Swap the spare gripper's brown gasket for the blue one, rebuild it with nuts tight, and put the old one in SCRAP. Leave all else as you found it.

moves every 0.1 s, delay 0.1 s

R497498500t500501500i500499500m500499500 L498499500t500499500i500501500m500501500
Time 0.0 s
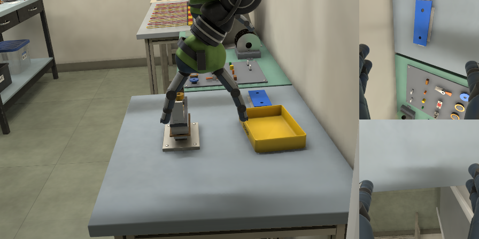C524 R504581432500600500600500500126t500425646i512574647m488574647e440495432 L526573542548588500412548500126t500575645i512426647m488426647e427510543

R502500502503495496500t500509500i500491500m500491500 L498498502499506496500t500491500i500509500m500509500
R508504506507487489500t500512500i500488500m500488500 L497496504499515491500t500488500i500512500m500512500
R512506510511479484500t500511500i500489500m500489500 L494493506499523487500t500489500i500511500m500511500
R511504512511475481500t500510499i500490499m500490499 L490490506500528485500t500489500i500511500m500511500
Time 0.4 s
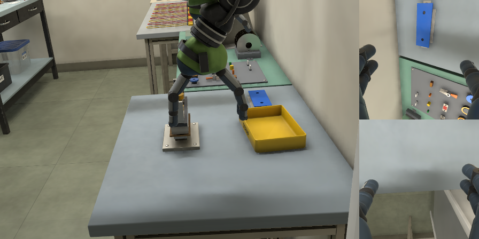C524 R507582433507600505599493508112t500435646i512564647m488564647e439497432 L526572543553585494416553509112t500565646i512436647m488436647e425512543

R508501513510473481500t500511500i500489500m500489500 L486489506502530485500t500489500i500511500m500511500
R504499514509472481500t500511500i500489500m500489500 L482489504503530485500t500489500i500511500m500511500
R500497515508470482500t500512500i500488500m500488500 L478490501505530486500t500489500i500511500m500511500
R495495516506469483500t500511500i500489500m500489500 L474490499507531487500t500489500i500511500m500511500
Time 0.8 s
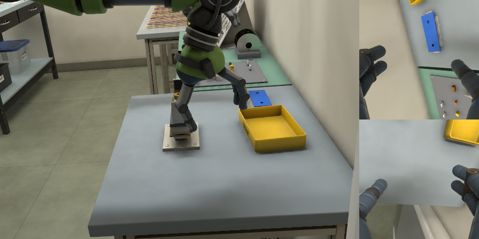C524 R511583438524595521588469537087t500447646i512551647m488551647e428509432 L521569544561575474434566536087t500553646i512449647m488449647e414520546

R490494517504469484500t500511500i500489500m500489500 L470491496509531488500t500489500i500511500m500511500
R484494519502468485500t500511500i500488500m500488500 L467491494510531489500t500489500i500511500m500511500
R479493521501467485500t500512500i500488500m500488500 L463493491511532490500t500489500i500512500m500512500
R474493523500466486500t500512500i500488500m500488500 L461495489512533491500t500488500i500512500m500512500
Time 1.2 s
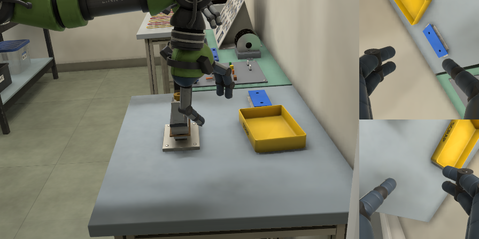C524 R508581444531588536561453564060t500461646i512538647m488538647e416519433 L511566543559570459462569562061t500540646i512461647m488461647e401527547

R469493524498465487500t500512500i500488500m500488500 L458497487513533492500t500488500i500512500m500512500
R465494525497464488500t500507499i500495499m500495499 L456499485514533493500t500494499i500505499m500505499
R461495526495463489500t500520494i500484496m500484496 L454501484515534494500t500480494i500516496m500516496
R457496526494462490500t500507498i500495499m500495499 L452503482516535494500t500494498i500504499m500504499
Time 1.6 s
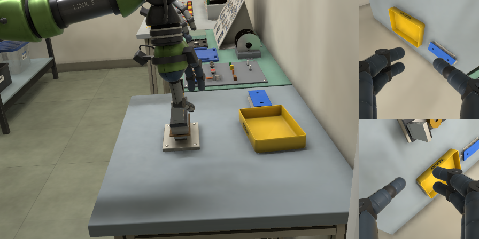C524 R498579453526585545522449583036t500473645i512526646m488526646e402526435 L497565539547571448497560580038t500528645i512473646m488473646e388532545

R453497526492462491500t500518494i500486496m500486496 L450504482517535495500t500482494i500514496m500514496
R450498525491461492500t500492503i500504502m500504502 L449506482517535496500t500507503i500497502m500497502
R448498523490461492500i500505502m500505502 L449507483518536497500i500496502m500496502
R446498521490460493500 L449507484519536498500
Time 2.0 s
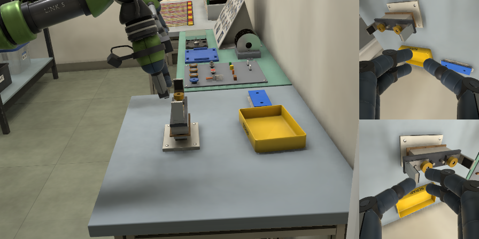C524 R482578463514588546477458588017t500483643i512518645m488518645e388532437 L479567534530579447536542583019t500517643i512481645m488481645e374534544

R445498518489460493500 L449507485520537498500
R444498516488459493500 L449508487520537498500t500501500
R444498513486459493500 L449507489520537498500
R444497509485459493500 L450507492521537499500
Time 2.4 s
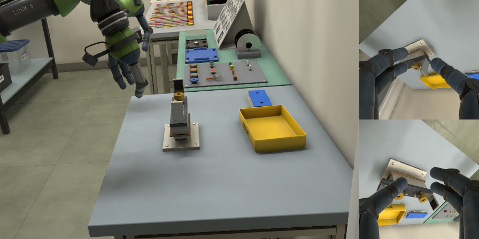C524 R463578470501593536435473571031t500475645i512523647m488523647e373534435 L462570530512590458571522567031t500525646i512477647m488477647e360535543

R445496506485459493500 L452505495521538499500
R447494502484459493500 L454503498522538499500
R451492499484459492500 L457501500522538498500
R454489496483459491500 L460499502523538498500
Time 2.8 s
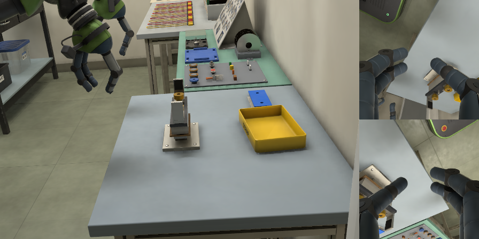C524 R445576472495599516407490535031t500475645i512523647m488523647e358535430 L445572529500598480594506533031t500525645i512476647m488476647e346533545

R465490495486468493500 L469498503518530498500
R479493496492481496500 L482498503511518499500
hold
hold
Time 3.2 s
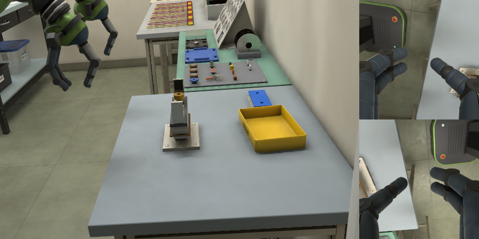C524 R434573471500600500400500502031t500475645i512523647m488523647e349533422 L435571531500600500600500503031t500525645i512476647m488476647e335530549

hold
hold
B501500500
B507501500
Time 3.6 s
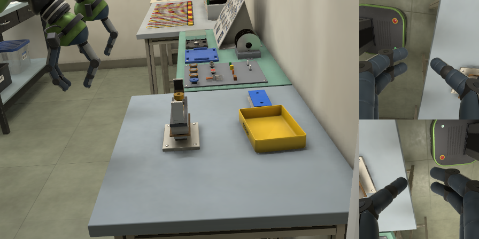C524 R434573471499600500400499502031t500475645i512523647m488523647e348533421 L436571531500600500600500502031t500525645i512476647m488476647e335530549

B518502500
B531503500
B541505500
B549506500
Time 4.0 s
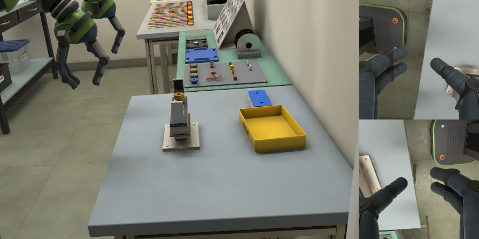C524 R442573472500600500400500502031t500475645i512523647m488523647e356533422 L443571532501600500600499502031t500525645i512476647m488476647e342530550

B554506500
B557506500
B555506500
B551506500
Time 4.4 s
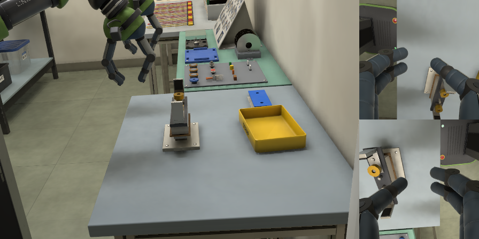C524 R468574475499600500400499502031t500475645i512523647m488523647e379533425 L469571535500600500600500502031t500525645i512476647m488476647e365530553

B544505500
B536504500
B525503500
R497499499500500499500 B513502500
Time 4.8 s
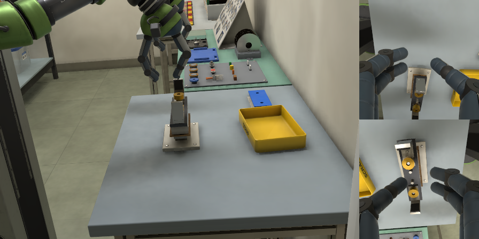C524 R486574477499600500400499502031t500475645i512523647m488523647e398533427 L488571537500600500600500502031t500525645i512476647m488476647e385530555

hold
L495498499
hold
hold
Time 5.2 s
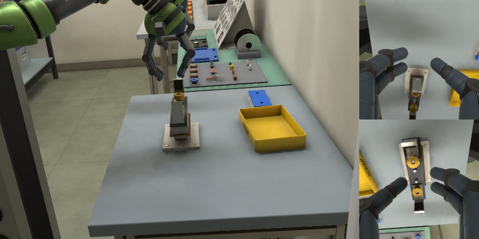C524 R487573477500600500400500502031t500475645i512523647m488523647e401533427 L488571537500600500600500502031t500525645i512476647m488476647e388530555

hold
hold
hold
hold
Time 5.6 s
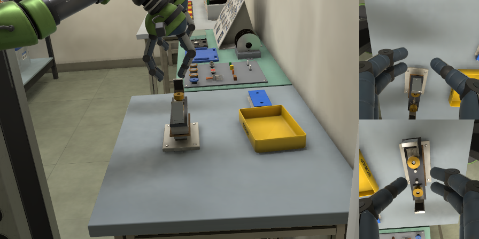C524 R488574477500600500400500502031t500475645i512523647m488523647e401533427 L489571537500600500600500502031t500525645i512476647m488476647e388530555

hold
hold
hold
hold
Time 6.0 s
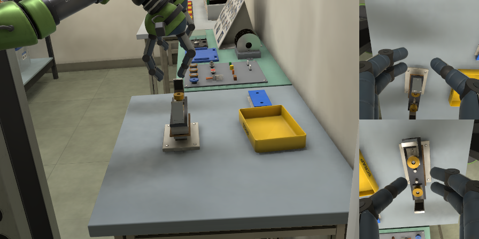C524 R487573477500600500400500502031t500475645i512523647m488523647e401533427 L489571537500600500600500502031t500525645i512476647m488476647e388530555

R506510498500499500500
R510520497
R509529497
R504532499
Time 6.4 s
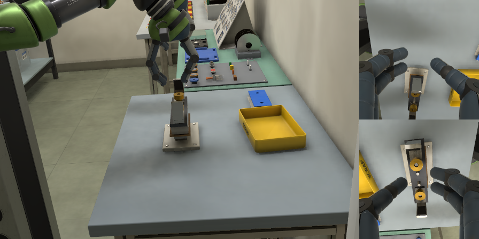C524 R490578476500600500400500501031t500475645i512523647m488523647e402533428 L489571537500600500600500502031t500525645i512476647m488476647e388530555

R501534499
R499535499
R499530500
R498523498
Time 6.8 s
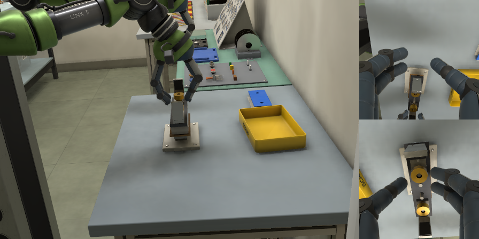C524 R490589476500600500400500501031t500475645i512523647m488523647e401533428 L489571537500600500600500502031t500525645i512476647m488476647e388530555

R491513491
R484505485
R484501492
R487500506
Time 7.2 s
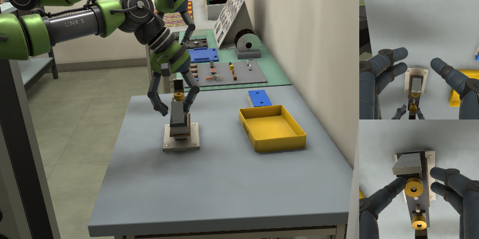C524 R487594473500600500400500501034t500472646i512523647m488523647e399532427 L489571537500600500600500502031t500525645i512476647m488476647e388530555

R491500519t500504499
R495500526t500508499
R511500521t500513498
R527500511t500515497
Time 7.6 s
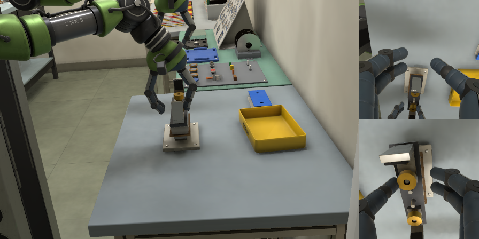C524 R486594478500600500400500501039t500467647i512523647m488523647e400533425 L489571537500600500600500502031t500525645i512476647m488476647e388530555

R529499497t500512497
R522499488t500501500
R511499480t500497501
R503499476500499499500t500495501i500491498
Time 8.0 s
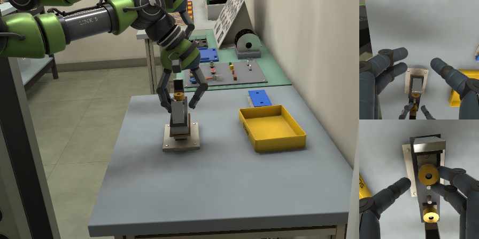C524 R494594478499600500400499501032t500479644i512532648m488523647e405534431 L488571538500600500600500502031t500525645i512476647m488476647e388530555

R485500479i500489498
R470500486i500491498m500491498
R470500500i500498500m500491498
R479499512i500501500m500497499
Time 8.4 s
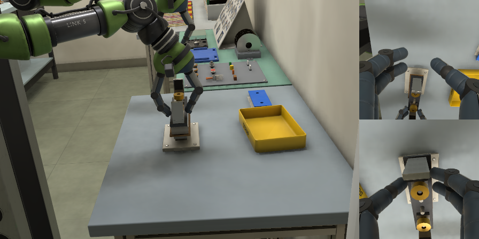C524 R489594472500600500400500500031t500475645i512522646m488524647e399533428 L489571537500600500600500502031t500525645i512476647m488476647e388530555

R489499522m500500501
R495500528m500501501
R511500522t500511499
R527500511t500514499
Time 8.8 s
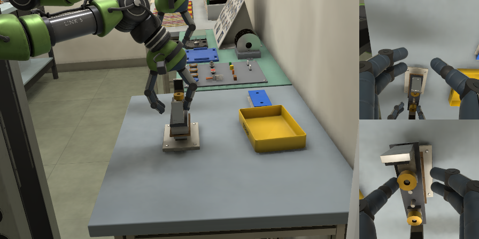C524 R486594478501600500400501501040t500467646i512523646m488524647e400532425 L489571537500600500600500502031t500525645i512476647m488476647e388530555

R529499497t500511498
R522499488t500502500
R511499480t500498500
R503500476t500496500i500491499
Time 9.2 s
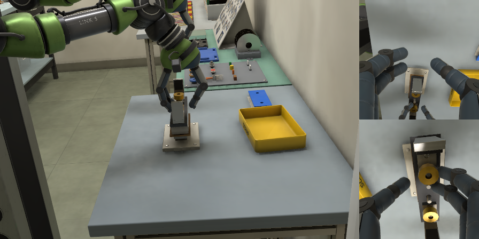C524 R494594478499600500400499501033t500478645i512533647m488524647e405534431 L488571538500600500600500502031t500525645i512476647m488476647e388530555

R485500479t500497500i500488499m500498499
R470500486m500491498
R470500500i500498500m500491498
R479500512i500501500m500497499
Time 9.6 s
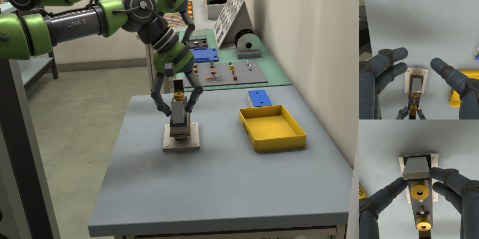C524 R489594472500600500400500500031t500475645i512522646m488525647e399533428 L489571537500600500600500502031t500525645i512476647m488476647e388530555

R489500522i500502500
R495500527t500505499i500502500m500501500
R511500522t500511498
R527500511t500514498
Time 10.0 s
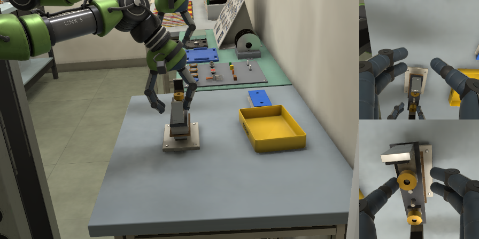C524 R486594478501600500400501501039t500467647i512523647m488523646e400532425 L489571537500600500600500502031t500525645i512476647m488476647e388530555

R529499497t500510498
R521499487t500501500
R511499479t500498501
R503500476t500497501i500491499
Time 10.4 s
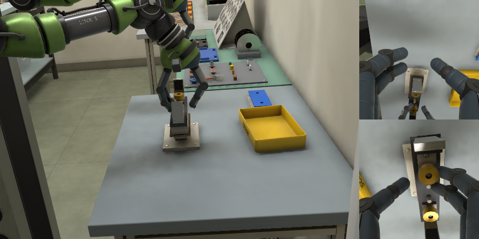C524 R494593478499600500400499500033t500478645i512532648m488524646e405534431 L488571538500600500600500502031t500525645i512476647m488476647e388530555

R485500479i500489498m500498500
R470501486i500491498m500491499
R470500500t500499500i500498500m500491499
R479500512i500501501m500497500
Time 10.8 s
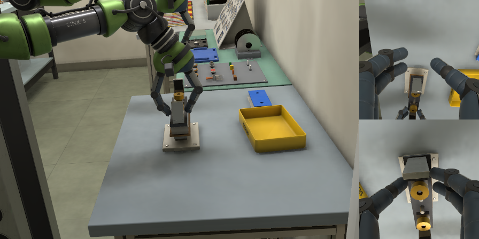C524 R489594472500600500400500500030t500476646i512522646m488525647e399533428 L489571537500600500600500502031t500525645i512476647m488476647e388530555

R489499522
R495500528m500501500
R511500522t500511498i500501500
R527500511t500514498
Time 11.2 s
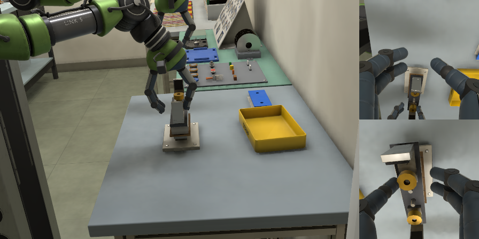C524 R486593478501600500400501501039t500467647i512523647m488523647e400532425 L489571537500600500600500502031t500525645i512476647m488476647e388530555

R529499497t500511498
R522499487t500501500
R511499479t500498500
R504500477t500496501i500491498
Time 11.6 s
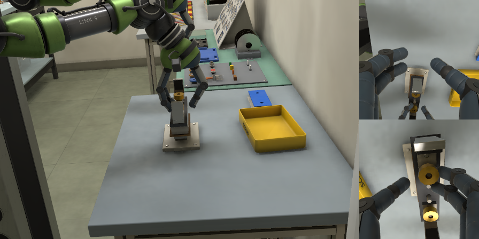C524 R494593478499600500400499501033t500478645i512533648m488524647e405534431 L488571538500600500600500502031t500525645i512476647m488476647e388530555

R493500488i500488498
R485501501i500491498m500491499
R486500507i500498500m500489498
R491500506i500501501
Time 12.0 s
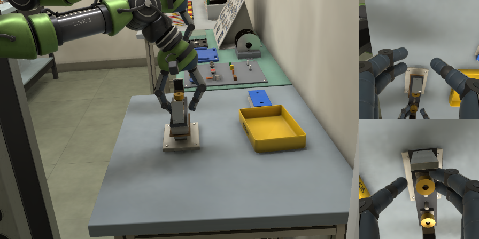C524 R492593475500600500400500500031t500475646i512521646m488526647e402533429 L489571537500600500600500502031t500525645i512476647m488476647e388530555

Ri500503501m500499500
Ri500502500
hold
Rm500501500
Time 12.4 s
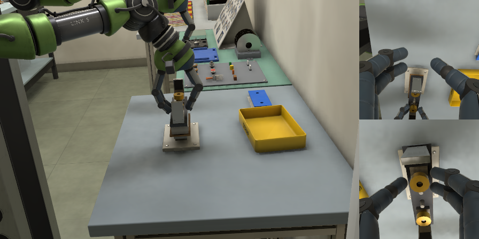C524 R490593476500600500400500500031t500475646i512524647m488523647e401533428 L489571537500600500600500502031t500525645i512476647m488476647e388530555

Rm500501500
R498499498
R490499491
R483499485
R483499493
R487500506
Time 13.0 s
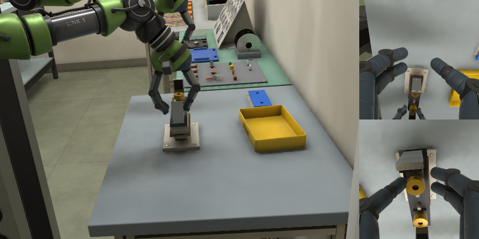C524 R488593474500600500400500500033t500473646i512524646m488524647e398532426 L489571537500600500600500502031t500525645i512476647m488476647e388530555

R491500519t500505499
R495500526t500509498
R511500521t500514497
R526500511t500516497
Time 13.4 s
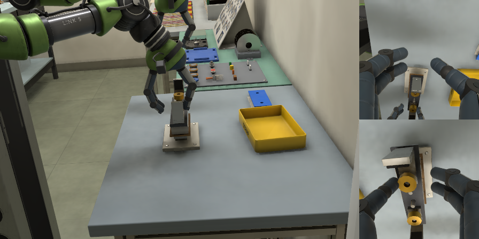C524 R486593477501600500400501501042t500465647i512524646m488524647e400532425 L489571537500600500600500502031t500525645i512476647m488476647e388530555

R529499498t500512497
R522499488t500502500
R511500480t500497501
R502500476t500495502i500492499
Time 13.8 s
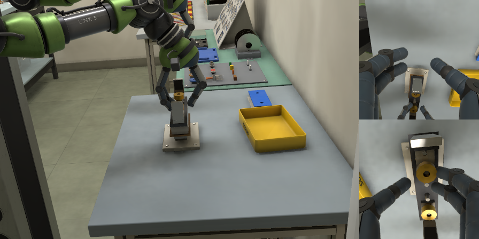C524 R494593479500600500400500500030t500480644i512531648m488524647e405534431 L488571538500600500600500502031t500525645i512476647m488476647e388530555

R485500479500500499500t500496501i500489499
R470500486i500491499m500492499
R470500499i500498500m500492499
R479500512i500501500m500497499
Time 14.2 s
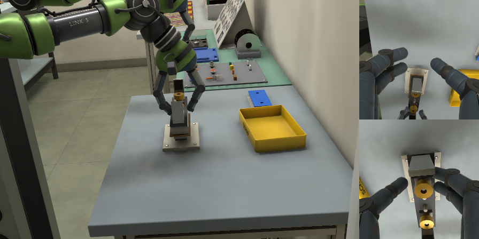C524 R490593472500600500400500501032t500475646i512523647m488526647e399533428 L489571537500600500600500502031t500525645i512476647m488476647e388530555

R489500522m500499500
R495500528t500505499m500501500
R511500523t500511498i500501500
R526500511t500514498
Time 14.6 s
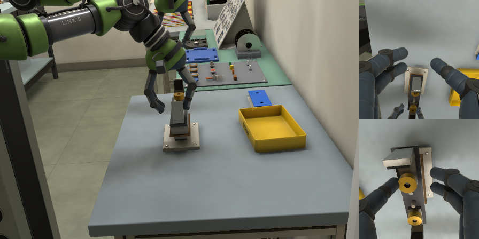C524 R486593477501600500400501501041t500465647i512523647m488523647e400532425 L489571536500600500600500502031t500525645i512476647m488476647e388530555

R529499497t500511498
R522499487t500502500
R511499479t500498500
R502500476i500491499
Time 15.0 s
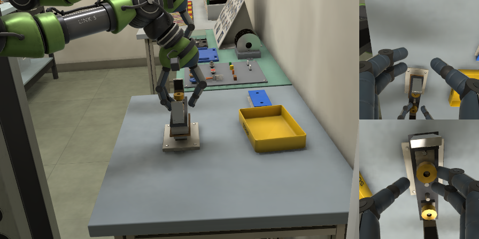C524 R494593479500600500400500501032t500479645i512531648m488524647e405534430 L488571538500600500600500502031t500525645i512476647m488476647e388530555

R485500479i500489498
R470501486t500499500i500492498m500492498
R470500500i500499499m500491498
R479500513i500501500m500497499
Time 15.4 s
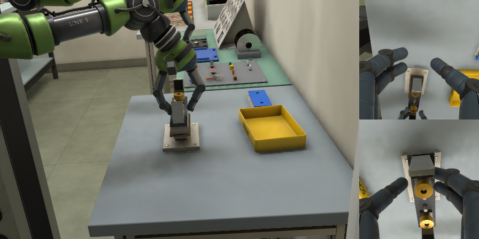C524 R490593472500600500400500501031t500476645i512522646m488526647e399533428 L489571537500600500600500502031t500525645i512476647m488476647e388530555

R489499522
R495500528m500501501
R511500523t500511499i500501501
R526500511t500514498
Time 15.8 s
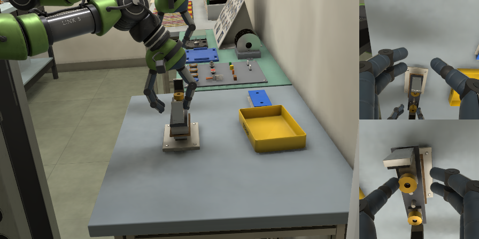C524 R486593477501600500400501501041t500465647i512523646m488523646e400532425 L489571536500600500600500502031t500525645i512476647m488476647e388530555

R529499497t500511498i500501500
R521499487t500502500
R511499480t500498500
R503500476i500491499
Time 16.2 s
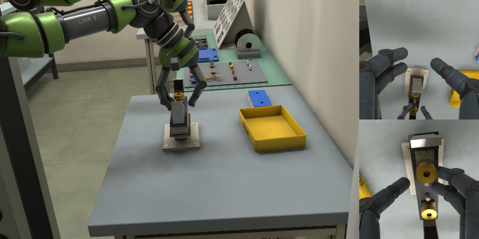C524 R493593479500600500400500501032t500479645i512531648m488524647e405534430 L488571538500600500600500502031t500525645i512476647m488476647e388530555

R485500479t500497500i500489498
R470500486m500492498
R469500500i500499500m500491498
R479500512m500497499
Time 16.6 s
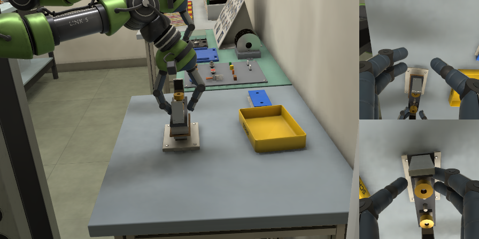C524 R490593472500600500400500501032t500475645i512522646m488526647e399533427 L489571537500600500600500502031t500525645i512476647m488476647e388530555

R489500522m500499500
R495500528t500506499i500501500m500501500
R511500523t500512499
R527500511t500514498
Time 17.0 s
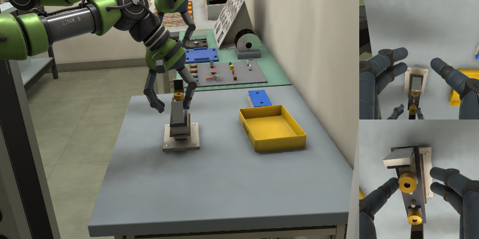C524 R486592477501600500400501501041t500465647i512523647m488523646e400532425 L489571536500600500600500502031t500525645i512476647m488476647e388530555

R529499497t500511498
R522499487t500502499
R511500479t500498501
R503500476t500496501i500491499
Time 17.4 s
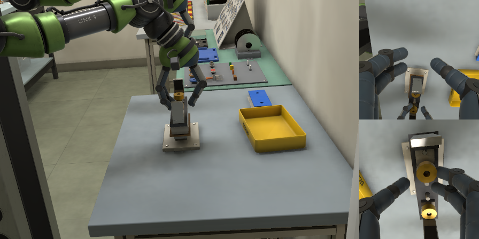C524 R494592479500600500400500501031t500479645i512531648m488524646e405534430 L488571538500600500600500502031t500525645i512476647m488476647e388530555

R485500479i500489498m500499500
R470500486i500491498m500492499
R469500499i500498500m500491499
R479500512i500501501m500497500
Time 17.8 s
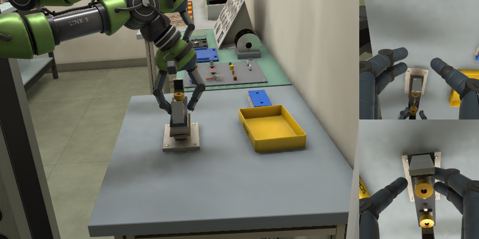C524 R490593472500600500400500501032t500475646i512522646m488526647e399533428 L489571537500600500600500502031t500525645i512476647m488476647e388530555

R489500522i500503501
R494500527t500505499m500501500
R504501515t500511498i500501500
R513501499t500514498
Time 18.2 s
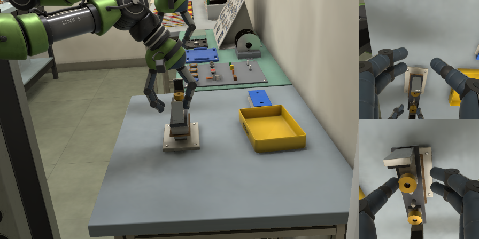C524 R486592477501600500400501501041t500465647i512523647m488523647e399532425 L489571536500600500600500502031t500525645i512476647m488476647e388530555

R514499490t500513498
R509499491t500509498
hold
R501500498t500502499
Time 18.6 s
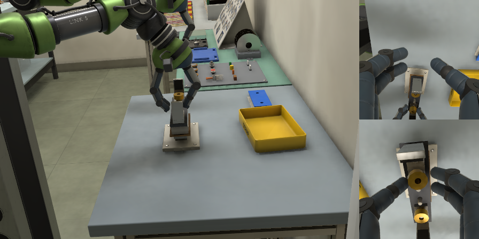C524 R490592477500600500400500501028t500479645i512524647m488524646e401533428 L489571538500600500600500502031t500525645i512476647m488476647e388530555

hold
Rt500499500
Rt500498500
Rt500497501
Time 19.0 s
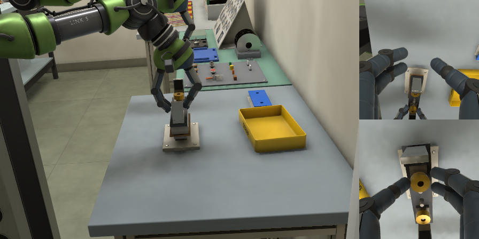C524 R490593476500600500400500501027t500480644i512524647m488524646e401533428 L489571537500600500600500502031t500525645i512476647m488476647e388530555

R498499501t500496501
hold
hold
hold
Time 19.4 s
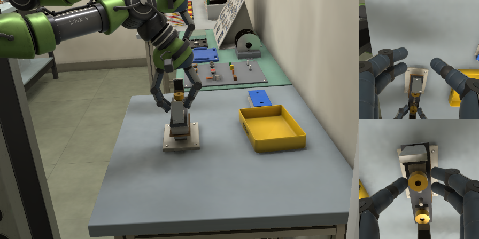C524 R490592476500600500400500501030t500476645i512524647m488524646e401533428 L489571537500600500600500502031t500525645i512476647m488476647e388530555

Rt500504500i500495500m500496500
Rm500495500
Rt500504500i500495500
Rt500499500i500494500m500495500
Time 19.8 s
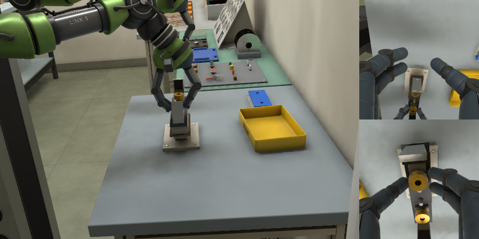C524 R490592476500600500400500501025t500478645i512520647m488520646e401533428 L489571537500600500600500502031t500525645i512476647m488476647e388530555

Rt500499500i500495500m500495500
Ri500494500m500495500
Ri500494500m500495500
Ri500499500m500495500
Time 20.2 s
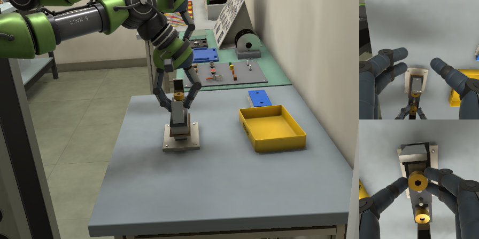C524 R490592476500600500400500501021t500477645i512515647m488515647e401533428 L489571537500600500600500502031t500525645i512476647m488476647e388530555

Rm500495500
Rt500503499i500496498m500498499
Rt500509498i500491497m500495498
Rt500512496i500488496m500493496
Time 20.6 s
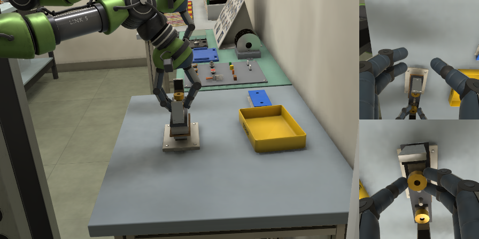C524 R490592476500600500400500501019t500477645i512514647m488513647e401533428 L489571537500600500600500502031t500525645i512476647m488476647e388530555

R500499500500499500500i500490496
R500498500500494500500t500511496i500490496m500492497
R500497500500489500500
R499497500500485500500i500489496
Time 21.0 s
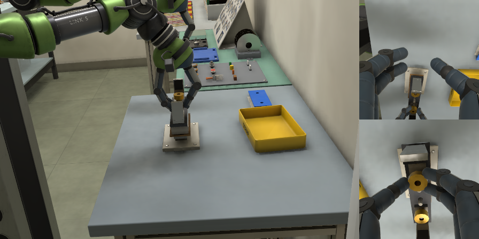C524 R490592476500600500400500497016t500479645i512513647m488512646e401533428 L489571537500600500600500502031t500525645i512476647m488476647e388530555

R499496500500484500500t500510497
R499493499500488500500
R499487499
R499479500
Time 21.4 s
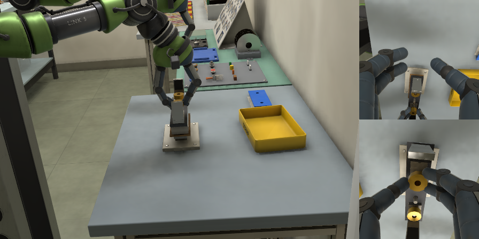C524 R490591476500600500402500481016t500479645i512513647m488512646e399533428 L489571537500600500600500502031t500525645i512476647m488476647e388530555

R500473499
R506475494500502500500
R515482487500504500500
R527491478500505500500
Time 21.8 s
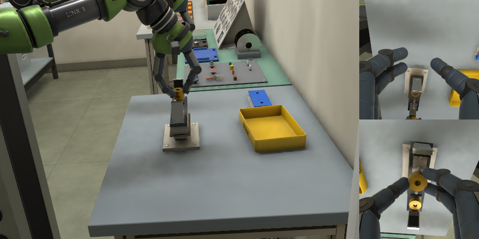C524 R491583475500600500402500481016t500479645i512513647m488512646e399533428 L489571537500600500600500502031t500525645i512476647m488476647e388530555

R537499471500506500500
R542507466500506500500
R543514465500506500500m500491497 L500500498
R540522466500507499500t500512496i500488496m500490496 L500500489
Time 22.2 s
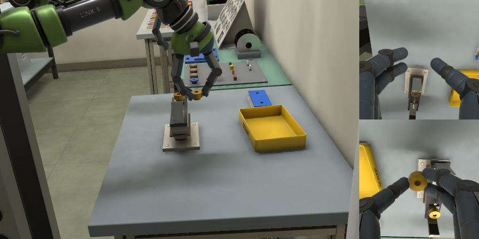C524 R503583465500600501401500488016t500479645i512513647m488512646e404534433 L489571537500600500600500502031t500525645i512476647m488476647e388530555

R537529469499508499500t500514495i500486495m500489496 L501501477
R531538474499508499500t500515494m500489495 L502502462500501500500
R525544479499506499500i500486494 L504504450
R516546486500505499500t500515495 L504506442
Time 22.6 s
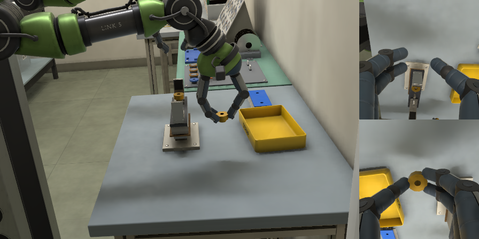C524 R515594454500600500400500496015t500479645i512512647m488512646e412535437 L489572529500600500600500501031t500525645i512476647m488476647e391531558

R509543492 L505507439
R503536496500502499500 L504510439499501500500
R500528498 L504514442
R499522500 L502518452499501500500
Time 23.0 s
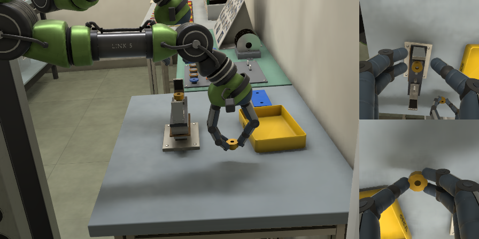C524 R519608451500600500400500500015t500479645i512512647m488512646e417535438 L490575508500600501600500501031t500525645i512476647m488476647e403533559

R498518500t500512496i500488495m500491496 L501520465
R499514501t500510497i500490496m500493497 L500515480
R499510500
R499506501m500492497
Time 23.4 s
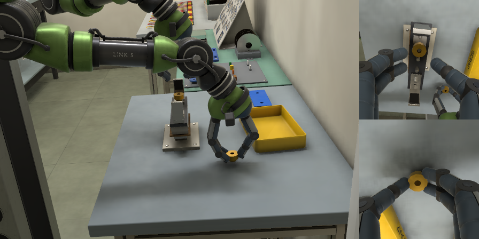C524 R519614451500600500400500500016t500479645i512512647m488512646e418535439 L490581496500600500600500500031t500525645i512476647m488476647e410534555

R499504500t500510497
hold
hold
hold
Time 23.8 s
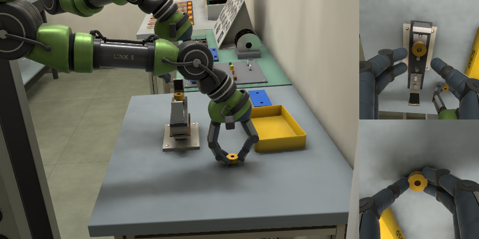C524 R519616451500600500400500500016t500479645i512512647m488512646e419535439 L490581496500600500600500500031t500525645i512476647m488476647e410534555

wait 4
Rt500505499i500495498m500496499 L499509500500501500500
Rt500501500i500499500m500499500 L499519500
Rt500499500i500501500m500502500 L498527500
R499499500t500497500i500503500m500503500 L499528500500500499500
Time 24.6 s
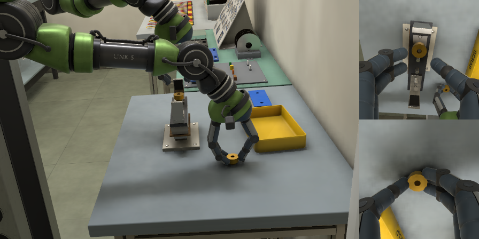C524 R519616451501600500400501500017t500478645i512513647m488512646e419535439 L490584496500600500600500499031t500525645i512476647m488476647e410534555

R499494500t500496500i500504500m500504500 L499524500
R499487500t500492500i500512500m500512500 L497518498
R499476500t500484500i500520499m500520500 L490511491
R499468500t500478500i500526499m500526500 L484505485
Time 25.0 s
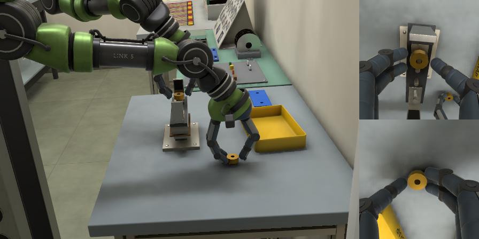C524 R519614451501600500400501500027t500474645i512518647m488517646e418535439 L490592496500600500600500499031t500525645i512476647m488476647e410534556

R499461500t500482500i500521499m500521500 L484501493
R499458500t500491500 L487500507
R499459501t500499500i500506500m500506500 L491500520
R498463501t500501500 L495500527t500493499
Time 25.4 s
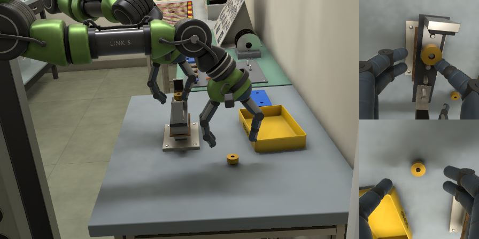C524 R519602451501600500400501500072t500453646i512542646m488542647e416535438 L486594493501600500600499499037t500531646i512476647m488476647e409534557

R498475502 L510501523501500501500t500488498
R498486502 L525501513t500485498
L529499498t500488498
L522499488t500498500
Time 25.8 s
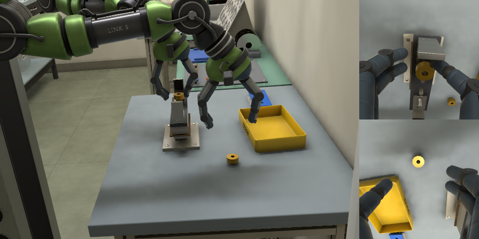C524 R518593451501600500400501500074t500454646i512545647m488544647e415535438 L490594500500600500600500499031t500524645i512476647m488476647e407534557

L512499480t500503500
L503499477m500508499
L485499480t500503500m500510498
L470499487i500508498m500508498
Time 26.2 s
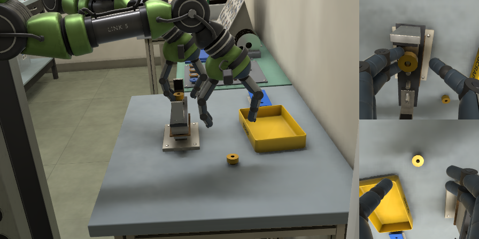C524 R518592451501600500400501500074t500454646i512545647m488544647e415535438 L494594495499600501600501498036t500523645i512469648m488472647e413535553

L469500500i500509498m500502499
L478499513i500503499m500499500
L488499522
L495500528i500499501m500498501
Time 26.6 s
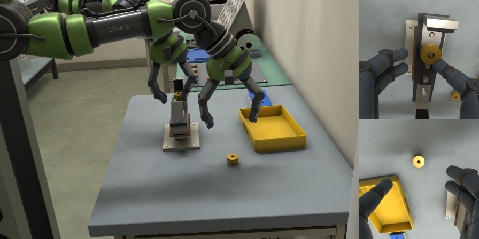C524 R519593451500600500400500500074t500454646i512545647m488544647e415535438 L487593493501600500600499498034t500529646i512477646m488478646e410534557

L510501524t500490499
L526501513t500487498
L529499498t500489498
L522499488t500497500
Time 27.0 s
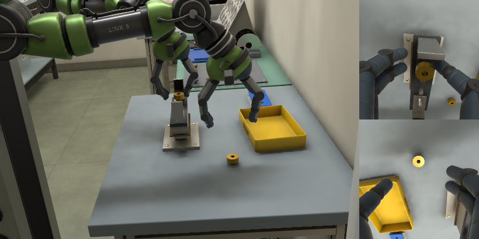C524 R519592451501600500400501500074t500454646i512545647m488544647e415535438 L490594500500600500600500499033t500526646i512476647m488476647e407534557

L511499480t500502500
L503500476m500508499
L485499480m500511498
L470499487i500508498m500508498
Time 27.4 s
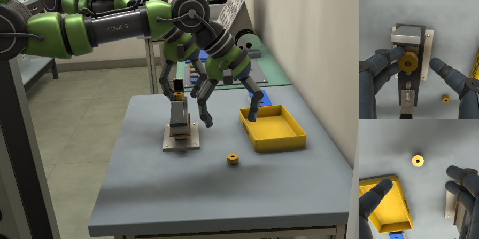C524 R518592451501600500400501500074t500454646i512545647m488544647e415535438 L494594495500600501600500499036t500524645i512469648m488472648e413535553

L469500501i500509498m500502499
L479500513i500503499m500499500
L488499522
L494500528i500499501m500498501
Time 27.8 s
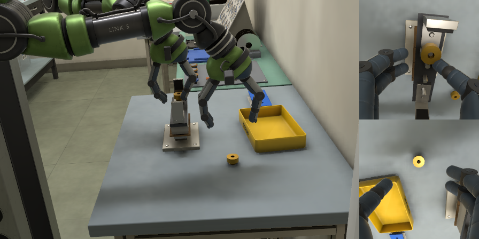C524 R519593451500600500400500500074t500454646i512545647m488544647e415535438 L487593493501600500600499498034t500529646i512477646m488478646e410534557

L510501523t500490499
L526501513t500486498i500499500
L530500498t500489498
L522499487t500498500
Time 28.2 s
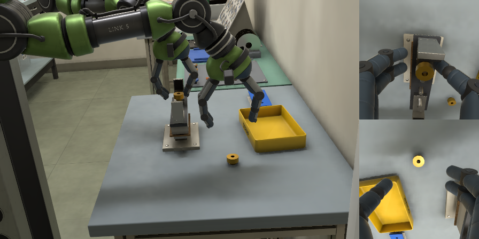C524 R519592451501600500400501500074t500454646i512545647m488544647e415535438 L490593500500600500600500499032t500525646i512476647m488476647e407534557

L511499479t500502500
L503499476m500508498
L485499480t500502500m500511498
L470499487i500508499
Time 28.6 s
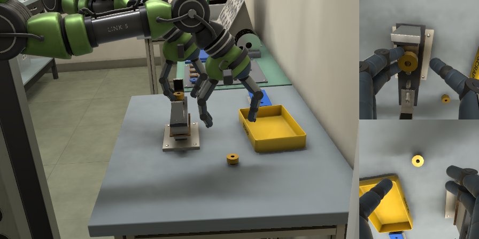C524 R518592451501600500400501500074t500454646i512545647m488544647e415535438 L494593495500600501600500498036t500524645i512469647m488472647e413535553

L469500501i500509499m500501500
L478500513i500503500
L488500522
L494501528i500499500
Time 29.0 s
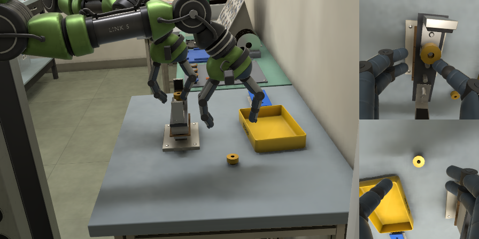C524 R519593451500600500400500500074t500454646i512545647m488544647e415535438 L487593493501600500600499498034t500529646i512477646m488478646e410534557

L510501524t500490499m500499500
L526501513t500487498
L530499498t500489498
L522499487t500498499
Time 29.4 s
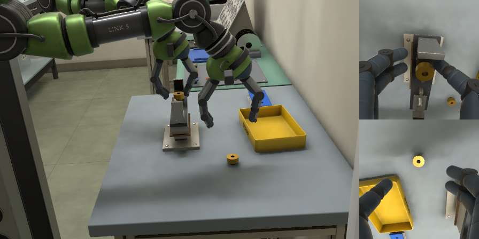C524 R519592451501600500400501500074t500454646i512545647m488544647e415535438 L490593500500600500600500499032t500526646i512476647m488477646e407534557

L511499480t500502500
L504500477t500503501m500508499
L494499489m500511499
L485499501i500508499m500509499
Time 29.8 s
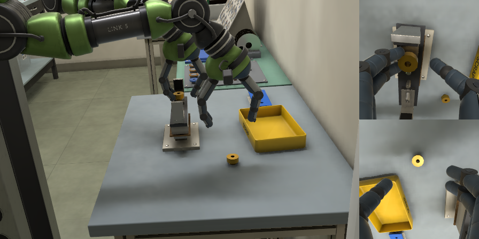C524 R518592451501600500400501500074t500454646i512545647m488544647e415535438 L494593495500600501600500499037t500524645i512469647m488471647e413535553

L485500508i500510499m500502500
Li500507499m500499500
L495499503i500502500
Li500499500m500498500
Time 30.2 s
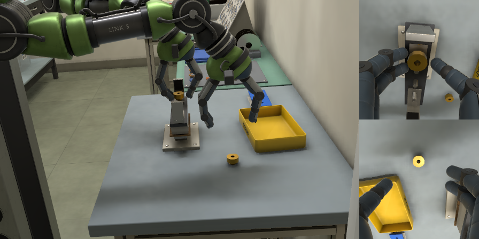C524 R519592451500600500400500500074t500454646i512545647m488544647e415535438 L491593496500600500600500499030t500525646i512477647m488478647e410534555

hold
L499500500
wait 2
L498500500
hold
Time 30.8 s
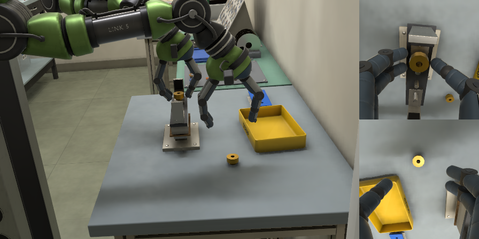C524 R519592451500600500400500500074t500454646i512545647m488544647e415535438 L490593496500600500600500499032t500525646i512476647m488476647e410534555

hold
hold
L492500492
L485499485500499500500
L484499492
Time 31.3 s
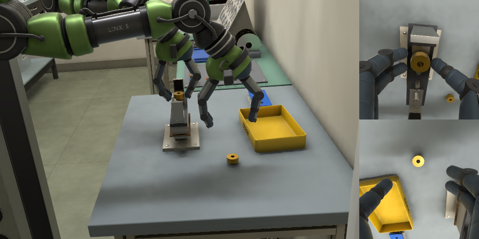C524 R519592451500600500400500500074t500454646i512545647m488544647e415535438 L490593496500600500600500499032t500525646i512476647m488476647e410534556

L488499506
L491500520t500496499
L495500527t500493498
L510501523t500489498
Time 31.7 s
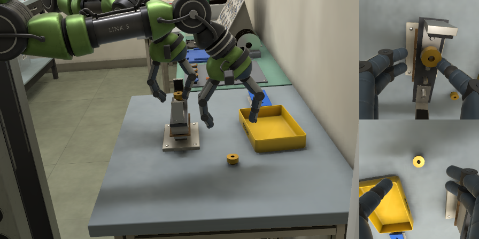C524 R519593451500600500400500500074t500454646i512545647m488544647e415535438 L487593495501600500600499499040t500533647i512476647m488476647e409534558

L526500512t500486497
L529499498t500489498
L522499488t500499500
L512499480t500503501
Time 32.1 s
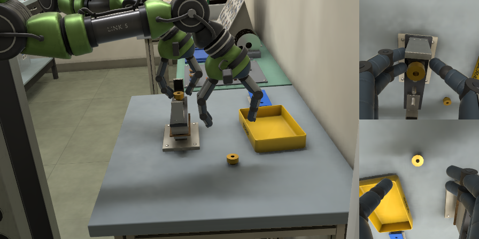C524 R518592451501600500400501500074t500454646i512545647m488544647e415535438 L492593500500600500600500500029t500522644i512476647m488474647e409534555

L503500476m500508499
L485499480m500511499
L470499486i500508499m500510498
L469500500t500501500i500509498m500503499
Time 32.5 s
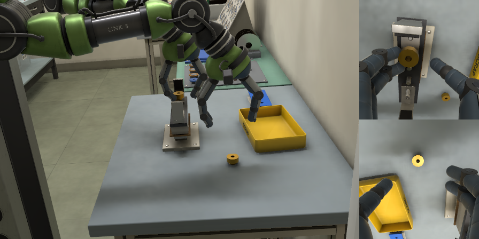C524 R518592451501600500400501500074t500454646i512545647m488544647e415535438 L493593493500600501600500499035t500524645i512469648m488475647e413535552

L478500513i500503499m500499500
L488500523
L494500528
L510501523t500490498
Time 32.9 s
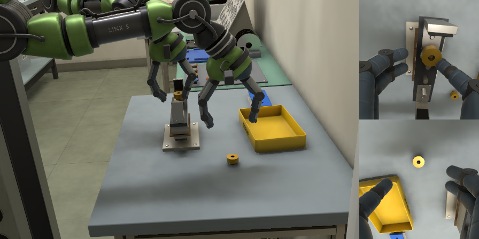C524 R519593451500600501400500500074t500454646i512545647m488544647e415535438 L487593494501600500600499499039t500533647i512477646m488477646e409534558

L526501512t500487498
L530500498t500489498
L522499488t500498500i500499501
L512499480t500502501
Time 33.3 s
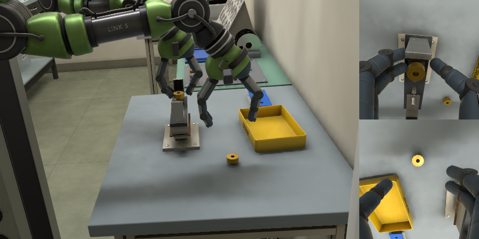C524 R518592451501600500400501500074t500454646i512545647m488544647e415535438 L492593500500600500600500500030t500523645i512477646m488474647e409534555

L503499476m500508499
L485499480m500511498
L470499486i500508498m500510498
L469500500t500501500i500509498m500503500
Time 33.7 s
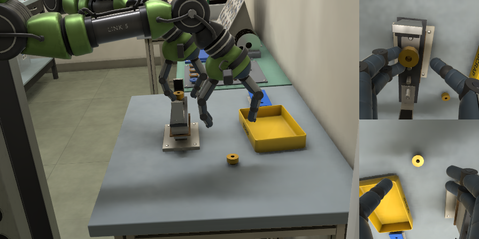C524 R518592451501600500400501500074t500454646i512545647m488544647e415535438 L493593493500600501600500499035t500524646i512469648m488475647e413535552

L478499513i500503499m500499500
L488500523
L494501528i500499500m500498500
L510501523t500490498
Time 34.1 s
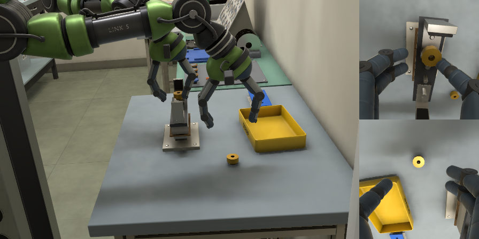C524 R519593451500600501400500500074t500454646i512545647m488544647e415535438 L487592495501600500600499499039t500533647i512477646m488477646e409534558

L526501512t500487497
L530499498t500489497
L523499487t500498499
L512499479t500502501
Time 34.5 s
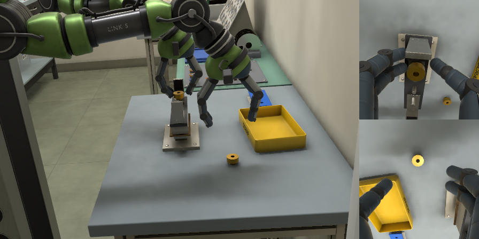C524 R518592451501600500400501500074t500454646i512545647m488544647e415535438 L492593500500600500600500500030t500523644i512476646m488474647e409534555

L503499476m500508499
L485499480m500512498
L470499486i500508499m500509498
L469500500i500509499m500503500
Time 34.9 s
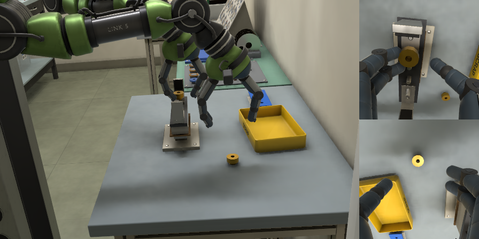C524 R518592451501600500400501500074t500454646i512545647m488544647e415535438 L493593493500600501600500499035t500524645i512469647m488475647e413535552

L478500513i500503500m500499501
L488500523
L494501528i500499500m500498500
L510501523t500491498
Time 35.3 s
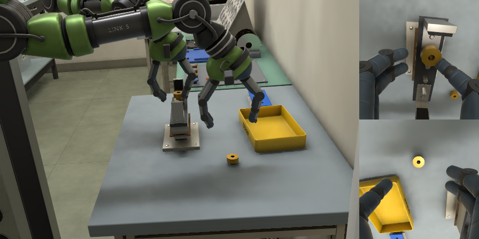C524 R519593451500600501400500500074t500454646i512545647m488544647e415535438 L487592494501600500600499499039t500533647i512477646m488477647e409534558

L526501512t500487498
L530499498t500490498
L522499488t500498500
L511499480t500502500
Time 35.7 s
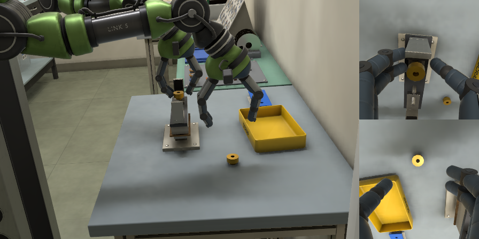C524 R518592451501600500400501500074t500454646i512545647m488544647e415535438 L492593500500600500600500500031t500523645i512476646m488474647e409534555

L503499476m500509499
L485499480m500512498
L470499486i500507499m500509498
L469500500i500509499m500502500
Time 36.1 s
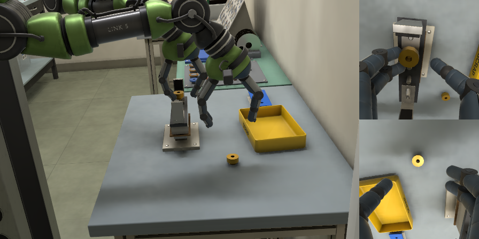C524 R518592451501600500400501500074t500454646i512545647m488544647e415535438 L493592493500600501600500499035t500525645i512469647m488475647e413535552

L479499513i500503500m500499501
L488500522m500498501
L493501527m500498500
L503501516t500490499m500499500
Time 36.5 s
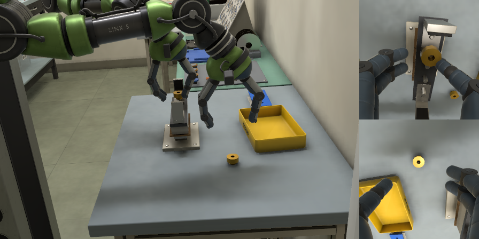C524 R519593451500600501400500500074t500454646i512545647m488544647e415535438 L487592494501600500600499499039t500533646i512477647m488477647e409534558

L513501500t500487498
L515500491t500488498
hold
Lt500495499
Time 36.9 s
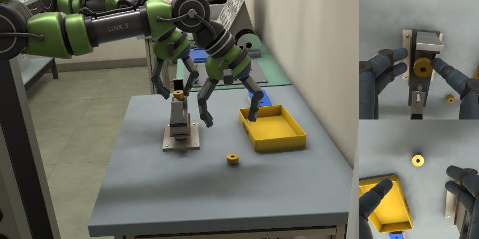C524 R518592452501600500400501500074t500454646i512545647m488544647e415535438 L489593497500600500600500500030t500524645i512477647m488476647e409534556

Lt500498500
Lt500499500
Lt500501500
hold
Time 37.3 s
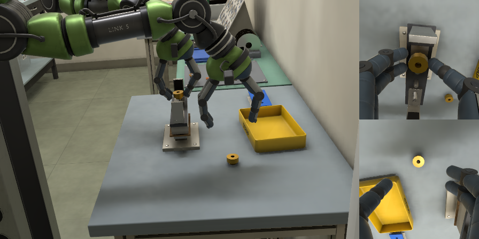C524 R519593451500600500400500500074t500454646i512545647m488544647e415535438 L491593496500600500600500500027t500521645i512477647m488476647e410534555

L499499500t500502500
Lt500503501
hold
L498499498
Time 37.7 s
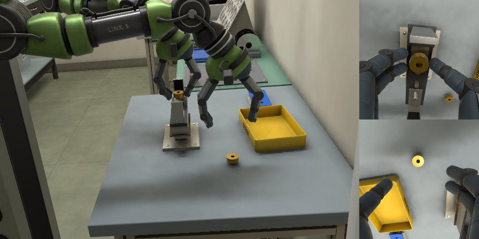C524 R518592451501600500400501500074t500454646i512545647m488544647e415535438 L490593496500600500600500500029t500523645i512477647m488476647e410534555

L491499491t500501500
L484499485t500501500
L484499492
L488500506
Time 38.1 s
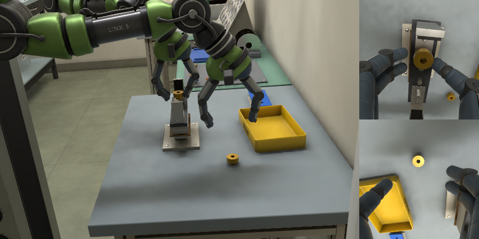C524 R519592451500600500400500500074t500454646i512545647m488544647e415535438 L488592494500600500600500500032t500526646i512477647m488476647e410534556

L491500520t500496499
L495501527t500493499
L510501523t500490498
L526502514500499501500t500486497
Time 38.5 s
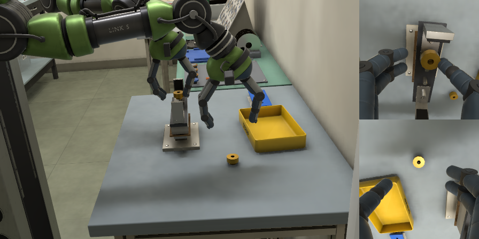C524 R519593450500600501400500500074t500454646i512545647m488544647e415535438 L487592496501600500600499499041t500535647i512477647m488476647e407534558

L529500499t500489497
L522500489t500498500
L512499480t500503501
L505499478m500509498
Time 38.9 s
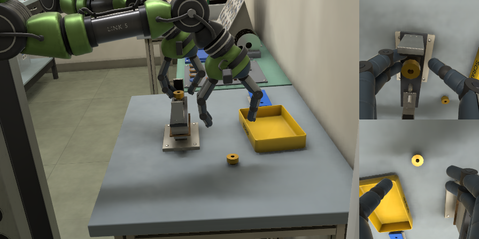C524 R518592452501600500400501500074t500454646i512545647m488544647e415535438 L494593499499600500600501499031t500521644i512477647m488468648e411535554

L494498488m500512498
L486498495m500513497
L486498497m500513497
L490498498i500498500m500510498
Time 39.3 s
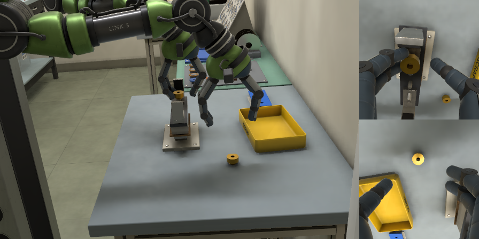C524 R519592452500600500400500500074t500454646i512545647m488544647e415535438 L493593497499600500600501499032t500524645i512478646m488473647e412535554

hold
Lm500498501
Lm500495501
Lm500494501
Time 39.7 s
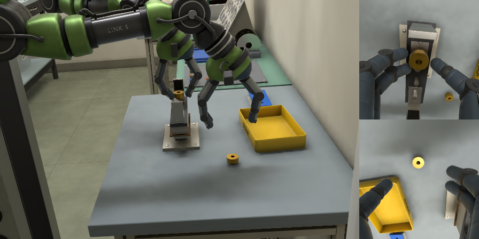C524 R518592450501600501400501500074t500454646i512545647m488544647e415535438 L491592495500600500600500499028t500525645i512476646m488482645e410534555

hold
hold
hold
hold
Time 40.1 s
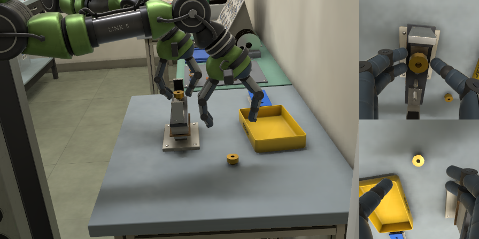C524 R519592451500600500400500500074t500454646i512545647m488544647e415535438 L491592496500600500600500500031t500525645i512476646m488476646e410534555

hold
hold
Lt500496500i500504500m500503500
Lt500495500m500504500
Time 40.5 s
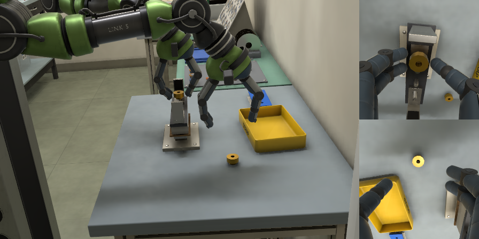C524 R519592451501600500400501500074t500454646i512545647m488544647e415535438 L491592496500600500600500500031t500525645i512476646m488476646e410534555

Li500504500
Lt500495500i500505500m500504500
Lt500501500m500504500
Lt500501500i500504500m500504500
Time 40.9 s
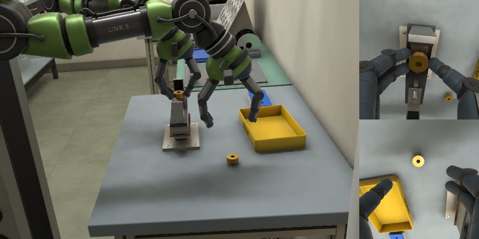C524 R519592451500600500400500500074t500454646i512545647m488544647e415535438 L491592496500600500600500500023t500520646i512481646m488480646e410534555

Li500505500m500504500
Lm500499500
Lt500496499i500502499m500502499
Lt500490497i500505498m500506498
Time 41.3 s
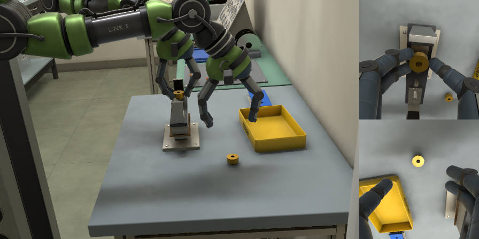C524 R518592451501600500400501500074t500454646i512545647m488544647e415535438 L490592496500600500600500500021t500522646i512484647m488482646e410534555

Lt500487496i500507497m500508498
Lt500491496m500506498
L499499500500499499500t500490497i500508497m500508498
L499498500500494499500t500490496m500508497
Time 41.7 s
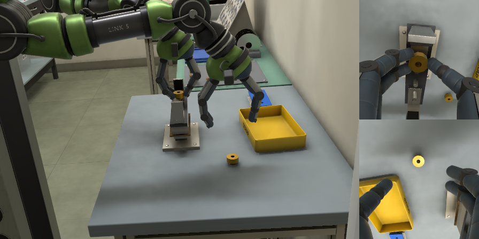C524 R519592451500600500400500500074t500454646i512545647m488544647e415535438 L491593496500600500600500500018t500519645i512484646m488483646e410534555

L499497500500489499500
L499496500500485500500
L499495500500484500500t500489496i500509497m500509497
L499491500500488500500t500487495i500510496m500511496
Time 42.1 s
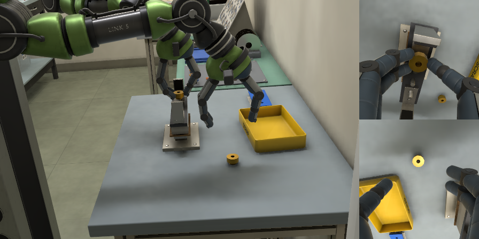C524 R519592451500600500400500500074t500454646i512545647m488544647e415535438 L491592496500600500599500513017t500519645i512485646m488483646e411535555

L499485500t500487495i500511496m500512496
L499479500
L500473502
L505475509500502500500
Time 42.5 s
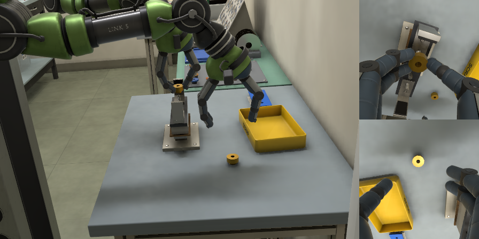C524 R519592451501600500400501500074t500454646i512545647m488544647e415535438 L491587496500600500598500520016t500518644i512486646m488483646e412535554

L513481519500504500500
L524490534501505500500
R499498501 L533498545501506500500
R498488502 L537505552500506500500
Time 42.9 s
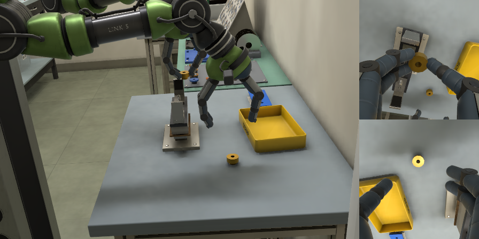C524 R519592451500600500400500500074t500454646i512545647m488544647e415535438 L497581503500600500599500516016t500518644i512486646m488483646e411535553

R495477505500500501500 L539512554500506499500
R487465513 L538519553500506499500
R478459523 L536527550501506499500
R469462534 L532536545501506499500
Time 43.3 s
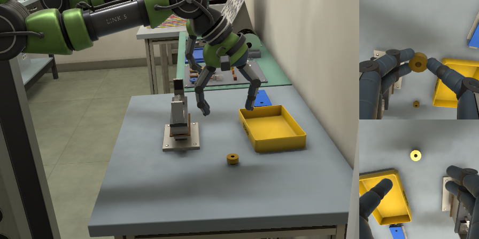C524 R516584454500600500400500500074t500454646i512545647m488544647e415535438 L511586520500600499600501509016t500518644i512486646m488484646e412535551

R463470541 L527545538500506499500
R460480545500500501500 L518549528500506499500
R458489547 L511548517500505499500
R457499547 L504540508
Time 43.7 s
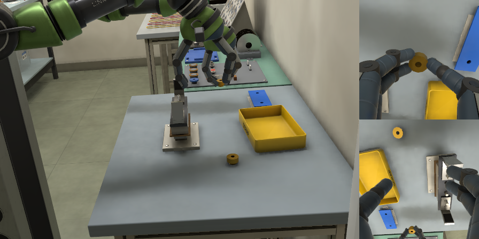C524 R505575468500600500400500500074t500454646i512545647m488544647e410535436 L520601532500600499600500502016t500518644i512486646m488484646e418535548

R458508546 L501530502
R466517537500500501500 L499522500500501499500m500513495
R475522527 L499518500
R485518514 L499515500
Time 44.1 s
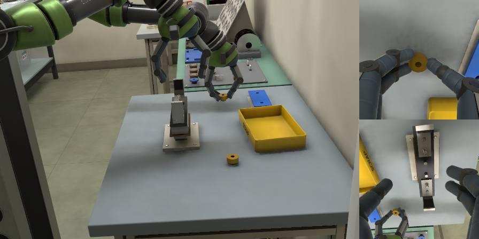C524 R493578483499600500400499500074t500454646i512545647m488544647e408534432 L521611534500600500600500500016t500518644i512486646m488484646e421535548

R493509506501500501500 L499511500
L499507499
R499500500 L499504499
hold
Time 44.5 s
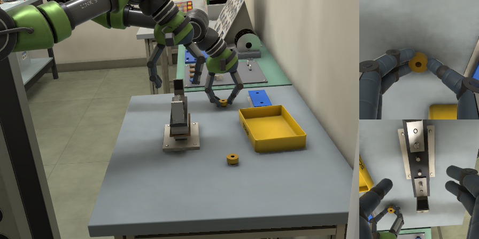C524 R491581486498600500400498500074t500454646i512545647m488544647e408534431 L521615534500600500600500499016t500518644i512486646m488484646e422535548

hold
L499500500
hold
hold
R499511500t500505500i500495500m500495500 Lt500494498i500505498m500506498
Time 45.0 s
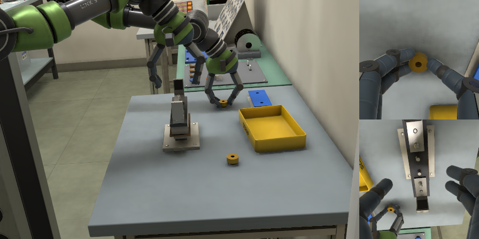C524 R490581486498600500400498500074t500454646i512545647m488544647e408534431 L521616534500600500600500499016t500518644i512486646m488484646e422535548

R498524500 Lt500501500i500501500m500500501
R498536500t500505500i500495500 Lt500501500i500498500m500498500
R499540500t500505500i500495500m500495500 L499499500t500502500i500497500m500497500
R499539500t500505500i500495500m500495500 L499492500t500503500i500496500m500496500
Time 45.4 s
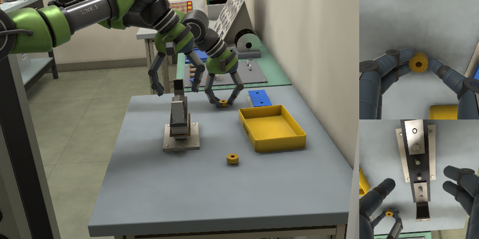C524 R490588486498600500400498500065t500458646i512541647m488540647e408534431 L521616534500600500600500499019t500520645i512485646m488483647e422535548

R499536500t500505500i500495500m500495500 L499483500t500508500i500489500m500491500
R499528500500500500500t500505500i500495500m500495500 L499469500t500509500i500489500m500491500
R499521500t500505500i500495500m500495500 L499458500t500506500
R499511499t500505500i500495500m500495500 L499452500
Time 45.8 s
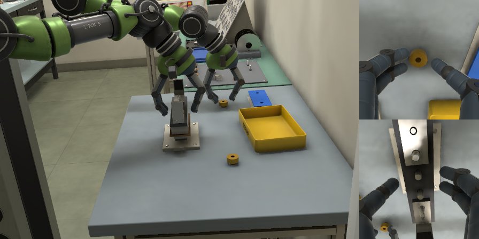C524 R490601486498600500400498500054t500464646i512535647m488535647e408534431 L521611534501600500600499499034t500527645i512476646m488475646e420535548

R499505499t500505500i500495500m500495500 L499454500
Rt500505500i500495500m500494500 L499468500t500500501
Rt500505500i500495500m500494500
Rt500505500i500495500m500494500
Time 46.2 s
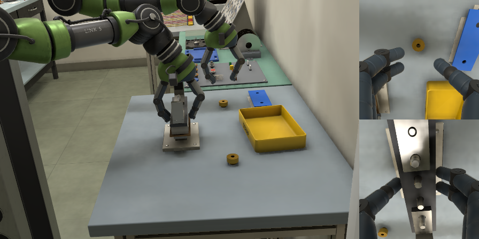C524 R490604486498600500400498500043t500470646i512530647m488529647e408534431 L521596534501600500600499499040t500529645i512472646m488472646e418535549

Rt500505500i500495500m500494500 L499498500
Rt500501500i500499500m500498500
Rt500514495i500489497m500488496
Rt500527488i500479493m500478492
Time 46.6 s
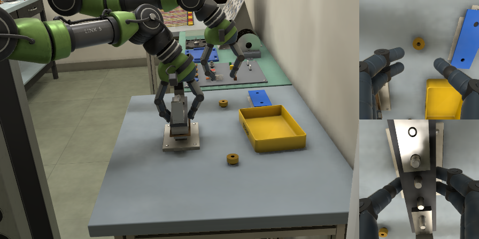C524 R490604486498600500400498500037t500472646i512527647m488526647e408534431 L521595534500600500600500499040t500529646i512472646m488472646e418535549

Rt500536481i500471488m500470487
R499499500t500535483i500472489m500471488
Rt500534483i500471489m500470488
R498496500
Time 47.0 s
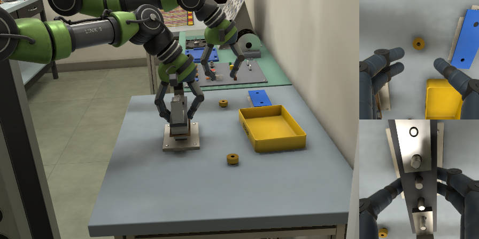C524 R490604486498600500400498500033t500475644i512526646m488525647e408534432 L521595534500600500600500499040t500529646i512472646m488472646e418535549

R499494500
R499489500
R499483500
R499475500
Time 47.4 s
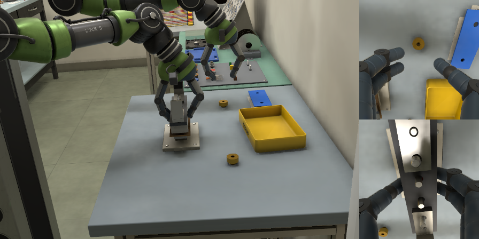C524 R490602486498600500400498500033t500475644i512526647m488525647e408534431 L521595534500600500600500499040t500529646i512472646m488472646e418535549

R499467500
R499463500
R499462500
R499463500
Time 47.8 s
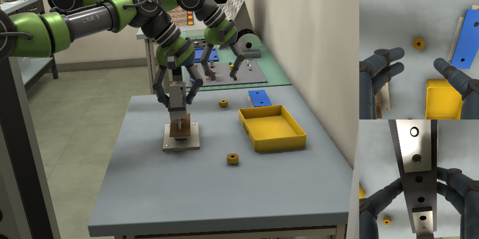C524 R490592486498600500400498500033t500475644i512526647m488525647e407534431 L521595534500600500600500499040t500529646i512472646m488472646e418535549

R499465499500501500500
R499473493
R500482484500502500500
R500490471500502500500
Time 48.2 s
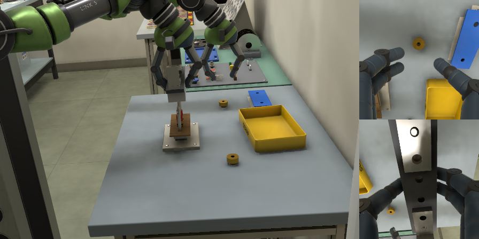C524 R490582485498600500400498501033t500475644i512526647m488525647e407534431 L521595534500600500600500499040t500529646i512472646m488472646e418535549

R500493461500503500500
R500496454 L499499499
R501498452500503500500 L499498498
R501501451 L497489495500499501500
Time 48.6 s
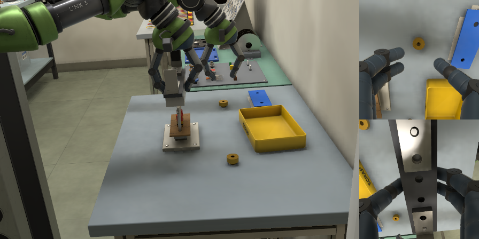C524 R490581472498600501400498504033t500475644i512526647m488525647e401533429 L521595534500600500600500499040t500529646i512472646m488472646e418535549

R501503452499503500500 L493478490
R501506453 L484471477500500502500
R500508453499503499500 L475470463
R500513454 L468475452500500502500
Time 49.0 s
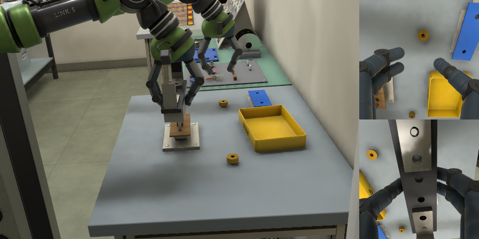C524 R490583455497600501400497507033t500475644i512526647m488525647e393531430 L518588529499600500600501500040t500529646i512472646m488472646e417535549

R500517458500503499500 L465481446500500502500
R500521468 L463489444
R500524478499503500500 L464494443500500503500
R500528489 L464500443
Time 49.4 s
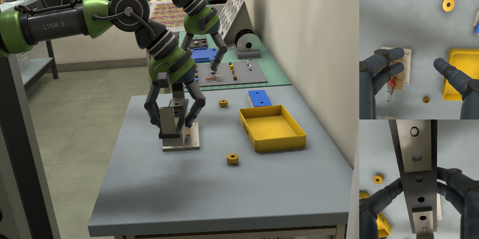C524 R490590442498600501401498510033t500475644i512526647m488525647e388530436 L506582511497600500600503500040t500529646i512472646m488472646e414535550

R500531496 L465506445499500503500
R499534500 L469513453
R498534500t500533484i500470488m500469487 L476517464499500502500
R498529500 L485514479
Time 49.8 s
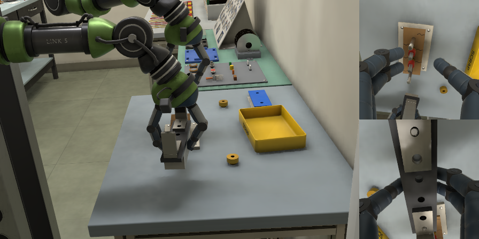C524 R490602440497600500401497511033t500475644i512526647m488525647e389531437 L494584494495600501600505500040t500529646i512472646m488472646e415535551

R499523501
R499516501
R499511501
hold
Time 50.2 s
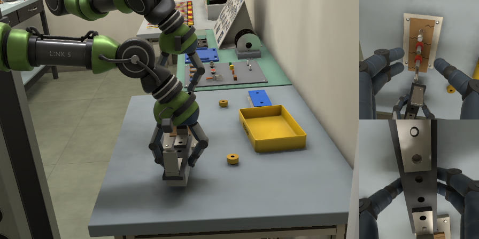C524 R490611440497600500401497511033t500475644i512526647m488525647e391531437 L491587490494600500600506500040t500529646i512472646m488472646e416535550

hold
hold
hold
R499498501 L499514501t500495500i500504500m500505500
L499529501
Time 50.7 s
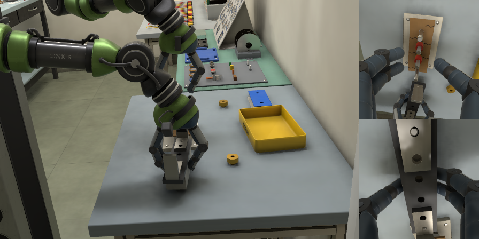C524 R490612440498600500401498511033t500475644i512526647m488525647e391531437 L491587490494600500600506500040t500529646i512472646m488472646e415535550

L498540501500500501500t500495500i500504500
L498540501t500495500i500504500m500504500
L498534501t500495500i500504500m500504500
L499525501t500494500i500504500m500504500
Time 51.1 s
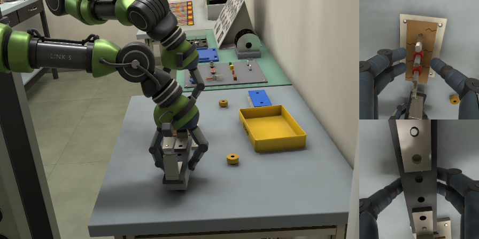C524 R490612440498600500401498511033t500475644i512526647m488525647e391531437 L491599490493600500600507500030t500523646i512476646m488477646e416535550

L499515500t500495500i500504500m500504500
Lt500495500i500504500m500504500
Lt500495500i500504500m500504500
Lt500495500i500504500m500504500
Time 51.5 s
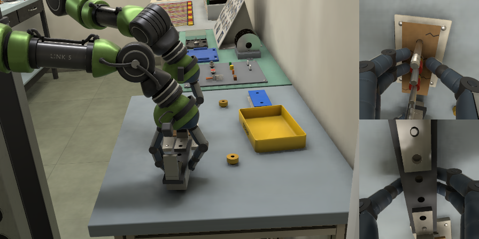C524 R490612440498600500401498511033t500475644i512526647m488525647e391531437 L491606490493600500600507500019t500517646i512481646m488481646e416535549

Lt500494500i500504500m500504500
Lt500494499i500504500m500504500
Lt500494499i500504500m500504500
Lt500500499i500504500m500499500
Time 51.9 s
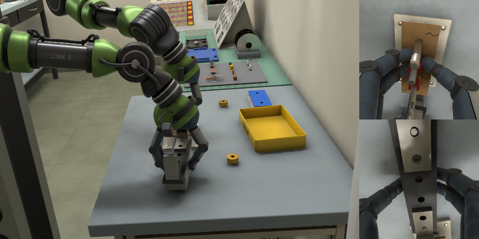C524 R490612440498600500401498511033t500475644i512526647m488525647e391531437 L491606490493600500600507500009t500511646i512485646m488485647e416535549

Lt500497499i500501499m500502499
L498499501t500494497i500503498m500505498
L498496501
L499492500
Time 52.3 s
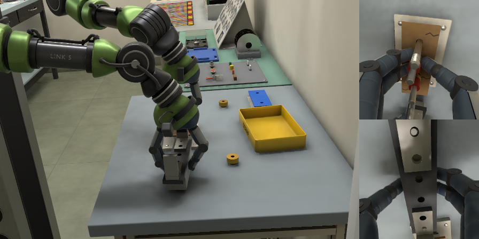C524 R490612440498600500401498511033t500475644i512526647m488525647e391531437 L491606490493600500600507500007t500510645i512486646m488486646e416535549

L499486500i500504499
L499481500
Rt500533485i500470487 L499473501
L499466501
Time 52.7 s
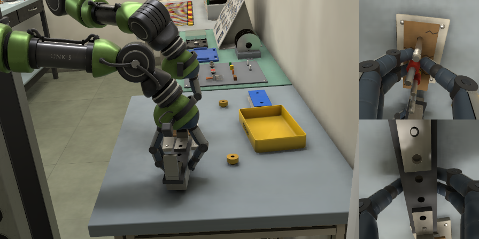C524 R490612440498600500401498511033t500475644i512526647m488525647e391531437 L491602490493600500600507500006t500509645i512486646m488486646e416535550

L499463501m500505498
L500465502
L506472507
L516480515t500494498i500505498
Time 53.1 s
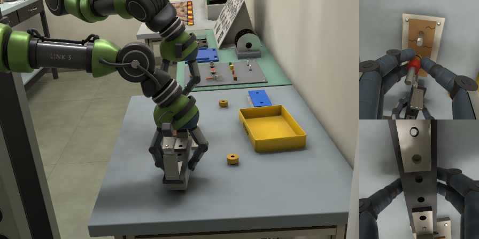C524 R490612440498600500401498511033t500475644i512525646m488525647e391531437 L491590490493600500600507500006t500509645i512486646m488486646e415535550

L529490526
L540499535m500505498
L545509540
L546519541m500506498
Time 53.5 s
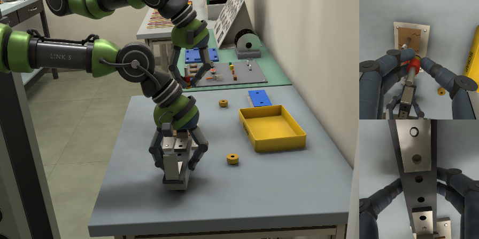C524 R490612440498600500401498511033t500475644i512525646m488525647e391531437 L500586497492600500600508500006t500509645i512486646m488486646e418535548

L541530537t500493497i500505498
L535540532
L524545523
L514546514
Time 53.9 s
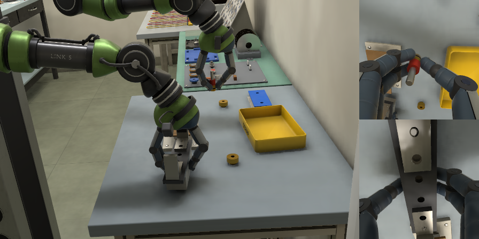C524 R490612440498600500401498511033t500475644i512525646m488525647e391531437 L516595509492600500600508500006t500509645i512487646m488487646e424535545

L506538507
L501530503
L499522501
L498518500
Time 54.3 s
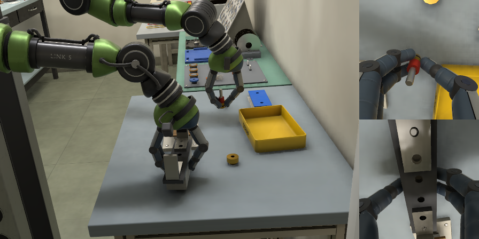C524 R490612440498600500401498511033t500475644i512525646m488525647e391531437 L520609512492600500600508500006t500509645i512487646m488487646e428534544

L498514500
L499511500
L499507501
L499504501
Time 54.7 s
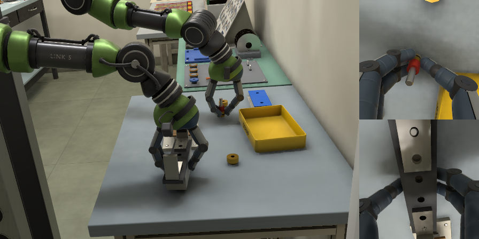C524 R490612440498600500401498511033t500475644i512525646m488525647e391531437 L520614512493600500600507500006t500509645i512487646m488487646e429534544

L499502501
hold
hold
hold
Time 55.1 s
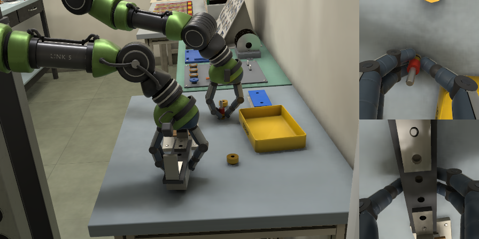C524 R490612440498600500401498511033t500475644i512525646m488525647e391531437 L520616512493600500600507500006t500509645i512487646m488487646e430534544

Lt500497499i500503499m500503499
Lt500500501i500500501m500501500
Lt500502500i500498500m500498500
Rt500532486m500469486 L499499500t500503500i500497500m500497500
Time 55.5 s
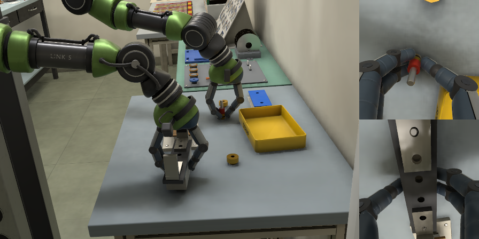C524 R490612440498600500401498511033t500475644i512525646m488525647e391531437 L520616512493600500600507500007t500510646i512486646m488486646e430534544

L499494500t500504500i500496500m500496500
L499487500t500511500i500491500m500491500
L499476500t500517500i500485500m500486500
L498468500i500489500m500490500
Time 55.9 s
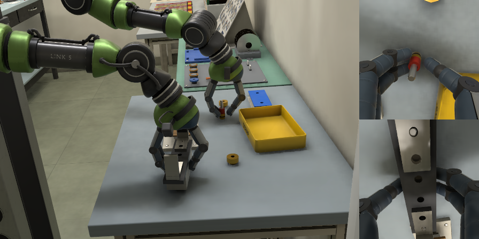C524 R490612440498600500401498511033t500475645i512525646m488525647e391531437 L520613512493600500600507500021t500518646i512480646m488480646e429534544

L498464501i500494500
L498464500
L498466499
L495468496
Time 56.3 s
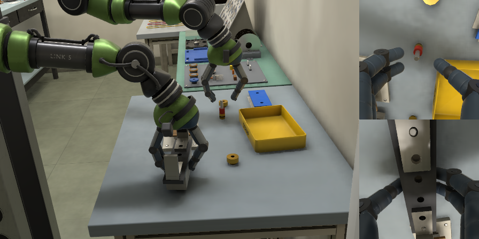C524 R490612440498600500401498511033t500475645i512525646m488525647e391531437 L520602512493600500600507500041t500529645i512471646m488472646e427534545

L488467488
L480465479
L472467469
L467473464
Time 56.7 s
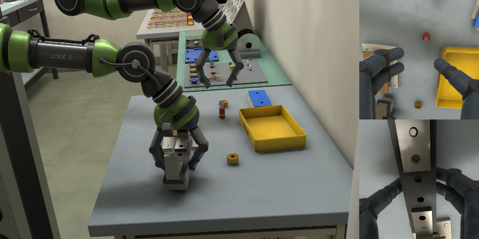C524 R490612440498600500401498511033t500475645i512525646m488525647e391531437 L516590508493600500600507500041t500529645i512471646m488472646e424535545

L463481460
L462488459
L461494458
L462500459
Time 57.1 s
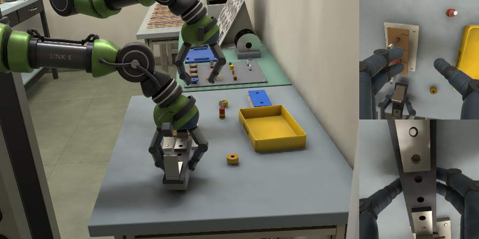C524 R490612440498600500401498511033t500475645i512525646m488525647e391531437 L503584494493600500600507500041t500529645i512471646m488472646e421535546

L467507465
L475511473
L484510484
hold
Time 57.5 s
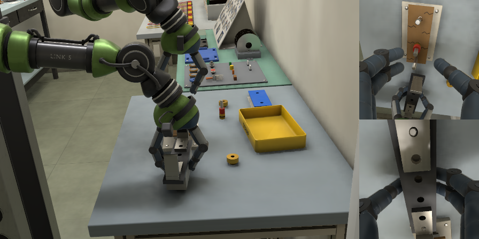C524 R490612440498600500401498511033t500475645i512525646m488525646e391531437 L492586483493600501600507500041t500529645i512471646m488472646e419535546

hold
hold
hold
L499514502t500495500i500504500m500505500
L499529502
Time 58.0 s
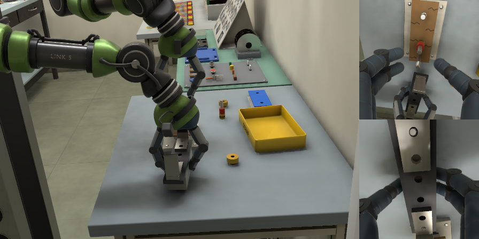C524 R490612440498600500401498511033t500475645i512525646m488525646e391531437 L491587482493600500600507500041t500529645i512471646m488472646e419535546

L499539502t500495500i500504500
L499540501499501500500t500495500i500504500m500504500
L499534501t500495500i500504500m500504500
L499526501t500495500i500504500m500504500
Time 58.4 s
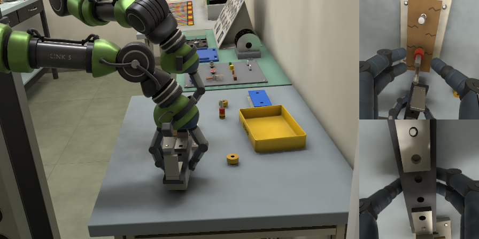C524 R490612440498600500401498511033t500475645i512525646m488525646e391531437 L491598482492600500600508499030t500524645i512476646m488477646e420535546

L499514501t500495500i500504500m500504500
L499506501t500495500i500504500m500504500
Lt500495500i500504500m500504500
Lt500495500i500504500m500504500
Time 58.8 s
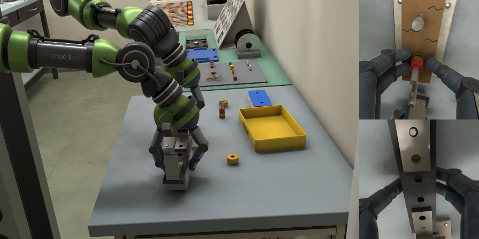C524 R490612440498600500401498511033t500475645i512525646m488525646e391531437 L491605482492600500600508499020t500518645i512480646m488481646e420535546

Lt500495500i500504500m500504500
Lt500495500i500504500m500504500
Lt500495500i500504500m500504500
Lt500501500i500504500m500499500
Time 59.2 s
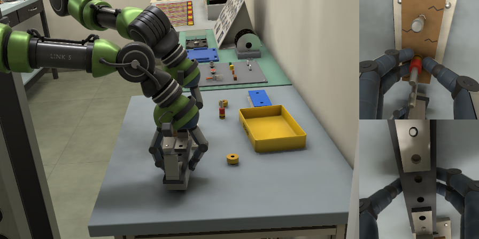C524 R490612440498600500401498511033t500475645i512525646m488525646e391531437 L491605483493600500600507499010t500512646i512485646m488485647e420535546

Lt500501500i500504501
Lt500498499i500499500m500501499
L499496500t500493498i500501499m500504499
L499492500t500491497i500503498m500506498
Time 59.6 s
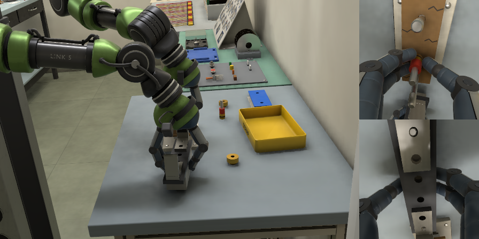C524 R490612440498600500401498511033t500475645i512525646m488525646e391531437 L491605483493600500600507499009t500513646i512488647m488485647e420535546

L499486500
L499481501t500494498m500507498
L499473501t500495498i500504498
L499467501
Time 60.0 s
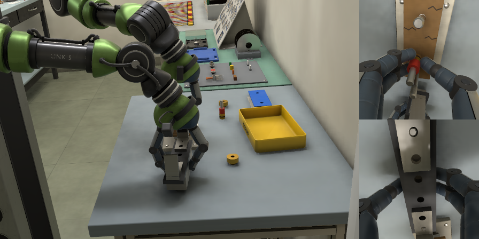C524 R490612440498600500401498511033t500475645i512525646m488525646e391531437 L491602482493600499600507499006t500509645i512487646m488485647e419535546

L499463501
L499464502
L503472509
L509480520i500504499
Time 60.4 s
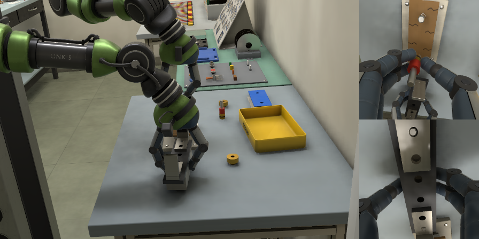C524 R490612440498600500401498511033t500475645i512525646m488525646e391531437 L491590483493600499600507499006t500510645i512488646m488486647e419535547

L517489535t500494498
L523495547
L526502555m500507498
L527508557t500493497
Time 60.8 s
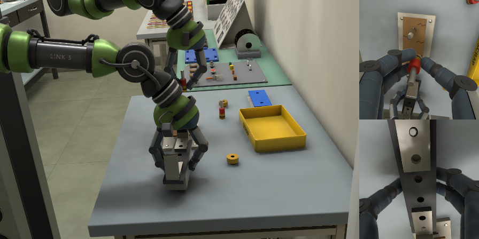C524 R490612440498600500401498511033t500475645i512525646m488525646e391531437 L497585492492600499600508499006t500510646i512488646m488486647e418535548

L527514557i500505498
L526520554t500492496m500508497
L523530550
L521537543t500493497
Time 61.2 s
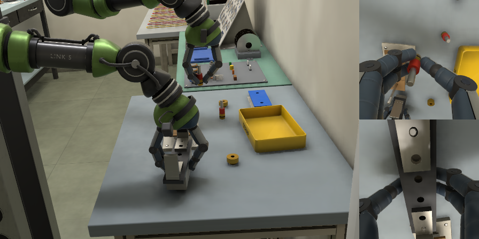C524 R490612440498600500401498511033t500475645i512525646m488525646e391531437 L507590511492600499600508499005t500509645i512488646m488486647e416535549

L515542532i500506498
L509542521
L503536510
L500529504
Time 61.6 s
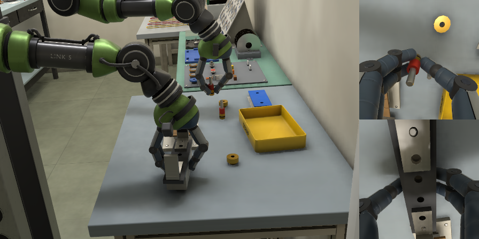C524 R490612440498600500401498511033t500475645i512525646m488525646e391531437 L514603523492600499600508499005t500509645i512488646m488486647e419535548

L499522501
L498518500
L499514500
L499510500
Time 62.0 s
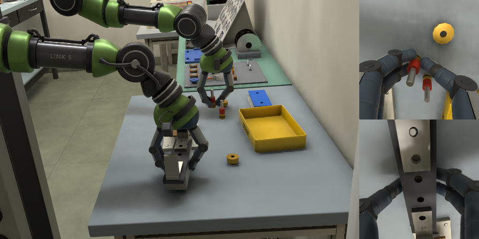C524 R490612440498600500401498511033t500475645i512525646m488525646e391531437 L514612524492600499600508499005t500509645i512488646m488486647e420535548

L499507500
L499504500
hold
hold
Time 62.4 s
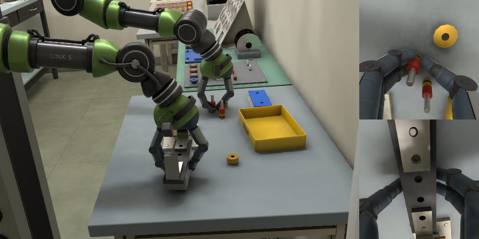C524 R490612440498600500401498511033t500475645i512525646m488525646e391531437 L515615524492600500600508499005t500509645i512488646m488486647e421535548

hold
Lt500497499i500503499m500504499
Lt500499500i500501500m500501500
L499500501500499500500t500501500i500498500m500498500
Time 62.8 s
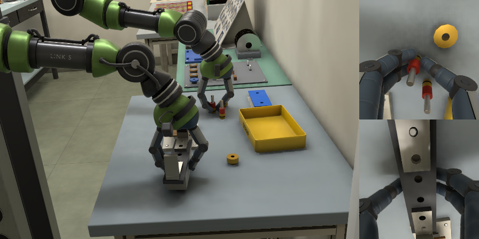C524 R490612440498600500401498511033t500475645i512525646m488525646e391531437 L515616524493600500600507499005t500509645i512488646m488486647e421535548

L499499501t500503500i500497500m500497500
L499494500t500504500i500496500m500496500
L499487500t500511500i500491500m500492500
L499477500t500518500i500483500m500484500
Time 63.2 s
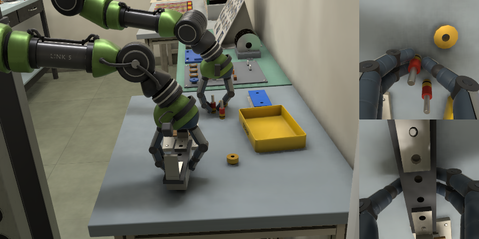C524 R490612440498600500401498511033t500475645i512525646m488525646e391531437 L515615524492600499600508500011t500512646i512485646m488483647e421535548

L498469500t500524500i500477501m500478500
L498465500t500526500i500473501m500474500
L498464500t500523500i500477500m500478500
L498466499500500499500i500487499m500487499
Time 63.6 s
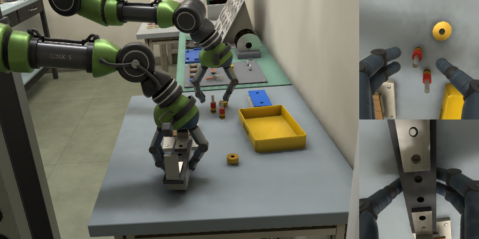C524 R490612440498600500401498511033t500475645i512525646m488525646e391531437 L514606524493600499600507500056t500536646i512463647m488463647e419535548

L496467495
L490466484500500499500
L483464473500501499500i500499500
L477467462500501499500
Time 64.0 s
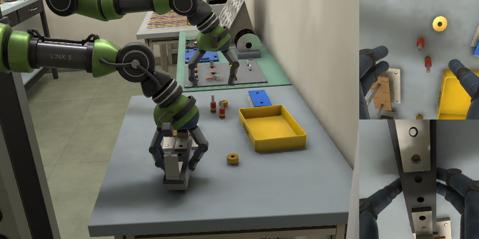C524 R490612440498600500401498511033t500475645i512525646m488525646e391531437 L513595522494600499600506500084t500551646i512450646m488450646e417535549

L472474455500500499500
L470482451500500499500
L469488449500500499500
L469494449500500499500
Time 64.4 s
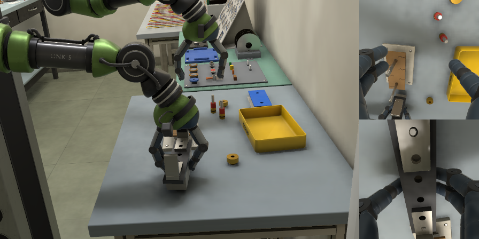C524 R490612440498600500401498511033t500475645i512525646m488525646e391531437 L504585508496600500600504499084t500551646i512450647m488450646e414535550

L470500450500500499500
L474507457499500499500
L479511467499500499500
L486510481
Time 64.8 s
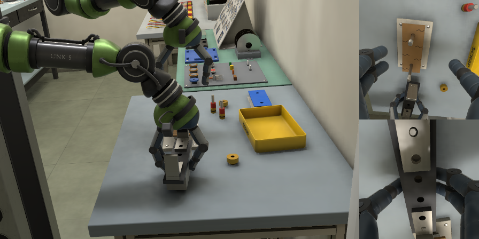C524 R490612440498600500401498511033t500475645i512525646m488525646e391531437 L494585491497600500600503499084t500551646i512450647m488450646e415535551

hold
L497501498
hold
hold
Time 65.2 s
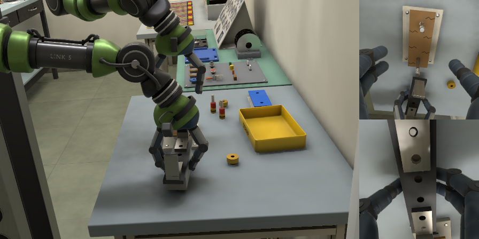C524 R490612440498600500401498511033t500475645i512525646m488525646e391531437 L490587486498600500600502499084t500551646i512450647m488450646e416535550

L499511500t500497499i500504500m500505500
L499523500t500496499i500505500
L499534500t500496500i500505500m500506500
L499539501t500494500i500505500m500506500
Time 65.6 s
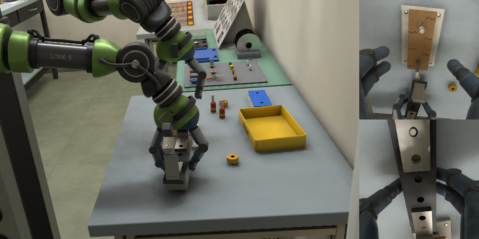C524 R490612440498600500401498511033t500475645i512525646m488525646e391531437 L491592486497600500600503499078t500548645i512453647m488453646e416535550

L499538501t500494500i500505500m500505500
L498535501t500495500i500505500m500505500
L498527501500500499500t500495500i500505500m500505500
L498520501t500495500i500505500m500505500
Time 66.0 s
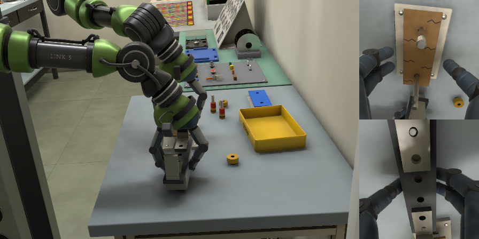C524 R490612440498600500401498511033t500475645i512525646m488525646e391531437 L491605486497600500600503499066t500542645i512458647m488459646e416535549

L499511500t500495500i500505500m500505500
L499505500t500495500i500505500m500505500
Lt500495500i500505500m500505500
Lt500495500i500505500m500505500
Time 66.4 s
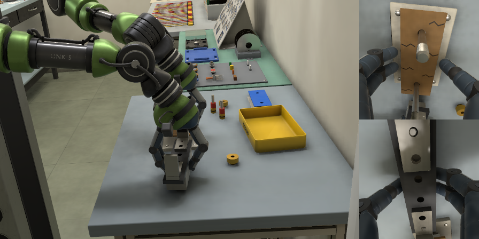C524 R490612440498600500401498511033t500475645i512525646m488525646e391531437 L491609486498600500600502499055t500536645i512464647m488465646e417535549

Lt500495500i500505500m500505500
Lt500495500i500505500m500505500
Lt500501500i500505500m500499500
Rt500532487i500470486m500469486 Lt500495499i500504499m500504499
L500497501t500484495i500511497m500512497
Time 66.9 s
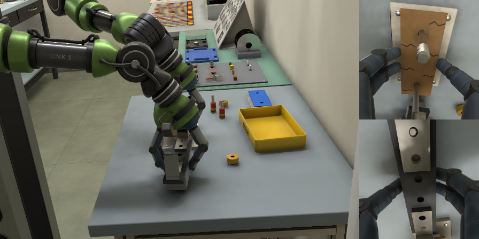C524 R490612440498600500401498511033t500475645i512525646m488525646e391531437 L490609486498600500600502499047t500533646i512468647m488468647e417535549

L500494500t500473491i500518495m500519495
L500489500t500473491i500520495m500520495
Rt500534485i500472488m500471487 L499484500i500521494m500521494
L499476501i500522494m500522494
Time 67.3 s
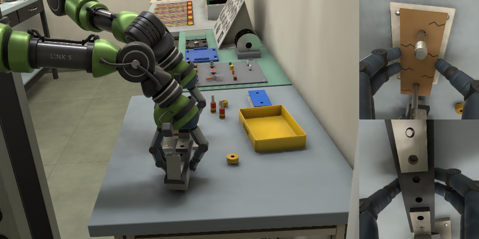C524 R490612440498600500401498511033t500473646i512524645m488524646e391531437 L491607486498600500600502499044t500530644i512469646m488469646e417535549

L499469501
L499463501
L499461501
L499462501
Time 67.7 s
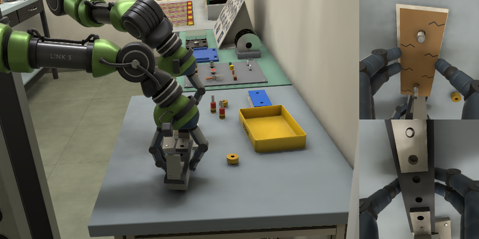C524 R490612440498600500401498511033t500473645i512524645m488524646e391531437 L491598486498600500600502499044t500530644i512469646m488469646e416535550

L499466502
L498473511
L498480522
L498489540
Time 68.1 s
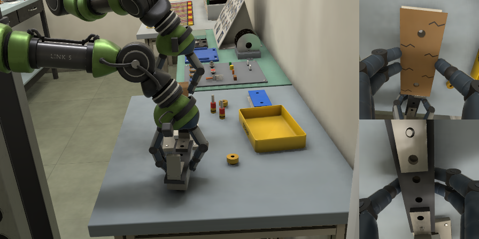C524 R490612440498600500401498511033t500473645i512524645m488524646e391531437 L491586487498600500600502499044t500530644i512469646m488469646e415535550

L499495554
L499503563
L499508565
L499515563
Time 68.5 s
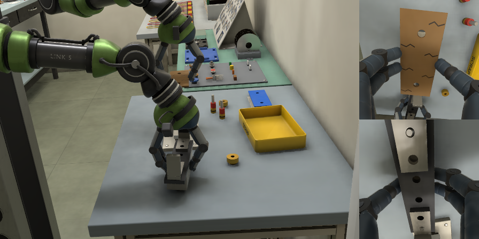C524 R490612440498600500401498511033t500473645i512524645m488524646e391531437 L492584503498600500600502499044t500530644i512469646m488469646e407534556

L498522561
L498531555
L498539548
L499544535
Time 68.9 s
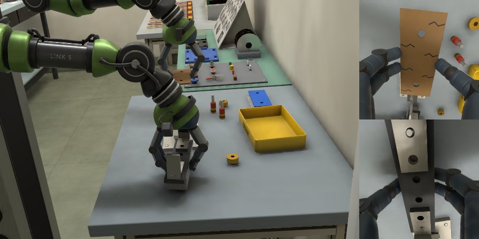C524 R490612440498600500401498511033t500473645i512524645m488524646e391531437 L493591524497600499600503499044t500530644i512469646m488469646e396532557

L499545523
L499541511
L499535505
L498528501
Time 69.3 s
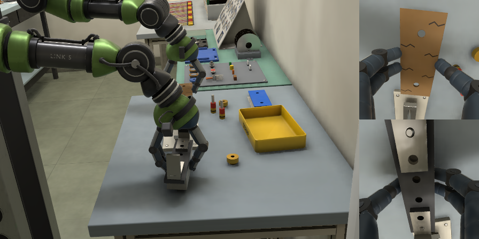C524 R490612440498600500401498511033t500473645i512524645m488524646e391531437 L493606533498600500600502499044t500530644i512469646m488469646e395532554

L498521500
L498515500
L499510500
hold
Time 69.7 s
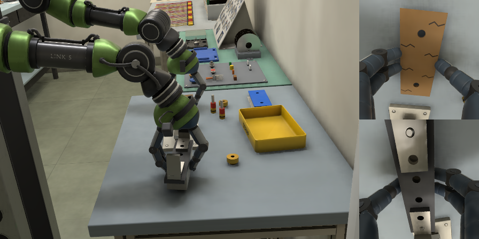C524 R490612440498600500401498511033t500473645i512524645m488524646e391531437 L493615534498600500600502499044t500530644i512469646m488469646e396533554

L500502500
hold
L499500500
hold
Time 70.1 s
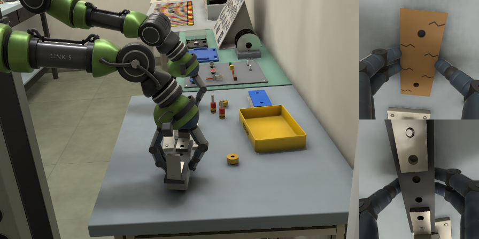C524 R490612440498600500401498511033t500473645i512524645m488524646e391531437 L493616534498600500600502499044t500530644i512469646m488469646e397533554

hold
Lt500487497i500511498m500511498
Lt500501500i500501500m500501500
Lt500501500i500499500m500499500
L499498500t500502500i500497500m500497500
L499494500t500503500i500496500m500496500
Rt500535484i500473489m500471488 L499488500t500508500i500492500m500492500
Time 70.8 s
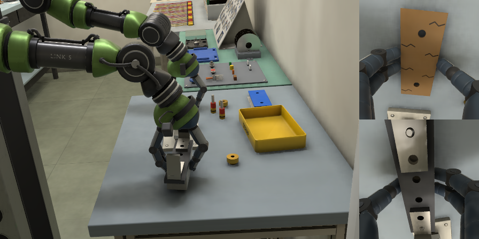C524 R490612440498600500401498511033t500473645i512524645m488524646e391531437 L493616534498600500600502499048t500533645i512467647m488467646e397533554

L499479501t500515501i500487500m500487500
L499472501
L498468500
L500469500m500497500
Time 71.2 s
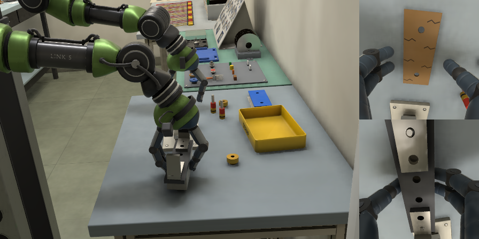C524 R490612440498600500401498511033t500473645i512524645m488524646e391531437 L493610534498600500600502499072t500545645i512456647m488456646e395532554

L508473501500499500500
L521478502
L538484503
L552489504
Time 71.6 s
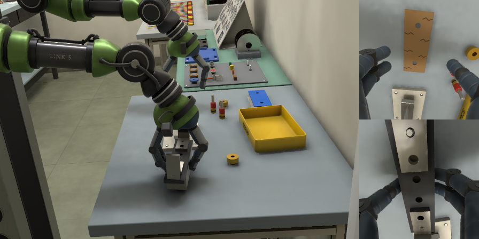C524 R490612440498600500401498511033t500473645i512524645m488524646e391531437 L496601534498600500600502500077t500548646i512454647m488453646e396532554

L562494505500499500500
L565497506
L566500506500499500500
L565502506
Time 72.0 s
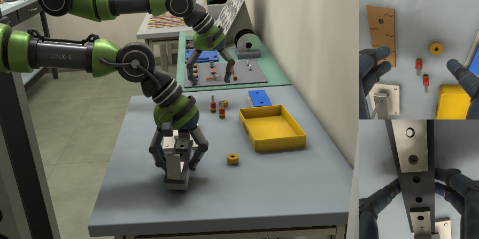C524 R490612440498600500401498511033t500473645i512524645m488524646e391531437 L515598534498600500600502501077t500548646i512454647m488453646e414535549

L564506506
L561511506500499499500
L551517505
L538520503
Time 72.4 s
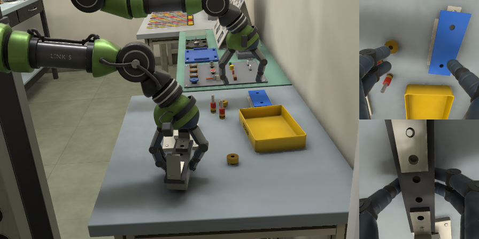C524 R490612440498600500401498511033t500473645i512524645m488524646e391531437 L538601535497600500600503501078t500548646i512453647m488453646e437533546

L521515502
hold
hold
hold
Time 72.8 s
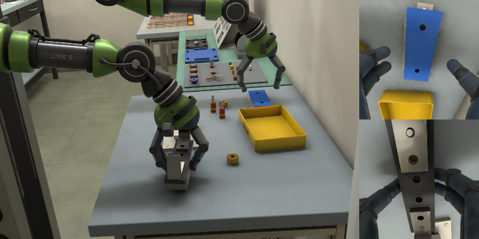C524 R490612440498600500401498511033t500473645i512524645m488524646e391531437 L548606536498600500600502502078t500548646i512453647m488453646e448530545

hold
L499500500
L499506500500499500500t500495500i500505500m500505500
L499516501
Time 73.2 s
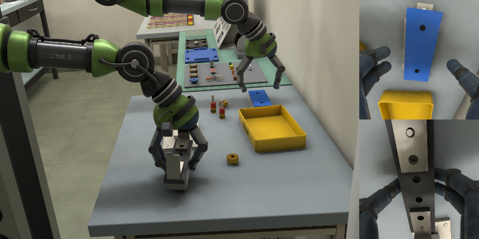C524 R490612440498600500401498511033t500473645i512524645m488524646e391531437 L548606536498600500600502502078t500548646i512453647m488453646e448530545

L499521501t500495500i500505500m500505500
L499521501501499500500t500495500i500505500m500505500
L499514501t500495500i500505500m500505500
L499507500t500495500i500505500m500505500
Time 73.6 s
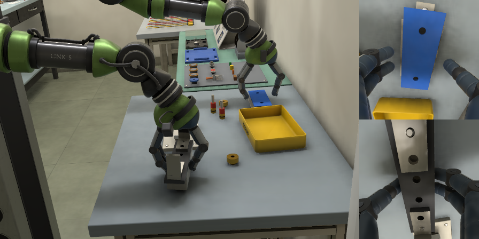C524 R490612440498600500401498511033t500473645i512524645m488524646e391531437 L548613536498600500600502503067t500542646i512459647m488459646e450529545

L499502500t500495500i500505500m500505500
Lt500495500i500505500m500505500
Lt500495500i500505500m500505500
Lt500495500i500505500m500505500
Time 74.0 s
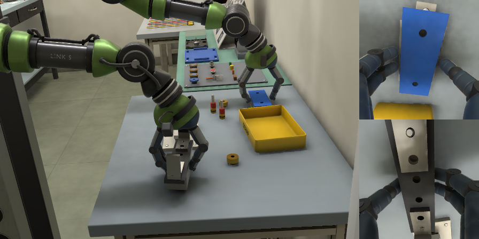C524 R490612440498600500401498511033t500473645i512524645m488524646e391531437 L548615536498600501600502504055t500537646i512464647m488464646e451528545

Lt500495500i500505500m500505500
Lt500495500i500505500m500505500
Lt500499500i500501500m500501500
Lt500489497i500508498m500508498
L499497500t500479493i500516496m500516496
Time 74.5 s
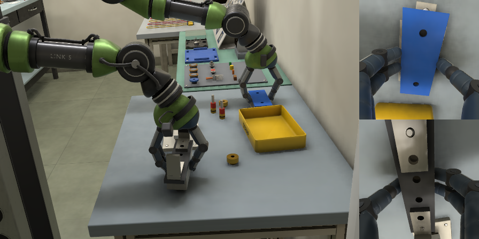C524 R490612440498600500401498511033t500473645i512524645m488524646e391531437 L548615536498600501600502504047t500533646i512469647m488468647e451528545

L499494500t500472490i500521494m500521494
L499488500i500521494m500521494
L498483500i500523494m500523494
L498473500
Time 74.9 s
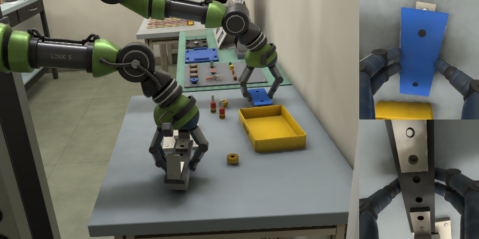C524 R490612440498600500401498511033t500473645i512524645m488524646e391531437 L548613536498600501600502504044t500530645i512469646m488469646e450529545

L498463500
L497457499
L495459497
Rt500536483i500473490m500472488 L487464489
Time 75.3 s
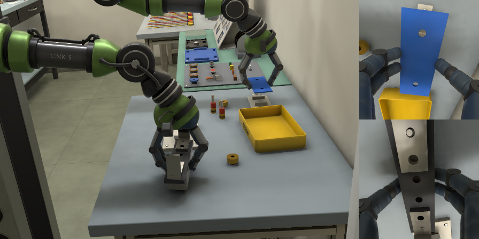C524 R490612440498600500401498511033t500473645i512524645m488524646e391531437 L548602536498600500600502504044t500530645i512469647m488469646e447530545

L476466478500501501500
L466469468
L459474462
L455480460
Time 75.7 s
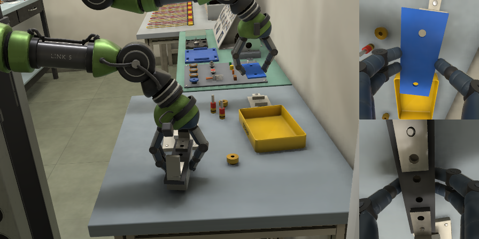C524 R490612440498600500401498511033t500474645i512524646m488524646e391531437 L542590530498600501600502503044t500530645i512469647m488469646e440532545

L454485458499501500500
L453490458
L453493457
L453496457
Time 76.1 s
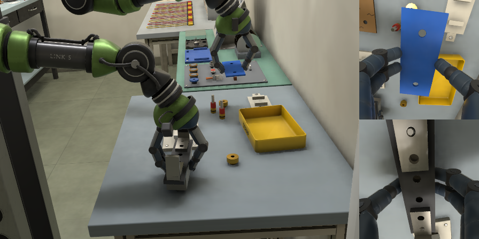C524 R490612440498600500401498511033t500474645i512524646m488524646e391531437 L526584516498600500600502502044t500530645i512469647m488469646e428534545

L453498457500501501500
L453501457
L453503457
L455507459
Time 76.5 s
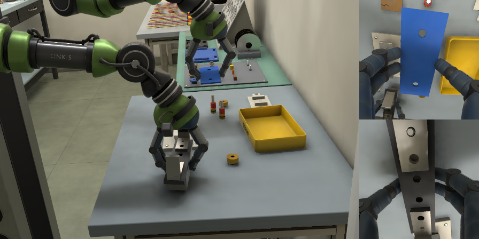C524 R490612440498600500401498511033t500474645i512524646m488524646e391531437 L509584502498600501600502501044t500530645i512469647m488469646e420535547

L458510462
L465514470499501500500
L475516479
L486514488
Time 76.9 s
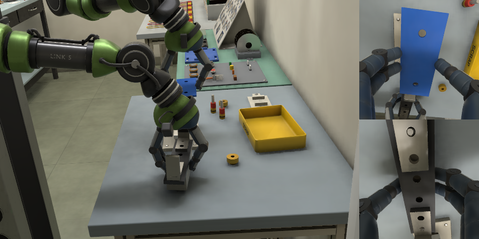C524 R490612440498600500401498511033t500474645i512524646m488524646e391531437 L494587489498600501600502501044t500530645i512469647m488469646e416535549

L493508494
hold
hold
hold
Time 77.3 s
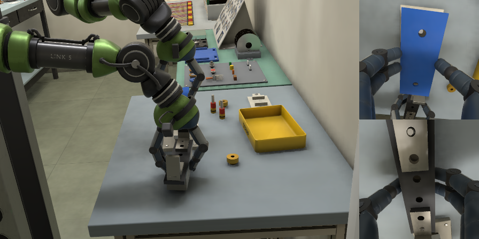C524 R490612440498600500401498511033t500474645i512524646m488524646e391531437 L491591486498600500600502500044t500530645i512469647m488469646e416535550

L498500501500499501500
L498502501500499502500
L498504501
L499505501500499501500
L499505501
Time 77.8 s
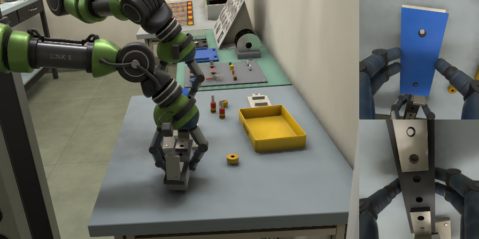C524 R490612440498600500401498511033t500474645i512524646m488524646e391531437 L491591486496600500600504501044t500530645i512469647m488469646e416535549

L499505501
hold
hold
L499500500
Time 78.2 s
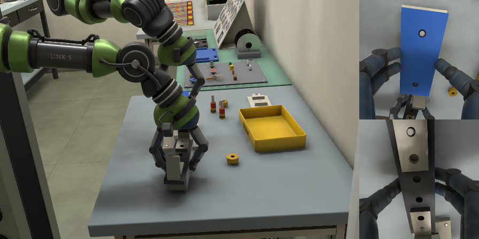C524 R490612440498600500401498511033t500474645i512524646m488524646e391531437 L491593486496600500600504502044t500530645i512469647m488469646e417535549

hold
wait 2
L499503501
L499506501
L498509501
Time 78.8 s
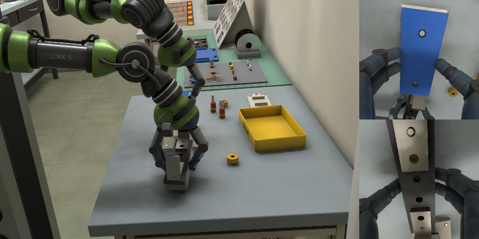C524 R490612440498600500401498511033t500474645i512524646m488524646e391531437 L491594486496600500600504502044t500530645i512469647m488469646e417535549

L498509501
L498507501
hold
hold
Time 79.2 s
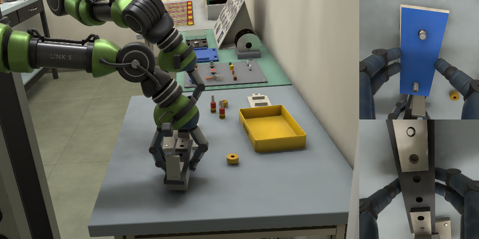C524 R490612440498600500401498511033t500474645i512524646m488524646e391531437 L491597486496600500600504502044t500530645i512469647m488469646e417535549

hold
L499499500
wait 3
L499499500
hold
hold
L499506501t500475492i500523493m500523493
L499513501
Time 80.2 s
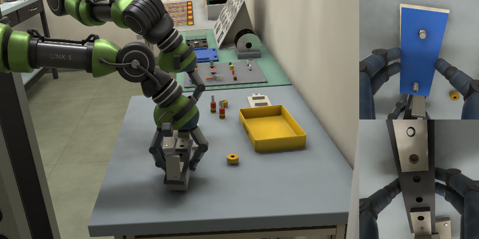C524 R490612440498600500401498511033t500474645i512524646m488524646e391531437 L491597486496600500600504502044t500530645i512469646m488469646e417535549

L499520501
L499523500
L499522500
Rt500536482m500472489 L498518501
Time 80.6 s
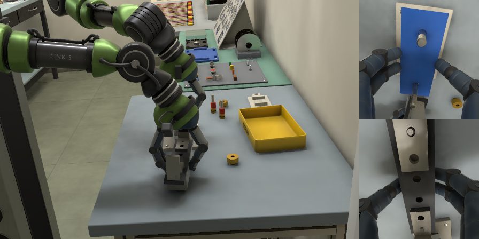C524 R490612440498600500401498511033t500474645i512524646m488524646e391531437 L491604486496600500600504502044t500530645i512469646m488469646e417535548

L498513501
L499508501
L499504500
hold
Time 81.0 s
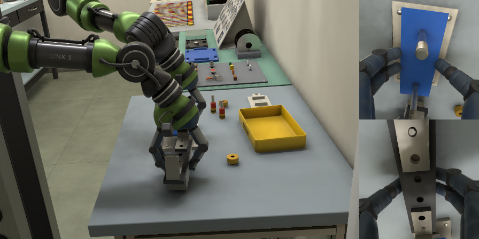C524 R490612440498600500401498511033t500474645i512525646m488525646e391531437 L491609486496600500600504502044t500530645i512469646m488469646e418535548

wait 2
L499500501t500481495i500517496m500517496
Lt500493499i500506499m500506499
Lt500501500i500499500m500499500
L499498501t500502500i500498500m500498500
L499491501t500503500i500497500m500497500
L499481501t500503500i500496500m500496500
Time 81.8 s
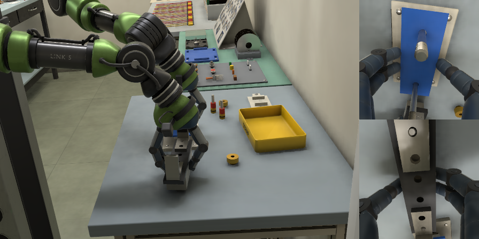C524 R490612440498600500401498511033t500474645i512525646m488525646e391531437 L491609486496600500600504502048t500532645i512468647m488467646e418535548

L499467500t500507500i500494500m500494500
L498456500t500506500m500496500
L498450500i500497500
L500451502
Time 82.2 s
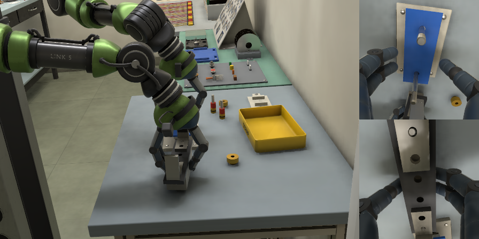C524 R490612440498600500401498511033t500474645i512525646m488525646e391531437 L491600486496600500600504502059t500538645i512463647m488462646e417535549

L506462507
L514474515500500501500
L526486527
L537493537500501501500
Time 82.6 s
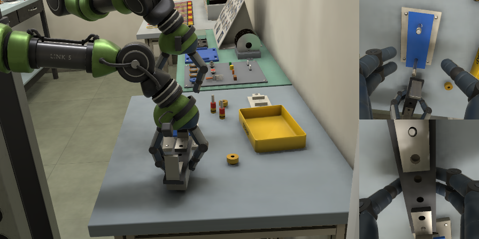C524 R490612440498600500401498511033t500474645i512525646m488525646e391531437 L493586488496600500600504502061t500539645i512462647m488462646e417535549

L543501543500501501500
L544508545
L542517544500501501500
L539525541
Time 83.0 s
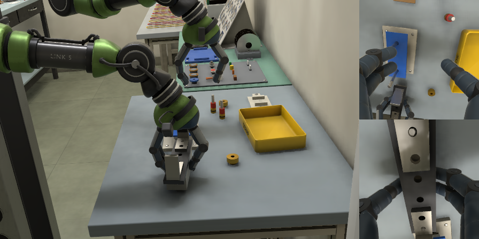C524 R490612440498600500401498511033t500474645i512525646m488525646e391531437 L507586500494600500600506501061t500540645i512462647m488462646e420535547

L529531531
L518532521501501500500
L508523510
hold
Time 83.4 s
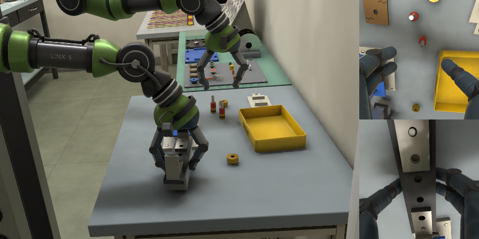C524 R490612440498600500401498511033t500474645i512525646m488525646e391531437 L519595511492600500600508500061t500540645i512462647m488462646e426534545

L500503501500500499500
L499500501
hold
hold
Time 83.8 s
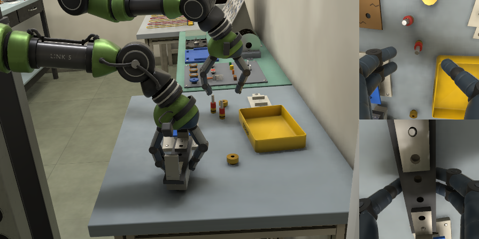C524 R490612440498600500401498511033t500474645i512525646m488525646e391531437 L520598512493600500600507499061t500540645i512462647m488462646e427534545

hold
L498513501t500496500i500504500m500504500
L496527501t500495500i500505500m500505500
L496537501i500505500
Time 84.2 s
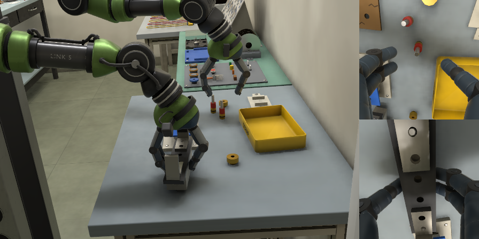C524 R490612440498600500401498511033t500474645i512525646m488525646e391531437 L520601512493600500600507499058t500538645i512463647m488463646e427534545

L497538501t500495500i500505500m500505500
L499532500t500495500i500505500m500505500
L499524500i500505500m500505500
L499513500t500496500i500505500m500505500
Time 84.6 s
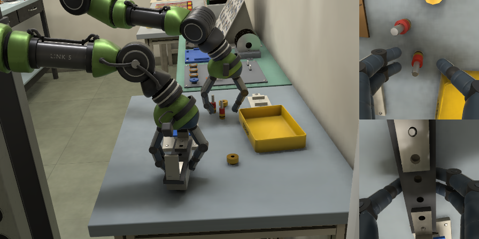C524 R490612440498600500401498511033t500474645i512525646m488525646e391531437 L520613512493600500600507499046t500532645i512469647m488469646e428534544

Lt500496500i500505500m500505500
Lt500496500i500505500m500505500
Lt500496500i500505500m500505500
L499500501t500496500i500505500m500505500
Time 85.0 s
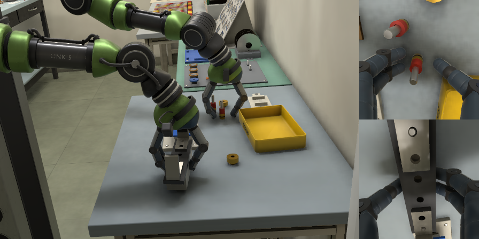C524 R490612440498600500401498511033t500474645i512525646m488525646e391531437 L519615512493600500600507499036t500528645i512474647m488474646e429534544

Lt500496500i500505500m500505500
Lt500496500i500505500m500505500
Lt500496500i500505500m500505500
Rt500534483i500472488 Lt500496500i500505500m500505500
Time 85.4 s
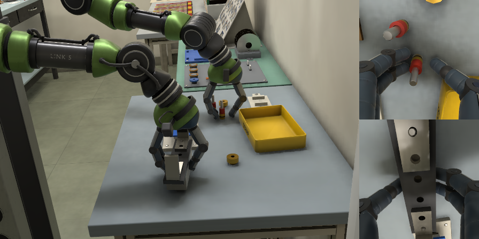C524 R490612440498600500401498511033t500474645i512525646m488525646e391531437 L519616513493600500600507499026t500523645i512480647m488480646e429534544

Lt500496500i500505500m500505500
Lt500496500i500505500m500505500
Lt500496500i500505500m500505500
Lt500496500i500505500m500505500
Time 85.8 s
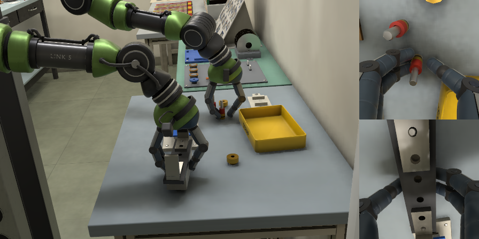C524 R490612440498600500401498511033t500474645i512525646m488525646e391531437 L519616513493600500600507499016t500518645i512486647m488486647e429534544

Lt500496500i500505500m500505500
Lt500496501i500505500m500505500
L499498500t500501501i500506500m500502500
L499495500t500498499i500502499m500502499
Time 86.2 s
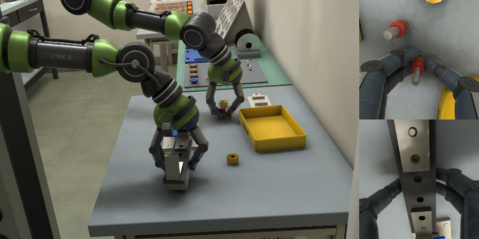C524 R490612440498600500401498511033t500474645i512525646m488525646e391531437 L519615513493600500600507499008t500515646i512490647m488490647e429534544

L499491500t500495497i500504498m500504498
L499484500t500492496i500504497m500505497
L498478501t500494497i500503498m500503498
L499468501t500494498i500505498m500504498
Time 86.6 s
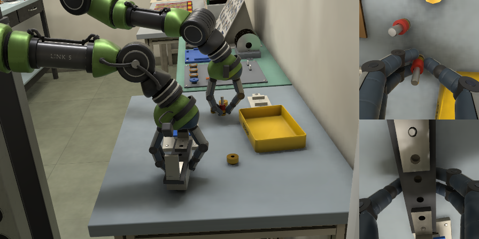C524 R490612440498600500401498511033t500474645i512525646m488525646e391531437 L520612512493600500600507499006t500514645i512491647m488491646e428534544

L499460500
L497458499m500505499
L493460496
L483460487t500494498i500506498m500506498
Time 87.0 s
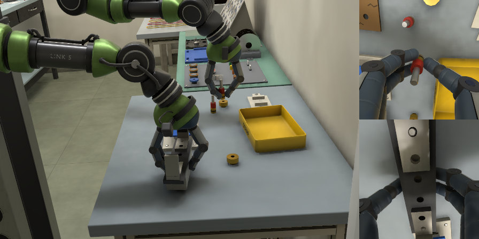C524 R490612440498600500401498511033t500474645i512525646m488525646e391531437 L519599512493600500600507499006t500514645i512491647m488491646e426534545

L473459477t500493497i500507497
L462464467
L455473462
L451485458m500506498
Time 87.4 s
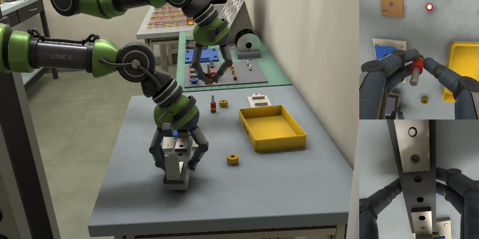C524 R490612440498600500401498511033t500474645i512525646m488525646e391531437 L510587504494600500600506499005t500513644i512491646m488491646e421535547

L451495459
L460505467
L472511477
L484510487
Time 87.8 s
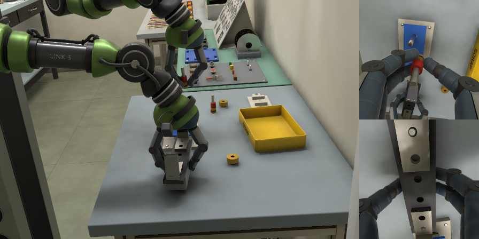C524 R490612440498600500401498511033t500474645i512525646m488525646e391531437 L494585492494600501600506499005t500513644i512491646m488491647e416535549

hold
hold
hold
hold
L498505501499500503500
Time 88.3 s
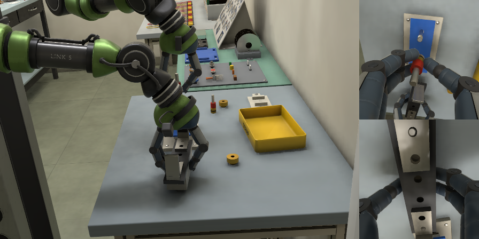C524 R490612440498600500401498511033t500474645i512525646m488525646e391531437 L491587490493600500600507499005t500513644i512491646m488491647e416535550

L498512500499500505500
L498520500
L499526500
L498530500
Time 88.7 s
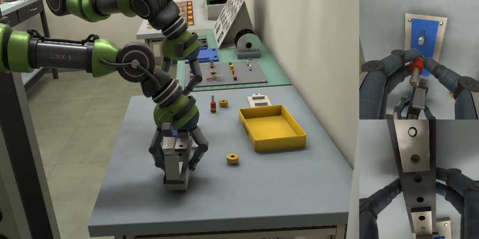C524 R490612440498600500401498511033t500474645i512525646m488525646e391531437 L491592490489599500599511499005t500513644i512491646m488491647e417535549

L498531501
L498526501
L499520501
L499514500
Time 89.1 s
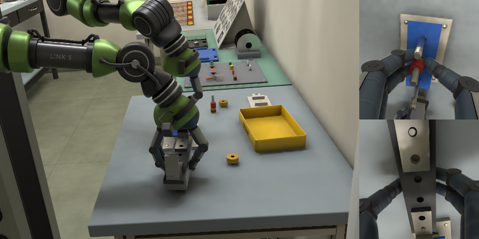C524 R490612440498600500401498511033t500474645i512525646m488525646e391531437 L491602490488599500599512499005t500513644i512491646m488491647e417535549

L499509500
L499506500
L499504501
hold
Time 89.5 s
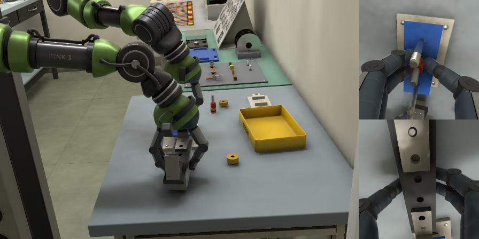C524 R490612440498600500401498511033t500474645i512525646m488525646e391531437 L491606490488599500599512499005t500513644i512491646m488491647e417535548

hold
hold
Lt500497499i500503499m500503499
Lt500499500i500500501m500500501
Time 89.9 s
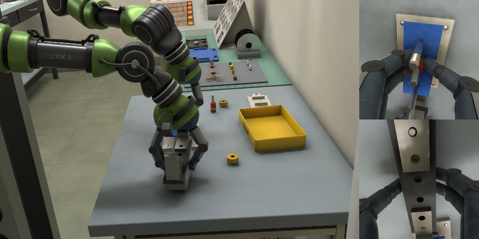C524 R490612440498600500401498511033t500474645i512525646m488525646e391531437 L491606490489599500599511499005t500513644i512491646m488491646e417535548

Lt500501500i500498500m500498500
Lt500503500i500497500m500497500
Lt500504500i500496499m500496499
Lt500509500i500488499m500489499
Lt500518501i500482500m500481500
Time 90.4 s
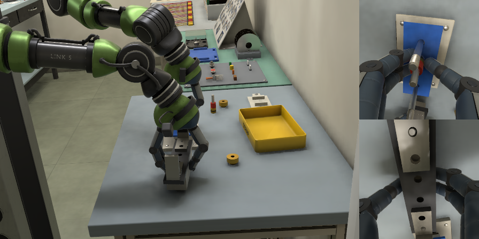C524 R490612440498600500401498511033t500474645i512525646m488525646e391531437 L491606490488599500599512499011t500516644i512489647m488488647e417535548

Lt500521500i500485500m500485500
Lt500519500m500491500
Lt500506500i500497500
L499495500t500495501
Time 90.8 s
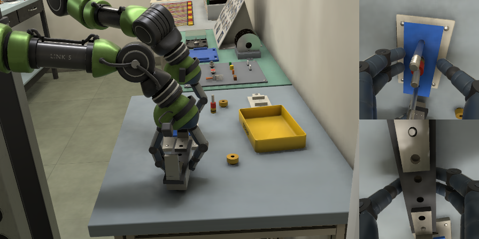C524 R490612440498600500401498511033t500474645i512525646m488525646e391531437 L491606490488599500599512499047t500536645i512472646m488472646e417535548

L499489500t500492501
L498478500
L499467501t500497500
L499459501
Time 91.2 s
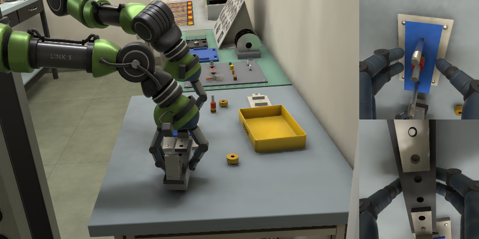C524 R490612440498600500401498511033t500474645i512525646m488525646e391531437 L491603490489599500599511499042t500531645i512472646m488471646e417535549

L499457501
L502462505
L507471513500500500500
L515482526500500499500
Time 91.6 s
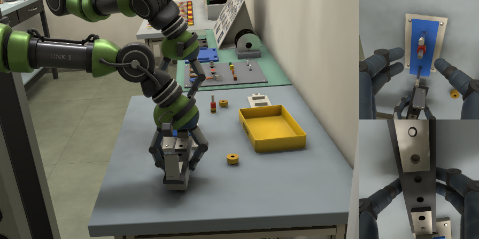C524 R490612440498600500401498511033t500474645i512525646m488525646e391531437 L491589490489599500599511499042t500530645i512472646m488471646e416535549

L524490541
L530498551500500498500
L533504556
L533512556501500498500
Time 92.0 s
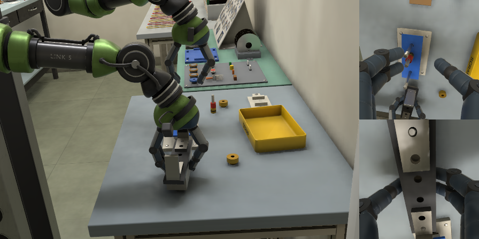C524 R490612440498600500401498511033t500474645i512525646m488525646e391531437 L499585501490599499599510499041t500530645i512472646m488471646e416535550

L532520554501500498500
L527528546
L519533533500500497500
L510529519
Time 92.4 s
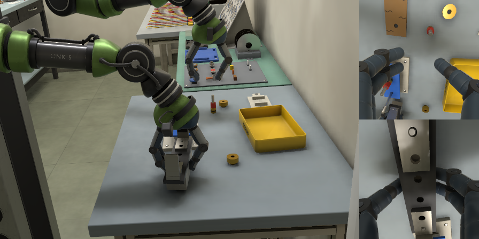C524 R490612440498600500401498511033t500474645i512525646m488525646e391531437 L511591519491600499600509499041t500530645i512472646m488471646e417535549

L503518509
hold
hold
L499500500
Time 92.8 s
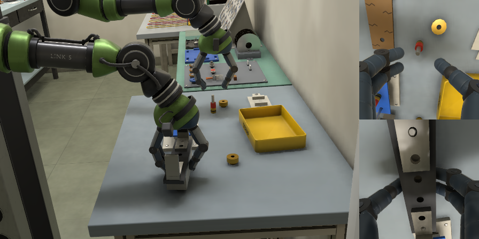C524 R490612440498600500401498511033t500474645i512525646m488525646e391531437 L514598524493600499600507499041t500530645i512472646m488471646e418535548

hold
L499502500t500496500i500504500m500504500
L498513500t500495500
L498526500501500500500t500495500i500504500m500504500
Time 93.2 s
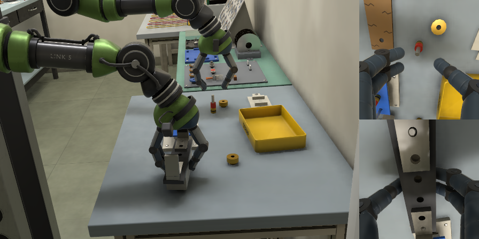C524 R490612440498600500401498511033t500474645i512525646m488525646e391531437 L514599524493600499600507499038t500528645i512473646m488473646e418535548

L498535500t500495500i500504500m500504500
L498537500t500495500i500504500m500504500
L498532500t500495500i500504500m500504500
L499524500t500495500i500504500m500504500
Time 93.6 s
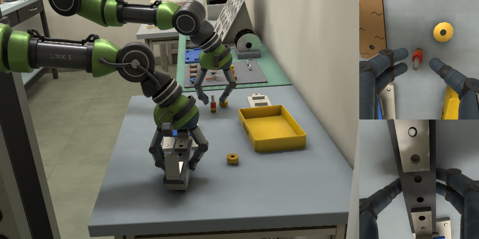C524 R490612440498600500401498511033t500474645i512525646m488525646e391531437 L514611524493600500600507499027t500522645i512478646m488478646e419535548

L499513500t500495500i500504500m500504500
Lt500495500i500504500m500504500
Lt500495500i500504500m500504500
L498500501t500495500i500504500m500504500
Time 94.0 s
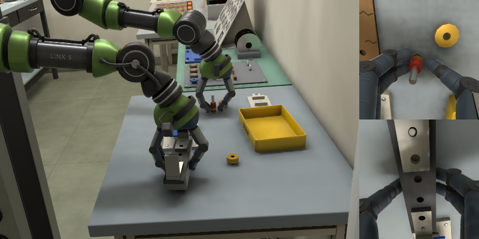C524 R490612440498600500401498511033t500474645i512525646m488525646e391531437 L514615523493600500600507499017t500516645i512482646m488482646e421535548

Lt500495500i500504500m500504500
Lt500495500i500504500m500504500
Lt500495500i500504500m500504500
Lt500499500i500499500m500499500
Lt500497498i500502499m500502499
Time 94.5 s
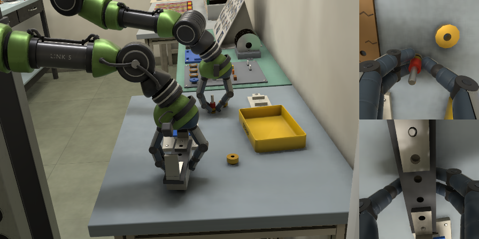C524 R490612440498600500401498511033t500474645i512525646m488525646e391531437 L514615524493600500600507499008t500511646i512486647m488486647e421535548

L499499500t500494497i500505498m500505498
L499496500t500492496i500507498m500507498
L499491500
L499484500m500506498
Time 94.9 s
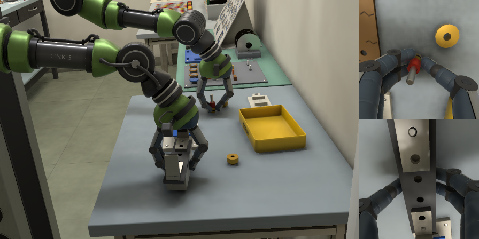C524 R490612440498600500401498511033t500474645i512525646m488525646e391531437 L514615524493600500600507499006t500510645i512487646m488487646e421535548

L499477500t500493497i500506498
L499468500
L499460500
L498459498
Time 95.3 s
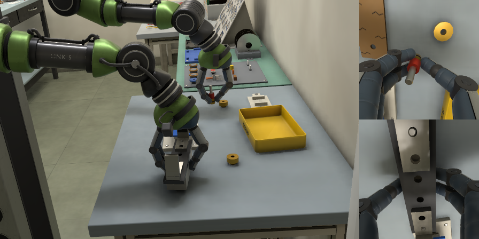C524 R490612440498600500401498511033t500474645i512525646m488525646e391531437 L514607524493600500600507499006t500509645i512487646m488487646e419535548

L496461493
L489462481
L483462468
L477466456
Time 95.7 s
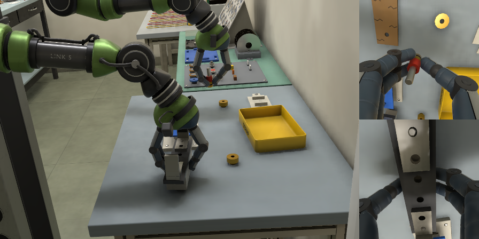C524 R490612440498600500401498511033t500474645i512525646m488525646e391531437 L512593520493600500600507499006t500509645i512487646m488487646e417535549

Rt500534484i500471487m500471488 L474473449
L472482444
L471489443
L470496442500499501500
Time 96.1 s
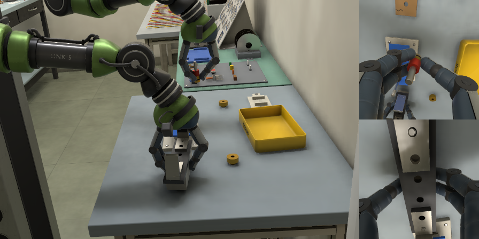C524 R490612440498600500401498511033t500474645i512525646m488525646e391531437 L503585503494600501600506499006t500509645i512487646m488487646e416535549

L471501444
L476507455
L483510468
L490509483
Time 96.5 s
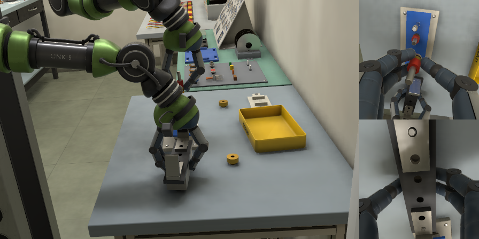C524 R490612440498600500401498511033t500474645i512525646m488525646e391531437 L493586485493600501600507500006t500509645i512487646m488487646e419535547

hold
Lt500494498i500507497
hold
hold
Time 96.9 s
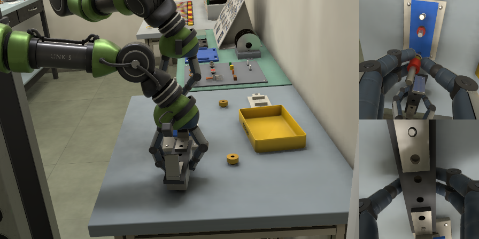C524 R490612440498600500401498511033t500474645i512525646m488525646e391531437 L491587482493600501600507500006t500510645i512487646m488487646e420535546

hold
L499505500498500501500
L500511500496500502500
L500520500
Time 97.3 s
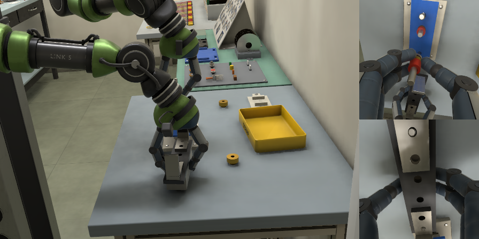C524 R490612440498600500401498511033t500474645i512525646m488525646e391531437 L491588482492600499600508500006t500510645i512487646m488487646e420535546

L500526501
L499530501
L499530501
L499526500
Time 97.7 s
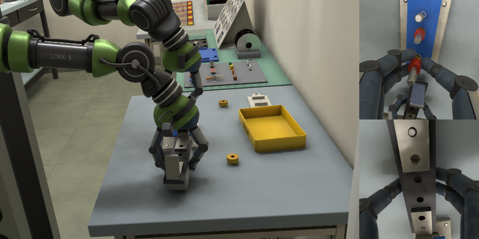C524 R490612440498600500401498511033t500474645i512525646m488525646e391531437 L492597482490599497600510500006t500510645i512487646m488487646e420535546

L499520500
L499513500
L499508501
L499505501
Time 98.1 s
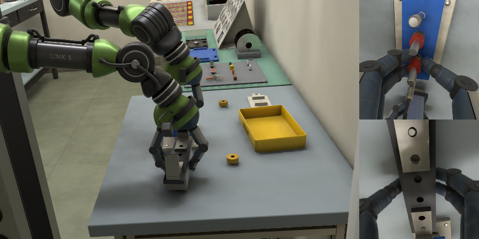C524 R490612440498600500401498511033t500474645i512525646m488525646e391531437 L492604482490600497600510500006t500510645i512487646m488487646e420535545

L499504501
hold
hold
hold
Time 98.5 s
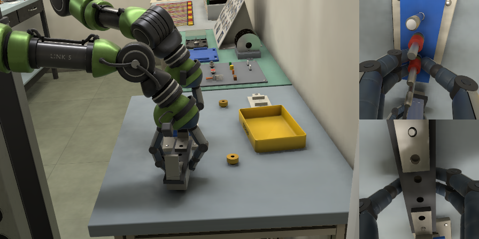C524 R490612440498600500401498511033t500474645i512525646m488525646e391531437 L492606482491600497600509500005t500510645i512487646m488487646e420535545

Lt500497499i500503499m500503499
Lt500499500i500501500m500501500
Lt500502500i500498500m500498500
Lt500503500i500497500m500497500
Lt500504500i500496500m500496500
Lt500510500i500492500m500492500
Lt500518500i500483500m500483500
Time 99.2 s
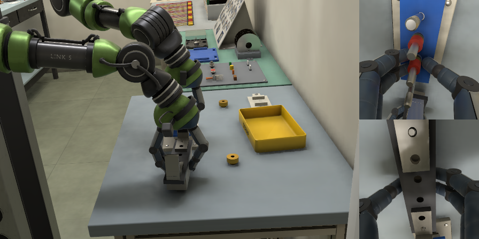C524 R490612440498600500401498511033t500474645i512525646m488525646e391531437 L492606482491600497600509500013t500513645i512484646m488484646e420535545

Lt500523500i500483500m500483500
Lt500521499i500488500m500488500
Lt500509500
Lt500501500
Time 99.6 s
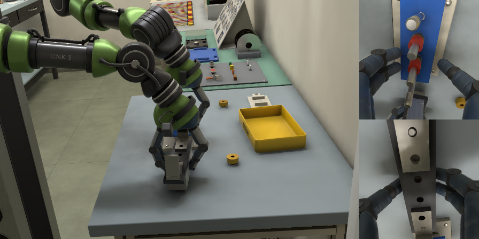C524 R490612440498600500401498511033t500474645i512525646m488525646e391531437 L492606482491600497600509500053t500537645i512467646m488467647e420535545

hold
L498495500t500498500
L498489500
L498478500t500499500
L499467501
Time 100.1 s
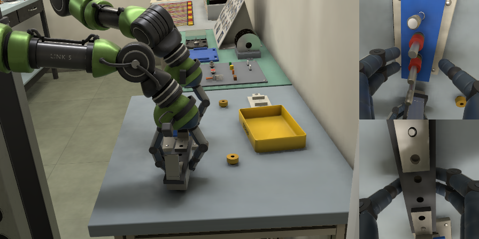C524 R490612440498600500401498511033t500474645i512525646m488525646e391531437 L492605482491600497600509500052t500536645i512466646m488466647e420535545

L499459501
L499457501
L499465501
L499479501
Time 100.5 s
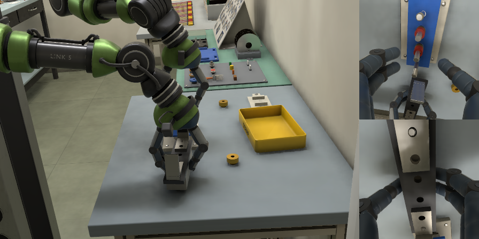C524 R490612440498600500401498511033t500474645i512525646m488525646e391531437 L492592482491600497600509500052t500535645i512466646m488466647e419535546

hold
hold
hold
hold
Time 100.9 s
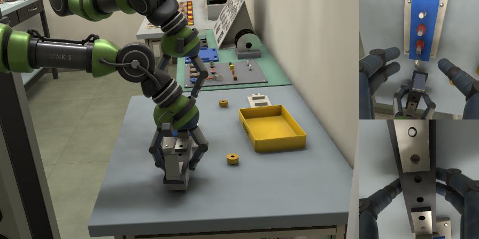C524 R490612440498600500401498511033t500474645i512525646m488525646e391531437 L492587482491600497600509500052t500535645i512466646m488466647e420535546

L497514500501500499500t500495500i500505500m500505500
L497529500
L496540500502501499500t500495500m500505500
L497540501t500495500i500505500m500505500
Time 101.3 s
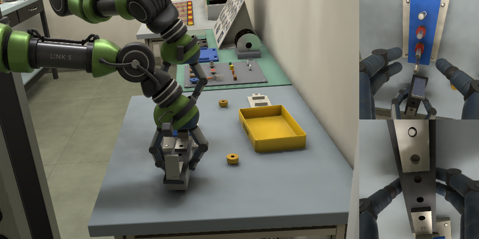C524 R490612440498600500401498511033t500474645i512525646m488525646e391531437 L491593482491600498600509500044t500531645i512470646m488470647e420535546

L498534501501500498500t500495500i500505500m500505500
L499526501501500498500t500495500m500505500
L499515500t500495500i500504500m500505500
Lt500495500i500504500m500505500
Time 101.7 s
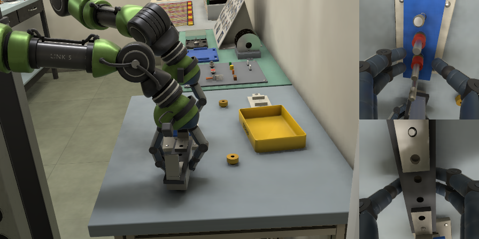C524 R490612440498600500401498511033t500474645i512525646m488525646e391531437 L491604482493600500600507500034t500526645i512475646m488475647e420535545

Lt500495500i500504500m500505500
Lt500496500i500504500m500505500
Lt500496500i500504500m500505500
Lt500496500i500504500m500505500
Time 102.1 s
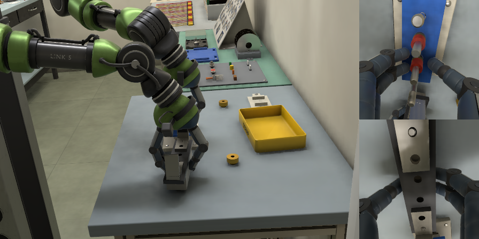C524 R490612440498600500401498511033t500474645i512525646m488525646e391531437 L491605482493600500600507499023t500520645i512479646m488481647e420535545

Lt500496500i500504500m500505500
Lt500496500i500504500m500505500
Lt500496500i500504500m500505500
Lt500496500i500504500m500505500
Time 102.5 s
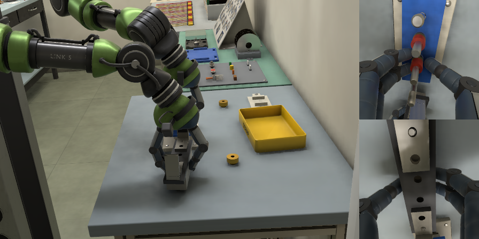C524 R490612440498600500401498511033t500474645i512525646m488525646e391531437 L491605482493600500600507499013t500515645i512484646m488486647e420535545

Lt500496500i500504500m500505500
L499499501t500501500i500504500m500501500
L499495501t500501500i500505500
L499490501t500497499i500501500m500503499
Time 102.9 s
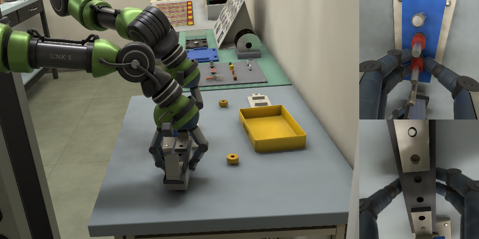C524 R490612440498600500401498511033t500474645i512525646m488525646e391531437 L491605482493600500600507499009t500514646i512487647m488489647e420535545

L499482501t500492498i500502499m500505498
L499475501t500493498i500501499
L498467501t500494498i500503498m500505498
L498463502i500505498
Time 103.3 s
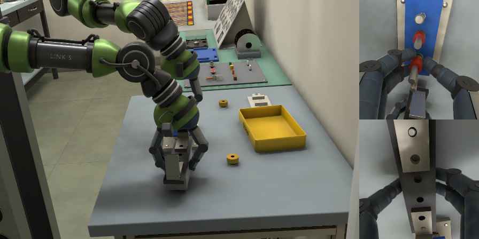C524 R490612440498600500401498511033t500474645i512525646m488525646e391531437 L491599482493600500600507499006t500512645i512487647m488490647e420535546

L499466502
L499473501m500505498
L499483501
hold
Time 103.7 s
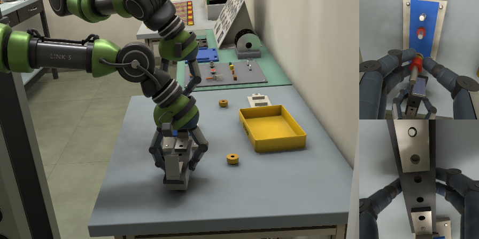C524 R490612440498600500401498511033t500474645i512525646m488525646e391531437 L491588482493600500600507499006t500512645i512488646m488490647e419535546

hold
hold
hold
L499505499499500501500
L499512499498500503500
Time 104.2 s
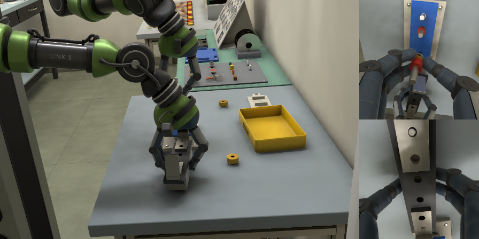C524 R490612440498600500401498511033t500474645i512525646m488525646e391531437 L491587482493600500600507499006t500512645i512488646m488490647e419535546

L499520499
L499526500
L499530500
L499530500
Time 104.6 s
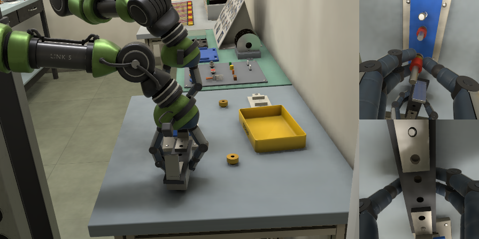C524 R490612440498600500401498511033t500474645i512525646m488525646e391531437 L491595482490600499600510499006t500512645i512488646m488490647e420535546

L499526501t500494497i500505498
L499520501t500493497m500506498
L499514501
L499509500
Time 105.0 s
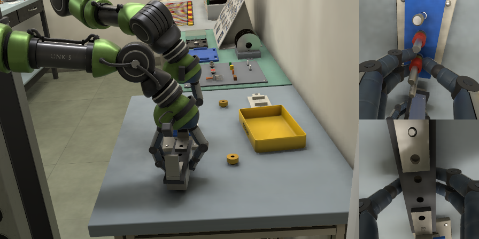C524 R490612440498600500401498511033t500474645i512525646m488525646e391531437 L491603482490599499600510499005t500511645i512488646m488490647e420535545

L499506500
L499503500
hold
hold
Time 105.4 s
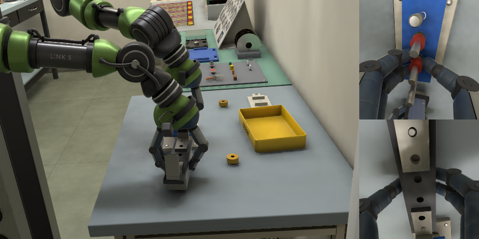C524 R490612440498600500401498511033t500474645i512525646m488525646e391531437 L491606482490600499600510499005t500511645i512488646m488491647e421535545

Lt500496499i500503499m500504499
Lt500499500i500501500m500501500
Lt500501500i500499500m500499500
Lt500502500i500498500m500498500
Lt500503500i500496500m500496500
Lt500504500i500495500m500495500
Lt500512500i500487500m500484500
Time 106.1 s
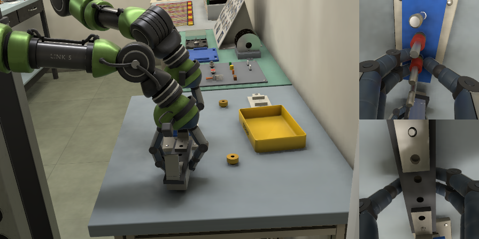C524 R490612440498600500401498511033t500474645i512525646m488525646e391531437 L491606482490600499600510499011t500514645i512485646m488488647e421535545

Lt500520500i500481500m500479500
Lt500517500i500485500
Lt500512500
Lt500504500
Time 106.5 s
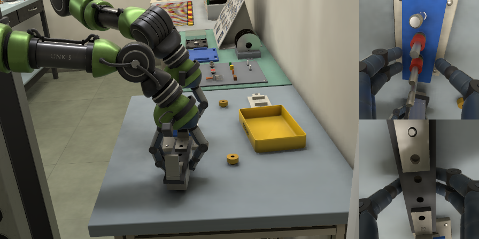C524 R490612440498600500401498511033t500474645i512525646m488525646e391531437 L491606482490600499600510499047t500533646i512468647m488468647e421535545

hold
hold
L499493501
L499484501
L499472501
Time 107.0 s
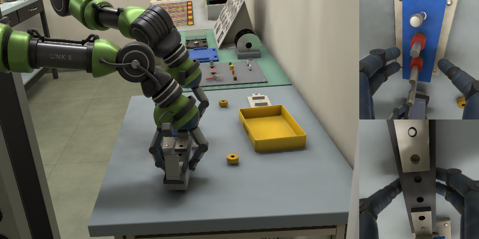C524 R490612440498600500401498511033t500474645i512525646m488525646e391531437 L491605482490600499600510499052t500535645i512466647m488466647e421535545

L499463500
L499458500
L498460501
L498472501
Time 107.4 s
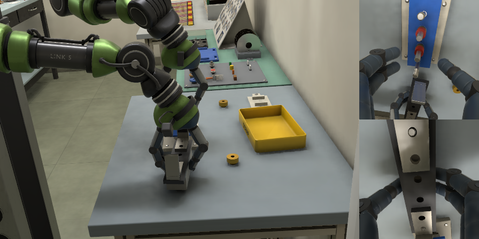C524 R490612440498600500401498511033t500474645i512525646m488525646e391531437 L491592482491600498600509499052t500535645i512466647m488466647e420535546

L498485501
hold
hold
hold
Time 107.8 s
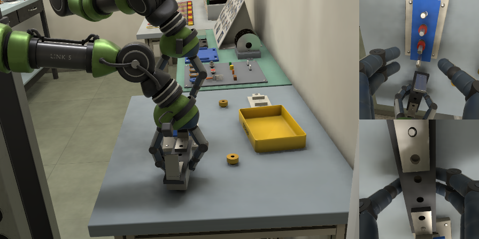C524 R490612440498600500401498511033t500474645i512525646m488525646e391531437 L491587482490600499600510499052t500535645i512466647m488466647e420535546

L499514501t500496500i500504500m500505500
L500529501501500499500t500495500i500505500
L499540501t500495500i500505500m500506500
L499541501501500498500t500495500i500505500m500506500
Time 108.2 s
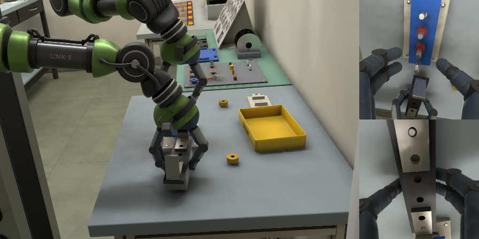C524 R490612440498600500401498511033t500474645i512525646m488525646e391531437 L491593482491600499600509499045t500531646i512470647m488470647e420535546

L499534501t500495500i500505500m500506500
L498526501500500498500t500495500i500505500m500506500
L499515501t500495500i500505500m500506500
Lt500495500i500505500m500506500
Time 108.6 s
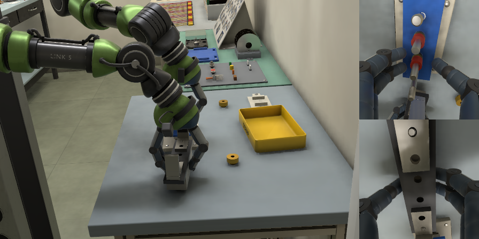C524 R490612440498600500401498511033t500474645i512525646m488525646e391531437 L491605482492600500600508499033t500526646i512475647m488476647e420535545

L499501501500500499500t500495500i500505500m500506500
Lt500495500i500505500m500506500
Lt500495500i500505500m500506500
Lt500495500i500505500m500506500
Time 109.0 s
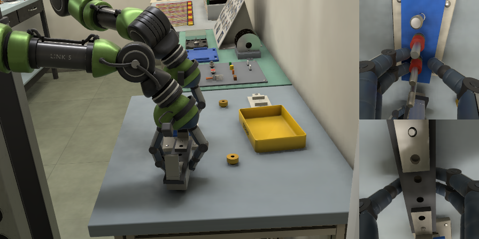C524 R490612440498600500401498511033t500474645i512525646m488525646e391531437 L491606482493600500600507499021t500520646i512481647m488483647e420535545

Lt500495500i500505500m500506500
Lt500495500i500505500m500506500
Lt500495500i500505500m500506499
Lt500497500i500505500m500502499
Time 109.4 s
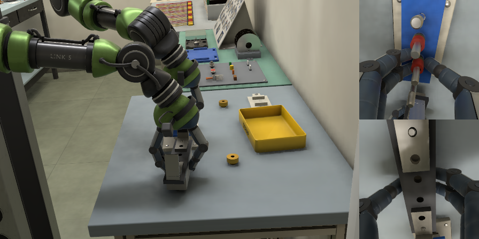C524 R490612440498600500401498511033t500474645i512525646m488525646e391531437 L491606482493600500600507499010t500514646i512486647m488489647e420535545

Lt500500499i500505500
L499499500t500498499i500501499m500502499
L499495500t500495498i500502498m500505498
L499490500t500491497i500503498m500507498
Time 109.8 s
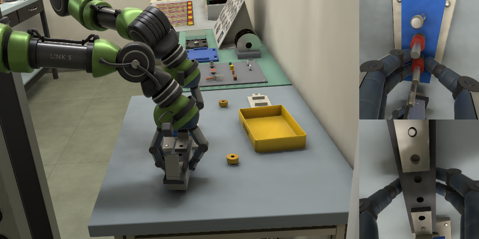C524 R490612440498600500401498511033t500474645i512525646m488525646e391531437 L491605482493600500600507499008t500514646i512489647m488490647e420535545

L499482501i500504499
L498475501t500493498i500505499
L498467502t500494498
L499462501i500506498
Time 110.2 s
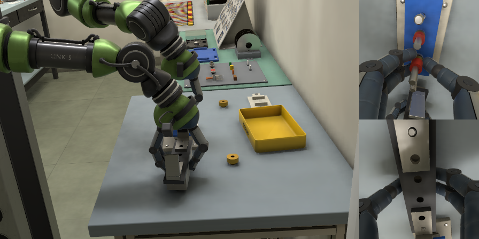C524 R490612440498600500401498511033t500474645i512525646m488525646e391531437 L491599482493600500600507499005t500512645i512489647m488491647e420535546

L499465501
L499473501
L499484501
hold
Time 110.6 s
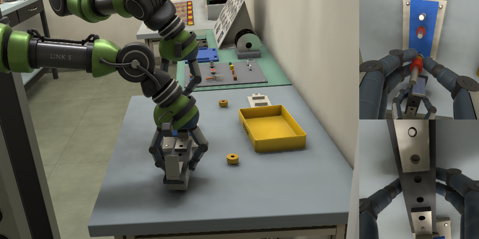C524 R490612440498600500401498511033t500474645i512525646m488525646e391531437 L491588482493600500600507499005t500512645i512489647m488491647e419535546

hold
hold
hold
L498505500499500501500
L498512499498500502500
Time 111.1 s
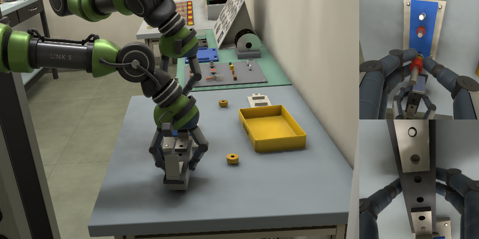C524 R490612440498600500401498511033t500474645i512525646m488525646e391531437 L491587482493600500600507499005t500512645i512489647m488491647e419535546

L498520499
L499526500
L499529500
L499530501
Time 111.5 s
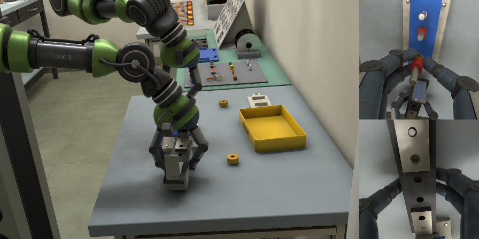C524 R490612440498600500401498511033t500474645i512525646m488525646e391531437 L491595482491600499600509499005t500512645i512489647m488491647e420535546

L499526501
L498520501i500506497
L499513500
L498509500i500505498
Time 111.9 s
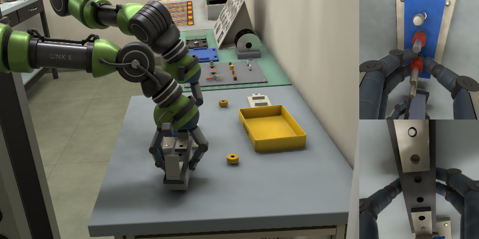C524 R490612440498600500401498511033t500474645i512525646m488525646e391531437 L491603482491600499600509499005t500512645i512489646m488491647e420535545

L499506500
L499504501
hold
L499500501
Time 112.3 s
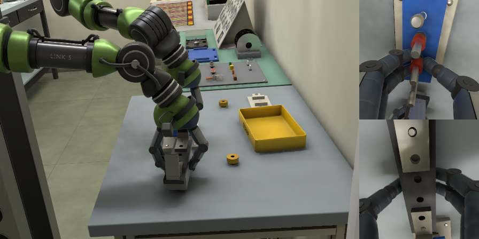C524 R490612440498600500401498511033t500474645i512525646m488525646e391531437 L491606482491600498600509499005t500512645i512489646m488491647e420535545

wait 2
Lt500497499i500503499m500503499
Lt500501500i500501500m500501500
Lt500502500i500498500m500498500
Lt500503500i500497500m500497500
Lt500504500i500496500m500496500
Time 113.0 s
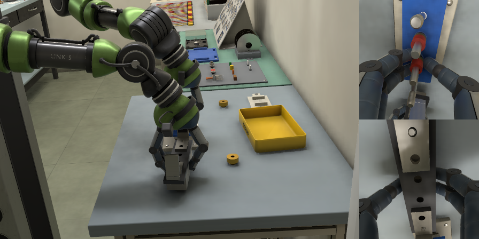C524 R490612440498600500401498511033t500474645i512525646m488525646e391531437 L491606482491600498600509499008t500514645i512488647m488490647e420535545

Rt500533485m500470488 Lt500507500i500492500m500489500
Lt500515500i500484500m500482499
Lt500522500i500482500m500480500
Lt500522499
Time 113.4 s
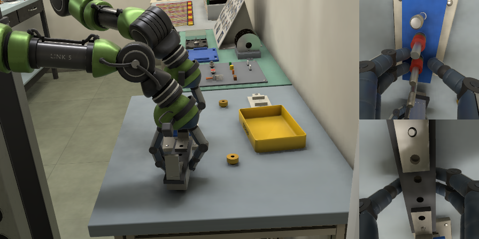C524 R490612440498600500401498511033t500474645i512525646m488525646e391531437 L491606482491600498600509499030t500524645i512477647m488477647e420535545

Lt500510500m500492500
Lt500501500
Lt500496501
L499496500
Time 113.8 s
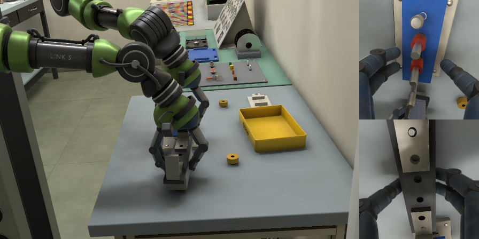C524 R490612440498600500401498511033t500474645i512525646m488525646e391531437 L491606482491600498600509499054t500538645i512467647m488466647e420535545

L499489500t500498500
L499478500
L499467501
L498459501
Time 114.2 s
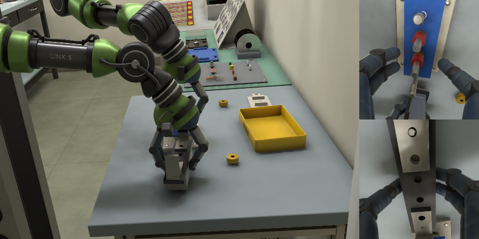C524 R490612440498600500401498511033t500474645i512525646m488525646e391531437 L491601482491600498600509499052t500535646i512466647m488466647e420535546

L498457501
L498465501
L499479501
hold
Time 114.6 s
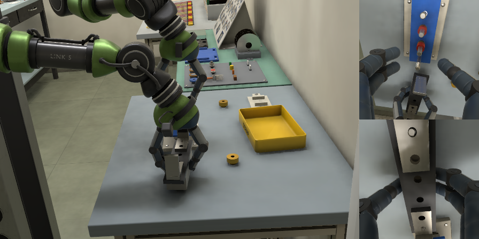C524 R490612440498600500401498511033t500474645i512525646m488525646e391531437 L491588482491600498600509499052t500535646i512466647m488466647e419535546

hold
hold
hold
R499493500 L502492508
R499489500 L507486517500499499500
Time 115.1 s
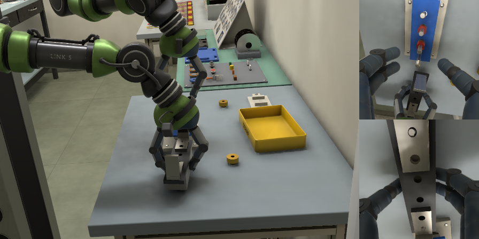C524 R490612440498600500401498511033t500474645i512525646m488525646e391531437 L491587482491600498600509499052t500535646i512466647m488466647e420535546

R499483501 L515484532500499498500
R498477501 L522486545500499497500
R499466501 L527491554501499497500
R499456501 L528496558
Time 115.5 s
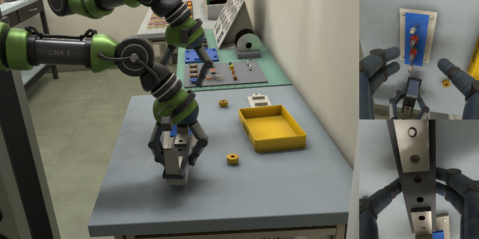C524 R490608440498600500401498511033t500474645i512525646m488525646e390531437 L496583490493600498600507500052t500535646i512466647m488466647e418535548

R500451501 L529501558501499498500
R499451502 L529505558501499497500
R498457506500499500500 L528509557501499497500
R498463513500498500500 L527514556501499497500
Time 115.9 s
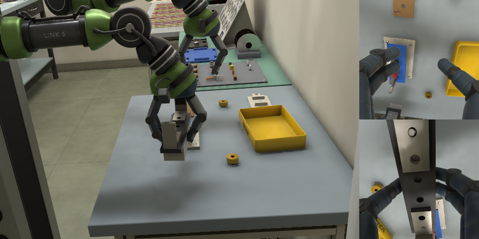C524 R490594440498600500401498511033t500474645i512525646m488525646e388530437 L508583510495600498600505501052t500535646i512466647m488466647e416535549

R498469526500497500500 L526521553501499497500
R498474539500497500500 L524528549501499497500
R497480548501497500500 L518533537501499497500
R496486552 L511534524501499497500
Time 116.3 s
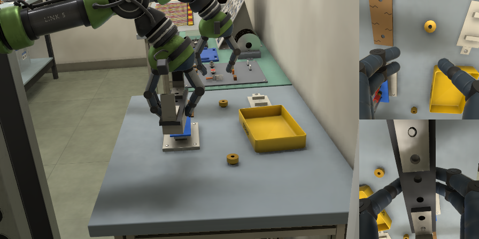C524 R490583447498600500400498509033t500474645i512525646m488525646e389531433 L518589527498600499600503502052t500535646i512466647m488466647e418535549

R497490554501497499500 L504524512
R496494554 L501512505
R496498554500497500500
R496502553500497500500
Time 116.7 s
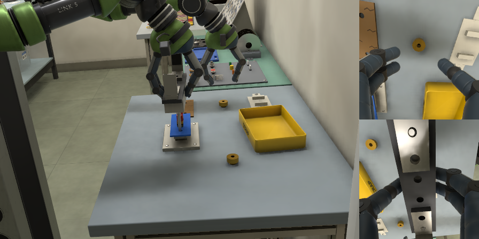C524 R490580465499600500400499505033t500474645i512525646m488525646e396532428 L521598534500600499600500503052t500535646i512466647m488466647e419535548

R497505548501497500500
R497508539501497500500
R498510527
R498510517501498500500
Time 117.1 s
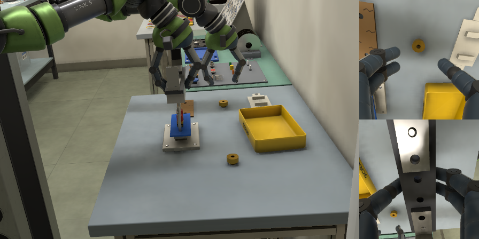C524 R490582482499600500400499502033t500474645i512525646m488525646e405534429 L521599534500600499600500503052t500535646i512466647m488466647e419535548

hold
hold
R499498500
hold
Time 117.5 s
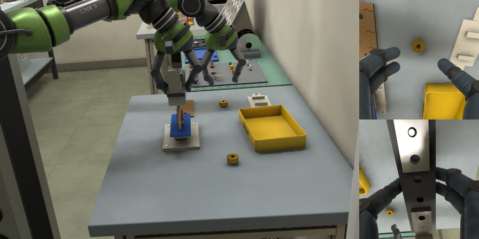C524 R490585486499600501400499500033t500474645i512525646m488525646e407534430 L521598534500600499600500503052t500535646i512466647m488466647e419535548

hold
hold
R499500500 L499513499t500496500i500504500m500505500
R499502499500499500500 L499526499t500495500i500505500
R499502499 L499536499t500495500i500505500m500505500
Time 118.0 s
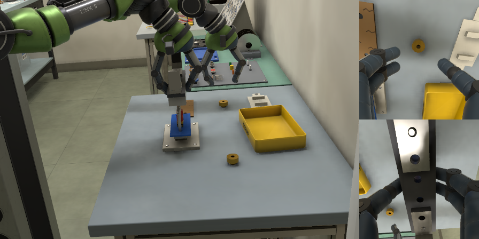C524 R490586486499600501400499500033t500474645i512525646m488525646e407534430 L522599534500600499600500503051t500534646i512467647m488466647e419535548

R499501499 L499537500501500500500t500495500i500505500m500505500
R499501500500500500500 L499532500t500495500i500505500m500506500
R499503500 L498524500t500495500i500505500m500506500
R499503500 L498514500t500495500i500505500m500506500
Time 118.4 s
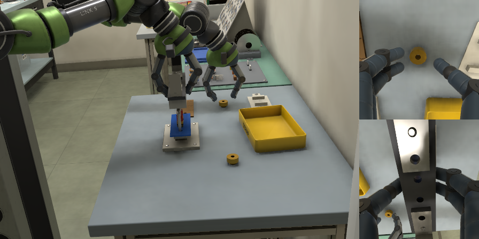C524 R490587486498600501400498499033t500474645i512525646m488525646e407534430 L522612534500600500600500503038t500528646i512473647m488473647e422535548

R499503500 Lt500495500i500505500m500506500
Lt500495500i500505500m500506500
Lt500495500i500505500m500506500
R499498500 Lt500495500i500505500m500506500
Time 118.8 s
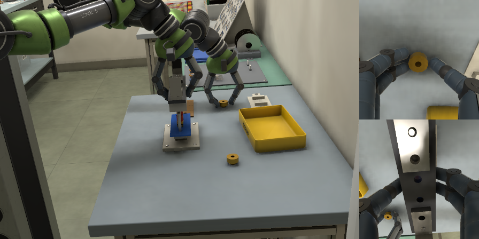C524 R490589486498600500400498500033t500474645i512525646m488525646e407534430 L521615534500600500600500503026t500522646i512479647m488480647e422535548

Lt500495500i500505500m500506500
Lt500500499i500505500m500501500
Li500505500m500500499
Lt500496499i500502499m500505498
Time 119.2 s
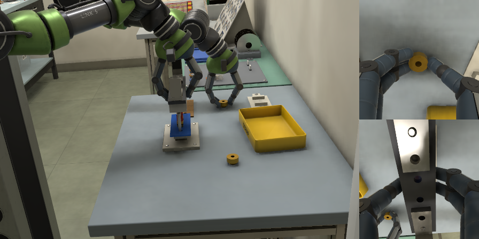C524 R490590486498600500400498500033t500474645i512525646m488525646e407534430 L521615534500600500600500503019t500519646i512484647m488482648e422535548

L499498500t500489497i500505498m500509497
L500494500t500488496i500505497m500510497
L499488499t500487496i500507497m500510497
L499479499t500488496i500508497m500511497
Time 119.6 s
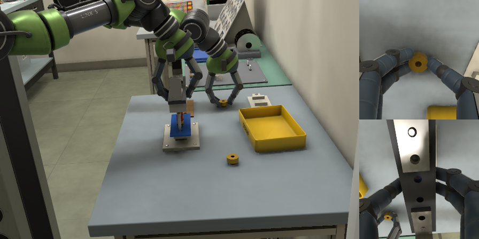C524 R490590486498600500400498500033t500474645i512525646m488525646e407534430 L521615534500600500600500503017t500518645i512485647m488483647e422535548

L499471500i500509497
L499469500m500512496
L499472500
L499481500
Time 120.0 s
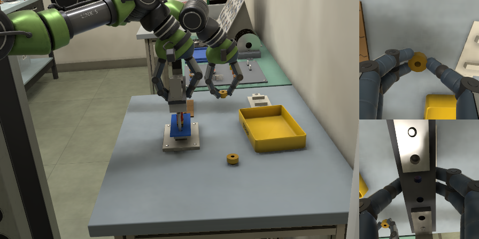C524 R490590486498600501400498500033t500474645i512525646m488525646e407534430 L522607534500600500600500503016t500517645i512485646m488483647e420535548

hold
L499496500
hold
hold
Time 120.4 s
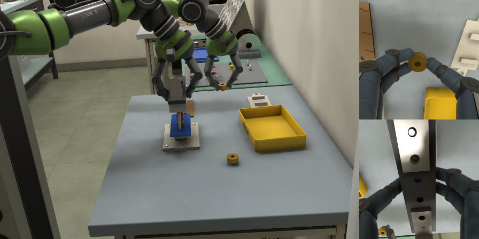C524 R490590486498600500400498500033t500474645i512525646m488525646e407534430 L522602534500600500600500503016t500517645i512485646m488483647e420535548

R499500500
R498503500
R498507500
R499509500
R499507500
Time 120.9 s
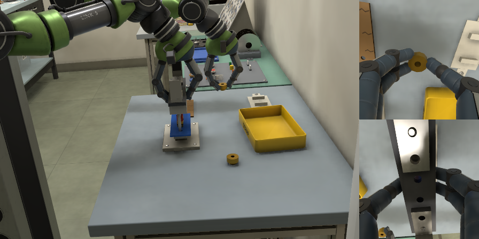C524 R490591486498600501400498500033t500474645i512525646m488525646e407534430 L522602534500600500600500503016t500517645i512485646m488483647e420535548

hold
hold
hold
R499500499
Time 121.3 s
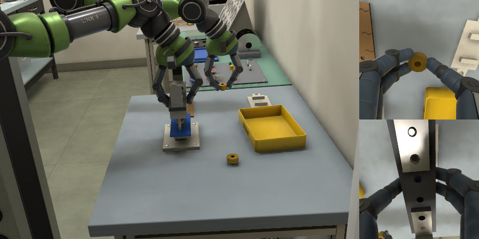C524 R490594486498600501400498500033t500474645i512525646m488525646e407534430 L522602534500600500600500503016t500517645i512485646m488483647e420535548

R499502499
R499504499499500500500
R499504500
R499504500
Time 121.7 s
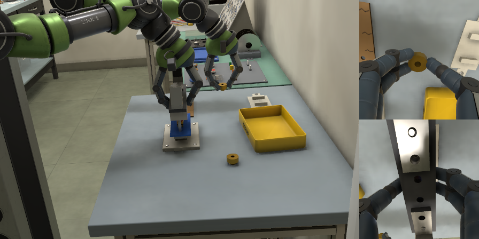C524 R490595486498600500400498500033t500474645i512525646m488525646e407534430 L522602534500600500600500503016t500517645i512485646m488483647e420535548

R499504500
hold
hold
hold
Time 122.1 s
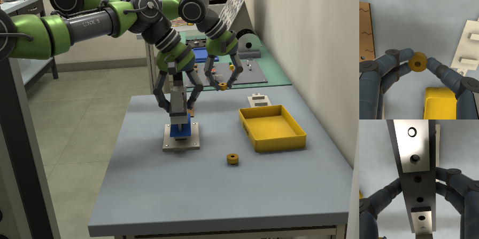C524 R490597486498600500400498500033t500474645i512525646m488525646e408534431 L522602534500600500600500503016t500517645i512485646m488483647e420535548

hold
R498501500
R498504500
R499507500
R499508500
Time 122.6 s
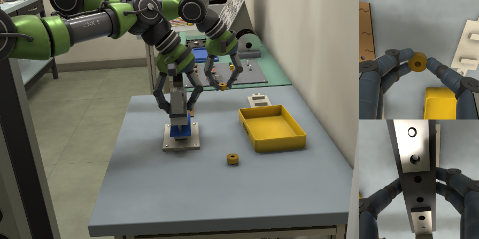C524 R490598486498600500400498500033t500474645i512525646m488525646e408534431 L522602534500600500600500503016t500517645i512485646m488483647e420535548

R499508500
R499508500
R499506500
R499504500
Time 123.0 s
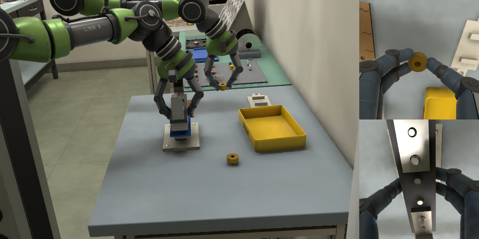C524 R490602486498600500400498500033t500474645i512525646m488525646e408534431 L522602534500600500600500503016t500517645i512485646m488483647e420535548

R499501500
hold
hold
R499500500t500526490i500477491m500477491
Rt500509498i500492498m500492498
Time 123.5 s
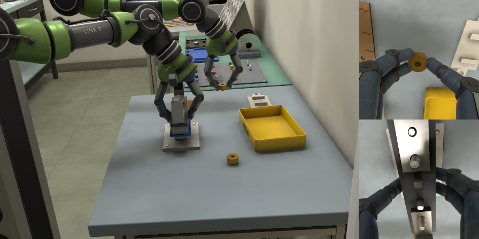C524 R490604486498600500400498500033t500474645i512525646m488525646e408534431 L521602534500600500600500503016t500517645i512485646m488483647e420535548

Rt500499500i500501500m500501500
R499499500t500498500i500502500m500502500
R499492499t500497500i500503500m500503500
R499483499t500497500i500504500m500504500
R498469499t500493500i500506500m500507500
R498458500t500495500m500505500
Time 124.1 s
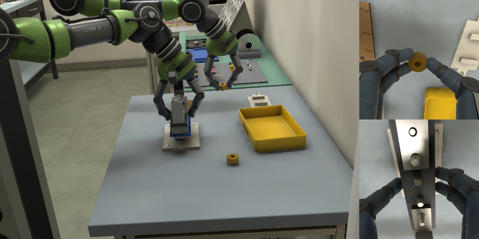C524 R490602486498600500400498500041t500470645i512528646m488528647e408534431 L522602534500600500600500503016t500517645i512485646m488483647e420535548

R498453500
R500454499 L499497499
R505461494500500500500 L498487499500499500500
R512470486 L497475496500497500500
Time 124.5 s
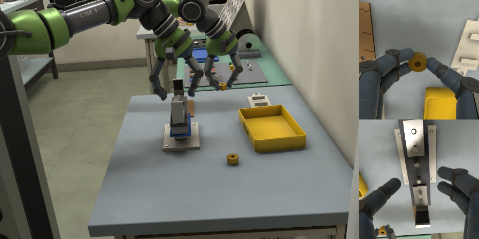C524 R490587486499600500400499500050t500466645i512533646m488533647e407534430 L521602534500600500600500503016t500517645i512485646m488483647e420535548

R523480474500501500500 L492461489500496500500t500490497
R532488462 L485452481500496500500
R539497455500501499500 L477451471500496500500t500489496i500510496m500513495
R541504452500501499500 L470458462500496500500t500487495i500511496m500514495
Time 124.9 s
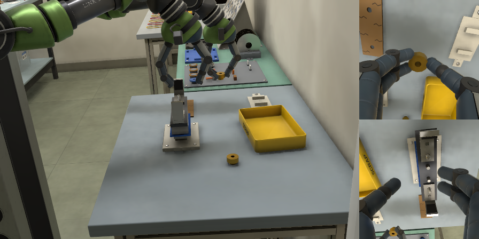C524 R497579478498600500400498500050t500466645i512533646m488533647e407534433 L519591531500600500600500507016t500518645i512485646m488484647e417535549

R541512453 L465468455500496500500t500485494i500512495m500515494
R540519455499502498500 L462478451500496501500t500484494
R536530459 L461489448500496501500
R531538465 L460500448500496501500
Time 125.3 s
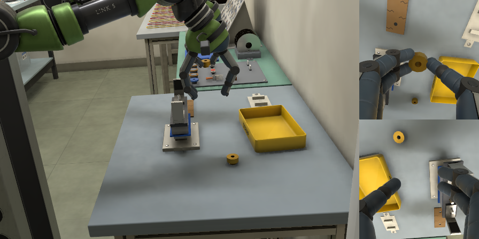C524 R510582462499600501400499502050t500466645i512533646m488533647e411535437 L508579517501600501599499512016t500518645i512485646m488484647e413535551

R521541475500501499500 L462512451500496500500
R512538485500501499500 L467521457499496500500
R504526494 L476525469499496500500
R501513498 L485525482499496501500
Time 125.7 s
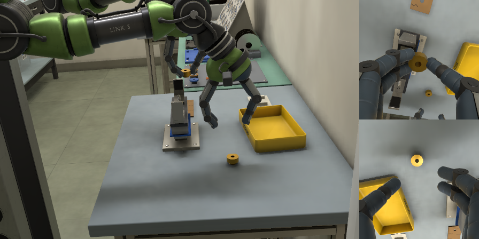C524 R519595451499600500400499503050t500466645i512533646m488533647e416535438 L495581501501600501599499516016t500518645i512485646m488484647e412535553

L492517492
Lt500489496i500508497m500511496
L499502499500499500500
L499500500
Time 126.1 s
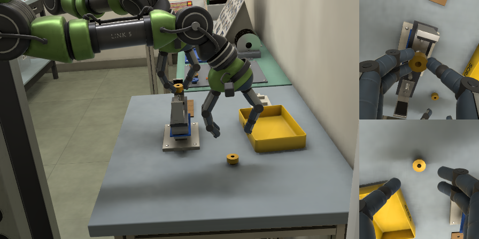C524 R519599451500600500400500503050t500466645i512533646m488533647e416535438 L491588496500600500598500520016t500518645i512485646m488484647e412535553

hold
hold
R499513500t500505500i500496500m500495500 L499501501498500501500
R500527500 L499503502496500501500
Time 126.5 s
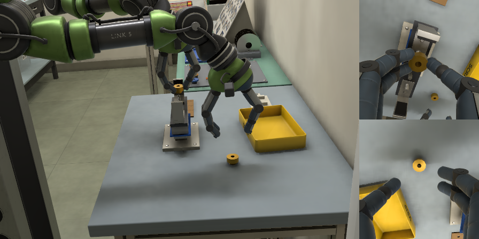C524 R519599451500600500400500503050t500466645i512533646m488533647e416535438 L491588496500600501598500521016t500518645i512485646m488484647e413535553

R500537500i500496500m500495500 L499505502
R500538500t500505500i500496500m500495500 L499506501
R499532500i500496500m500495500 L499507500
R499523500500500499500t500505500i500496500m500495500 L499507500
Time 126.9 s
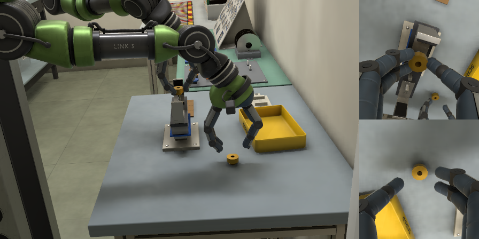C524 R519609451500600500400500503041t500471645i512529646m488528647e418535439 L491590496499600497598502521016t500518645i512485646m488484647e412535554

R498513500t500504500i500496500m500495500 L499507500
Rt500504500i500496500m500495500 L499506500500501500500
Rt500504500i500496500m500495500 L498504500500508500500
Rt500504500i500496500m500495500 L499501500500515500500
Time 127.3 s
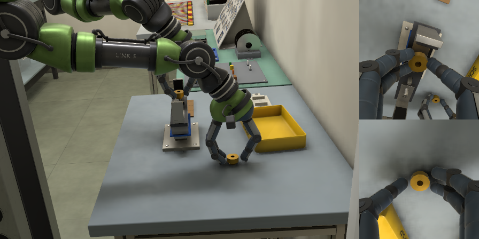C524 R519616451500600500400500503030t500476645i512524646m488522647e420535439 L491592496499600497598502520016t500518645i512485646m488484647e412535554

Rt500504500i500496500m500495500 L499501500500521500500t500488495i500510496m500512495
Rt500504500i500496500m500495500 L499501500500523500500t500486495i500511496m500514495
Rt500502500i500496500m500495500 L499501500500524500500t500484494i500512495m500515494
Rt500499500i500496500m500500499 L499501500500523500500
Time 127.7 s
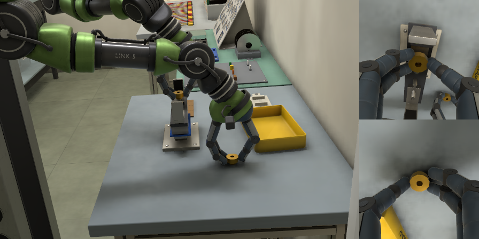C524 R519616451500600500400500503021t500480645i512520646m488517647e420535439 L491593496498600498600502500016t500518645i512485646m488484647e410534555

Ri500496500m500500499 L499501500500516499500
R500499500i500496500
R500494500i500496500
R500488500t500504499i500498500m500498500
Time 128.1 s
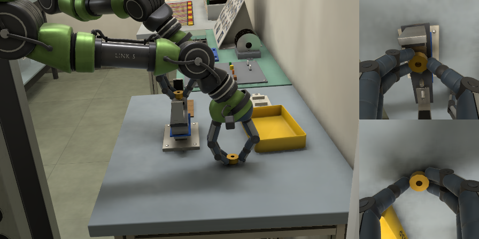C524 R519616451500600500400500503020t500479646i512516646m488517646e420535439 L491593496498600498598502480016t500518645i512485646m488484647e408534556

R499479500t500510497i500496498m500494498
R499472500t500509497
R499469500t500508497i500494497m500494498
R499472500t500508497i500493497m500493497
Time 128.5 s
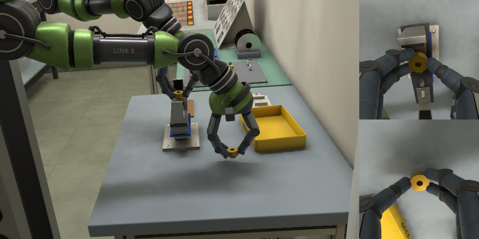C524 R519610451501600500400501503017t500481645i512516646m488516646e418535439 L491593496498600498598502479016t500517645i512485646m488484647e408534556

R499481500t500509497i500492497m500492497
hold
hold
hold
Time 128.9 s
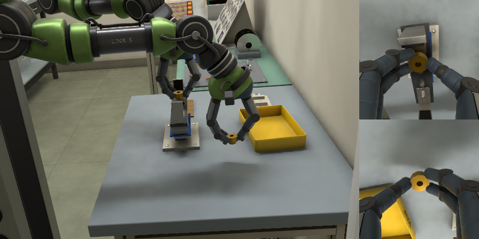C524 R519603451501600500400501503016t500482645i512515646m488516646e417535438 L491593496498600498598501479016t500517645i512485646m488484647e408534556

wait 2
R499499500 Lt500488496i500509497m500511496
L498501501500498501500t500496499i500503499m500504499
L498500500501489500500t500501500i500499500m500499500
L496500502502480498500t500502500i500498500m500498500
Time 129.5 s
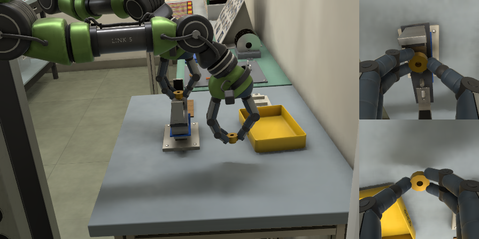C524 R519602451500600500400500503016t500482645i512515646m488516646e417535438 L491593496498600498598502481017t500518645i512485646m488484647e408534556

L488500508502481498500t500503500i500497500m500497500
L481499514t500503500i500495500m500496500
L482499507t500504499i500494500m500494499
L487500494t500502499i500494501m500495500
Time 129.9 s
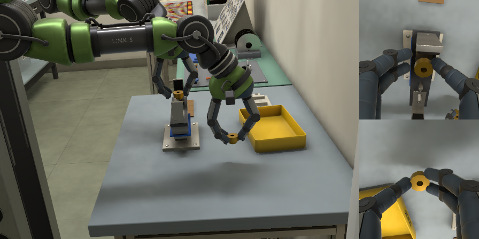C524 R520603451500600500400500503016t500482645i512515646m488516646e417535438 L488592499500600499600500499028t500526646i512481646m488480647e407534558

L492500480
L498500474t500495498
L513500479t500489498i500499500
L528500491t500486498
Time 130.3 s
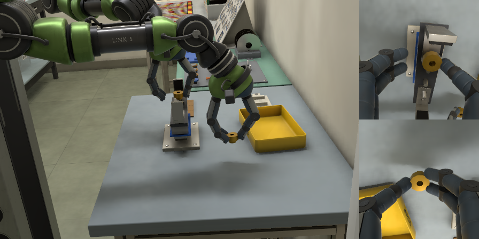C524 R519603451500600500400500503016t500482645i512515646m488516646e417535438 L486593494500600499600500500041t500535646i512477647m488476647e409534558

L529499505t500489499
L521499514t500497500
L509499521500500499500t500501501
L500500524i500509499
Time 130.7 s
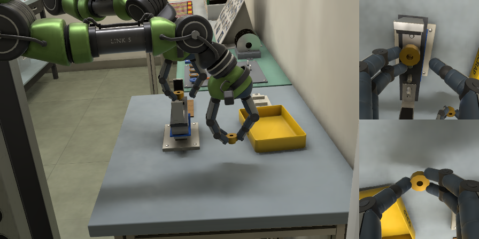C524 R519602450501600500400501503016t500482645i512515646m488516646e417535438 L494593494499600500600501500034t500523645i512468648m488476647e413535552

L483500520i500511498m500503499
L469500511i500507498m500509498
L469500497i500501500m500509498
L480500486m500503499
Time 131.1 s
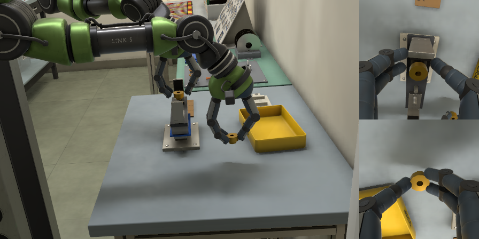C524 R519603451500600500400500503016t500482645i512515646m488516646e417535438 L489593500500600500600500500031t500524646i512478646m488476647e408534557

L490500477m500500501
L497500472i500499500m500499500
L513500478t500490498
L527500491t500486498
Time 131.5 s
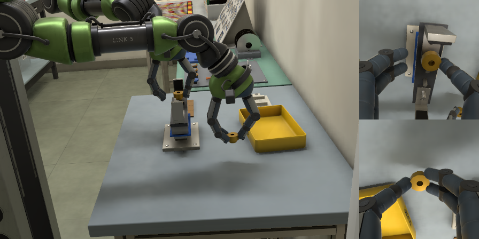C524 R520603451500600500400500503016t500482645i512515646m488516646e417535438 L486593494501600500600499500040t500534647i512476647m488477647e409534558

L529499506t500489498
L520500515t500498499
L509500522t500502500
L500500524i500509499
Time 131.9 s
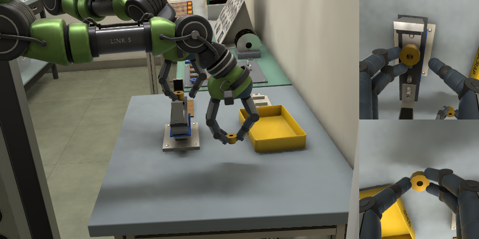C524 R519602450501600500400501503016t500482645i512515646m488516646e417535438 L494593494500600500600500500033t500522645i512468648m488476646e413535553

L483500520i500511498m500502500
L469500511m500508499
L469500498i500501500m500509499
L480500486m500503500
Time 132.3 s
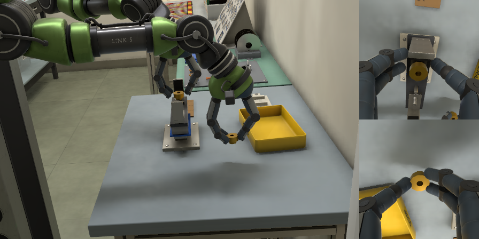C524 R519603451500600500400500503016t500482645i512515646m488516646e417535438 L489593500500600500600500500031t500524645i512478646m488475647e408534557

L490500477
L498500472i500499500m500499500
L513501478t500490499
L527500491t500486498
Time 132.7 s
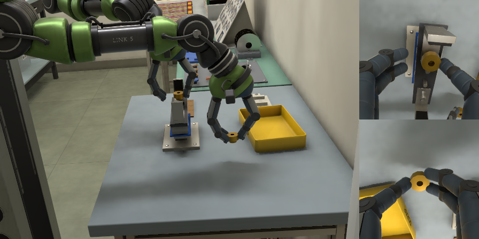C524 R520603451500600500400500503016t500482645i512515646m488516646e417535438 L487593494501600500600499500040t500534647i512477647m488477647e409534558

L529499505t500489498
L520499514t500498500
L509500521t500502500
L500500524i500509499
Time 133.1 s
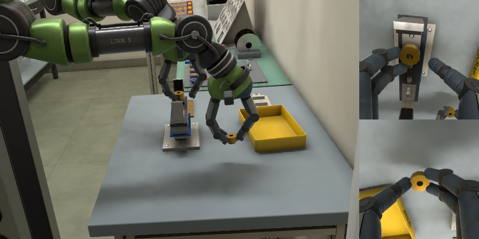C524 R519602450501600500400501503016t500482645i512515646m488516646e417535438 L494593494500600500600500500033t500522645i512468648m488476647e413535552

L483500520t500502500i500511498
L469500512i500508499m500508499
L469501498i500501500m500509499
L480500486m500503499
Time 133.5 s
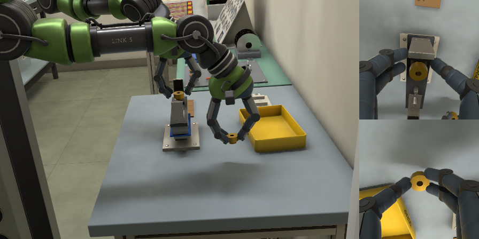C524 R519603451500600500400500503016t500482645i512515646m488516646e417535438 L489593500500600500600500500031t500524645i512478646m488475647e408534557

L490500477i500498500
L498500472m500499500
L513500478t500490499
L527500490t500486498
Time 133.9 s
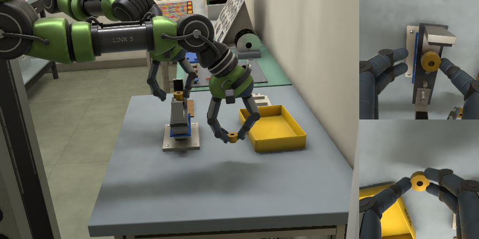C524 R520603451500600500400500503016t500482645i512515646m488516646e417535438 L487593494501600500600499500040t500534647i512477646m488477646e409534558

L529499505t500489498
L520500514t500498499
L509500522t500502500
L500500525i500509499
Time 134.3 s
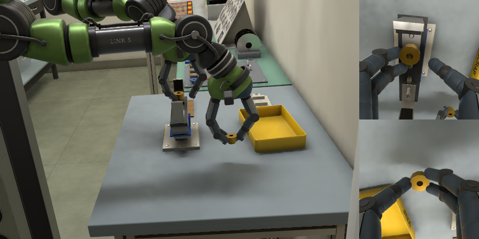C524 R519602450501600500400501503016t500482645i512515646m488516646e417535438 L494593494500600500600500500033t500522645i512468648m488476646e413535552

L483500520t500502501i500511499
L469500511i500507499m500508499
L469501497i500501500m500509499
L480500486m500503500
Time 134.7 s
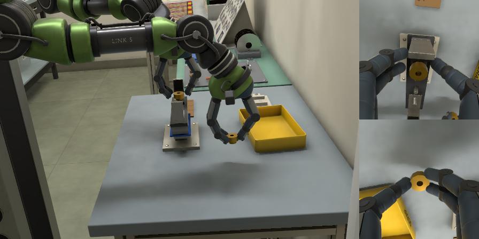C524 R519603451500600500400500503016t500482645i512515646m488516646e417535438 L489593500500600500600500500031t500525646i512478647m488475647e408534557

L490499477
L496500473t500495499i500499500m500499500
L505500485t500489498i500499500
L513500503t500486497
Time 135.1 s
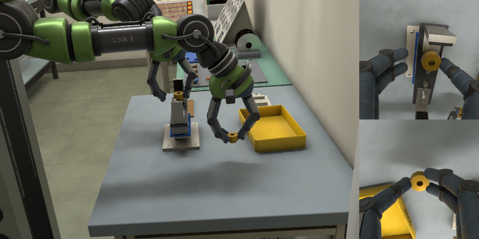C524 R520603451500600500400500503016t500482645i512515646m488516646e417535438 L486593494501600500600499500041t500535647i512477647m488477647e409534558

L513500511t500487497
L508500509t500491498
L503500505
hold
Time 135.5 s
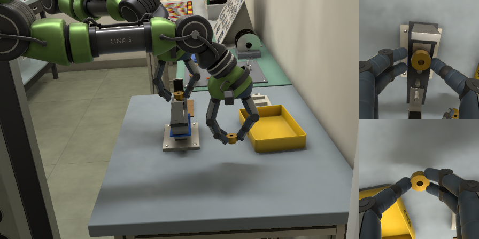C524 R519602450501600500400500503016t500482645i512515646m488516646e417535438 L490593495500600500600500500029t500522645i512476647m488476647e410534556

hold
Lt500498500
L494499505t500499500
L485499514t500501500
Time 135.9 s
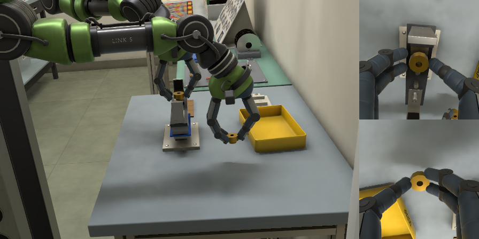C524 R519603451500600500400500503016t500482645i512515646m488516646e417535438 L490593496500600500600500500028t500521645i512476647m488476647e410534556

L481499513501500500500
L484500501t500499500
Rt500508498i500491497m500491497 L490500486t500497499
L494500475t500494499
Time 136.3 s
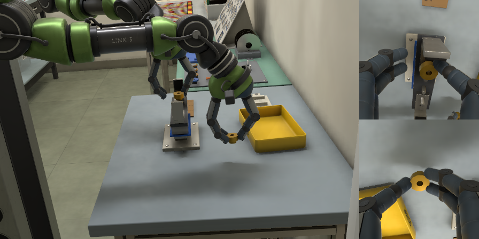C524 R519602451500600500400500503016t500482645i512515646m488516646e417535438 L486593499501600501600499500036t500529646i512476647m488476647e406534559

L505500474t500490498
L521501483t500485498
L529500498t500485497
L525499510
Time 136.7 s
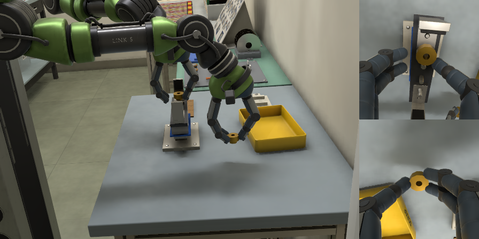C524 R519603451500600500400500503016t500481645i512514646m488515646e417535438 L490593493500600501600500500030t500523645i512476647m488476647e411535555

L514499519t500501500
L506500524t500505501
L493500522i500510498
L474500516i500510498m500507499
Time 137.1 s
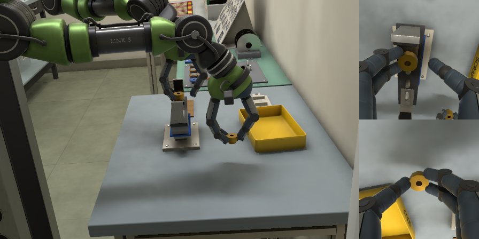C524 R519602450501600500400501503016t500481645i512514646m488515646e417535438 L494593497499600500600501500035t500522645i512472647m488468648e412535553

L467501505i500503499m500511498
L474500492
L486499481i500498501m500501500
L493499474t500499500
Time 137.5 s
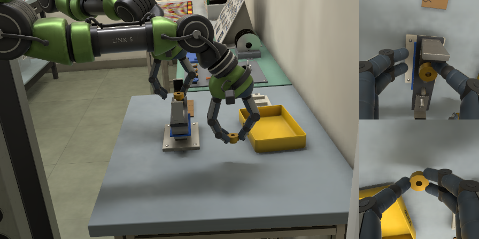C524 R519602451500600500400500503016t500481645i512514646m488515646e417535438 L486593500500600501600500500033t500528646i512478646m488478646e406534559

L505500473
L522501483t500488498
L530500497t500486498
L526499509t500493499
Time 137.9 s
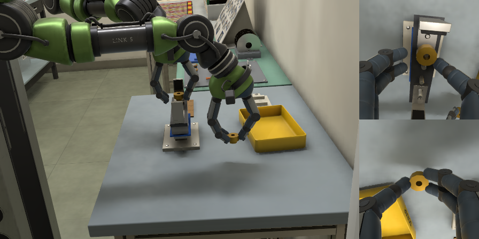C524 R519603451500600500400500503016t500481645i512514646m488515646e417535438 L490593493500600501600500500033t500526646i512476647m488477647e411535555

L514499518t500499500
L506500525t500503500i500507498
Rt500510497i500493498m500493498 L492500523i500511498
L474500517i500511497
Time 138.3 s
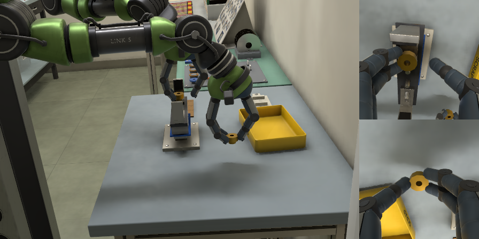C524 R519602450501600500400501503016t500481645i512514646m488515646e417535438 L494593497499600500600501500037t500524645i512472647m488468648e412535553

L467500505i500504499m500510498
L474500492i500499500
L486499481m500502500
L493499474t500499500m500499500
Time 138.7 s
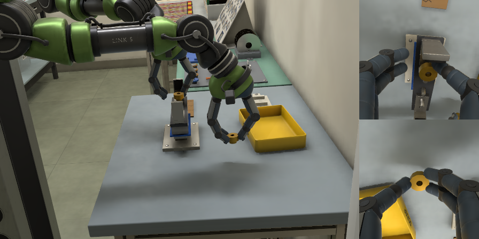C524 R519602451500600500400500503016t500481645i512515646m488515646e417535438 L486593500500600501600500500034t500528646i512478646m488477646e406534559

L505500473t500494499m500499500
L522501483t500487499
L530500498t500486498
L525499510t500493499
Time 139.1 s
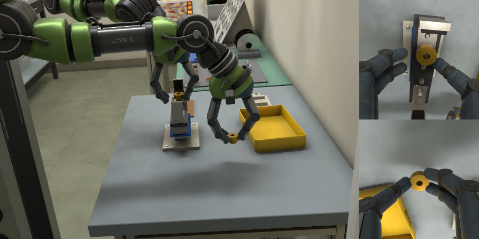C524 R519603451500600500400500503016t500481645i512515646m488515646e417535438 L490594493500600501600500500032t500526646i512476646m488476646e411535555

L514499519t500500499
L506500524t500503500i500507499
L492500522i500510498
L474500516t500502501i500510498m500507499
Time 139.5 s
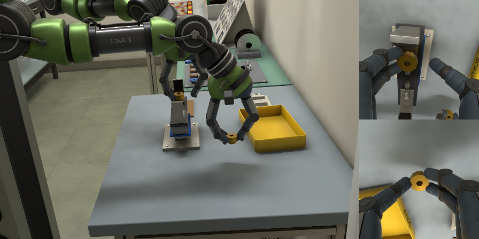C524 R519602450501600500400501503016t500481645i512515646m488515646e417535438 L494593497500600500600500500037t500524645i512472647m488468648e412535553

L467500505i500504500m500511499
L474500492i500500501m500506499
L486500481i500498501m500501500
L493500474
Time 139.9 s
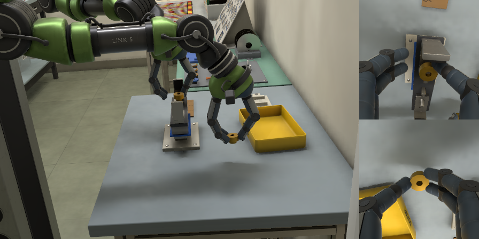C524 R519602451500600500400500503016t500481645i512515646m488515646e417535438 L486594500501600501600499500034t500528646i512477647m488478646e406534559

L505500474t500494499
L522500484t500487498
L530500498t500486497
L526499510t500493498
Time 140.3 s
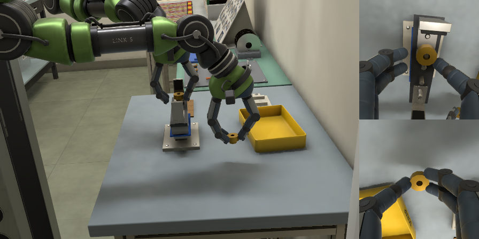C524 R519603451500600500400500503016t500481645i512515646m488515646e417535438 L490594493500600501600500500032t500526646i512476647m488477647e411535555

L514500518t500500499
L506500524t500503501i500507499
L492500522i500511498
L474500517i500511497
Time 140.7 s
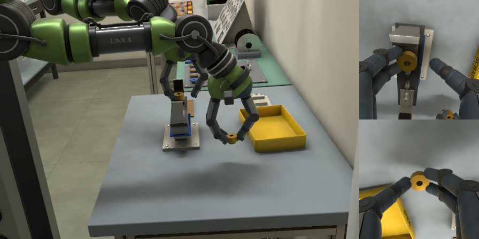C524 R519602450501600500400501503016t500481645i512515646m488515646e417535438 L494594497500600500600500500037t500524645i512472648m488468648e412535553

L467500505i500504498m500511498
L474500492i500499500m500506499
L486499481m500501500
L493499474
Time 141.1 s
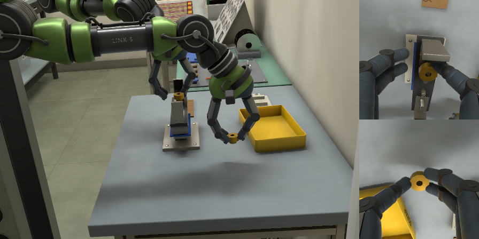C524 R519602451500600500400500503016t500481645i512515646m488515646e417535438 L486594500501600501600499500034t500528646i512478646m488477646e406534559

L501499477499497501500t500494499
L510500494499492501500t500487498
L514499507500483501500t500486497
L511499510500472500500t500488497
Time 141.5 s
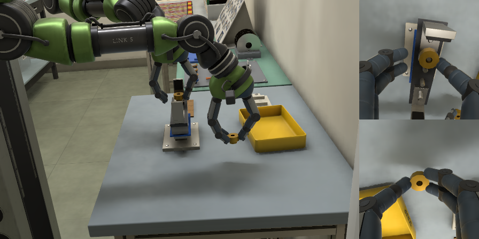C524 R520603451500600500400500503016t500481645i512515646m488515646e417535438 L488594494500600500600500506035t500528646i512477646m488477647e410534556

L505499507500472500500t500492498
L501499504500481500500
L500499501500491500500
Lt500499500
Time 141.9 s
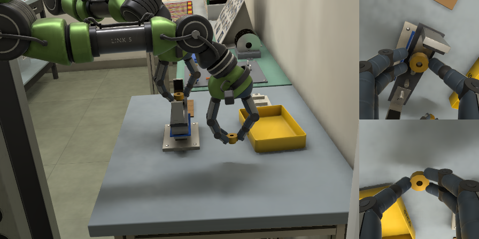C524 R519602451500600500400500503016t500481645i512515646m488515646e417535438 L490593496500600500595500533027t500521644i512477646m488477647e413535553

hold
Lt500501500
L499500500500501500500t500502500
L499500501500507500500t500503501
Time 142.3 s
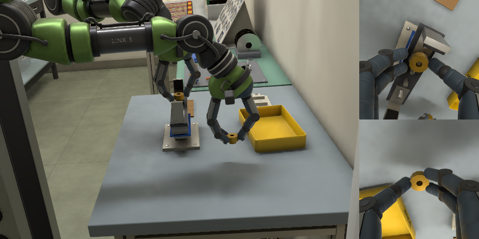C524 R519602451500600500400500503016t500481645i512515646m488515646e417535438 L490593496500600500594500534027t500521645i512477646m488477647e414535552

L499500501500513500500t500503501
L499499501500517499500
L499499500500519499500t500502500
L499499500500520499500
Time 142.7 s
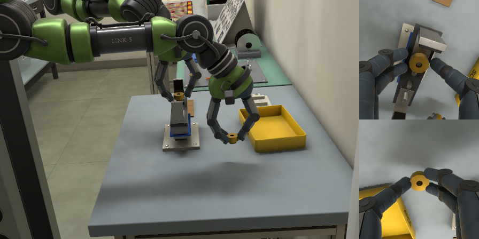C524 R519603451500600500400500503016t500481645i512515646m488515646e417535438 L490593497500600500598500520030t500524645i512477646m488477647e412535553

L498500501500519500500t500501500
L490500508500513500500
L483501513
L483501505
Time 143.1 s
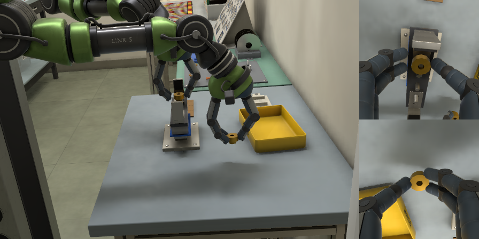C524 R519603451500600500400500503016t500481645i512515646m488515646e417535438 L489594498500600500600500500032t500525645i512477646m488477647e409534556

L488501492
L493500480t500496499
L497500474t500492499
L513501479t500487498
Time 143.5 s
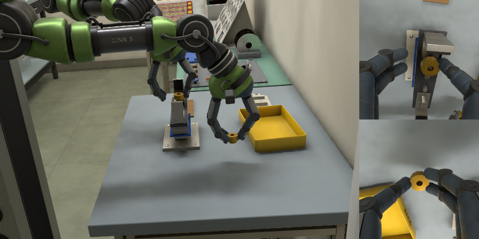C524 R520602451500600500400500503016t500481645i512515646m488515646e417535438 L486594496501600500600499500042t500535647i512477646m488477647e408534558

L527500491t500485498
L529499505t500488498
L520499514t500498500
L509500521t500503501
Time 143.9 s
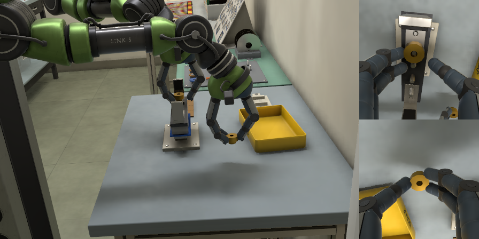C524 R519602450501600500400501503016t500481645i512515646m488515646e417535438 L493594493500600500600500500030t500520645i512470647m488477647e413535553

L500500524i500509499
L483500521t500503500i500512498
L469500512t500502500i500511498m500507498
L469500499i500502500m500509498
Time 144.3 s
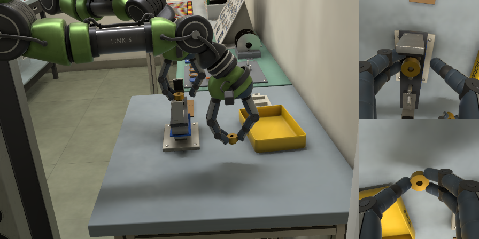C524 R519603450500600500400500503016t500481645i512515646m488515646e417535438 L492594499500600500600500500033t500524646i512477646m488472648e410534555

L480499486i500499500m500503499
L490499477i500497501
L496500473t500495499i500498500m500499500
L505500484499495500500t500489498
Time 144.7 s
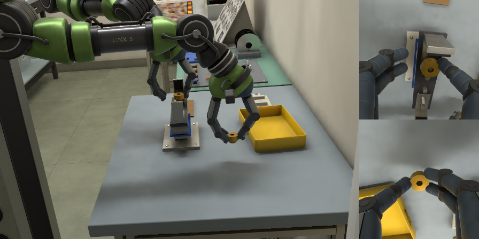C524 R520602452500600500400500503016t500481645i512515646m488515646e417535438 L486594497501600501600499500041t500535647i512477647m488477646e408534558

L514499500500488500500t500485497
L513499509500477500500t500486497
L508498509500470500500t500490497
L503499506500475500500
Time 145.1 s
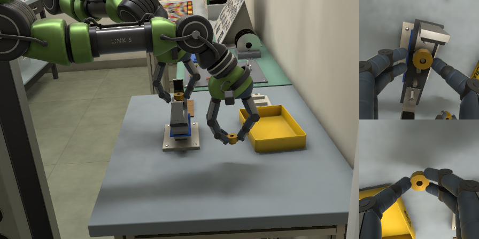C524 R519602450501600500400500503016t500481645i512515646m488515646e417535438 L490594495500600500599499517030t500524645i512476646m488476646e411535555

Lt500496499
hold
Lt500499500
L498499499t500501501
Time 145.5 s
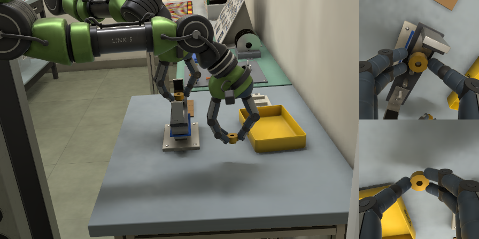C524 R519603451500600500400500503016t500481645i512515646m488515646e417535438 L491594496500600500594500534027t500520644i512476646m488476646e414535552

Lt500502501
Lt500502501i500505500m500504500
Lt500502501
hold
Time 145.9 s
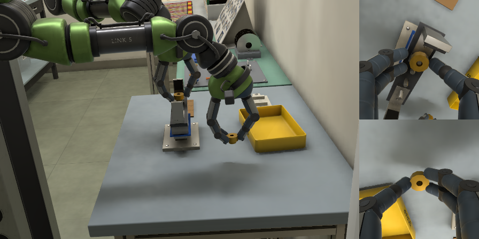C524 R519602451500600500400500503016t500481645i512515646m488515646e417535438 L490593496500600501594499534027t500522645i512478646m488478646e414535552

Li500505500m500504500
Lt500501500i500505500m500504500
Lm500504500
Li500502500m500504500
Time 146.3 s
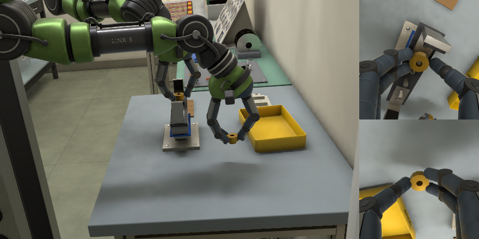C524 R519603451500600500400500503016t500481645i512515646m488515646e417535438 L490594496500600501594500534024t500523645i512483647m488482646e414535552

Li500499500m500504500
Li500499500m500504500
Li500501500m500499500
Lt500490497i500509497m500506497
Lt500476490i500519492m500517492
Lt500466481i500528486m500527487
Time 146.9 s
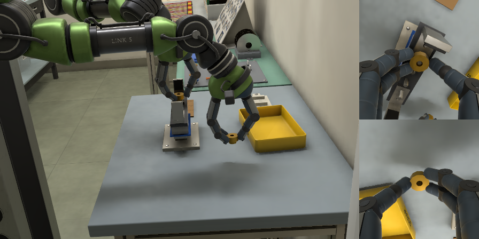C524 R519603451500600500400500503016t500481645i512515646m488515646e417535438 L490594496500600501594500534018t500520644i512485646m488485646e414535552

Lt500465479i500530484m500529485
L499499500500504500500
L499499500500511500500
Rt500509497i500492496m500492497 L499499500500518500500
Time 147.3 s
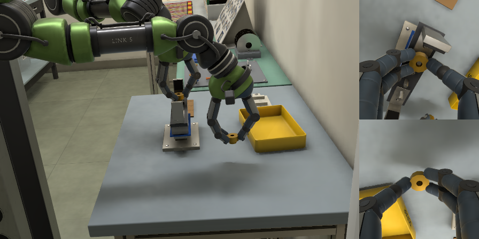C524 R519603451500600500400500503016t500481645i512515646m488515646e417535438 L491594496500600501595500531014t500518643i512487646m488487645e414535552

L499498500500522500500
L499498500500523499500
L499498500500524499500
L499499499499524499500
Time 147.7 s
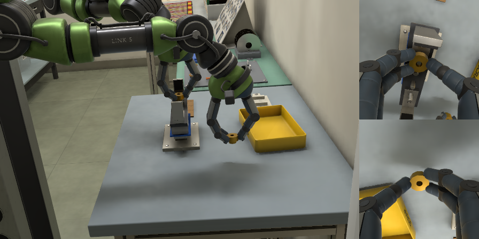C524 R519603451500600500400500503016t500481645i512514645m488515646e417535438 L491594496500600501600500507014t500518643i512487646m488487645e411535554

L500499499499524500500
L500498499499524500500
L500498499500524499500
L500498499500519499500
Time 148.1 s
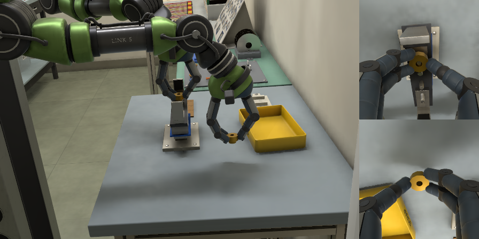C524 R519602451500600500400500503016t500481645i512514645m488515646e417535438 L491594496499600500598501479014t500518643i512487646m488487645e409534556

L500498499500512499500
hold
hold
hold
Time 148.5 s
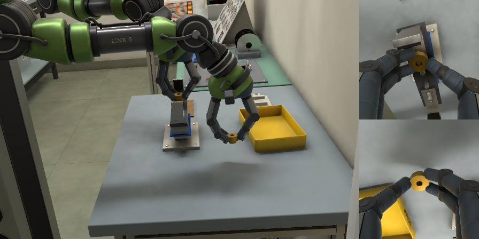C524 R519602451500600500400500503016t500481645i512514645m488515646e417535438 L491594496500600500594500466014t500517643i512486646m488488645e408534557

hold
Lt500482492i500516493m500515494
L500499500500498500500t500501500i500501500m500501500
L500499500500488500500t500502500i500499500m500499500
L499499500500476500500t500503500i500498500m500498500
L499500500500466499500t500503500i500498499m500497499
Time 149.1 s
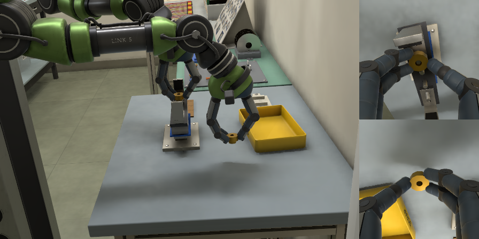C524 R519602451500600500400500503016t500481645i512514645m488515646e417535438 L491594496499600500596501473018t500520643i512483647m488485646e408534556

L499500500500462499500
L499499500500460499500i500499499
L499499500500462500500t500499500i500499500
L499499501501473500500t500497500
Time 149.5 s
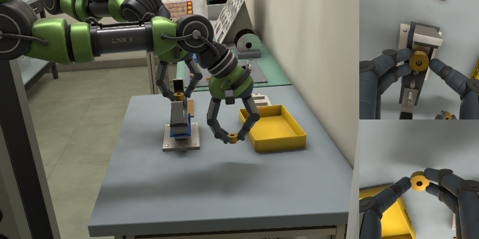C524 R519602451500600500400500503016t500481645i512514645m488515646e417535438 L491594496500600500599500517023t500522643i512482646m488483645e411535554

hold
Ri500493498m500491497
L499500501500499500500
Lt500498499
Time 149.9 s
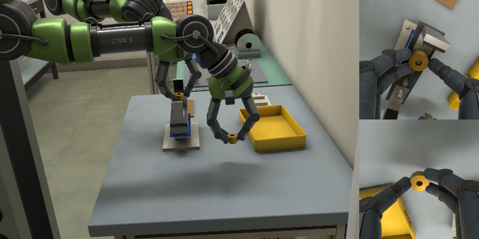C524 R519603451500600500400500503016t500481645i512515646m488515646e417535438 L491594496500600500594500534022t500520644i512481646m488483645e414535552

hold
Lt500504502i500503501m500497502
L499499500
Lt500504502i500504500
L499499500i500505500m500499500
Lt500494498i500505498m500506498
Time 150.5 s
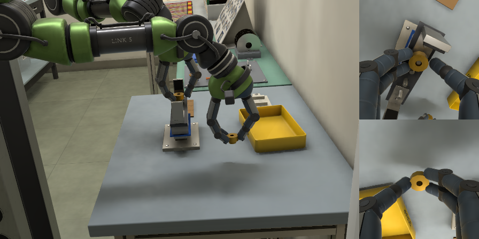C524 R519602451500600500400500503016t500481645i512515646m488515646e417535438 L491594496500600500594500534025t500524645i512483647m488480647e414535552

Lt500478491i500517493m500518493
Lt500466481i500527486m500528487
Lt500467481i500528485m500525488
L499499500500504500500t500469482i500528485
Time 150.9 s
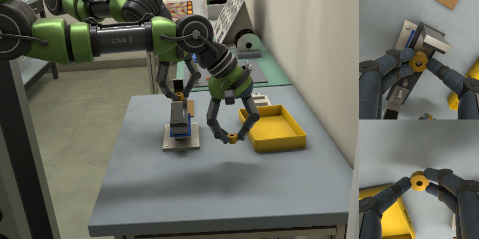C524 R519603451500600500400500503016t500481645i512515646m488515646e417535438 L491594496500600500594500534015t500518643i512486646m488486645e414535552

L499498500500512500500t500468481i500530484m500525487
L499498500500519499500
L499498499500523499500t500468482
L499498499500524499500
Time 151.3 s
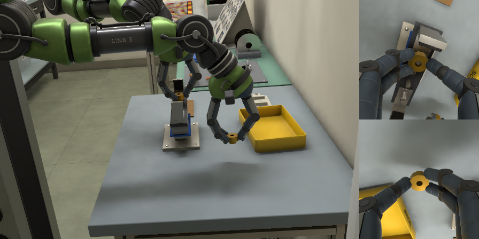C524 R519602451500600500400500503016t500481645i512515646m488515646e417535438 L491594496499600500598501521015t500517643i512486646m488486645e413535553

L499498499500524499500
L499498500500524499500
L499498500500525499500
L499498499500525500500
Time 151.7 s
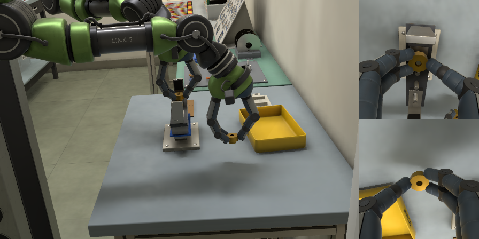C524 R519602451500600500400500503016t500481645i512515646m488515646e417535438 L491594496500600500600500494015t500518643i512485646m488486645e410534555

L499498500500525500500
L499499501500520499500i500532483m500523489
L500499502499513499500i500534481m500520490
hold
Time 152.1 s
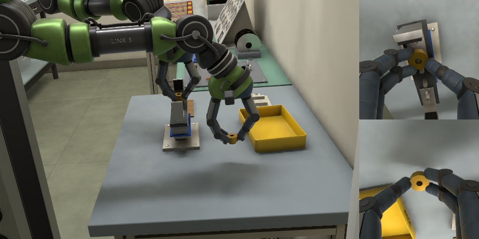C524 R519602450500600500400500503016t500481645i512515646m488515646e417535438 L490594495500600501595501468013t500516643i512483646m488490644e408534556

hold
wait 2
L500499503t500484493i500519492m500509496
Lt500501500i500501500m500501500
Lt500502500i500499500m500499500
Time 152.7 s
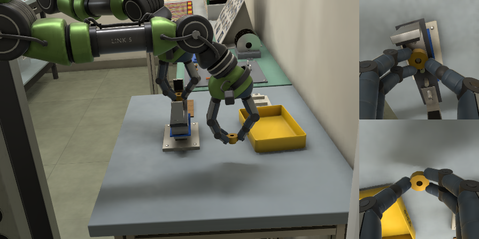C524 R519602450500600500400500503016t500481645i512515646m488515646e417535438 L490594495500600500594500466013t500516643i512482647m488490644e408534556

L500498503t500503500i500498500m500498500
L499492503501500500500t500503500i500498500m500497499
R499497501 L499484503t500509501i500491499m500488500
R498487502500498500500 L499473503t500518502i500483499m500476500
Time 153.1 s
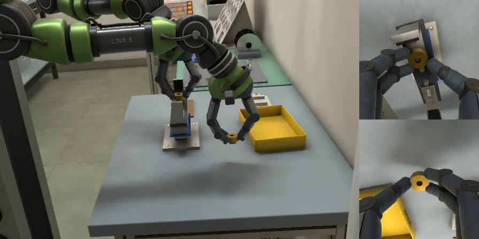C524 R519603451500600500400500503016t500481645i512515646m488515646e417535438 L491592495500600500594500465021t500520643i512479647m488485645e408534557

R496473503500496500500 L499465503500499500500t500521502i500481499m500473501
R489458508500495500500 L498464509500496500500t500515501i500486500m500481501
R481448514500495500500 L498467519500494500500i500493500m500492501
R470448523500494500500t500510496m500491496 L499477535500491500500m500498501
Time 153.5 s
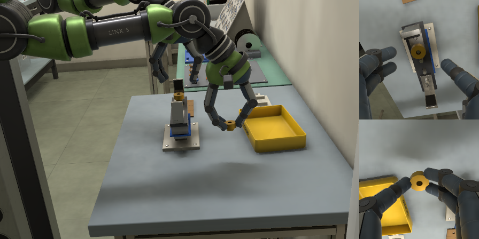C524 R518593453501600500400501499016t500481645i512515646m488515646e415535438 L491581497500600500595500468063t500540645i512460646m488460646e407534557

R460456531500493500500t500512496i500491497m500489496 L499487548500491500500
R452470538500492500500t500513495i500490496m500488495 L499500556500490500500
R448485541500492500500t500514495 L499509557500490500500t500501501
R450504539500493501500 L500520554501490500500
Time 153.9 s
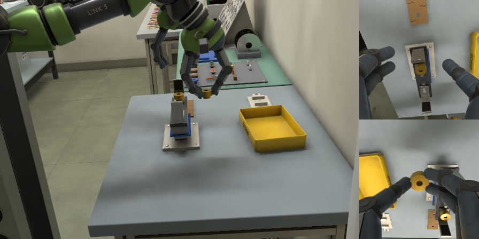C524 R505579464501600500400501491016t500482645i512515646m488515646e407534435 L492577513500600499598500478065t500542645i512459646m488459647e401533558

R456519534500494501500 L500530549501491500500
R469527524500494501500 L499540540501491500500
R481527514501494501500 L500546531501491500500
R491518506501495500500 L499546520501490500500
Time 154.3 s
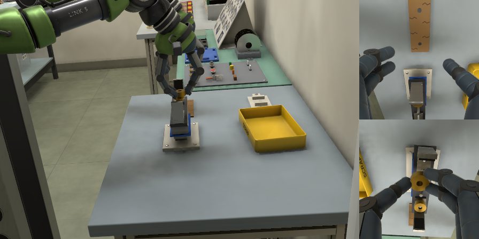C524 R492585475501600499401501483016t500482645i512514646m488515646e400533429 L493588529499600499599501489066t500542646i512459646m488459647e393532556

Rt500509497i500493498m500492497 L499540512501491499500
L499526505501494499500
hold
R499500500
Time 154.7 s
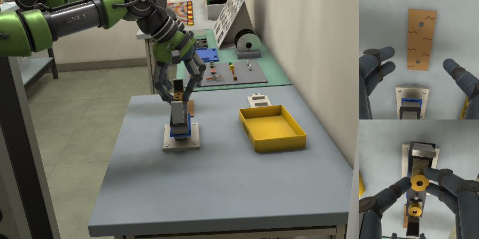C524 R490588476501600500402501480016t500482645i512515646m488515646e399533428 L493601533500600500600500498066t500542646i512459646m488459647e393532555

hold
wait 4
Lt500505501i500495501m500495501
Lt500515502i500484502m500484502
Lt500524501i500475501m500478501
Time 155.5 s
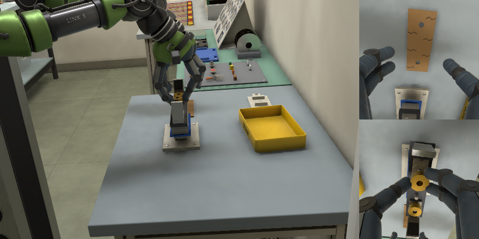C524 R490588476501600500402501480016t500482645i512515646m488515646e399533428 L493601533500600500600500499068t500543646i512458647m488458647e393532555

Lt500524500i500476500m500473499
Lt500519498i500481498m500480498
hold
Lm500496499
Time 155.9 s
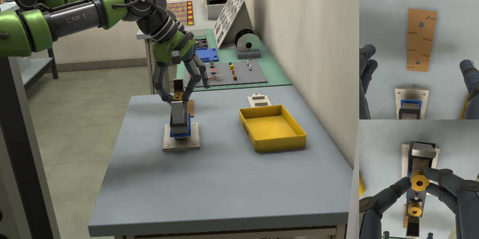C524 R490588476501600500402501480016t500482645i512515646m488515646e399533428 L493601533500600500600500499123t500570647i512431648m488430648e393532555

hold
R499500499500500501500 Lt500496500i500504500m500504500
R500501499502500503500 L499500500500499500500t500488500i500512500m500512500
R500503499504500505500
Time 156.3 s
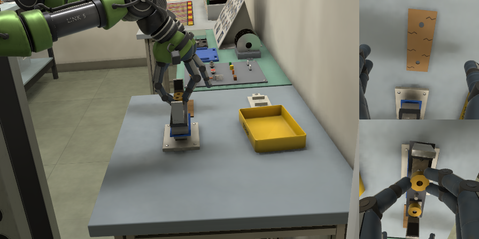C524 R490588476500600500402500480016t500482645i512515646m488515646e399533428 L493601533500600500600500499126t500572646i512429647m488429647e393532555

R500504499 Lt500490499i500510499m500511499
R499505499 Lt500490499i500510499m500511499
R499506500 Lt500489500i500511500m500511500
R499507500 Lt500489500i500512500m500512500
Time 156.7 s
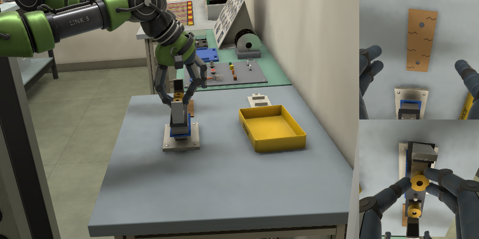C524 R490590476496600504402497480016t500482645i512515646m488515646e399533429 L493601533500600500600500500097t500558646i512444646m488444646e393532555

R499507500 Lt500488499i500513497m500513497
R500506500500501500500 Lt500489495i500512493m500512493
R500504500500508500500 Lt500488490i500512489m500512489
R499502499500515500500 Lt500494493i500505493m500505493
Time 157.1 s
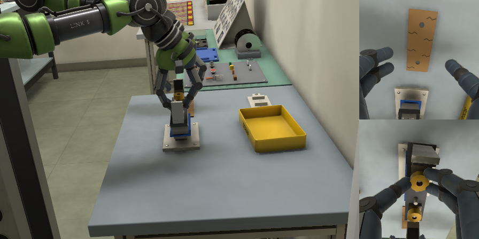C524 R490592476496600504402497481016t500482645i512515646m488515646e400533429 L493601533500600500600500500067t500544643i512460642m488460642e393532555

R499501499500521500500t500511496i500491497m500489496 Lt500495493i500503494m500503494
R499501499500523500500t500513495i500490496 Lt500497499i500502499m500502499
R499501499500524500500t500514495i500489496m500488496 L500499500t500488497i500509498m500509498
R499501499500523500500 Lt500496499i500503499m500503499
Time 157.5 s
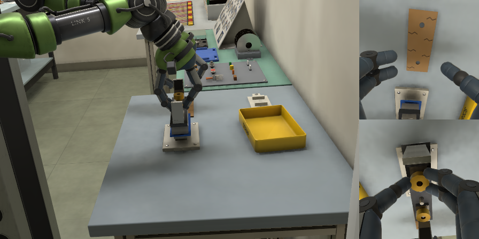C524 R490593476497600505400497504016t500482645i512514646m488515646e401533429 L493601533500600500600500500054t500536636i512465635m488465635e393532555

R499501499500516500500t500513495i500490496m500488495 Lt500491497i500506498m500506498
Lt500505499i500496500m500496500
hold
hold
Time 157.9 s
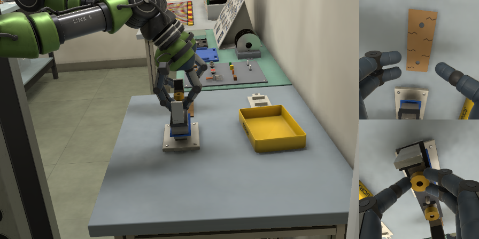C524 R490593476498600505402497521015t500482645i512514646m488515645e402533429 L493601534500600500600500500045t500531634i512469634m488469634e393532555

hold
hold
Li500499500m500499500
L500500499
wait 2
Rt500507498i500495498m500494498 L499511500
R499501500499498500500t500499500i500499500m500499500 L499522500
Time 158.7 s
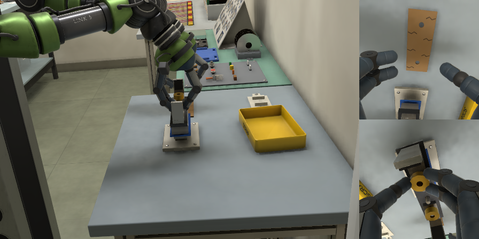C524 R490593476498600505402497521015t500482645i512514646m488515645e402533429 L493601533500600500600500500053t500536634i512465635m488465635e393532555

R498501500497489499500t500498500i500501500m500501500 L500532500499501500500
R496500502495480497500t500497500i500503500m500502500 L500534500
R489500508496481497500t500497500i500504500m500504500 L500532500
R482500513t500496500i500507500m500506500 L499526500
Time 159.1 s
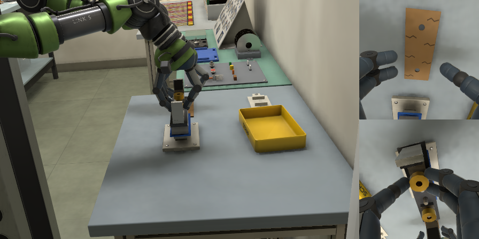C524 R490593476499600502401498511020t500479645i512516646m488516646e402533428 L493610533500600500600500499053t500536634i512465635m488465635e395532554

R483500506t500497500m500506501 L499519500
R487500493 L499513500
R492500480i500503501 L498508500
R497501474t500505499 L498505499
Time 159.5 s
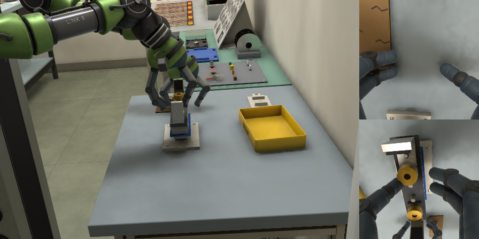C524 R486592479501600500400501500036t500469646i512522646m488522646e400533425 L493618534499600500600501499053t500536634i512465635m488465635e397533554

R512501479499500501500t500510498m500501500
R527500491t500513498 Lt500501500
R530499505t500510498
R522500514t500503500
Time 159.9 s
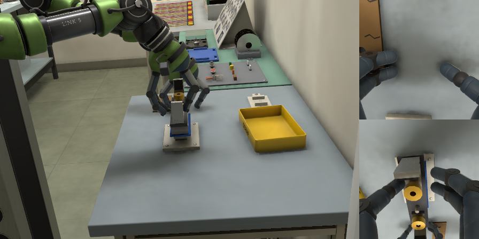C524 R489593472500600500400500500033t500474645i512524647m488523647e398532427 L493619533500600500600500499054t500536634i512465635m488465635e397533554

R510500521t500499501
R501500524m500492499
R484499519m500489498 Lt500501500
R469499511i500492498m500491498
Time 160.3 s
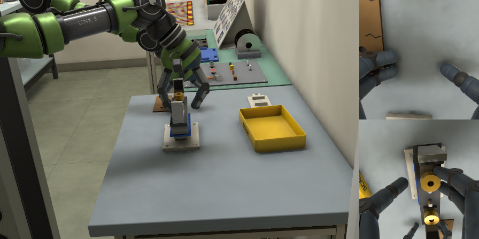C524 R494593477499600499400499500037t500476645i512530648m488529647e405534431 L493619533500600500600500499054t500536633i512465635m488465635e397533554

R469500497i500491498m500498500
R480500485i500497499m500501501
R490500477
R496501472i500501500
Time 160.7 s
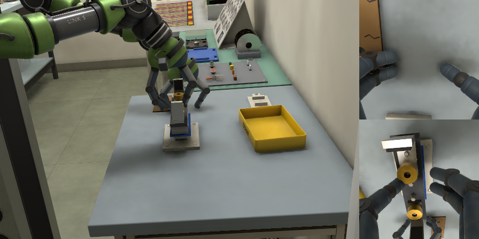C524 R487592479501600500400501500035t500471647i512523646m488522646e401533426 L493619534500600499600500499054t500536633i512465635m488465635e397533554

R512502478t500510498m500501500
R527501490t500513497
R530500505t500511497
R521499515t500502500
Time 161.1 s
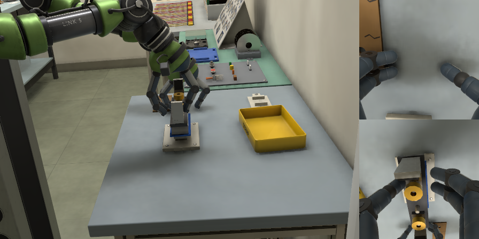C524 R489593472500600500400500500032t500475646i512523646m488524647e398533427 L493619533500600500600500499054t500536633i512465635m488465635e397533554

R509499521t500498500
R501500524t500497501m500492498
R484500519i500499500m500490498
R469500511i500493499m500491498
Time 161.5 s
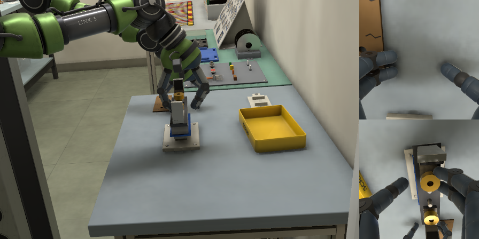C524 R494593477499600499400499500036t500476645i512530647m488529647e405534431 L493619533500600500600500499054t500537633i512465635m488465635e397533554

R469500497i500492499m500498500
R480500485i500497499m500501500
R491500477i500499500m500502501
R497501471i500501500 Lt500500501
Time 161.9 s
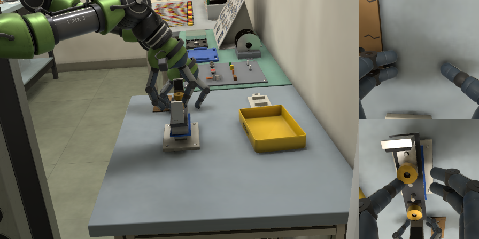C524 R486593479501600500400501500035t500470646i512523646m488522646e401533426 L493619534500600499600500499054t500536633i512465635m488465635e397533554

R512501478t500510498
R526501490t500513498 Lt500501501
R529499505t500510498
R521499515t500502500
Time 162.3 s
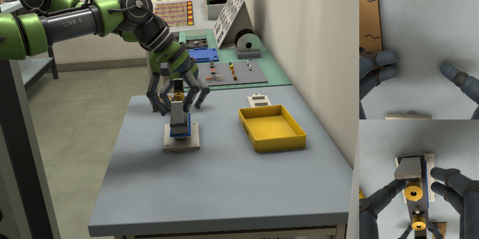C524 R489593472500600500400500500032t500475645i512524646m488524647e398533427 L493619533500600500600500499054t500536634i512465635m488465635e397533554

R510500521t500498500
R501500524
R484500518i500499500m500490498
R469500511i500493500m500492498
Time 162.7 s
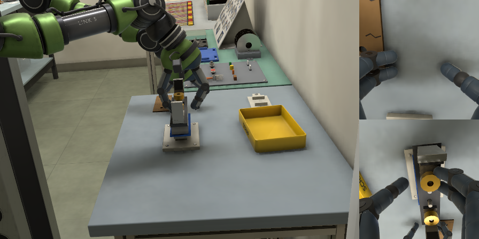C524 R494593477499600499400499500036t500476645i512530647m488529648e405534431 L493619533500600500600500499054t500536634i512465635m488465635e397533554

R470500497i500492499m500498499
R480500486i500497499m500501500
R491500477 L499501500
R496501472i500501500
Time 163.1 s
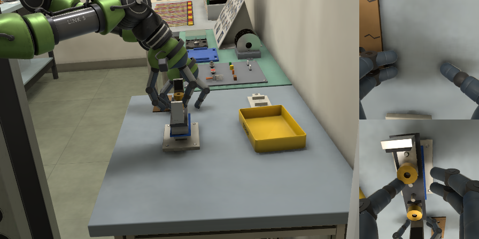C524 R486593479501600500400501500035t500470646i512523646m488522646e401533426 L493619533500600499600500499054t500536634i512465635m488465635e397533554

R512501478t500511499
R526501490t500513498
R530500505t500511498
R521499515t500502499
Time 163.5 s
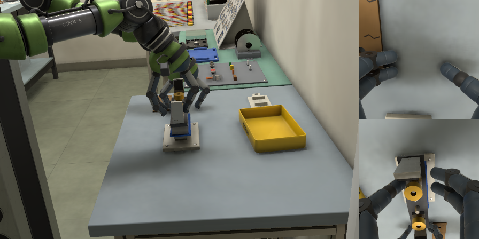C524 R489593472500600500400500500031t500475646i512524646m488523646e398533427 L493619533500600500600500499054t500536634i512465635m488465635e397533554

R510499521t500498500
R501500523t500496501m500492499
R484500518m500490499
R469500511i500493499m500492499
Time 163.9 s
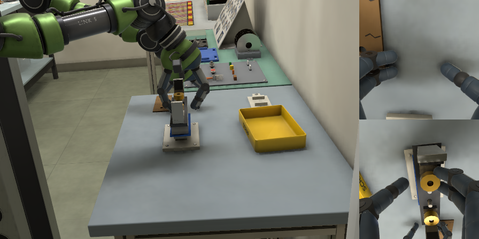C524 R494593477499600499400499500036t500476645i512530647m488528647e405534431 L493619533500600500600500499054t500536634i512465635m488465635e397533554

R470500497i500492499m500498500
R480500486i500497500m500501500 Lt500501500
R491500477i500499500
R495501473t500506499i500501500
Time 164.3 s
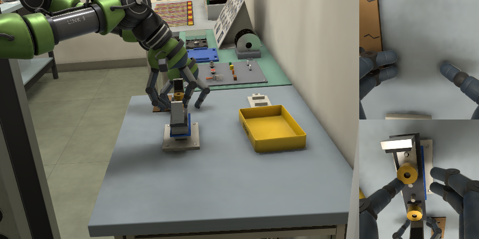C524 R486593479501600500400501500036t500470646i512523646m488522647e401533426 L493619533500600499600500499054t500536633i512465635m488465635e397533554

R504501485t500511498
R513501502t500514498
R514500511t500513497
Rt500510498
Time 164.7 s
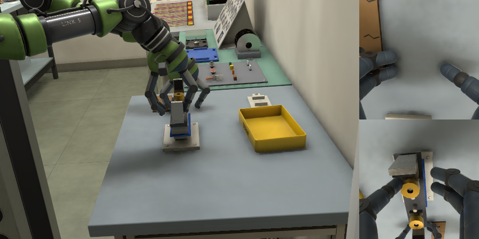C524 R488593474500600500400500500034t500472646i512524647m488523647e398532426 L493619533500600500600500499054t500536633i512465635m488465635e397533554

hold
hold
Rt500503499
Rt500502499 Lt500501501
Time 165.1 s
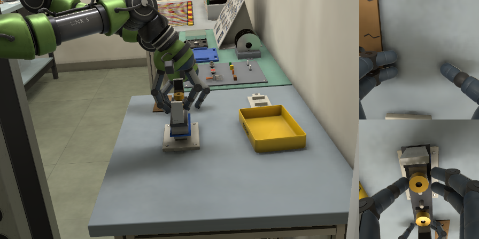C524 R490593476500600500400500500028t500479645i512524647m488524647e401533428 L493619533500600499600500499054t500536633i512465635m488465635e397533554

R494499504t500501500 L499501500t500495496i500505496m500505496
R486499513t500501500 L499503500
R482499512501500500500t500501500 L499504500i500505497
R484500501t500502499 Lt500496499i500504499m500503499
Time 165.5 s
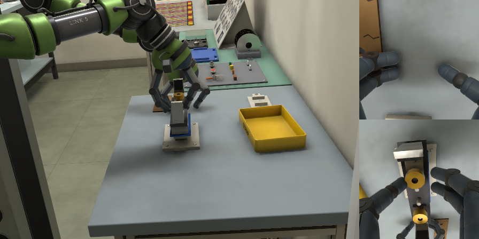C524 R488593478500600500400500500032t500475646i512524647m488524647e401533427 L493620533500600500600500499046t500532630i512469631m488469631e397533554

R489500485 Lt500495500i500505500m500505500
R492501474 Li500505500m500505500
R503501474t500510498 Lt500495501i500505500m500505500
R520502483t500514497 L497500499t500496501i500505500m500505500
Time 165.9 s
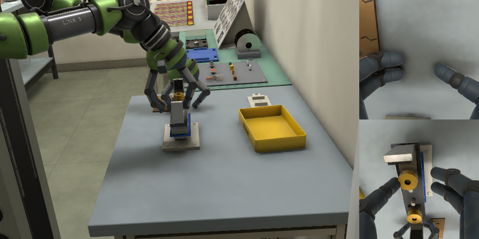C524 R486593475501600501400501500041t500466647i512524647m488524647e398532425 L494620534500600499600500499036t500527629i512474631m488474631e398533554

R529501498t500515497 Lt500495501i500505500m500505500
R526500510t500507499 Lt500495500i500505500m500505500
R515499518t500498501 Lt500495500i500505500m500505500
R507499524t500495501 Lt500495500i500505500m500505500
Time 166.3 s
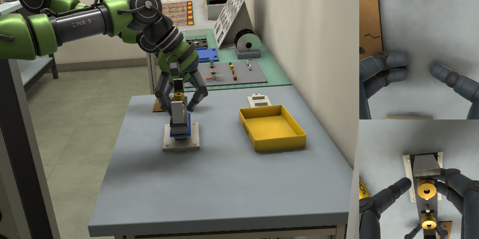C524 R493593473499600501400499500029t500481644i512524647m488530648e401533429 L493620533500600500600500499025t500521630i512480631m488479631e398533554

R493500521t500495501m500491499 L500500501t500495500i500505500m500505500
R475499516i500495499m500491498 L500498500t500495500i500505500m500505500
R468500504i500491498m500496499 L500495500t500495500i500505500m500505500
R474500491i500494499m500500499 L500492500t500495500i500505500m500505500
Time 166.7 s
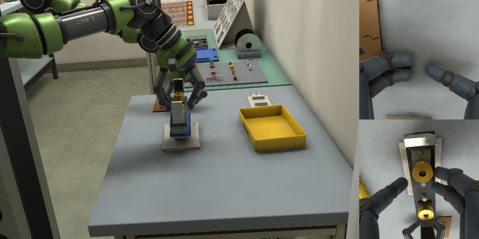C524 R490593480500600500400500500031t500476645i512526647m488523646e404534429 L493620533500600500600500499013t500516630i512485631m488485631e397533554

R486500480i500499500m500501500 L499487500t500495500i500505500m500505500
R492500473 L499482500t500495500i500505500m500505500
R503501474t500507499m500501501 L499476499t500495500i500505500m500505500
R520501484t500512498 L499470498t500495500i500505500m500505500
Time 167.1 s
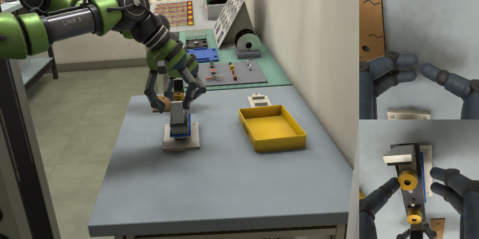C524 R486593475501600501400501500041t500465647i512523646m488523646e398532425 L493616534500600499600500499002t500510630i512491631m488491631e396532554

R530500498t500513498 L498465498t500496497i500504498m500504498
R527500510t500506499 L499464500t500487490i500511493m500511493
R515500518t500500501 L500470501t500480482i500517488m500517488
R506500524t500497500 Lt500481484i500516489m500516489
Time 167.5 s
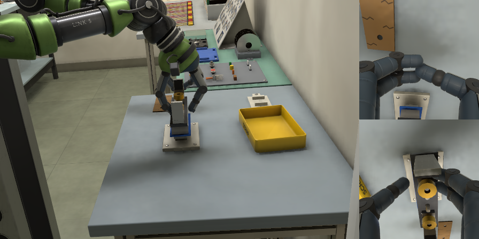C524 R493593473499600501400499500032t500478645i512523646m488531648e401533429 L493604533500600500600500499000t500503626i512497629m488497628e394532555

R493500521m500490498 Lt500487490i500512493m500511493
R475500516m500491498 L500498500t500495497i500506498m500505498
R468500504i500491499m500497499 Lt500499500i500502500m500502500
R474500491 Lt500502502i500500501m500499501
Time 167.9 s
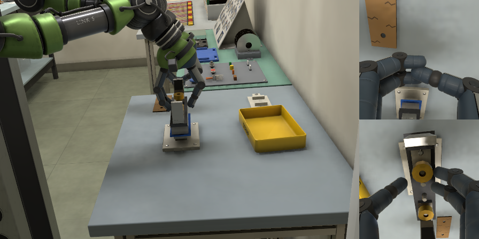C524 R490594480500600500400500500032t500475645i512526647m488522646e404534429 L493601533500600500600500499000t500500624i512499628m488499628e393532555

R486499480i500498500m500502501 Lt500504503i500498502m500497502
R492500473t500502500i500501500 Lt500505503i500497502m500496502
R504501474t500508499i500501500 Li500497501
R521501484t500512499
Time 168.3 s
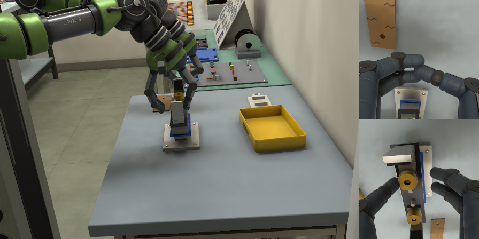C524 R486593475501600501400501500041t500465647i512523647m488524647e398532425 L493601534500600499600500499000t500503626i512497630m488496630e393532555

R530500498t500513498 Lt500503501
R526500510t500506499 L499500500t500501501m500499500
R515500518t500500499 Lm500501500
R506500524t500497500m500494499 Lt500496498i500503498m500504498
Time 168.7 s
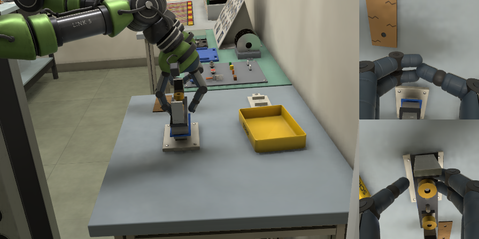C524 R493594473499600501400499500032t500478645i512524647m488531648e401533429 L493601533500600500600500499000t500505627i512495631m488494631e393532555

R493500521m500490498 Lt500488490i500511493m500511493
R475499516m500490498 Lt500485487i500513491m500514491
R468500504i500491499m500496499 Lt500490492i500509494m500509494
R474500491m500501500 Lt500496498i500504498m500504498
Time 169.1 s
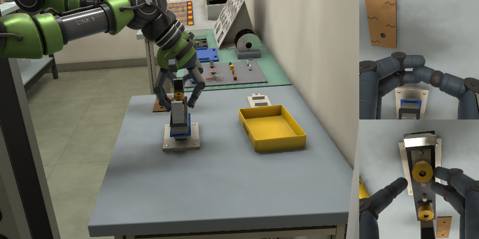C524 R490594480500600500400500500032t500475645i512526647m488522646e404534429 L493601533500600500600500499000t500501624i512498628m488499628e393532555

R485500480i500498500 Lt500499500i500501500m500501500
R492500473t500502500 Lt500503503i500498502m500498502
R504501474t500507499i500501500 Lt500505503i500497502m500497502
R521502483t500513498 Lt500504502
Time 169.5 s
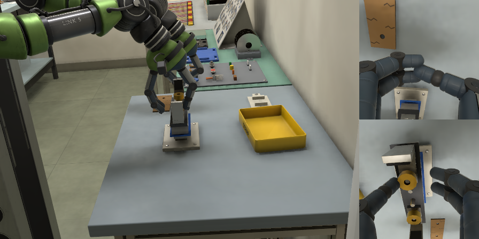C524 R486593475501600501400501500041t500465647i512523647m488523646e398532425 L493601534500600499600500499000t500503626i512497630m488497630e393532555

R530501498t500513498
R526499510t500506499 Lm500499500
R515499518t500499500 Lt500497498i500503498m500503498
R506499524 Lt500487491i500511493m500510493
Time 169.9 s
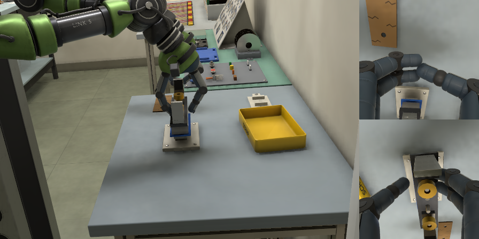C524 R493594473499600501400499500032t500478645i512524647m488531647e401533429 L493601533500600500600500499000t500506627i512495631m488495631e393532555

R493500522m500490499 Lt500481482i500517487m500517487
R475499516i500495499m500490498 Lt500485487i500513490m500513490
R468500504i500491498m500496499 Lt500492493i500508495m500508495
R474500491i500494499m500500501 Lt500495497i500504498m500504498
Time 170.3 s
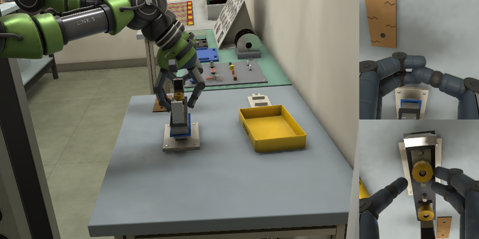C524 R490594480500600500400500500031t500476645i512526647m488522646e404534429 L493601533500600500600500499000t500500623i512499627m488499627e393532555

R485500480i500499500m500502501 Lt500499499i500501500m500501500
R492500473t500502500 Lt500502501i500498501m500498501
R499501477499498500500t500507499 Lt500505503i500496503m500496503
R509501493499493501500t500512498 Lt500505503i500496503
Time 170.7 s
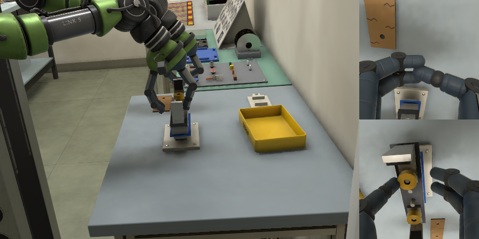C524 R486593475501600501400501500041t500465647i512523646m488524647e398532425 L493601534500600499600500499000t500502624i512498629m488497629e393532555

R514500506499485500500t500514498 Li500497502m500497502
R511499509500475500500t500513497
R506499506500475500500t500510498 Lt500497498i500503498m500503498
R502499503500483500500 Lt500487491i500511493m500511493
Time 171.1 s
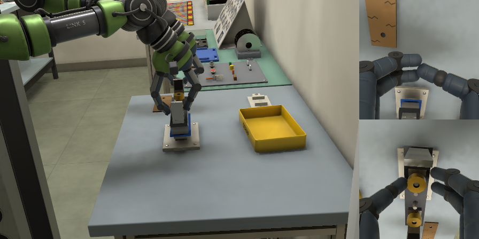C524 R490594475500600500402500480029t500477645i512523646m488524647e399533427 L493601533500600500600500499000t500506627i512494631m488494631e393532555

Rt500504499 Lt500480483i500517487m500517487
Lt500483486m500515489
Rt500501500 Lt500489491i500510493m500510493
Rt500499500 Lt500493495i500507497m500506497
Ri500496500m500495499 Lt500497498i500504499m500503499
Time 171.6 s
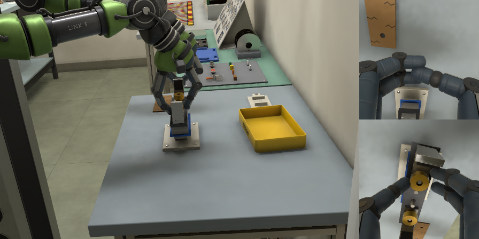C524 R490594476500600500405500470027t500479645i512523646m488524647e399533428 L493601533500600500600500499000t500500623i512499627m488499627e393532555

Rt500499501i500495500m500494500 Lt500500499i500501501m500500501
Rt500499501 Lt500504502i500497502m500497502
Ri500495500m500495500 Lt500506503i500495503m500495503
Rt500499500i500495500m500494500
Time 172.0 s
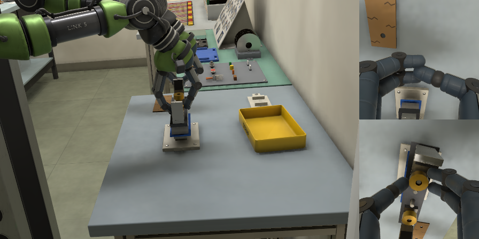C524 R490594476500600500405500470024t500477646i512519646m488519647e399533428 L493601533500600499600500499000t500503624i512498629m488498629e393532555

Ri500495500m500494500
Ri500495500m500498500
Ri500495500m500500499 Lt500492494i500507495m500507495
Rt500508497i500495498m500493497 Lt500483487i500514490m500514490
Rt500523490i500484492m500481492 Lt500480482i500518486m500518486
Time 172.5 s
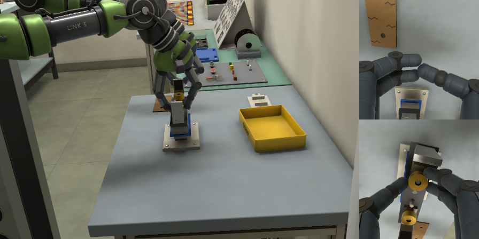C524 R490593476500600500405500470021t500476646i512514647m488515647e399533428 L493601533500600500600500499000t500506626i512495631m488495631e393532555

R500500500500501500500t500526489i500481491m500479491 Lt500486489i500512491m500512491
R500499500500507500500t500525489i500481491m500479491 Lt500491493i500508495m500508495
R499499500500514500500t500528486i500478489m500476488 Lt500495497i500505498m500504498
R499499499500520499500t500531484i500475487m500473486 Lt500498499i500502500m500501500
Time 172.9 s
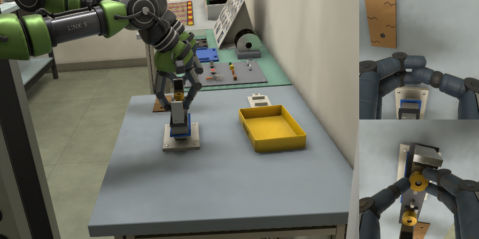C524 R490594476500600500404500472016t500480644i512513646m488514646e399533428 L493601533500600500600500499000t500500623i512499627m488499627e393532555

R500499499500523499500t500526488i500479490m500477489 Lt500501502i500499502m500498502
R500499499500524499500t500525489i500480491m500478490 Lt500505503i500496503m500496503
R500499499500523499500t500528486i500478489m500475488 Lt500505503i500495503m500496503
R500499499500523499500t500531483i500475487m500472485 Lt500505502
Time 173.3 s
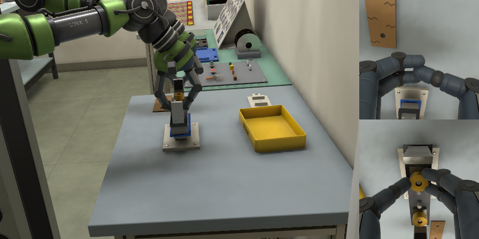C524 R490594476500600500400500497014t500481644i512512646m488513646e401533428 L493601533500600499600500499000t500502625i512498629m488497629e393532555

R500499499500523500500t500534480i500473485m500469483
R500499499500524500500 Lt500497499i500503498m500503498
R500499499500523500500 Lt500487491i500511492m500511492
R500499499500516499500 Lt500480483i500518487m500517487
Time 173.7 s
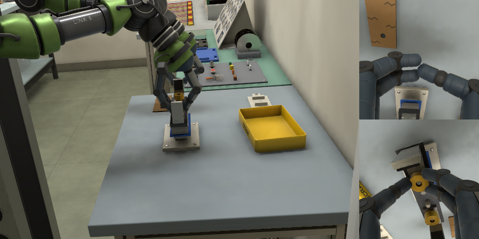C524 R490594476500600500403500524014t500482643i512512645m488513646e404534429 L493601533500600499600500499000t500506626i512494631m488495631e393532555

Lt500483486i500515489m500515489
Lt500489492i500510494m500510494
R500499499499501500500 Lt500493495i500506497m500506497
Lt500497498i500504499m500503499
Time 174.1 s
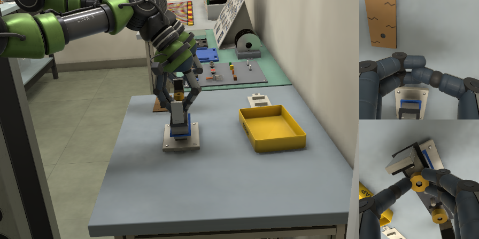C524 R490594476501600501407501537013t500482643i512512645m488513646e405534430 L493601533500600499600500499000t500500623i512499627m488499627e393532555

Rt500533481m500468482 Lt500500499i500501500m500500501
Lt500504502i500497502m500497502
Lt500506503i500495503m500495503
Rt500518493i500486494m500483493
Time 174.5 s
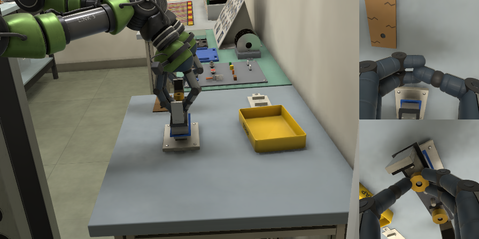C524 R490594476500600500407500537013t500482643i512512645m488513646e405534430 L493601533500600499600500499000t500502624i512498629m488498629e393532555

Rt500501500i500499500m500499500
R500499499500493500500t500499500i500501500m500501500 Lm500499500
R500500500500481500500t500498500i500502500m500502500 Lt500492495i500507496m500507496
R499500500500470500500t500497499i500503499m500502499 Lt500483487i500514490m500515490
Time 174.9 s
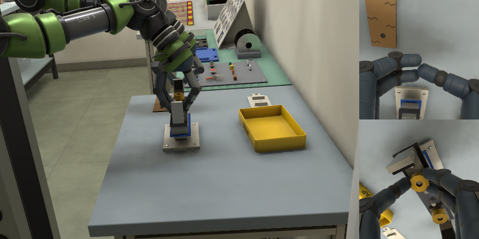C524 R490594476500600500407500536017t500480644i512513646m488516647e405534430 L493601533500600499600500499000t500507627i512494631m488494631e393532555

R499500500500464500500t500496500i500503500m500503500 Lt500480482i500518486m500518486
R499499500500461499500i500503500 Lt500486489i500512491m500512491
R499499500501461499500t500499500i500501500m500501500 Lt500491493i500508495m500508495
R500499500501468499500t500500501i500505500m500505500 Lt500495497i500505498m500504498
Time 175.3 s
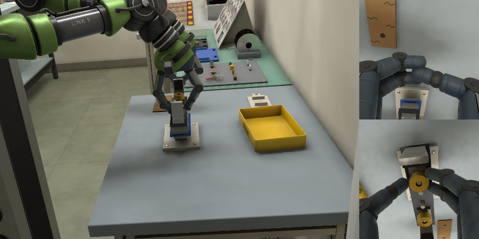C524 R490594476500600500400500498024t500477644i512517646m488519646e401533428 L493601533500600499600500499000t500500623i512499627m488500627e393532555

R500499500501481499500i500506500 Lt500498499i500502500m500501500
Rt500499501 Lt500502501i500499501m500498501
Rt500499501 Lt500505503i500496503m500496503
R499500500500499500500 Lt500505503i500495503m500495503
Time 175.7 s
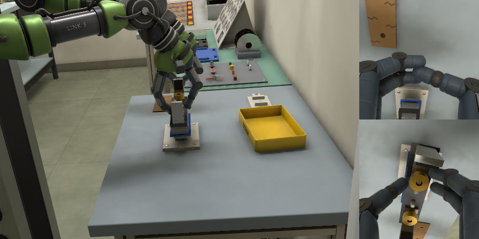C524 R490594476501600500405501470029t500476644i512522646m488523647e398533428 L493601533500600500600500499000t500501624i512499628m488498628e393532555

Lt500505503
hold
Rt500503500i500497500m500496500 Lt500496498i500503498m500504498
Rt500504500i500496500m500495500 Lt500486490i500512492m500512492
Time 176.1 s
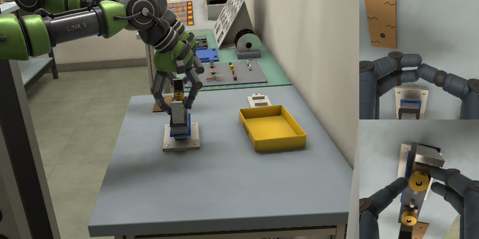C524 R490594476501600500405501469031t500475645i512523646m488523647e398533428 L493601533500600500600500499000t500507627i512494631m488494631e393532555

Rt500504500m500495500 Lt500480482i500518486m500518486
Rt500504500i500496500m500495500 Lt500484486i500515489m500515489
Rt500504500i500496500m500495500 Lt500489492i500510494m500510494
Rt500499500m500495500 Lt500493495i500506497m500506497
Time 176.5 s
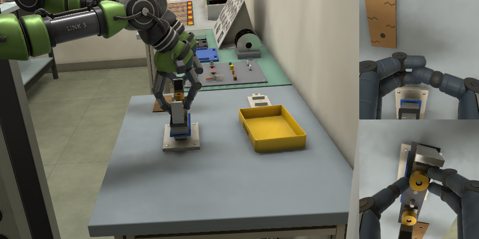C524 R490594476501600500405501469022t500479645i512519646m488518647e398533428 L493601533500600500600500499000t500500622i512499627m488499627e393532555

Ri500496501m500495500 Lt500497498i500503499m500503499
Rt500507498i500496499m500495498 Lt500500499i500500501m500500501
Rt500523490i500485494m500484493 Lt500504502i500497502m500497502
Rt500536480i500475487m500474486 Lt500506503i500495503m500495503
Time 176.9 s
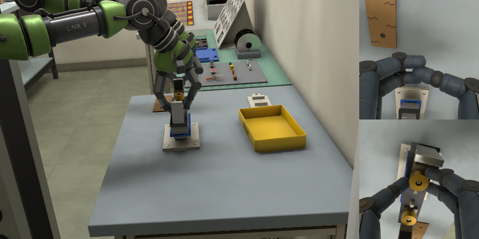C524 R490594476500600500405501469019t500479645i512516647m488515647e398533428 L493601533500600500600500499000t500501623i512499628m488499628e393532555

R500500499500502500500t500538476i500472485m500471484 Lt500505503
R499499499500508500500
R498499499500515500500t500535478m500470484
R498499499500521500500 Lt500492495i500507496m500506496
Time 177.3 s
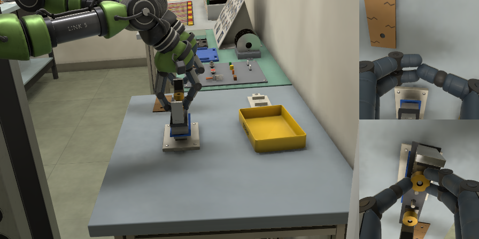C524 R491594476500600500404500471014t500483644i512515645m488514646e399533428 L493601533500600499600500499000t500506626i512495631m488494631e393532555

R498499499500523500500 Lt500483487i500514490m500514490
R499499499500524499500 Lt500480482i500518487m500518487
R498498499500525499500 Lt500486489i500512492m500512492
R498498499500525499500 Lt500491494i500508496m500508496
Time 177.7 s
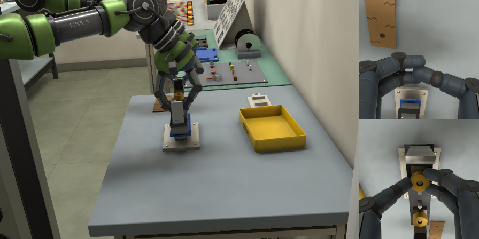C524 R491594476500600500400500495014t500483644i512514645m488514646e401533428 L493601533500600499600500499000t500501623i512499627m488499627e393532555

R499498499500525500500 Lt500495496i500504498m500504498
R499499499500525500500 Lt500498499i500502500m500501500
R498499499500524500500 Lt500502501i500499501m500498501
R498498499499517499500 Lt500505503i500496503m500496503
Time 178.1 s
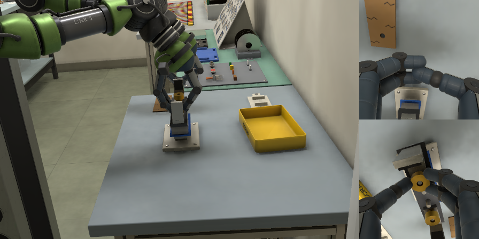C524 R490594476500600501403500523014t500483644i512514645m488514646e404534429 L493601533500600499600500499000t500501623i512499628m488499628e393532555

R499498499499510499500 Lt500506503i500495503m500495503
hold
hold
Lt500497498i500503498m500503498
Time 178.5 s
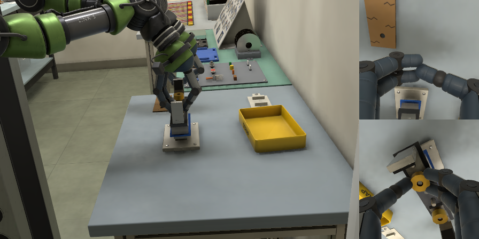C524 R490594476501600500407501536014t500483644i512514645m488514646e405534430 L493601533500600499600500499000t500506626i512495631m488494631e393532555

Lt500487491i500511493m500511493
Rt500519491i500486494m500483493 Lt500490494i500507495m500508495
R498499499500502500500t500499500i500499500m500499500 Lt500509503i500490502m500491502
Rt500498500i500501500m500501500 L489499506500499499500t500528508i500477506m500477506
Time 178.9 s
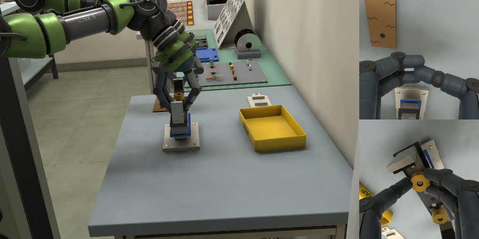C524 R490594476500600500407501536015t500483644i512514645m488514646e405534430 L493601533500600499600500499000t500502624i512498629m488498629e393532555

Rt500498500i500503500m500502500 L473499518501497499500t500531509i500472507m500471507
R499495500t500498500i500504500m500503500 L457499529501496500500t500527506i500474504m500474504
R499488500t500493500i500510500m500511499 L449499535501495500500t500514502
R499478500t500481500i500519500m500521499 L455499530500496500500
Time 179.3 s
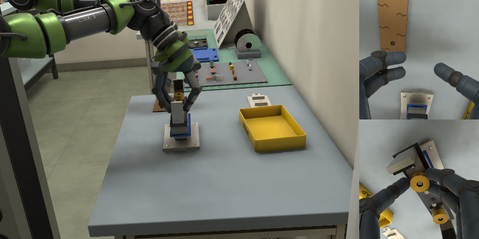C524 R490594476500600500407500537021t500479644i512518646m488518647e405534430 L486601539500600500600500501042t500531633i512472635m488472635e385529555

R499468499t500479501i500521501m500522500 L472499518
R499463494500498500500t500486501 Li500500499
R498463486500494500500m500507500 Lm500500499
R497469472500491500500 L500500500t500499501m500501500
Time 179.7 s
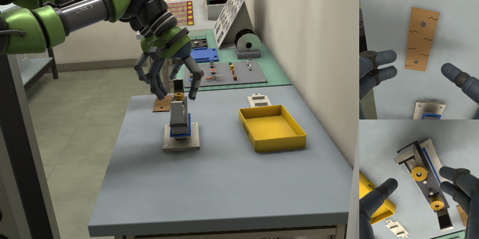C524 R490584475501600500407501537061t500460645i512537647m488539647e405534430 L475601547500600500600500505056t500537633i512464635m488464635e374525552

R495475457500489500500 Lm500501500
R492481446500488500500i500501500
R491486440500488500500
R491491442500489500500
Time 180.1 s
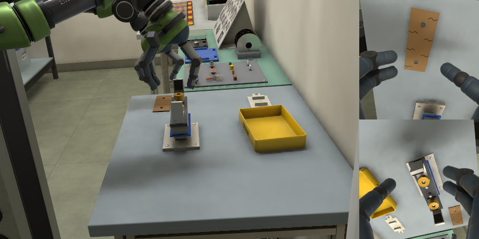C524 R488575463500600500403500526065t500458645i512540647m488541646e396532427 L475601547500600500600500505054t500536634i512465634m488465635e374524552

R493495449499489499500
R496498464499491499500
R498499480499494499500
hold
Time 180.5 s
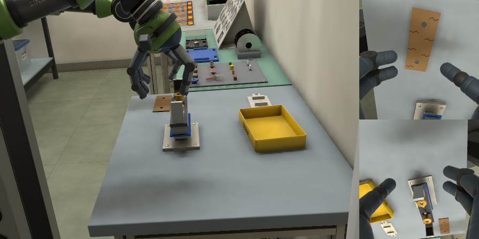C524 R485572445500600501401500513065t500458645i512541647m488541646e383529432 L475601547500600500600500505054t500536634i512465634m488465635e374524552

hold
hold
hold
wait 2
R500500499 L500500501
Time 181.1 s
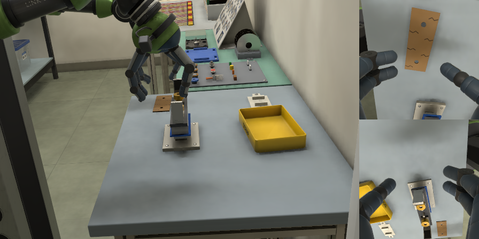C524 R485572443501600500401501511065t500458645i512541647m488541646e382528434 L475601547500600500600500505054t500536634i512465634m488465635e374524552

hold
L500500501
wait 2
L500511500
L500523500
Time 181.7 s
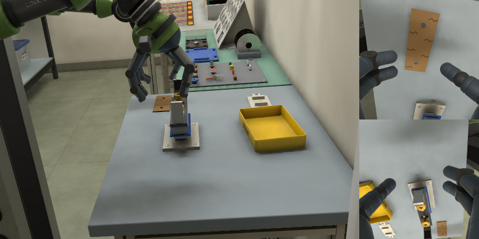C524 R485572443501600500401501511065t500458645i512541647m488541646e382528434 L475601547500600500600500505054t500536634i512465634m488465635e374525551

L500533500
L500535500
L500532500
L500526500
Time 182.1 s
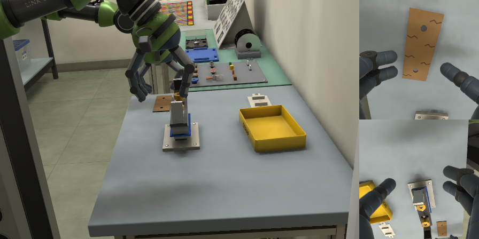C524 R485572443501600500401501511065t500458645i512541647m488541646e382528434 L475610547500600500600500505054t500536634i512465634m488465635e377526551

L500519500
L499513500500499500500
L500509500
L500506500
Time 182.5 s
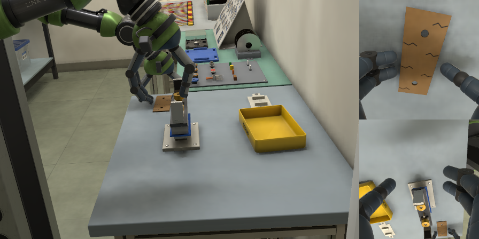C524 R485572443501600500401501511065t500458645i512541647m488541646e382528434 L476618547500600500600500505054t500536634i512465634m488465635e379527551

L500503500
hold
hold
L499503500t500496496i500505496m500505496
L499504500
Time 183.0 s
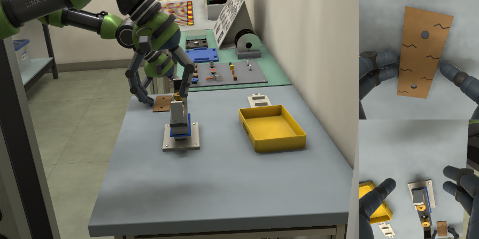C524 R485572443501600500401501511065t500458645i512541647m488541646e382528434 L476619547500600500600500506054t500536634i512465634m488465635e380527551

Lt500495496i500505497
Lt500496498i500504499m500503498
Lt500495500i500505500m500498500
Lt500500501i500505500
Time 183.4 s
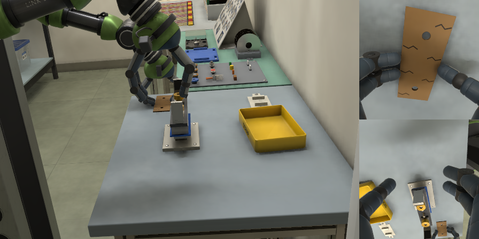C524 R485572443501600500401501511065t500458645i512541647m488541646e382528434 L475620547500600500600500506044t500531629i512470631m488470631e380527551

Lt500499500i500501500m500501500
Lt500497498i500503499m500504499
L500501500t500496498m500505499
hold
Li500503499
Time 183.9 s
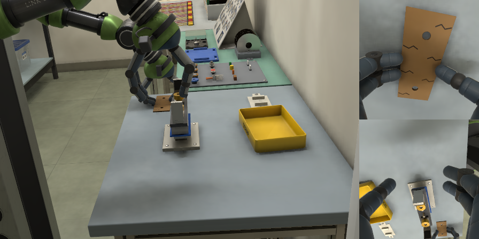C524 R485572443501600500401501511065t500458645i512541647m488541646e382528434 L475620547500600500600500506039t500528628i512472631m488471630e380527551

Lt500498500m500503499
L500499500
L500497500
L500494500
L500491500t500496499i500503499m500503499
L500486500t500495498i500504499m500504499
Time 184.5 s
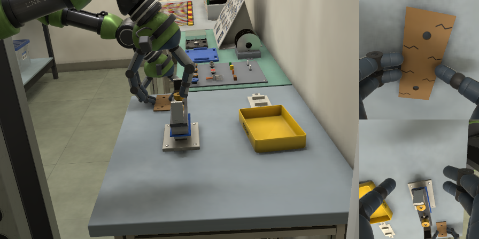C524 R485572443501600500401501511065t500458645i512541647m488541646e382528434 L475619547500600500600500506039t500528629i512473630m488471630e380527551

L500480500
L500473500t500494498i500505499
L500468500t500493498m500505499
L500465500t500492497i500506498
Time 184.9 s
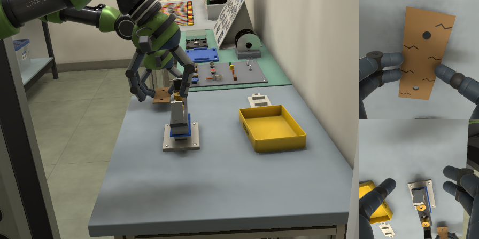C524 R485572443501600500401501511065t500458645i512541647m488541646e382528434 L476612547500600500600500506039t500528629i512473631m488471630e378526551

L500465500m500506499
L500475500t500491496i500507497m500507498
L499487500
hold
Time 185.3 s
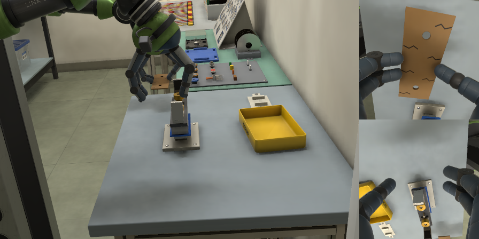C524 R485572443501600500401501511065t500458645i512541647m488541646e382528434 L476601547500600500600500506038t500528629i512473631m488471631e375525551

Lt500489495i500509497m500508497
hold
Lt500488495m500509497
L506499500
L517499500500499500500t500487494i500510496m500510496
L533499499
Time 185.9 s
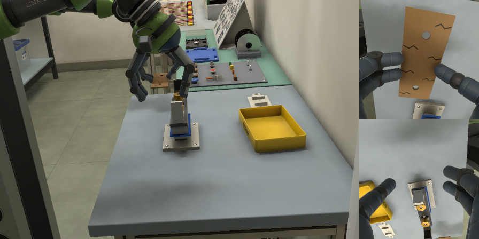C524 R485572443501600500401501511065t500458645i512541647m488541646e382528434 L476601547500600500600500506038t500527629i512473631m488471631e375525551

L549498498t500486493i500511496m500511496
L561497494
L566497490t500485492i500512495m500512495
L566498485
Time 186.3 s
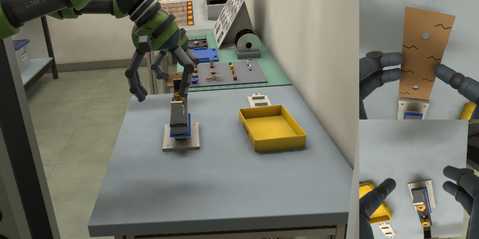C524 R485572443501600500401501511065t500458645i512541647m488541646e382528434 L490601546500600500600500506038t500527629i512473631m488471631e388530551

L564498480
L561498473t500484492i500514495m500513495
L558497467500499499500t500483491m500514495
L555498462
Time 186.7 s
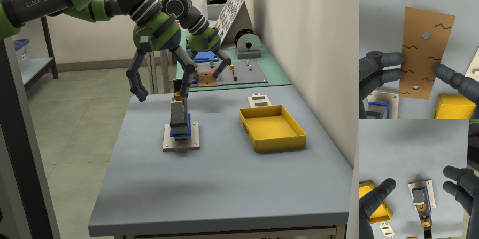C524 R485572443501600500401501511065t500458645i512541647m488541646e382528434 L512600538499600500600501506038t500527629i512473631m488471631e410535550

L551498457t500482490i500515494m500515494
L546499452
L541499447
L536500443t500481489i500516493m500516493
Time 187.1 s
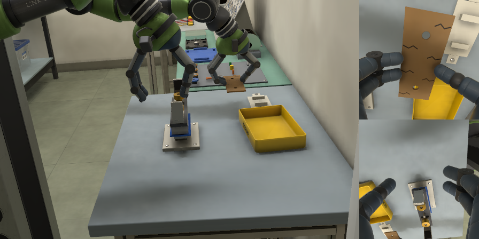C524 R485573443501600500401501511065t500458645i512541647m488541646e382528434 L530600524500600501600500507038t500527629i512473631m488471631e430534545

L532500441
L528500439500499499500t500480488i500517492m500517493
L524500437
L519501441t500479488i500518492m500518493
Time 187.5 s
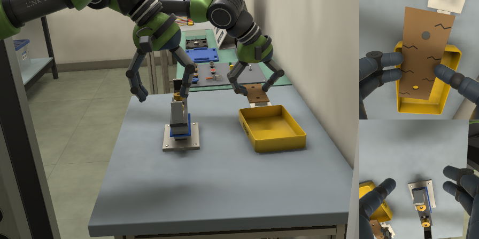C524 R485573443501600500401501511065t500458645i512541647m488541646e382528434 L541601503500600501600500508038t500527628i512473631m488471631e446530536

L513500451
L507500466t500478487i500519492m500519492
L503499482499500500500
Lt500477486i500520491
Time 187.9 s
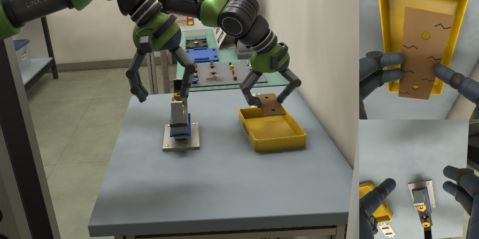C524 R485573443501600500401501511065t500458645i512541647m488541646e382528434 L546601485500600501600500508038t500527628i512473631m488471631e456523526

hold
Lt500476485m500520491
hold
Lt500475484i500521490m500521490
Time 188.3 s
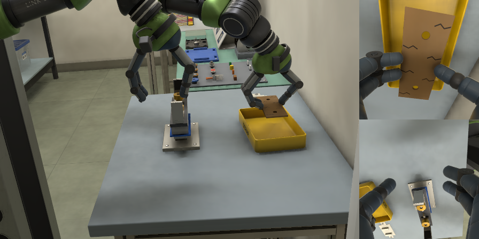C524 R485572443501600500401501511065t500458645i512541647m488541646e382528434 L546601483500600500600500508038t500527628i512472631m488471631e457523525

hold
L500503502
L500508505500499500500t500474483i500522489m500522490
L501514506
L500518504
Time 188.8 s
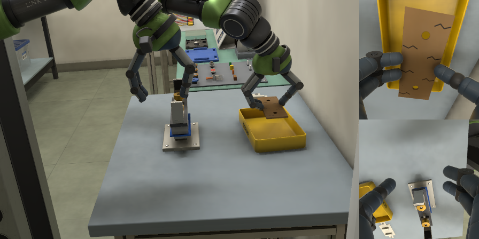C524 R485573443501600500401501511065t500458645i512541647m488541646e382528434 L547602484500600500600500509038t500527628i512472631m488471631e458522525

L500521502
L499523501
L499522501
L499519500
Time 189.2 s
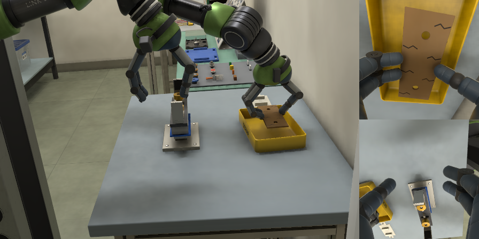C524 R485573443501600500401501511065t500458645i512541647m488541646e382528434 L547610485500600500600500509038t500527628i512472631m488471631e461520523

L498514500
L499509500
L498506501
hold
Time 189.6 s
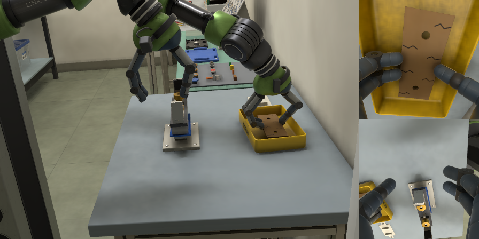C524 R485573443501600500401501511065t500458645i512541647m488541646e382528434 L547615485500600500600500509038t500527628i512472631m488471631e464518521

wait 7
Lt500486493i500512496m500512496
Lt500499500i500501500m500501500
Lt500502500i500499500m500499500
L499497501t500503500i500497500m500497500
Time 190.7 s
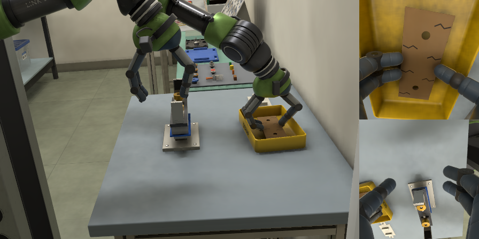C524 R485573443501600500401501511065t500458645i512541647m488541646e382528434 L547616485500600500600500509039t500527629i512472631m488471631e465517521

L499491501t500505500i500495500m500495501
L499484501t500504501i500495500m500497500
L499473501t500503501i500497500
L498463501t500502501
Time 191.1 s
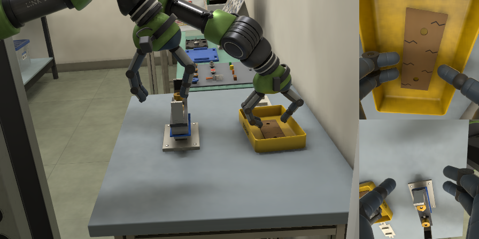C524 R485573443501600500401501511065t500458645i512541647m488541646e382528434 L547613485500600500600500509047t500532629i512468631m488467632e463519522

L498454500
L498450500
L499448500
L499448501
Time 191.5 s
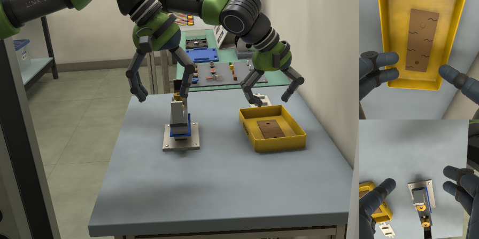C524 R485573443501600500401501511065t500458645i512541647m488541646e382528434 L547598485500600500600499509049t500533630i512467631m488467631e457523525

L499451501
L499457501
L499471501
hold
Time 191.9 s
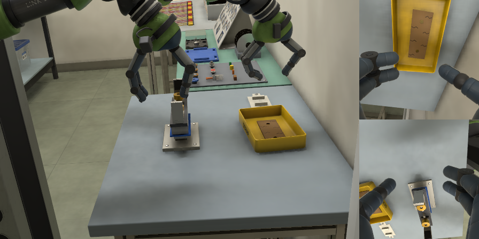C524 R485573443501600500401501511065t500458645i512541647m488541646e382528434 L547582485500600500600500509049t500533630i512467631m488467631e454524527

hold
hold
hold
hold
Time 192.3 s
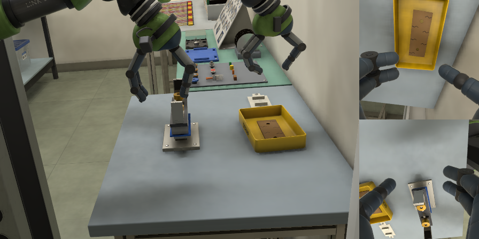C524 R485573443501600500401501511065t500458645i512541647m488541646e382528434 L547580485500600500600500509049t500533630i512467631m488467631e454524527

hold
hold
hold
hold
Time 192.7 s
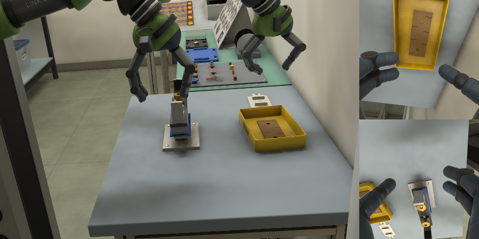C524 R485573443501600500401501511065t500458645i512541647m488541646e382528434 L547580485500600500600500509049t500533630i512467631m488467631e455524527

hold
hold
hold
hold
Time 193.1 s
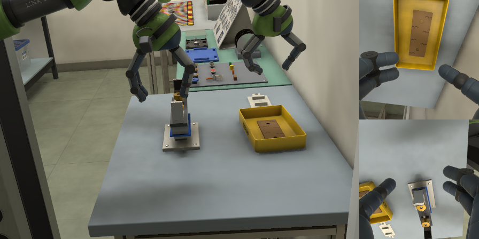C524 R485573443501600500401501511065t500458645i512541647m488541646e382528434 L547580485500600500600500509049t500533630i512467631m488467631e455524527

done
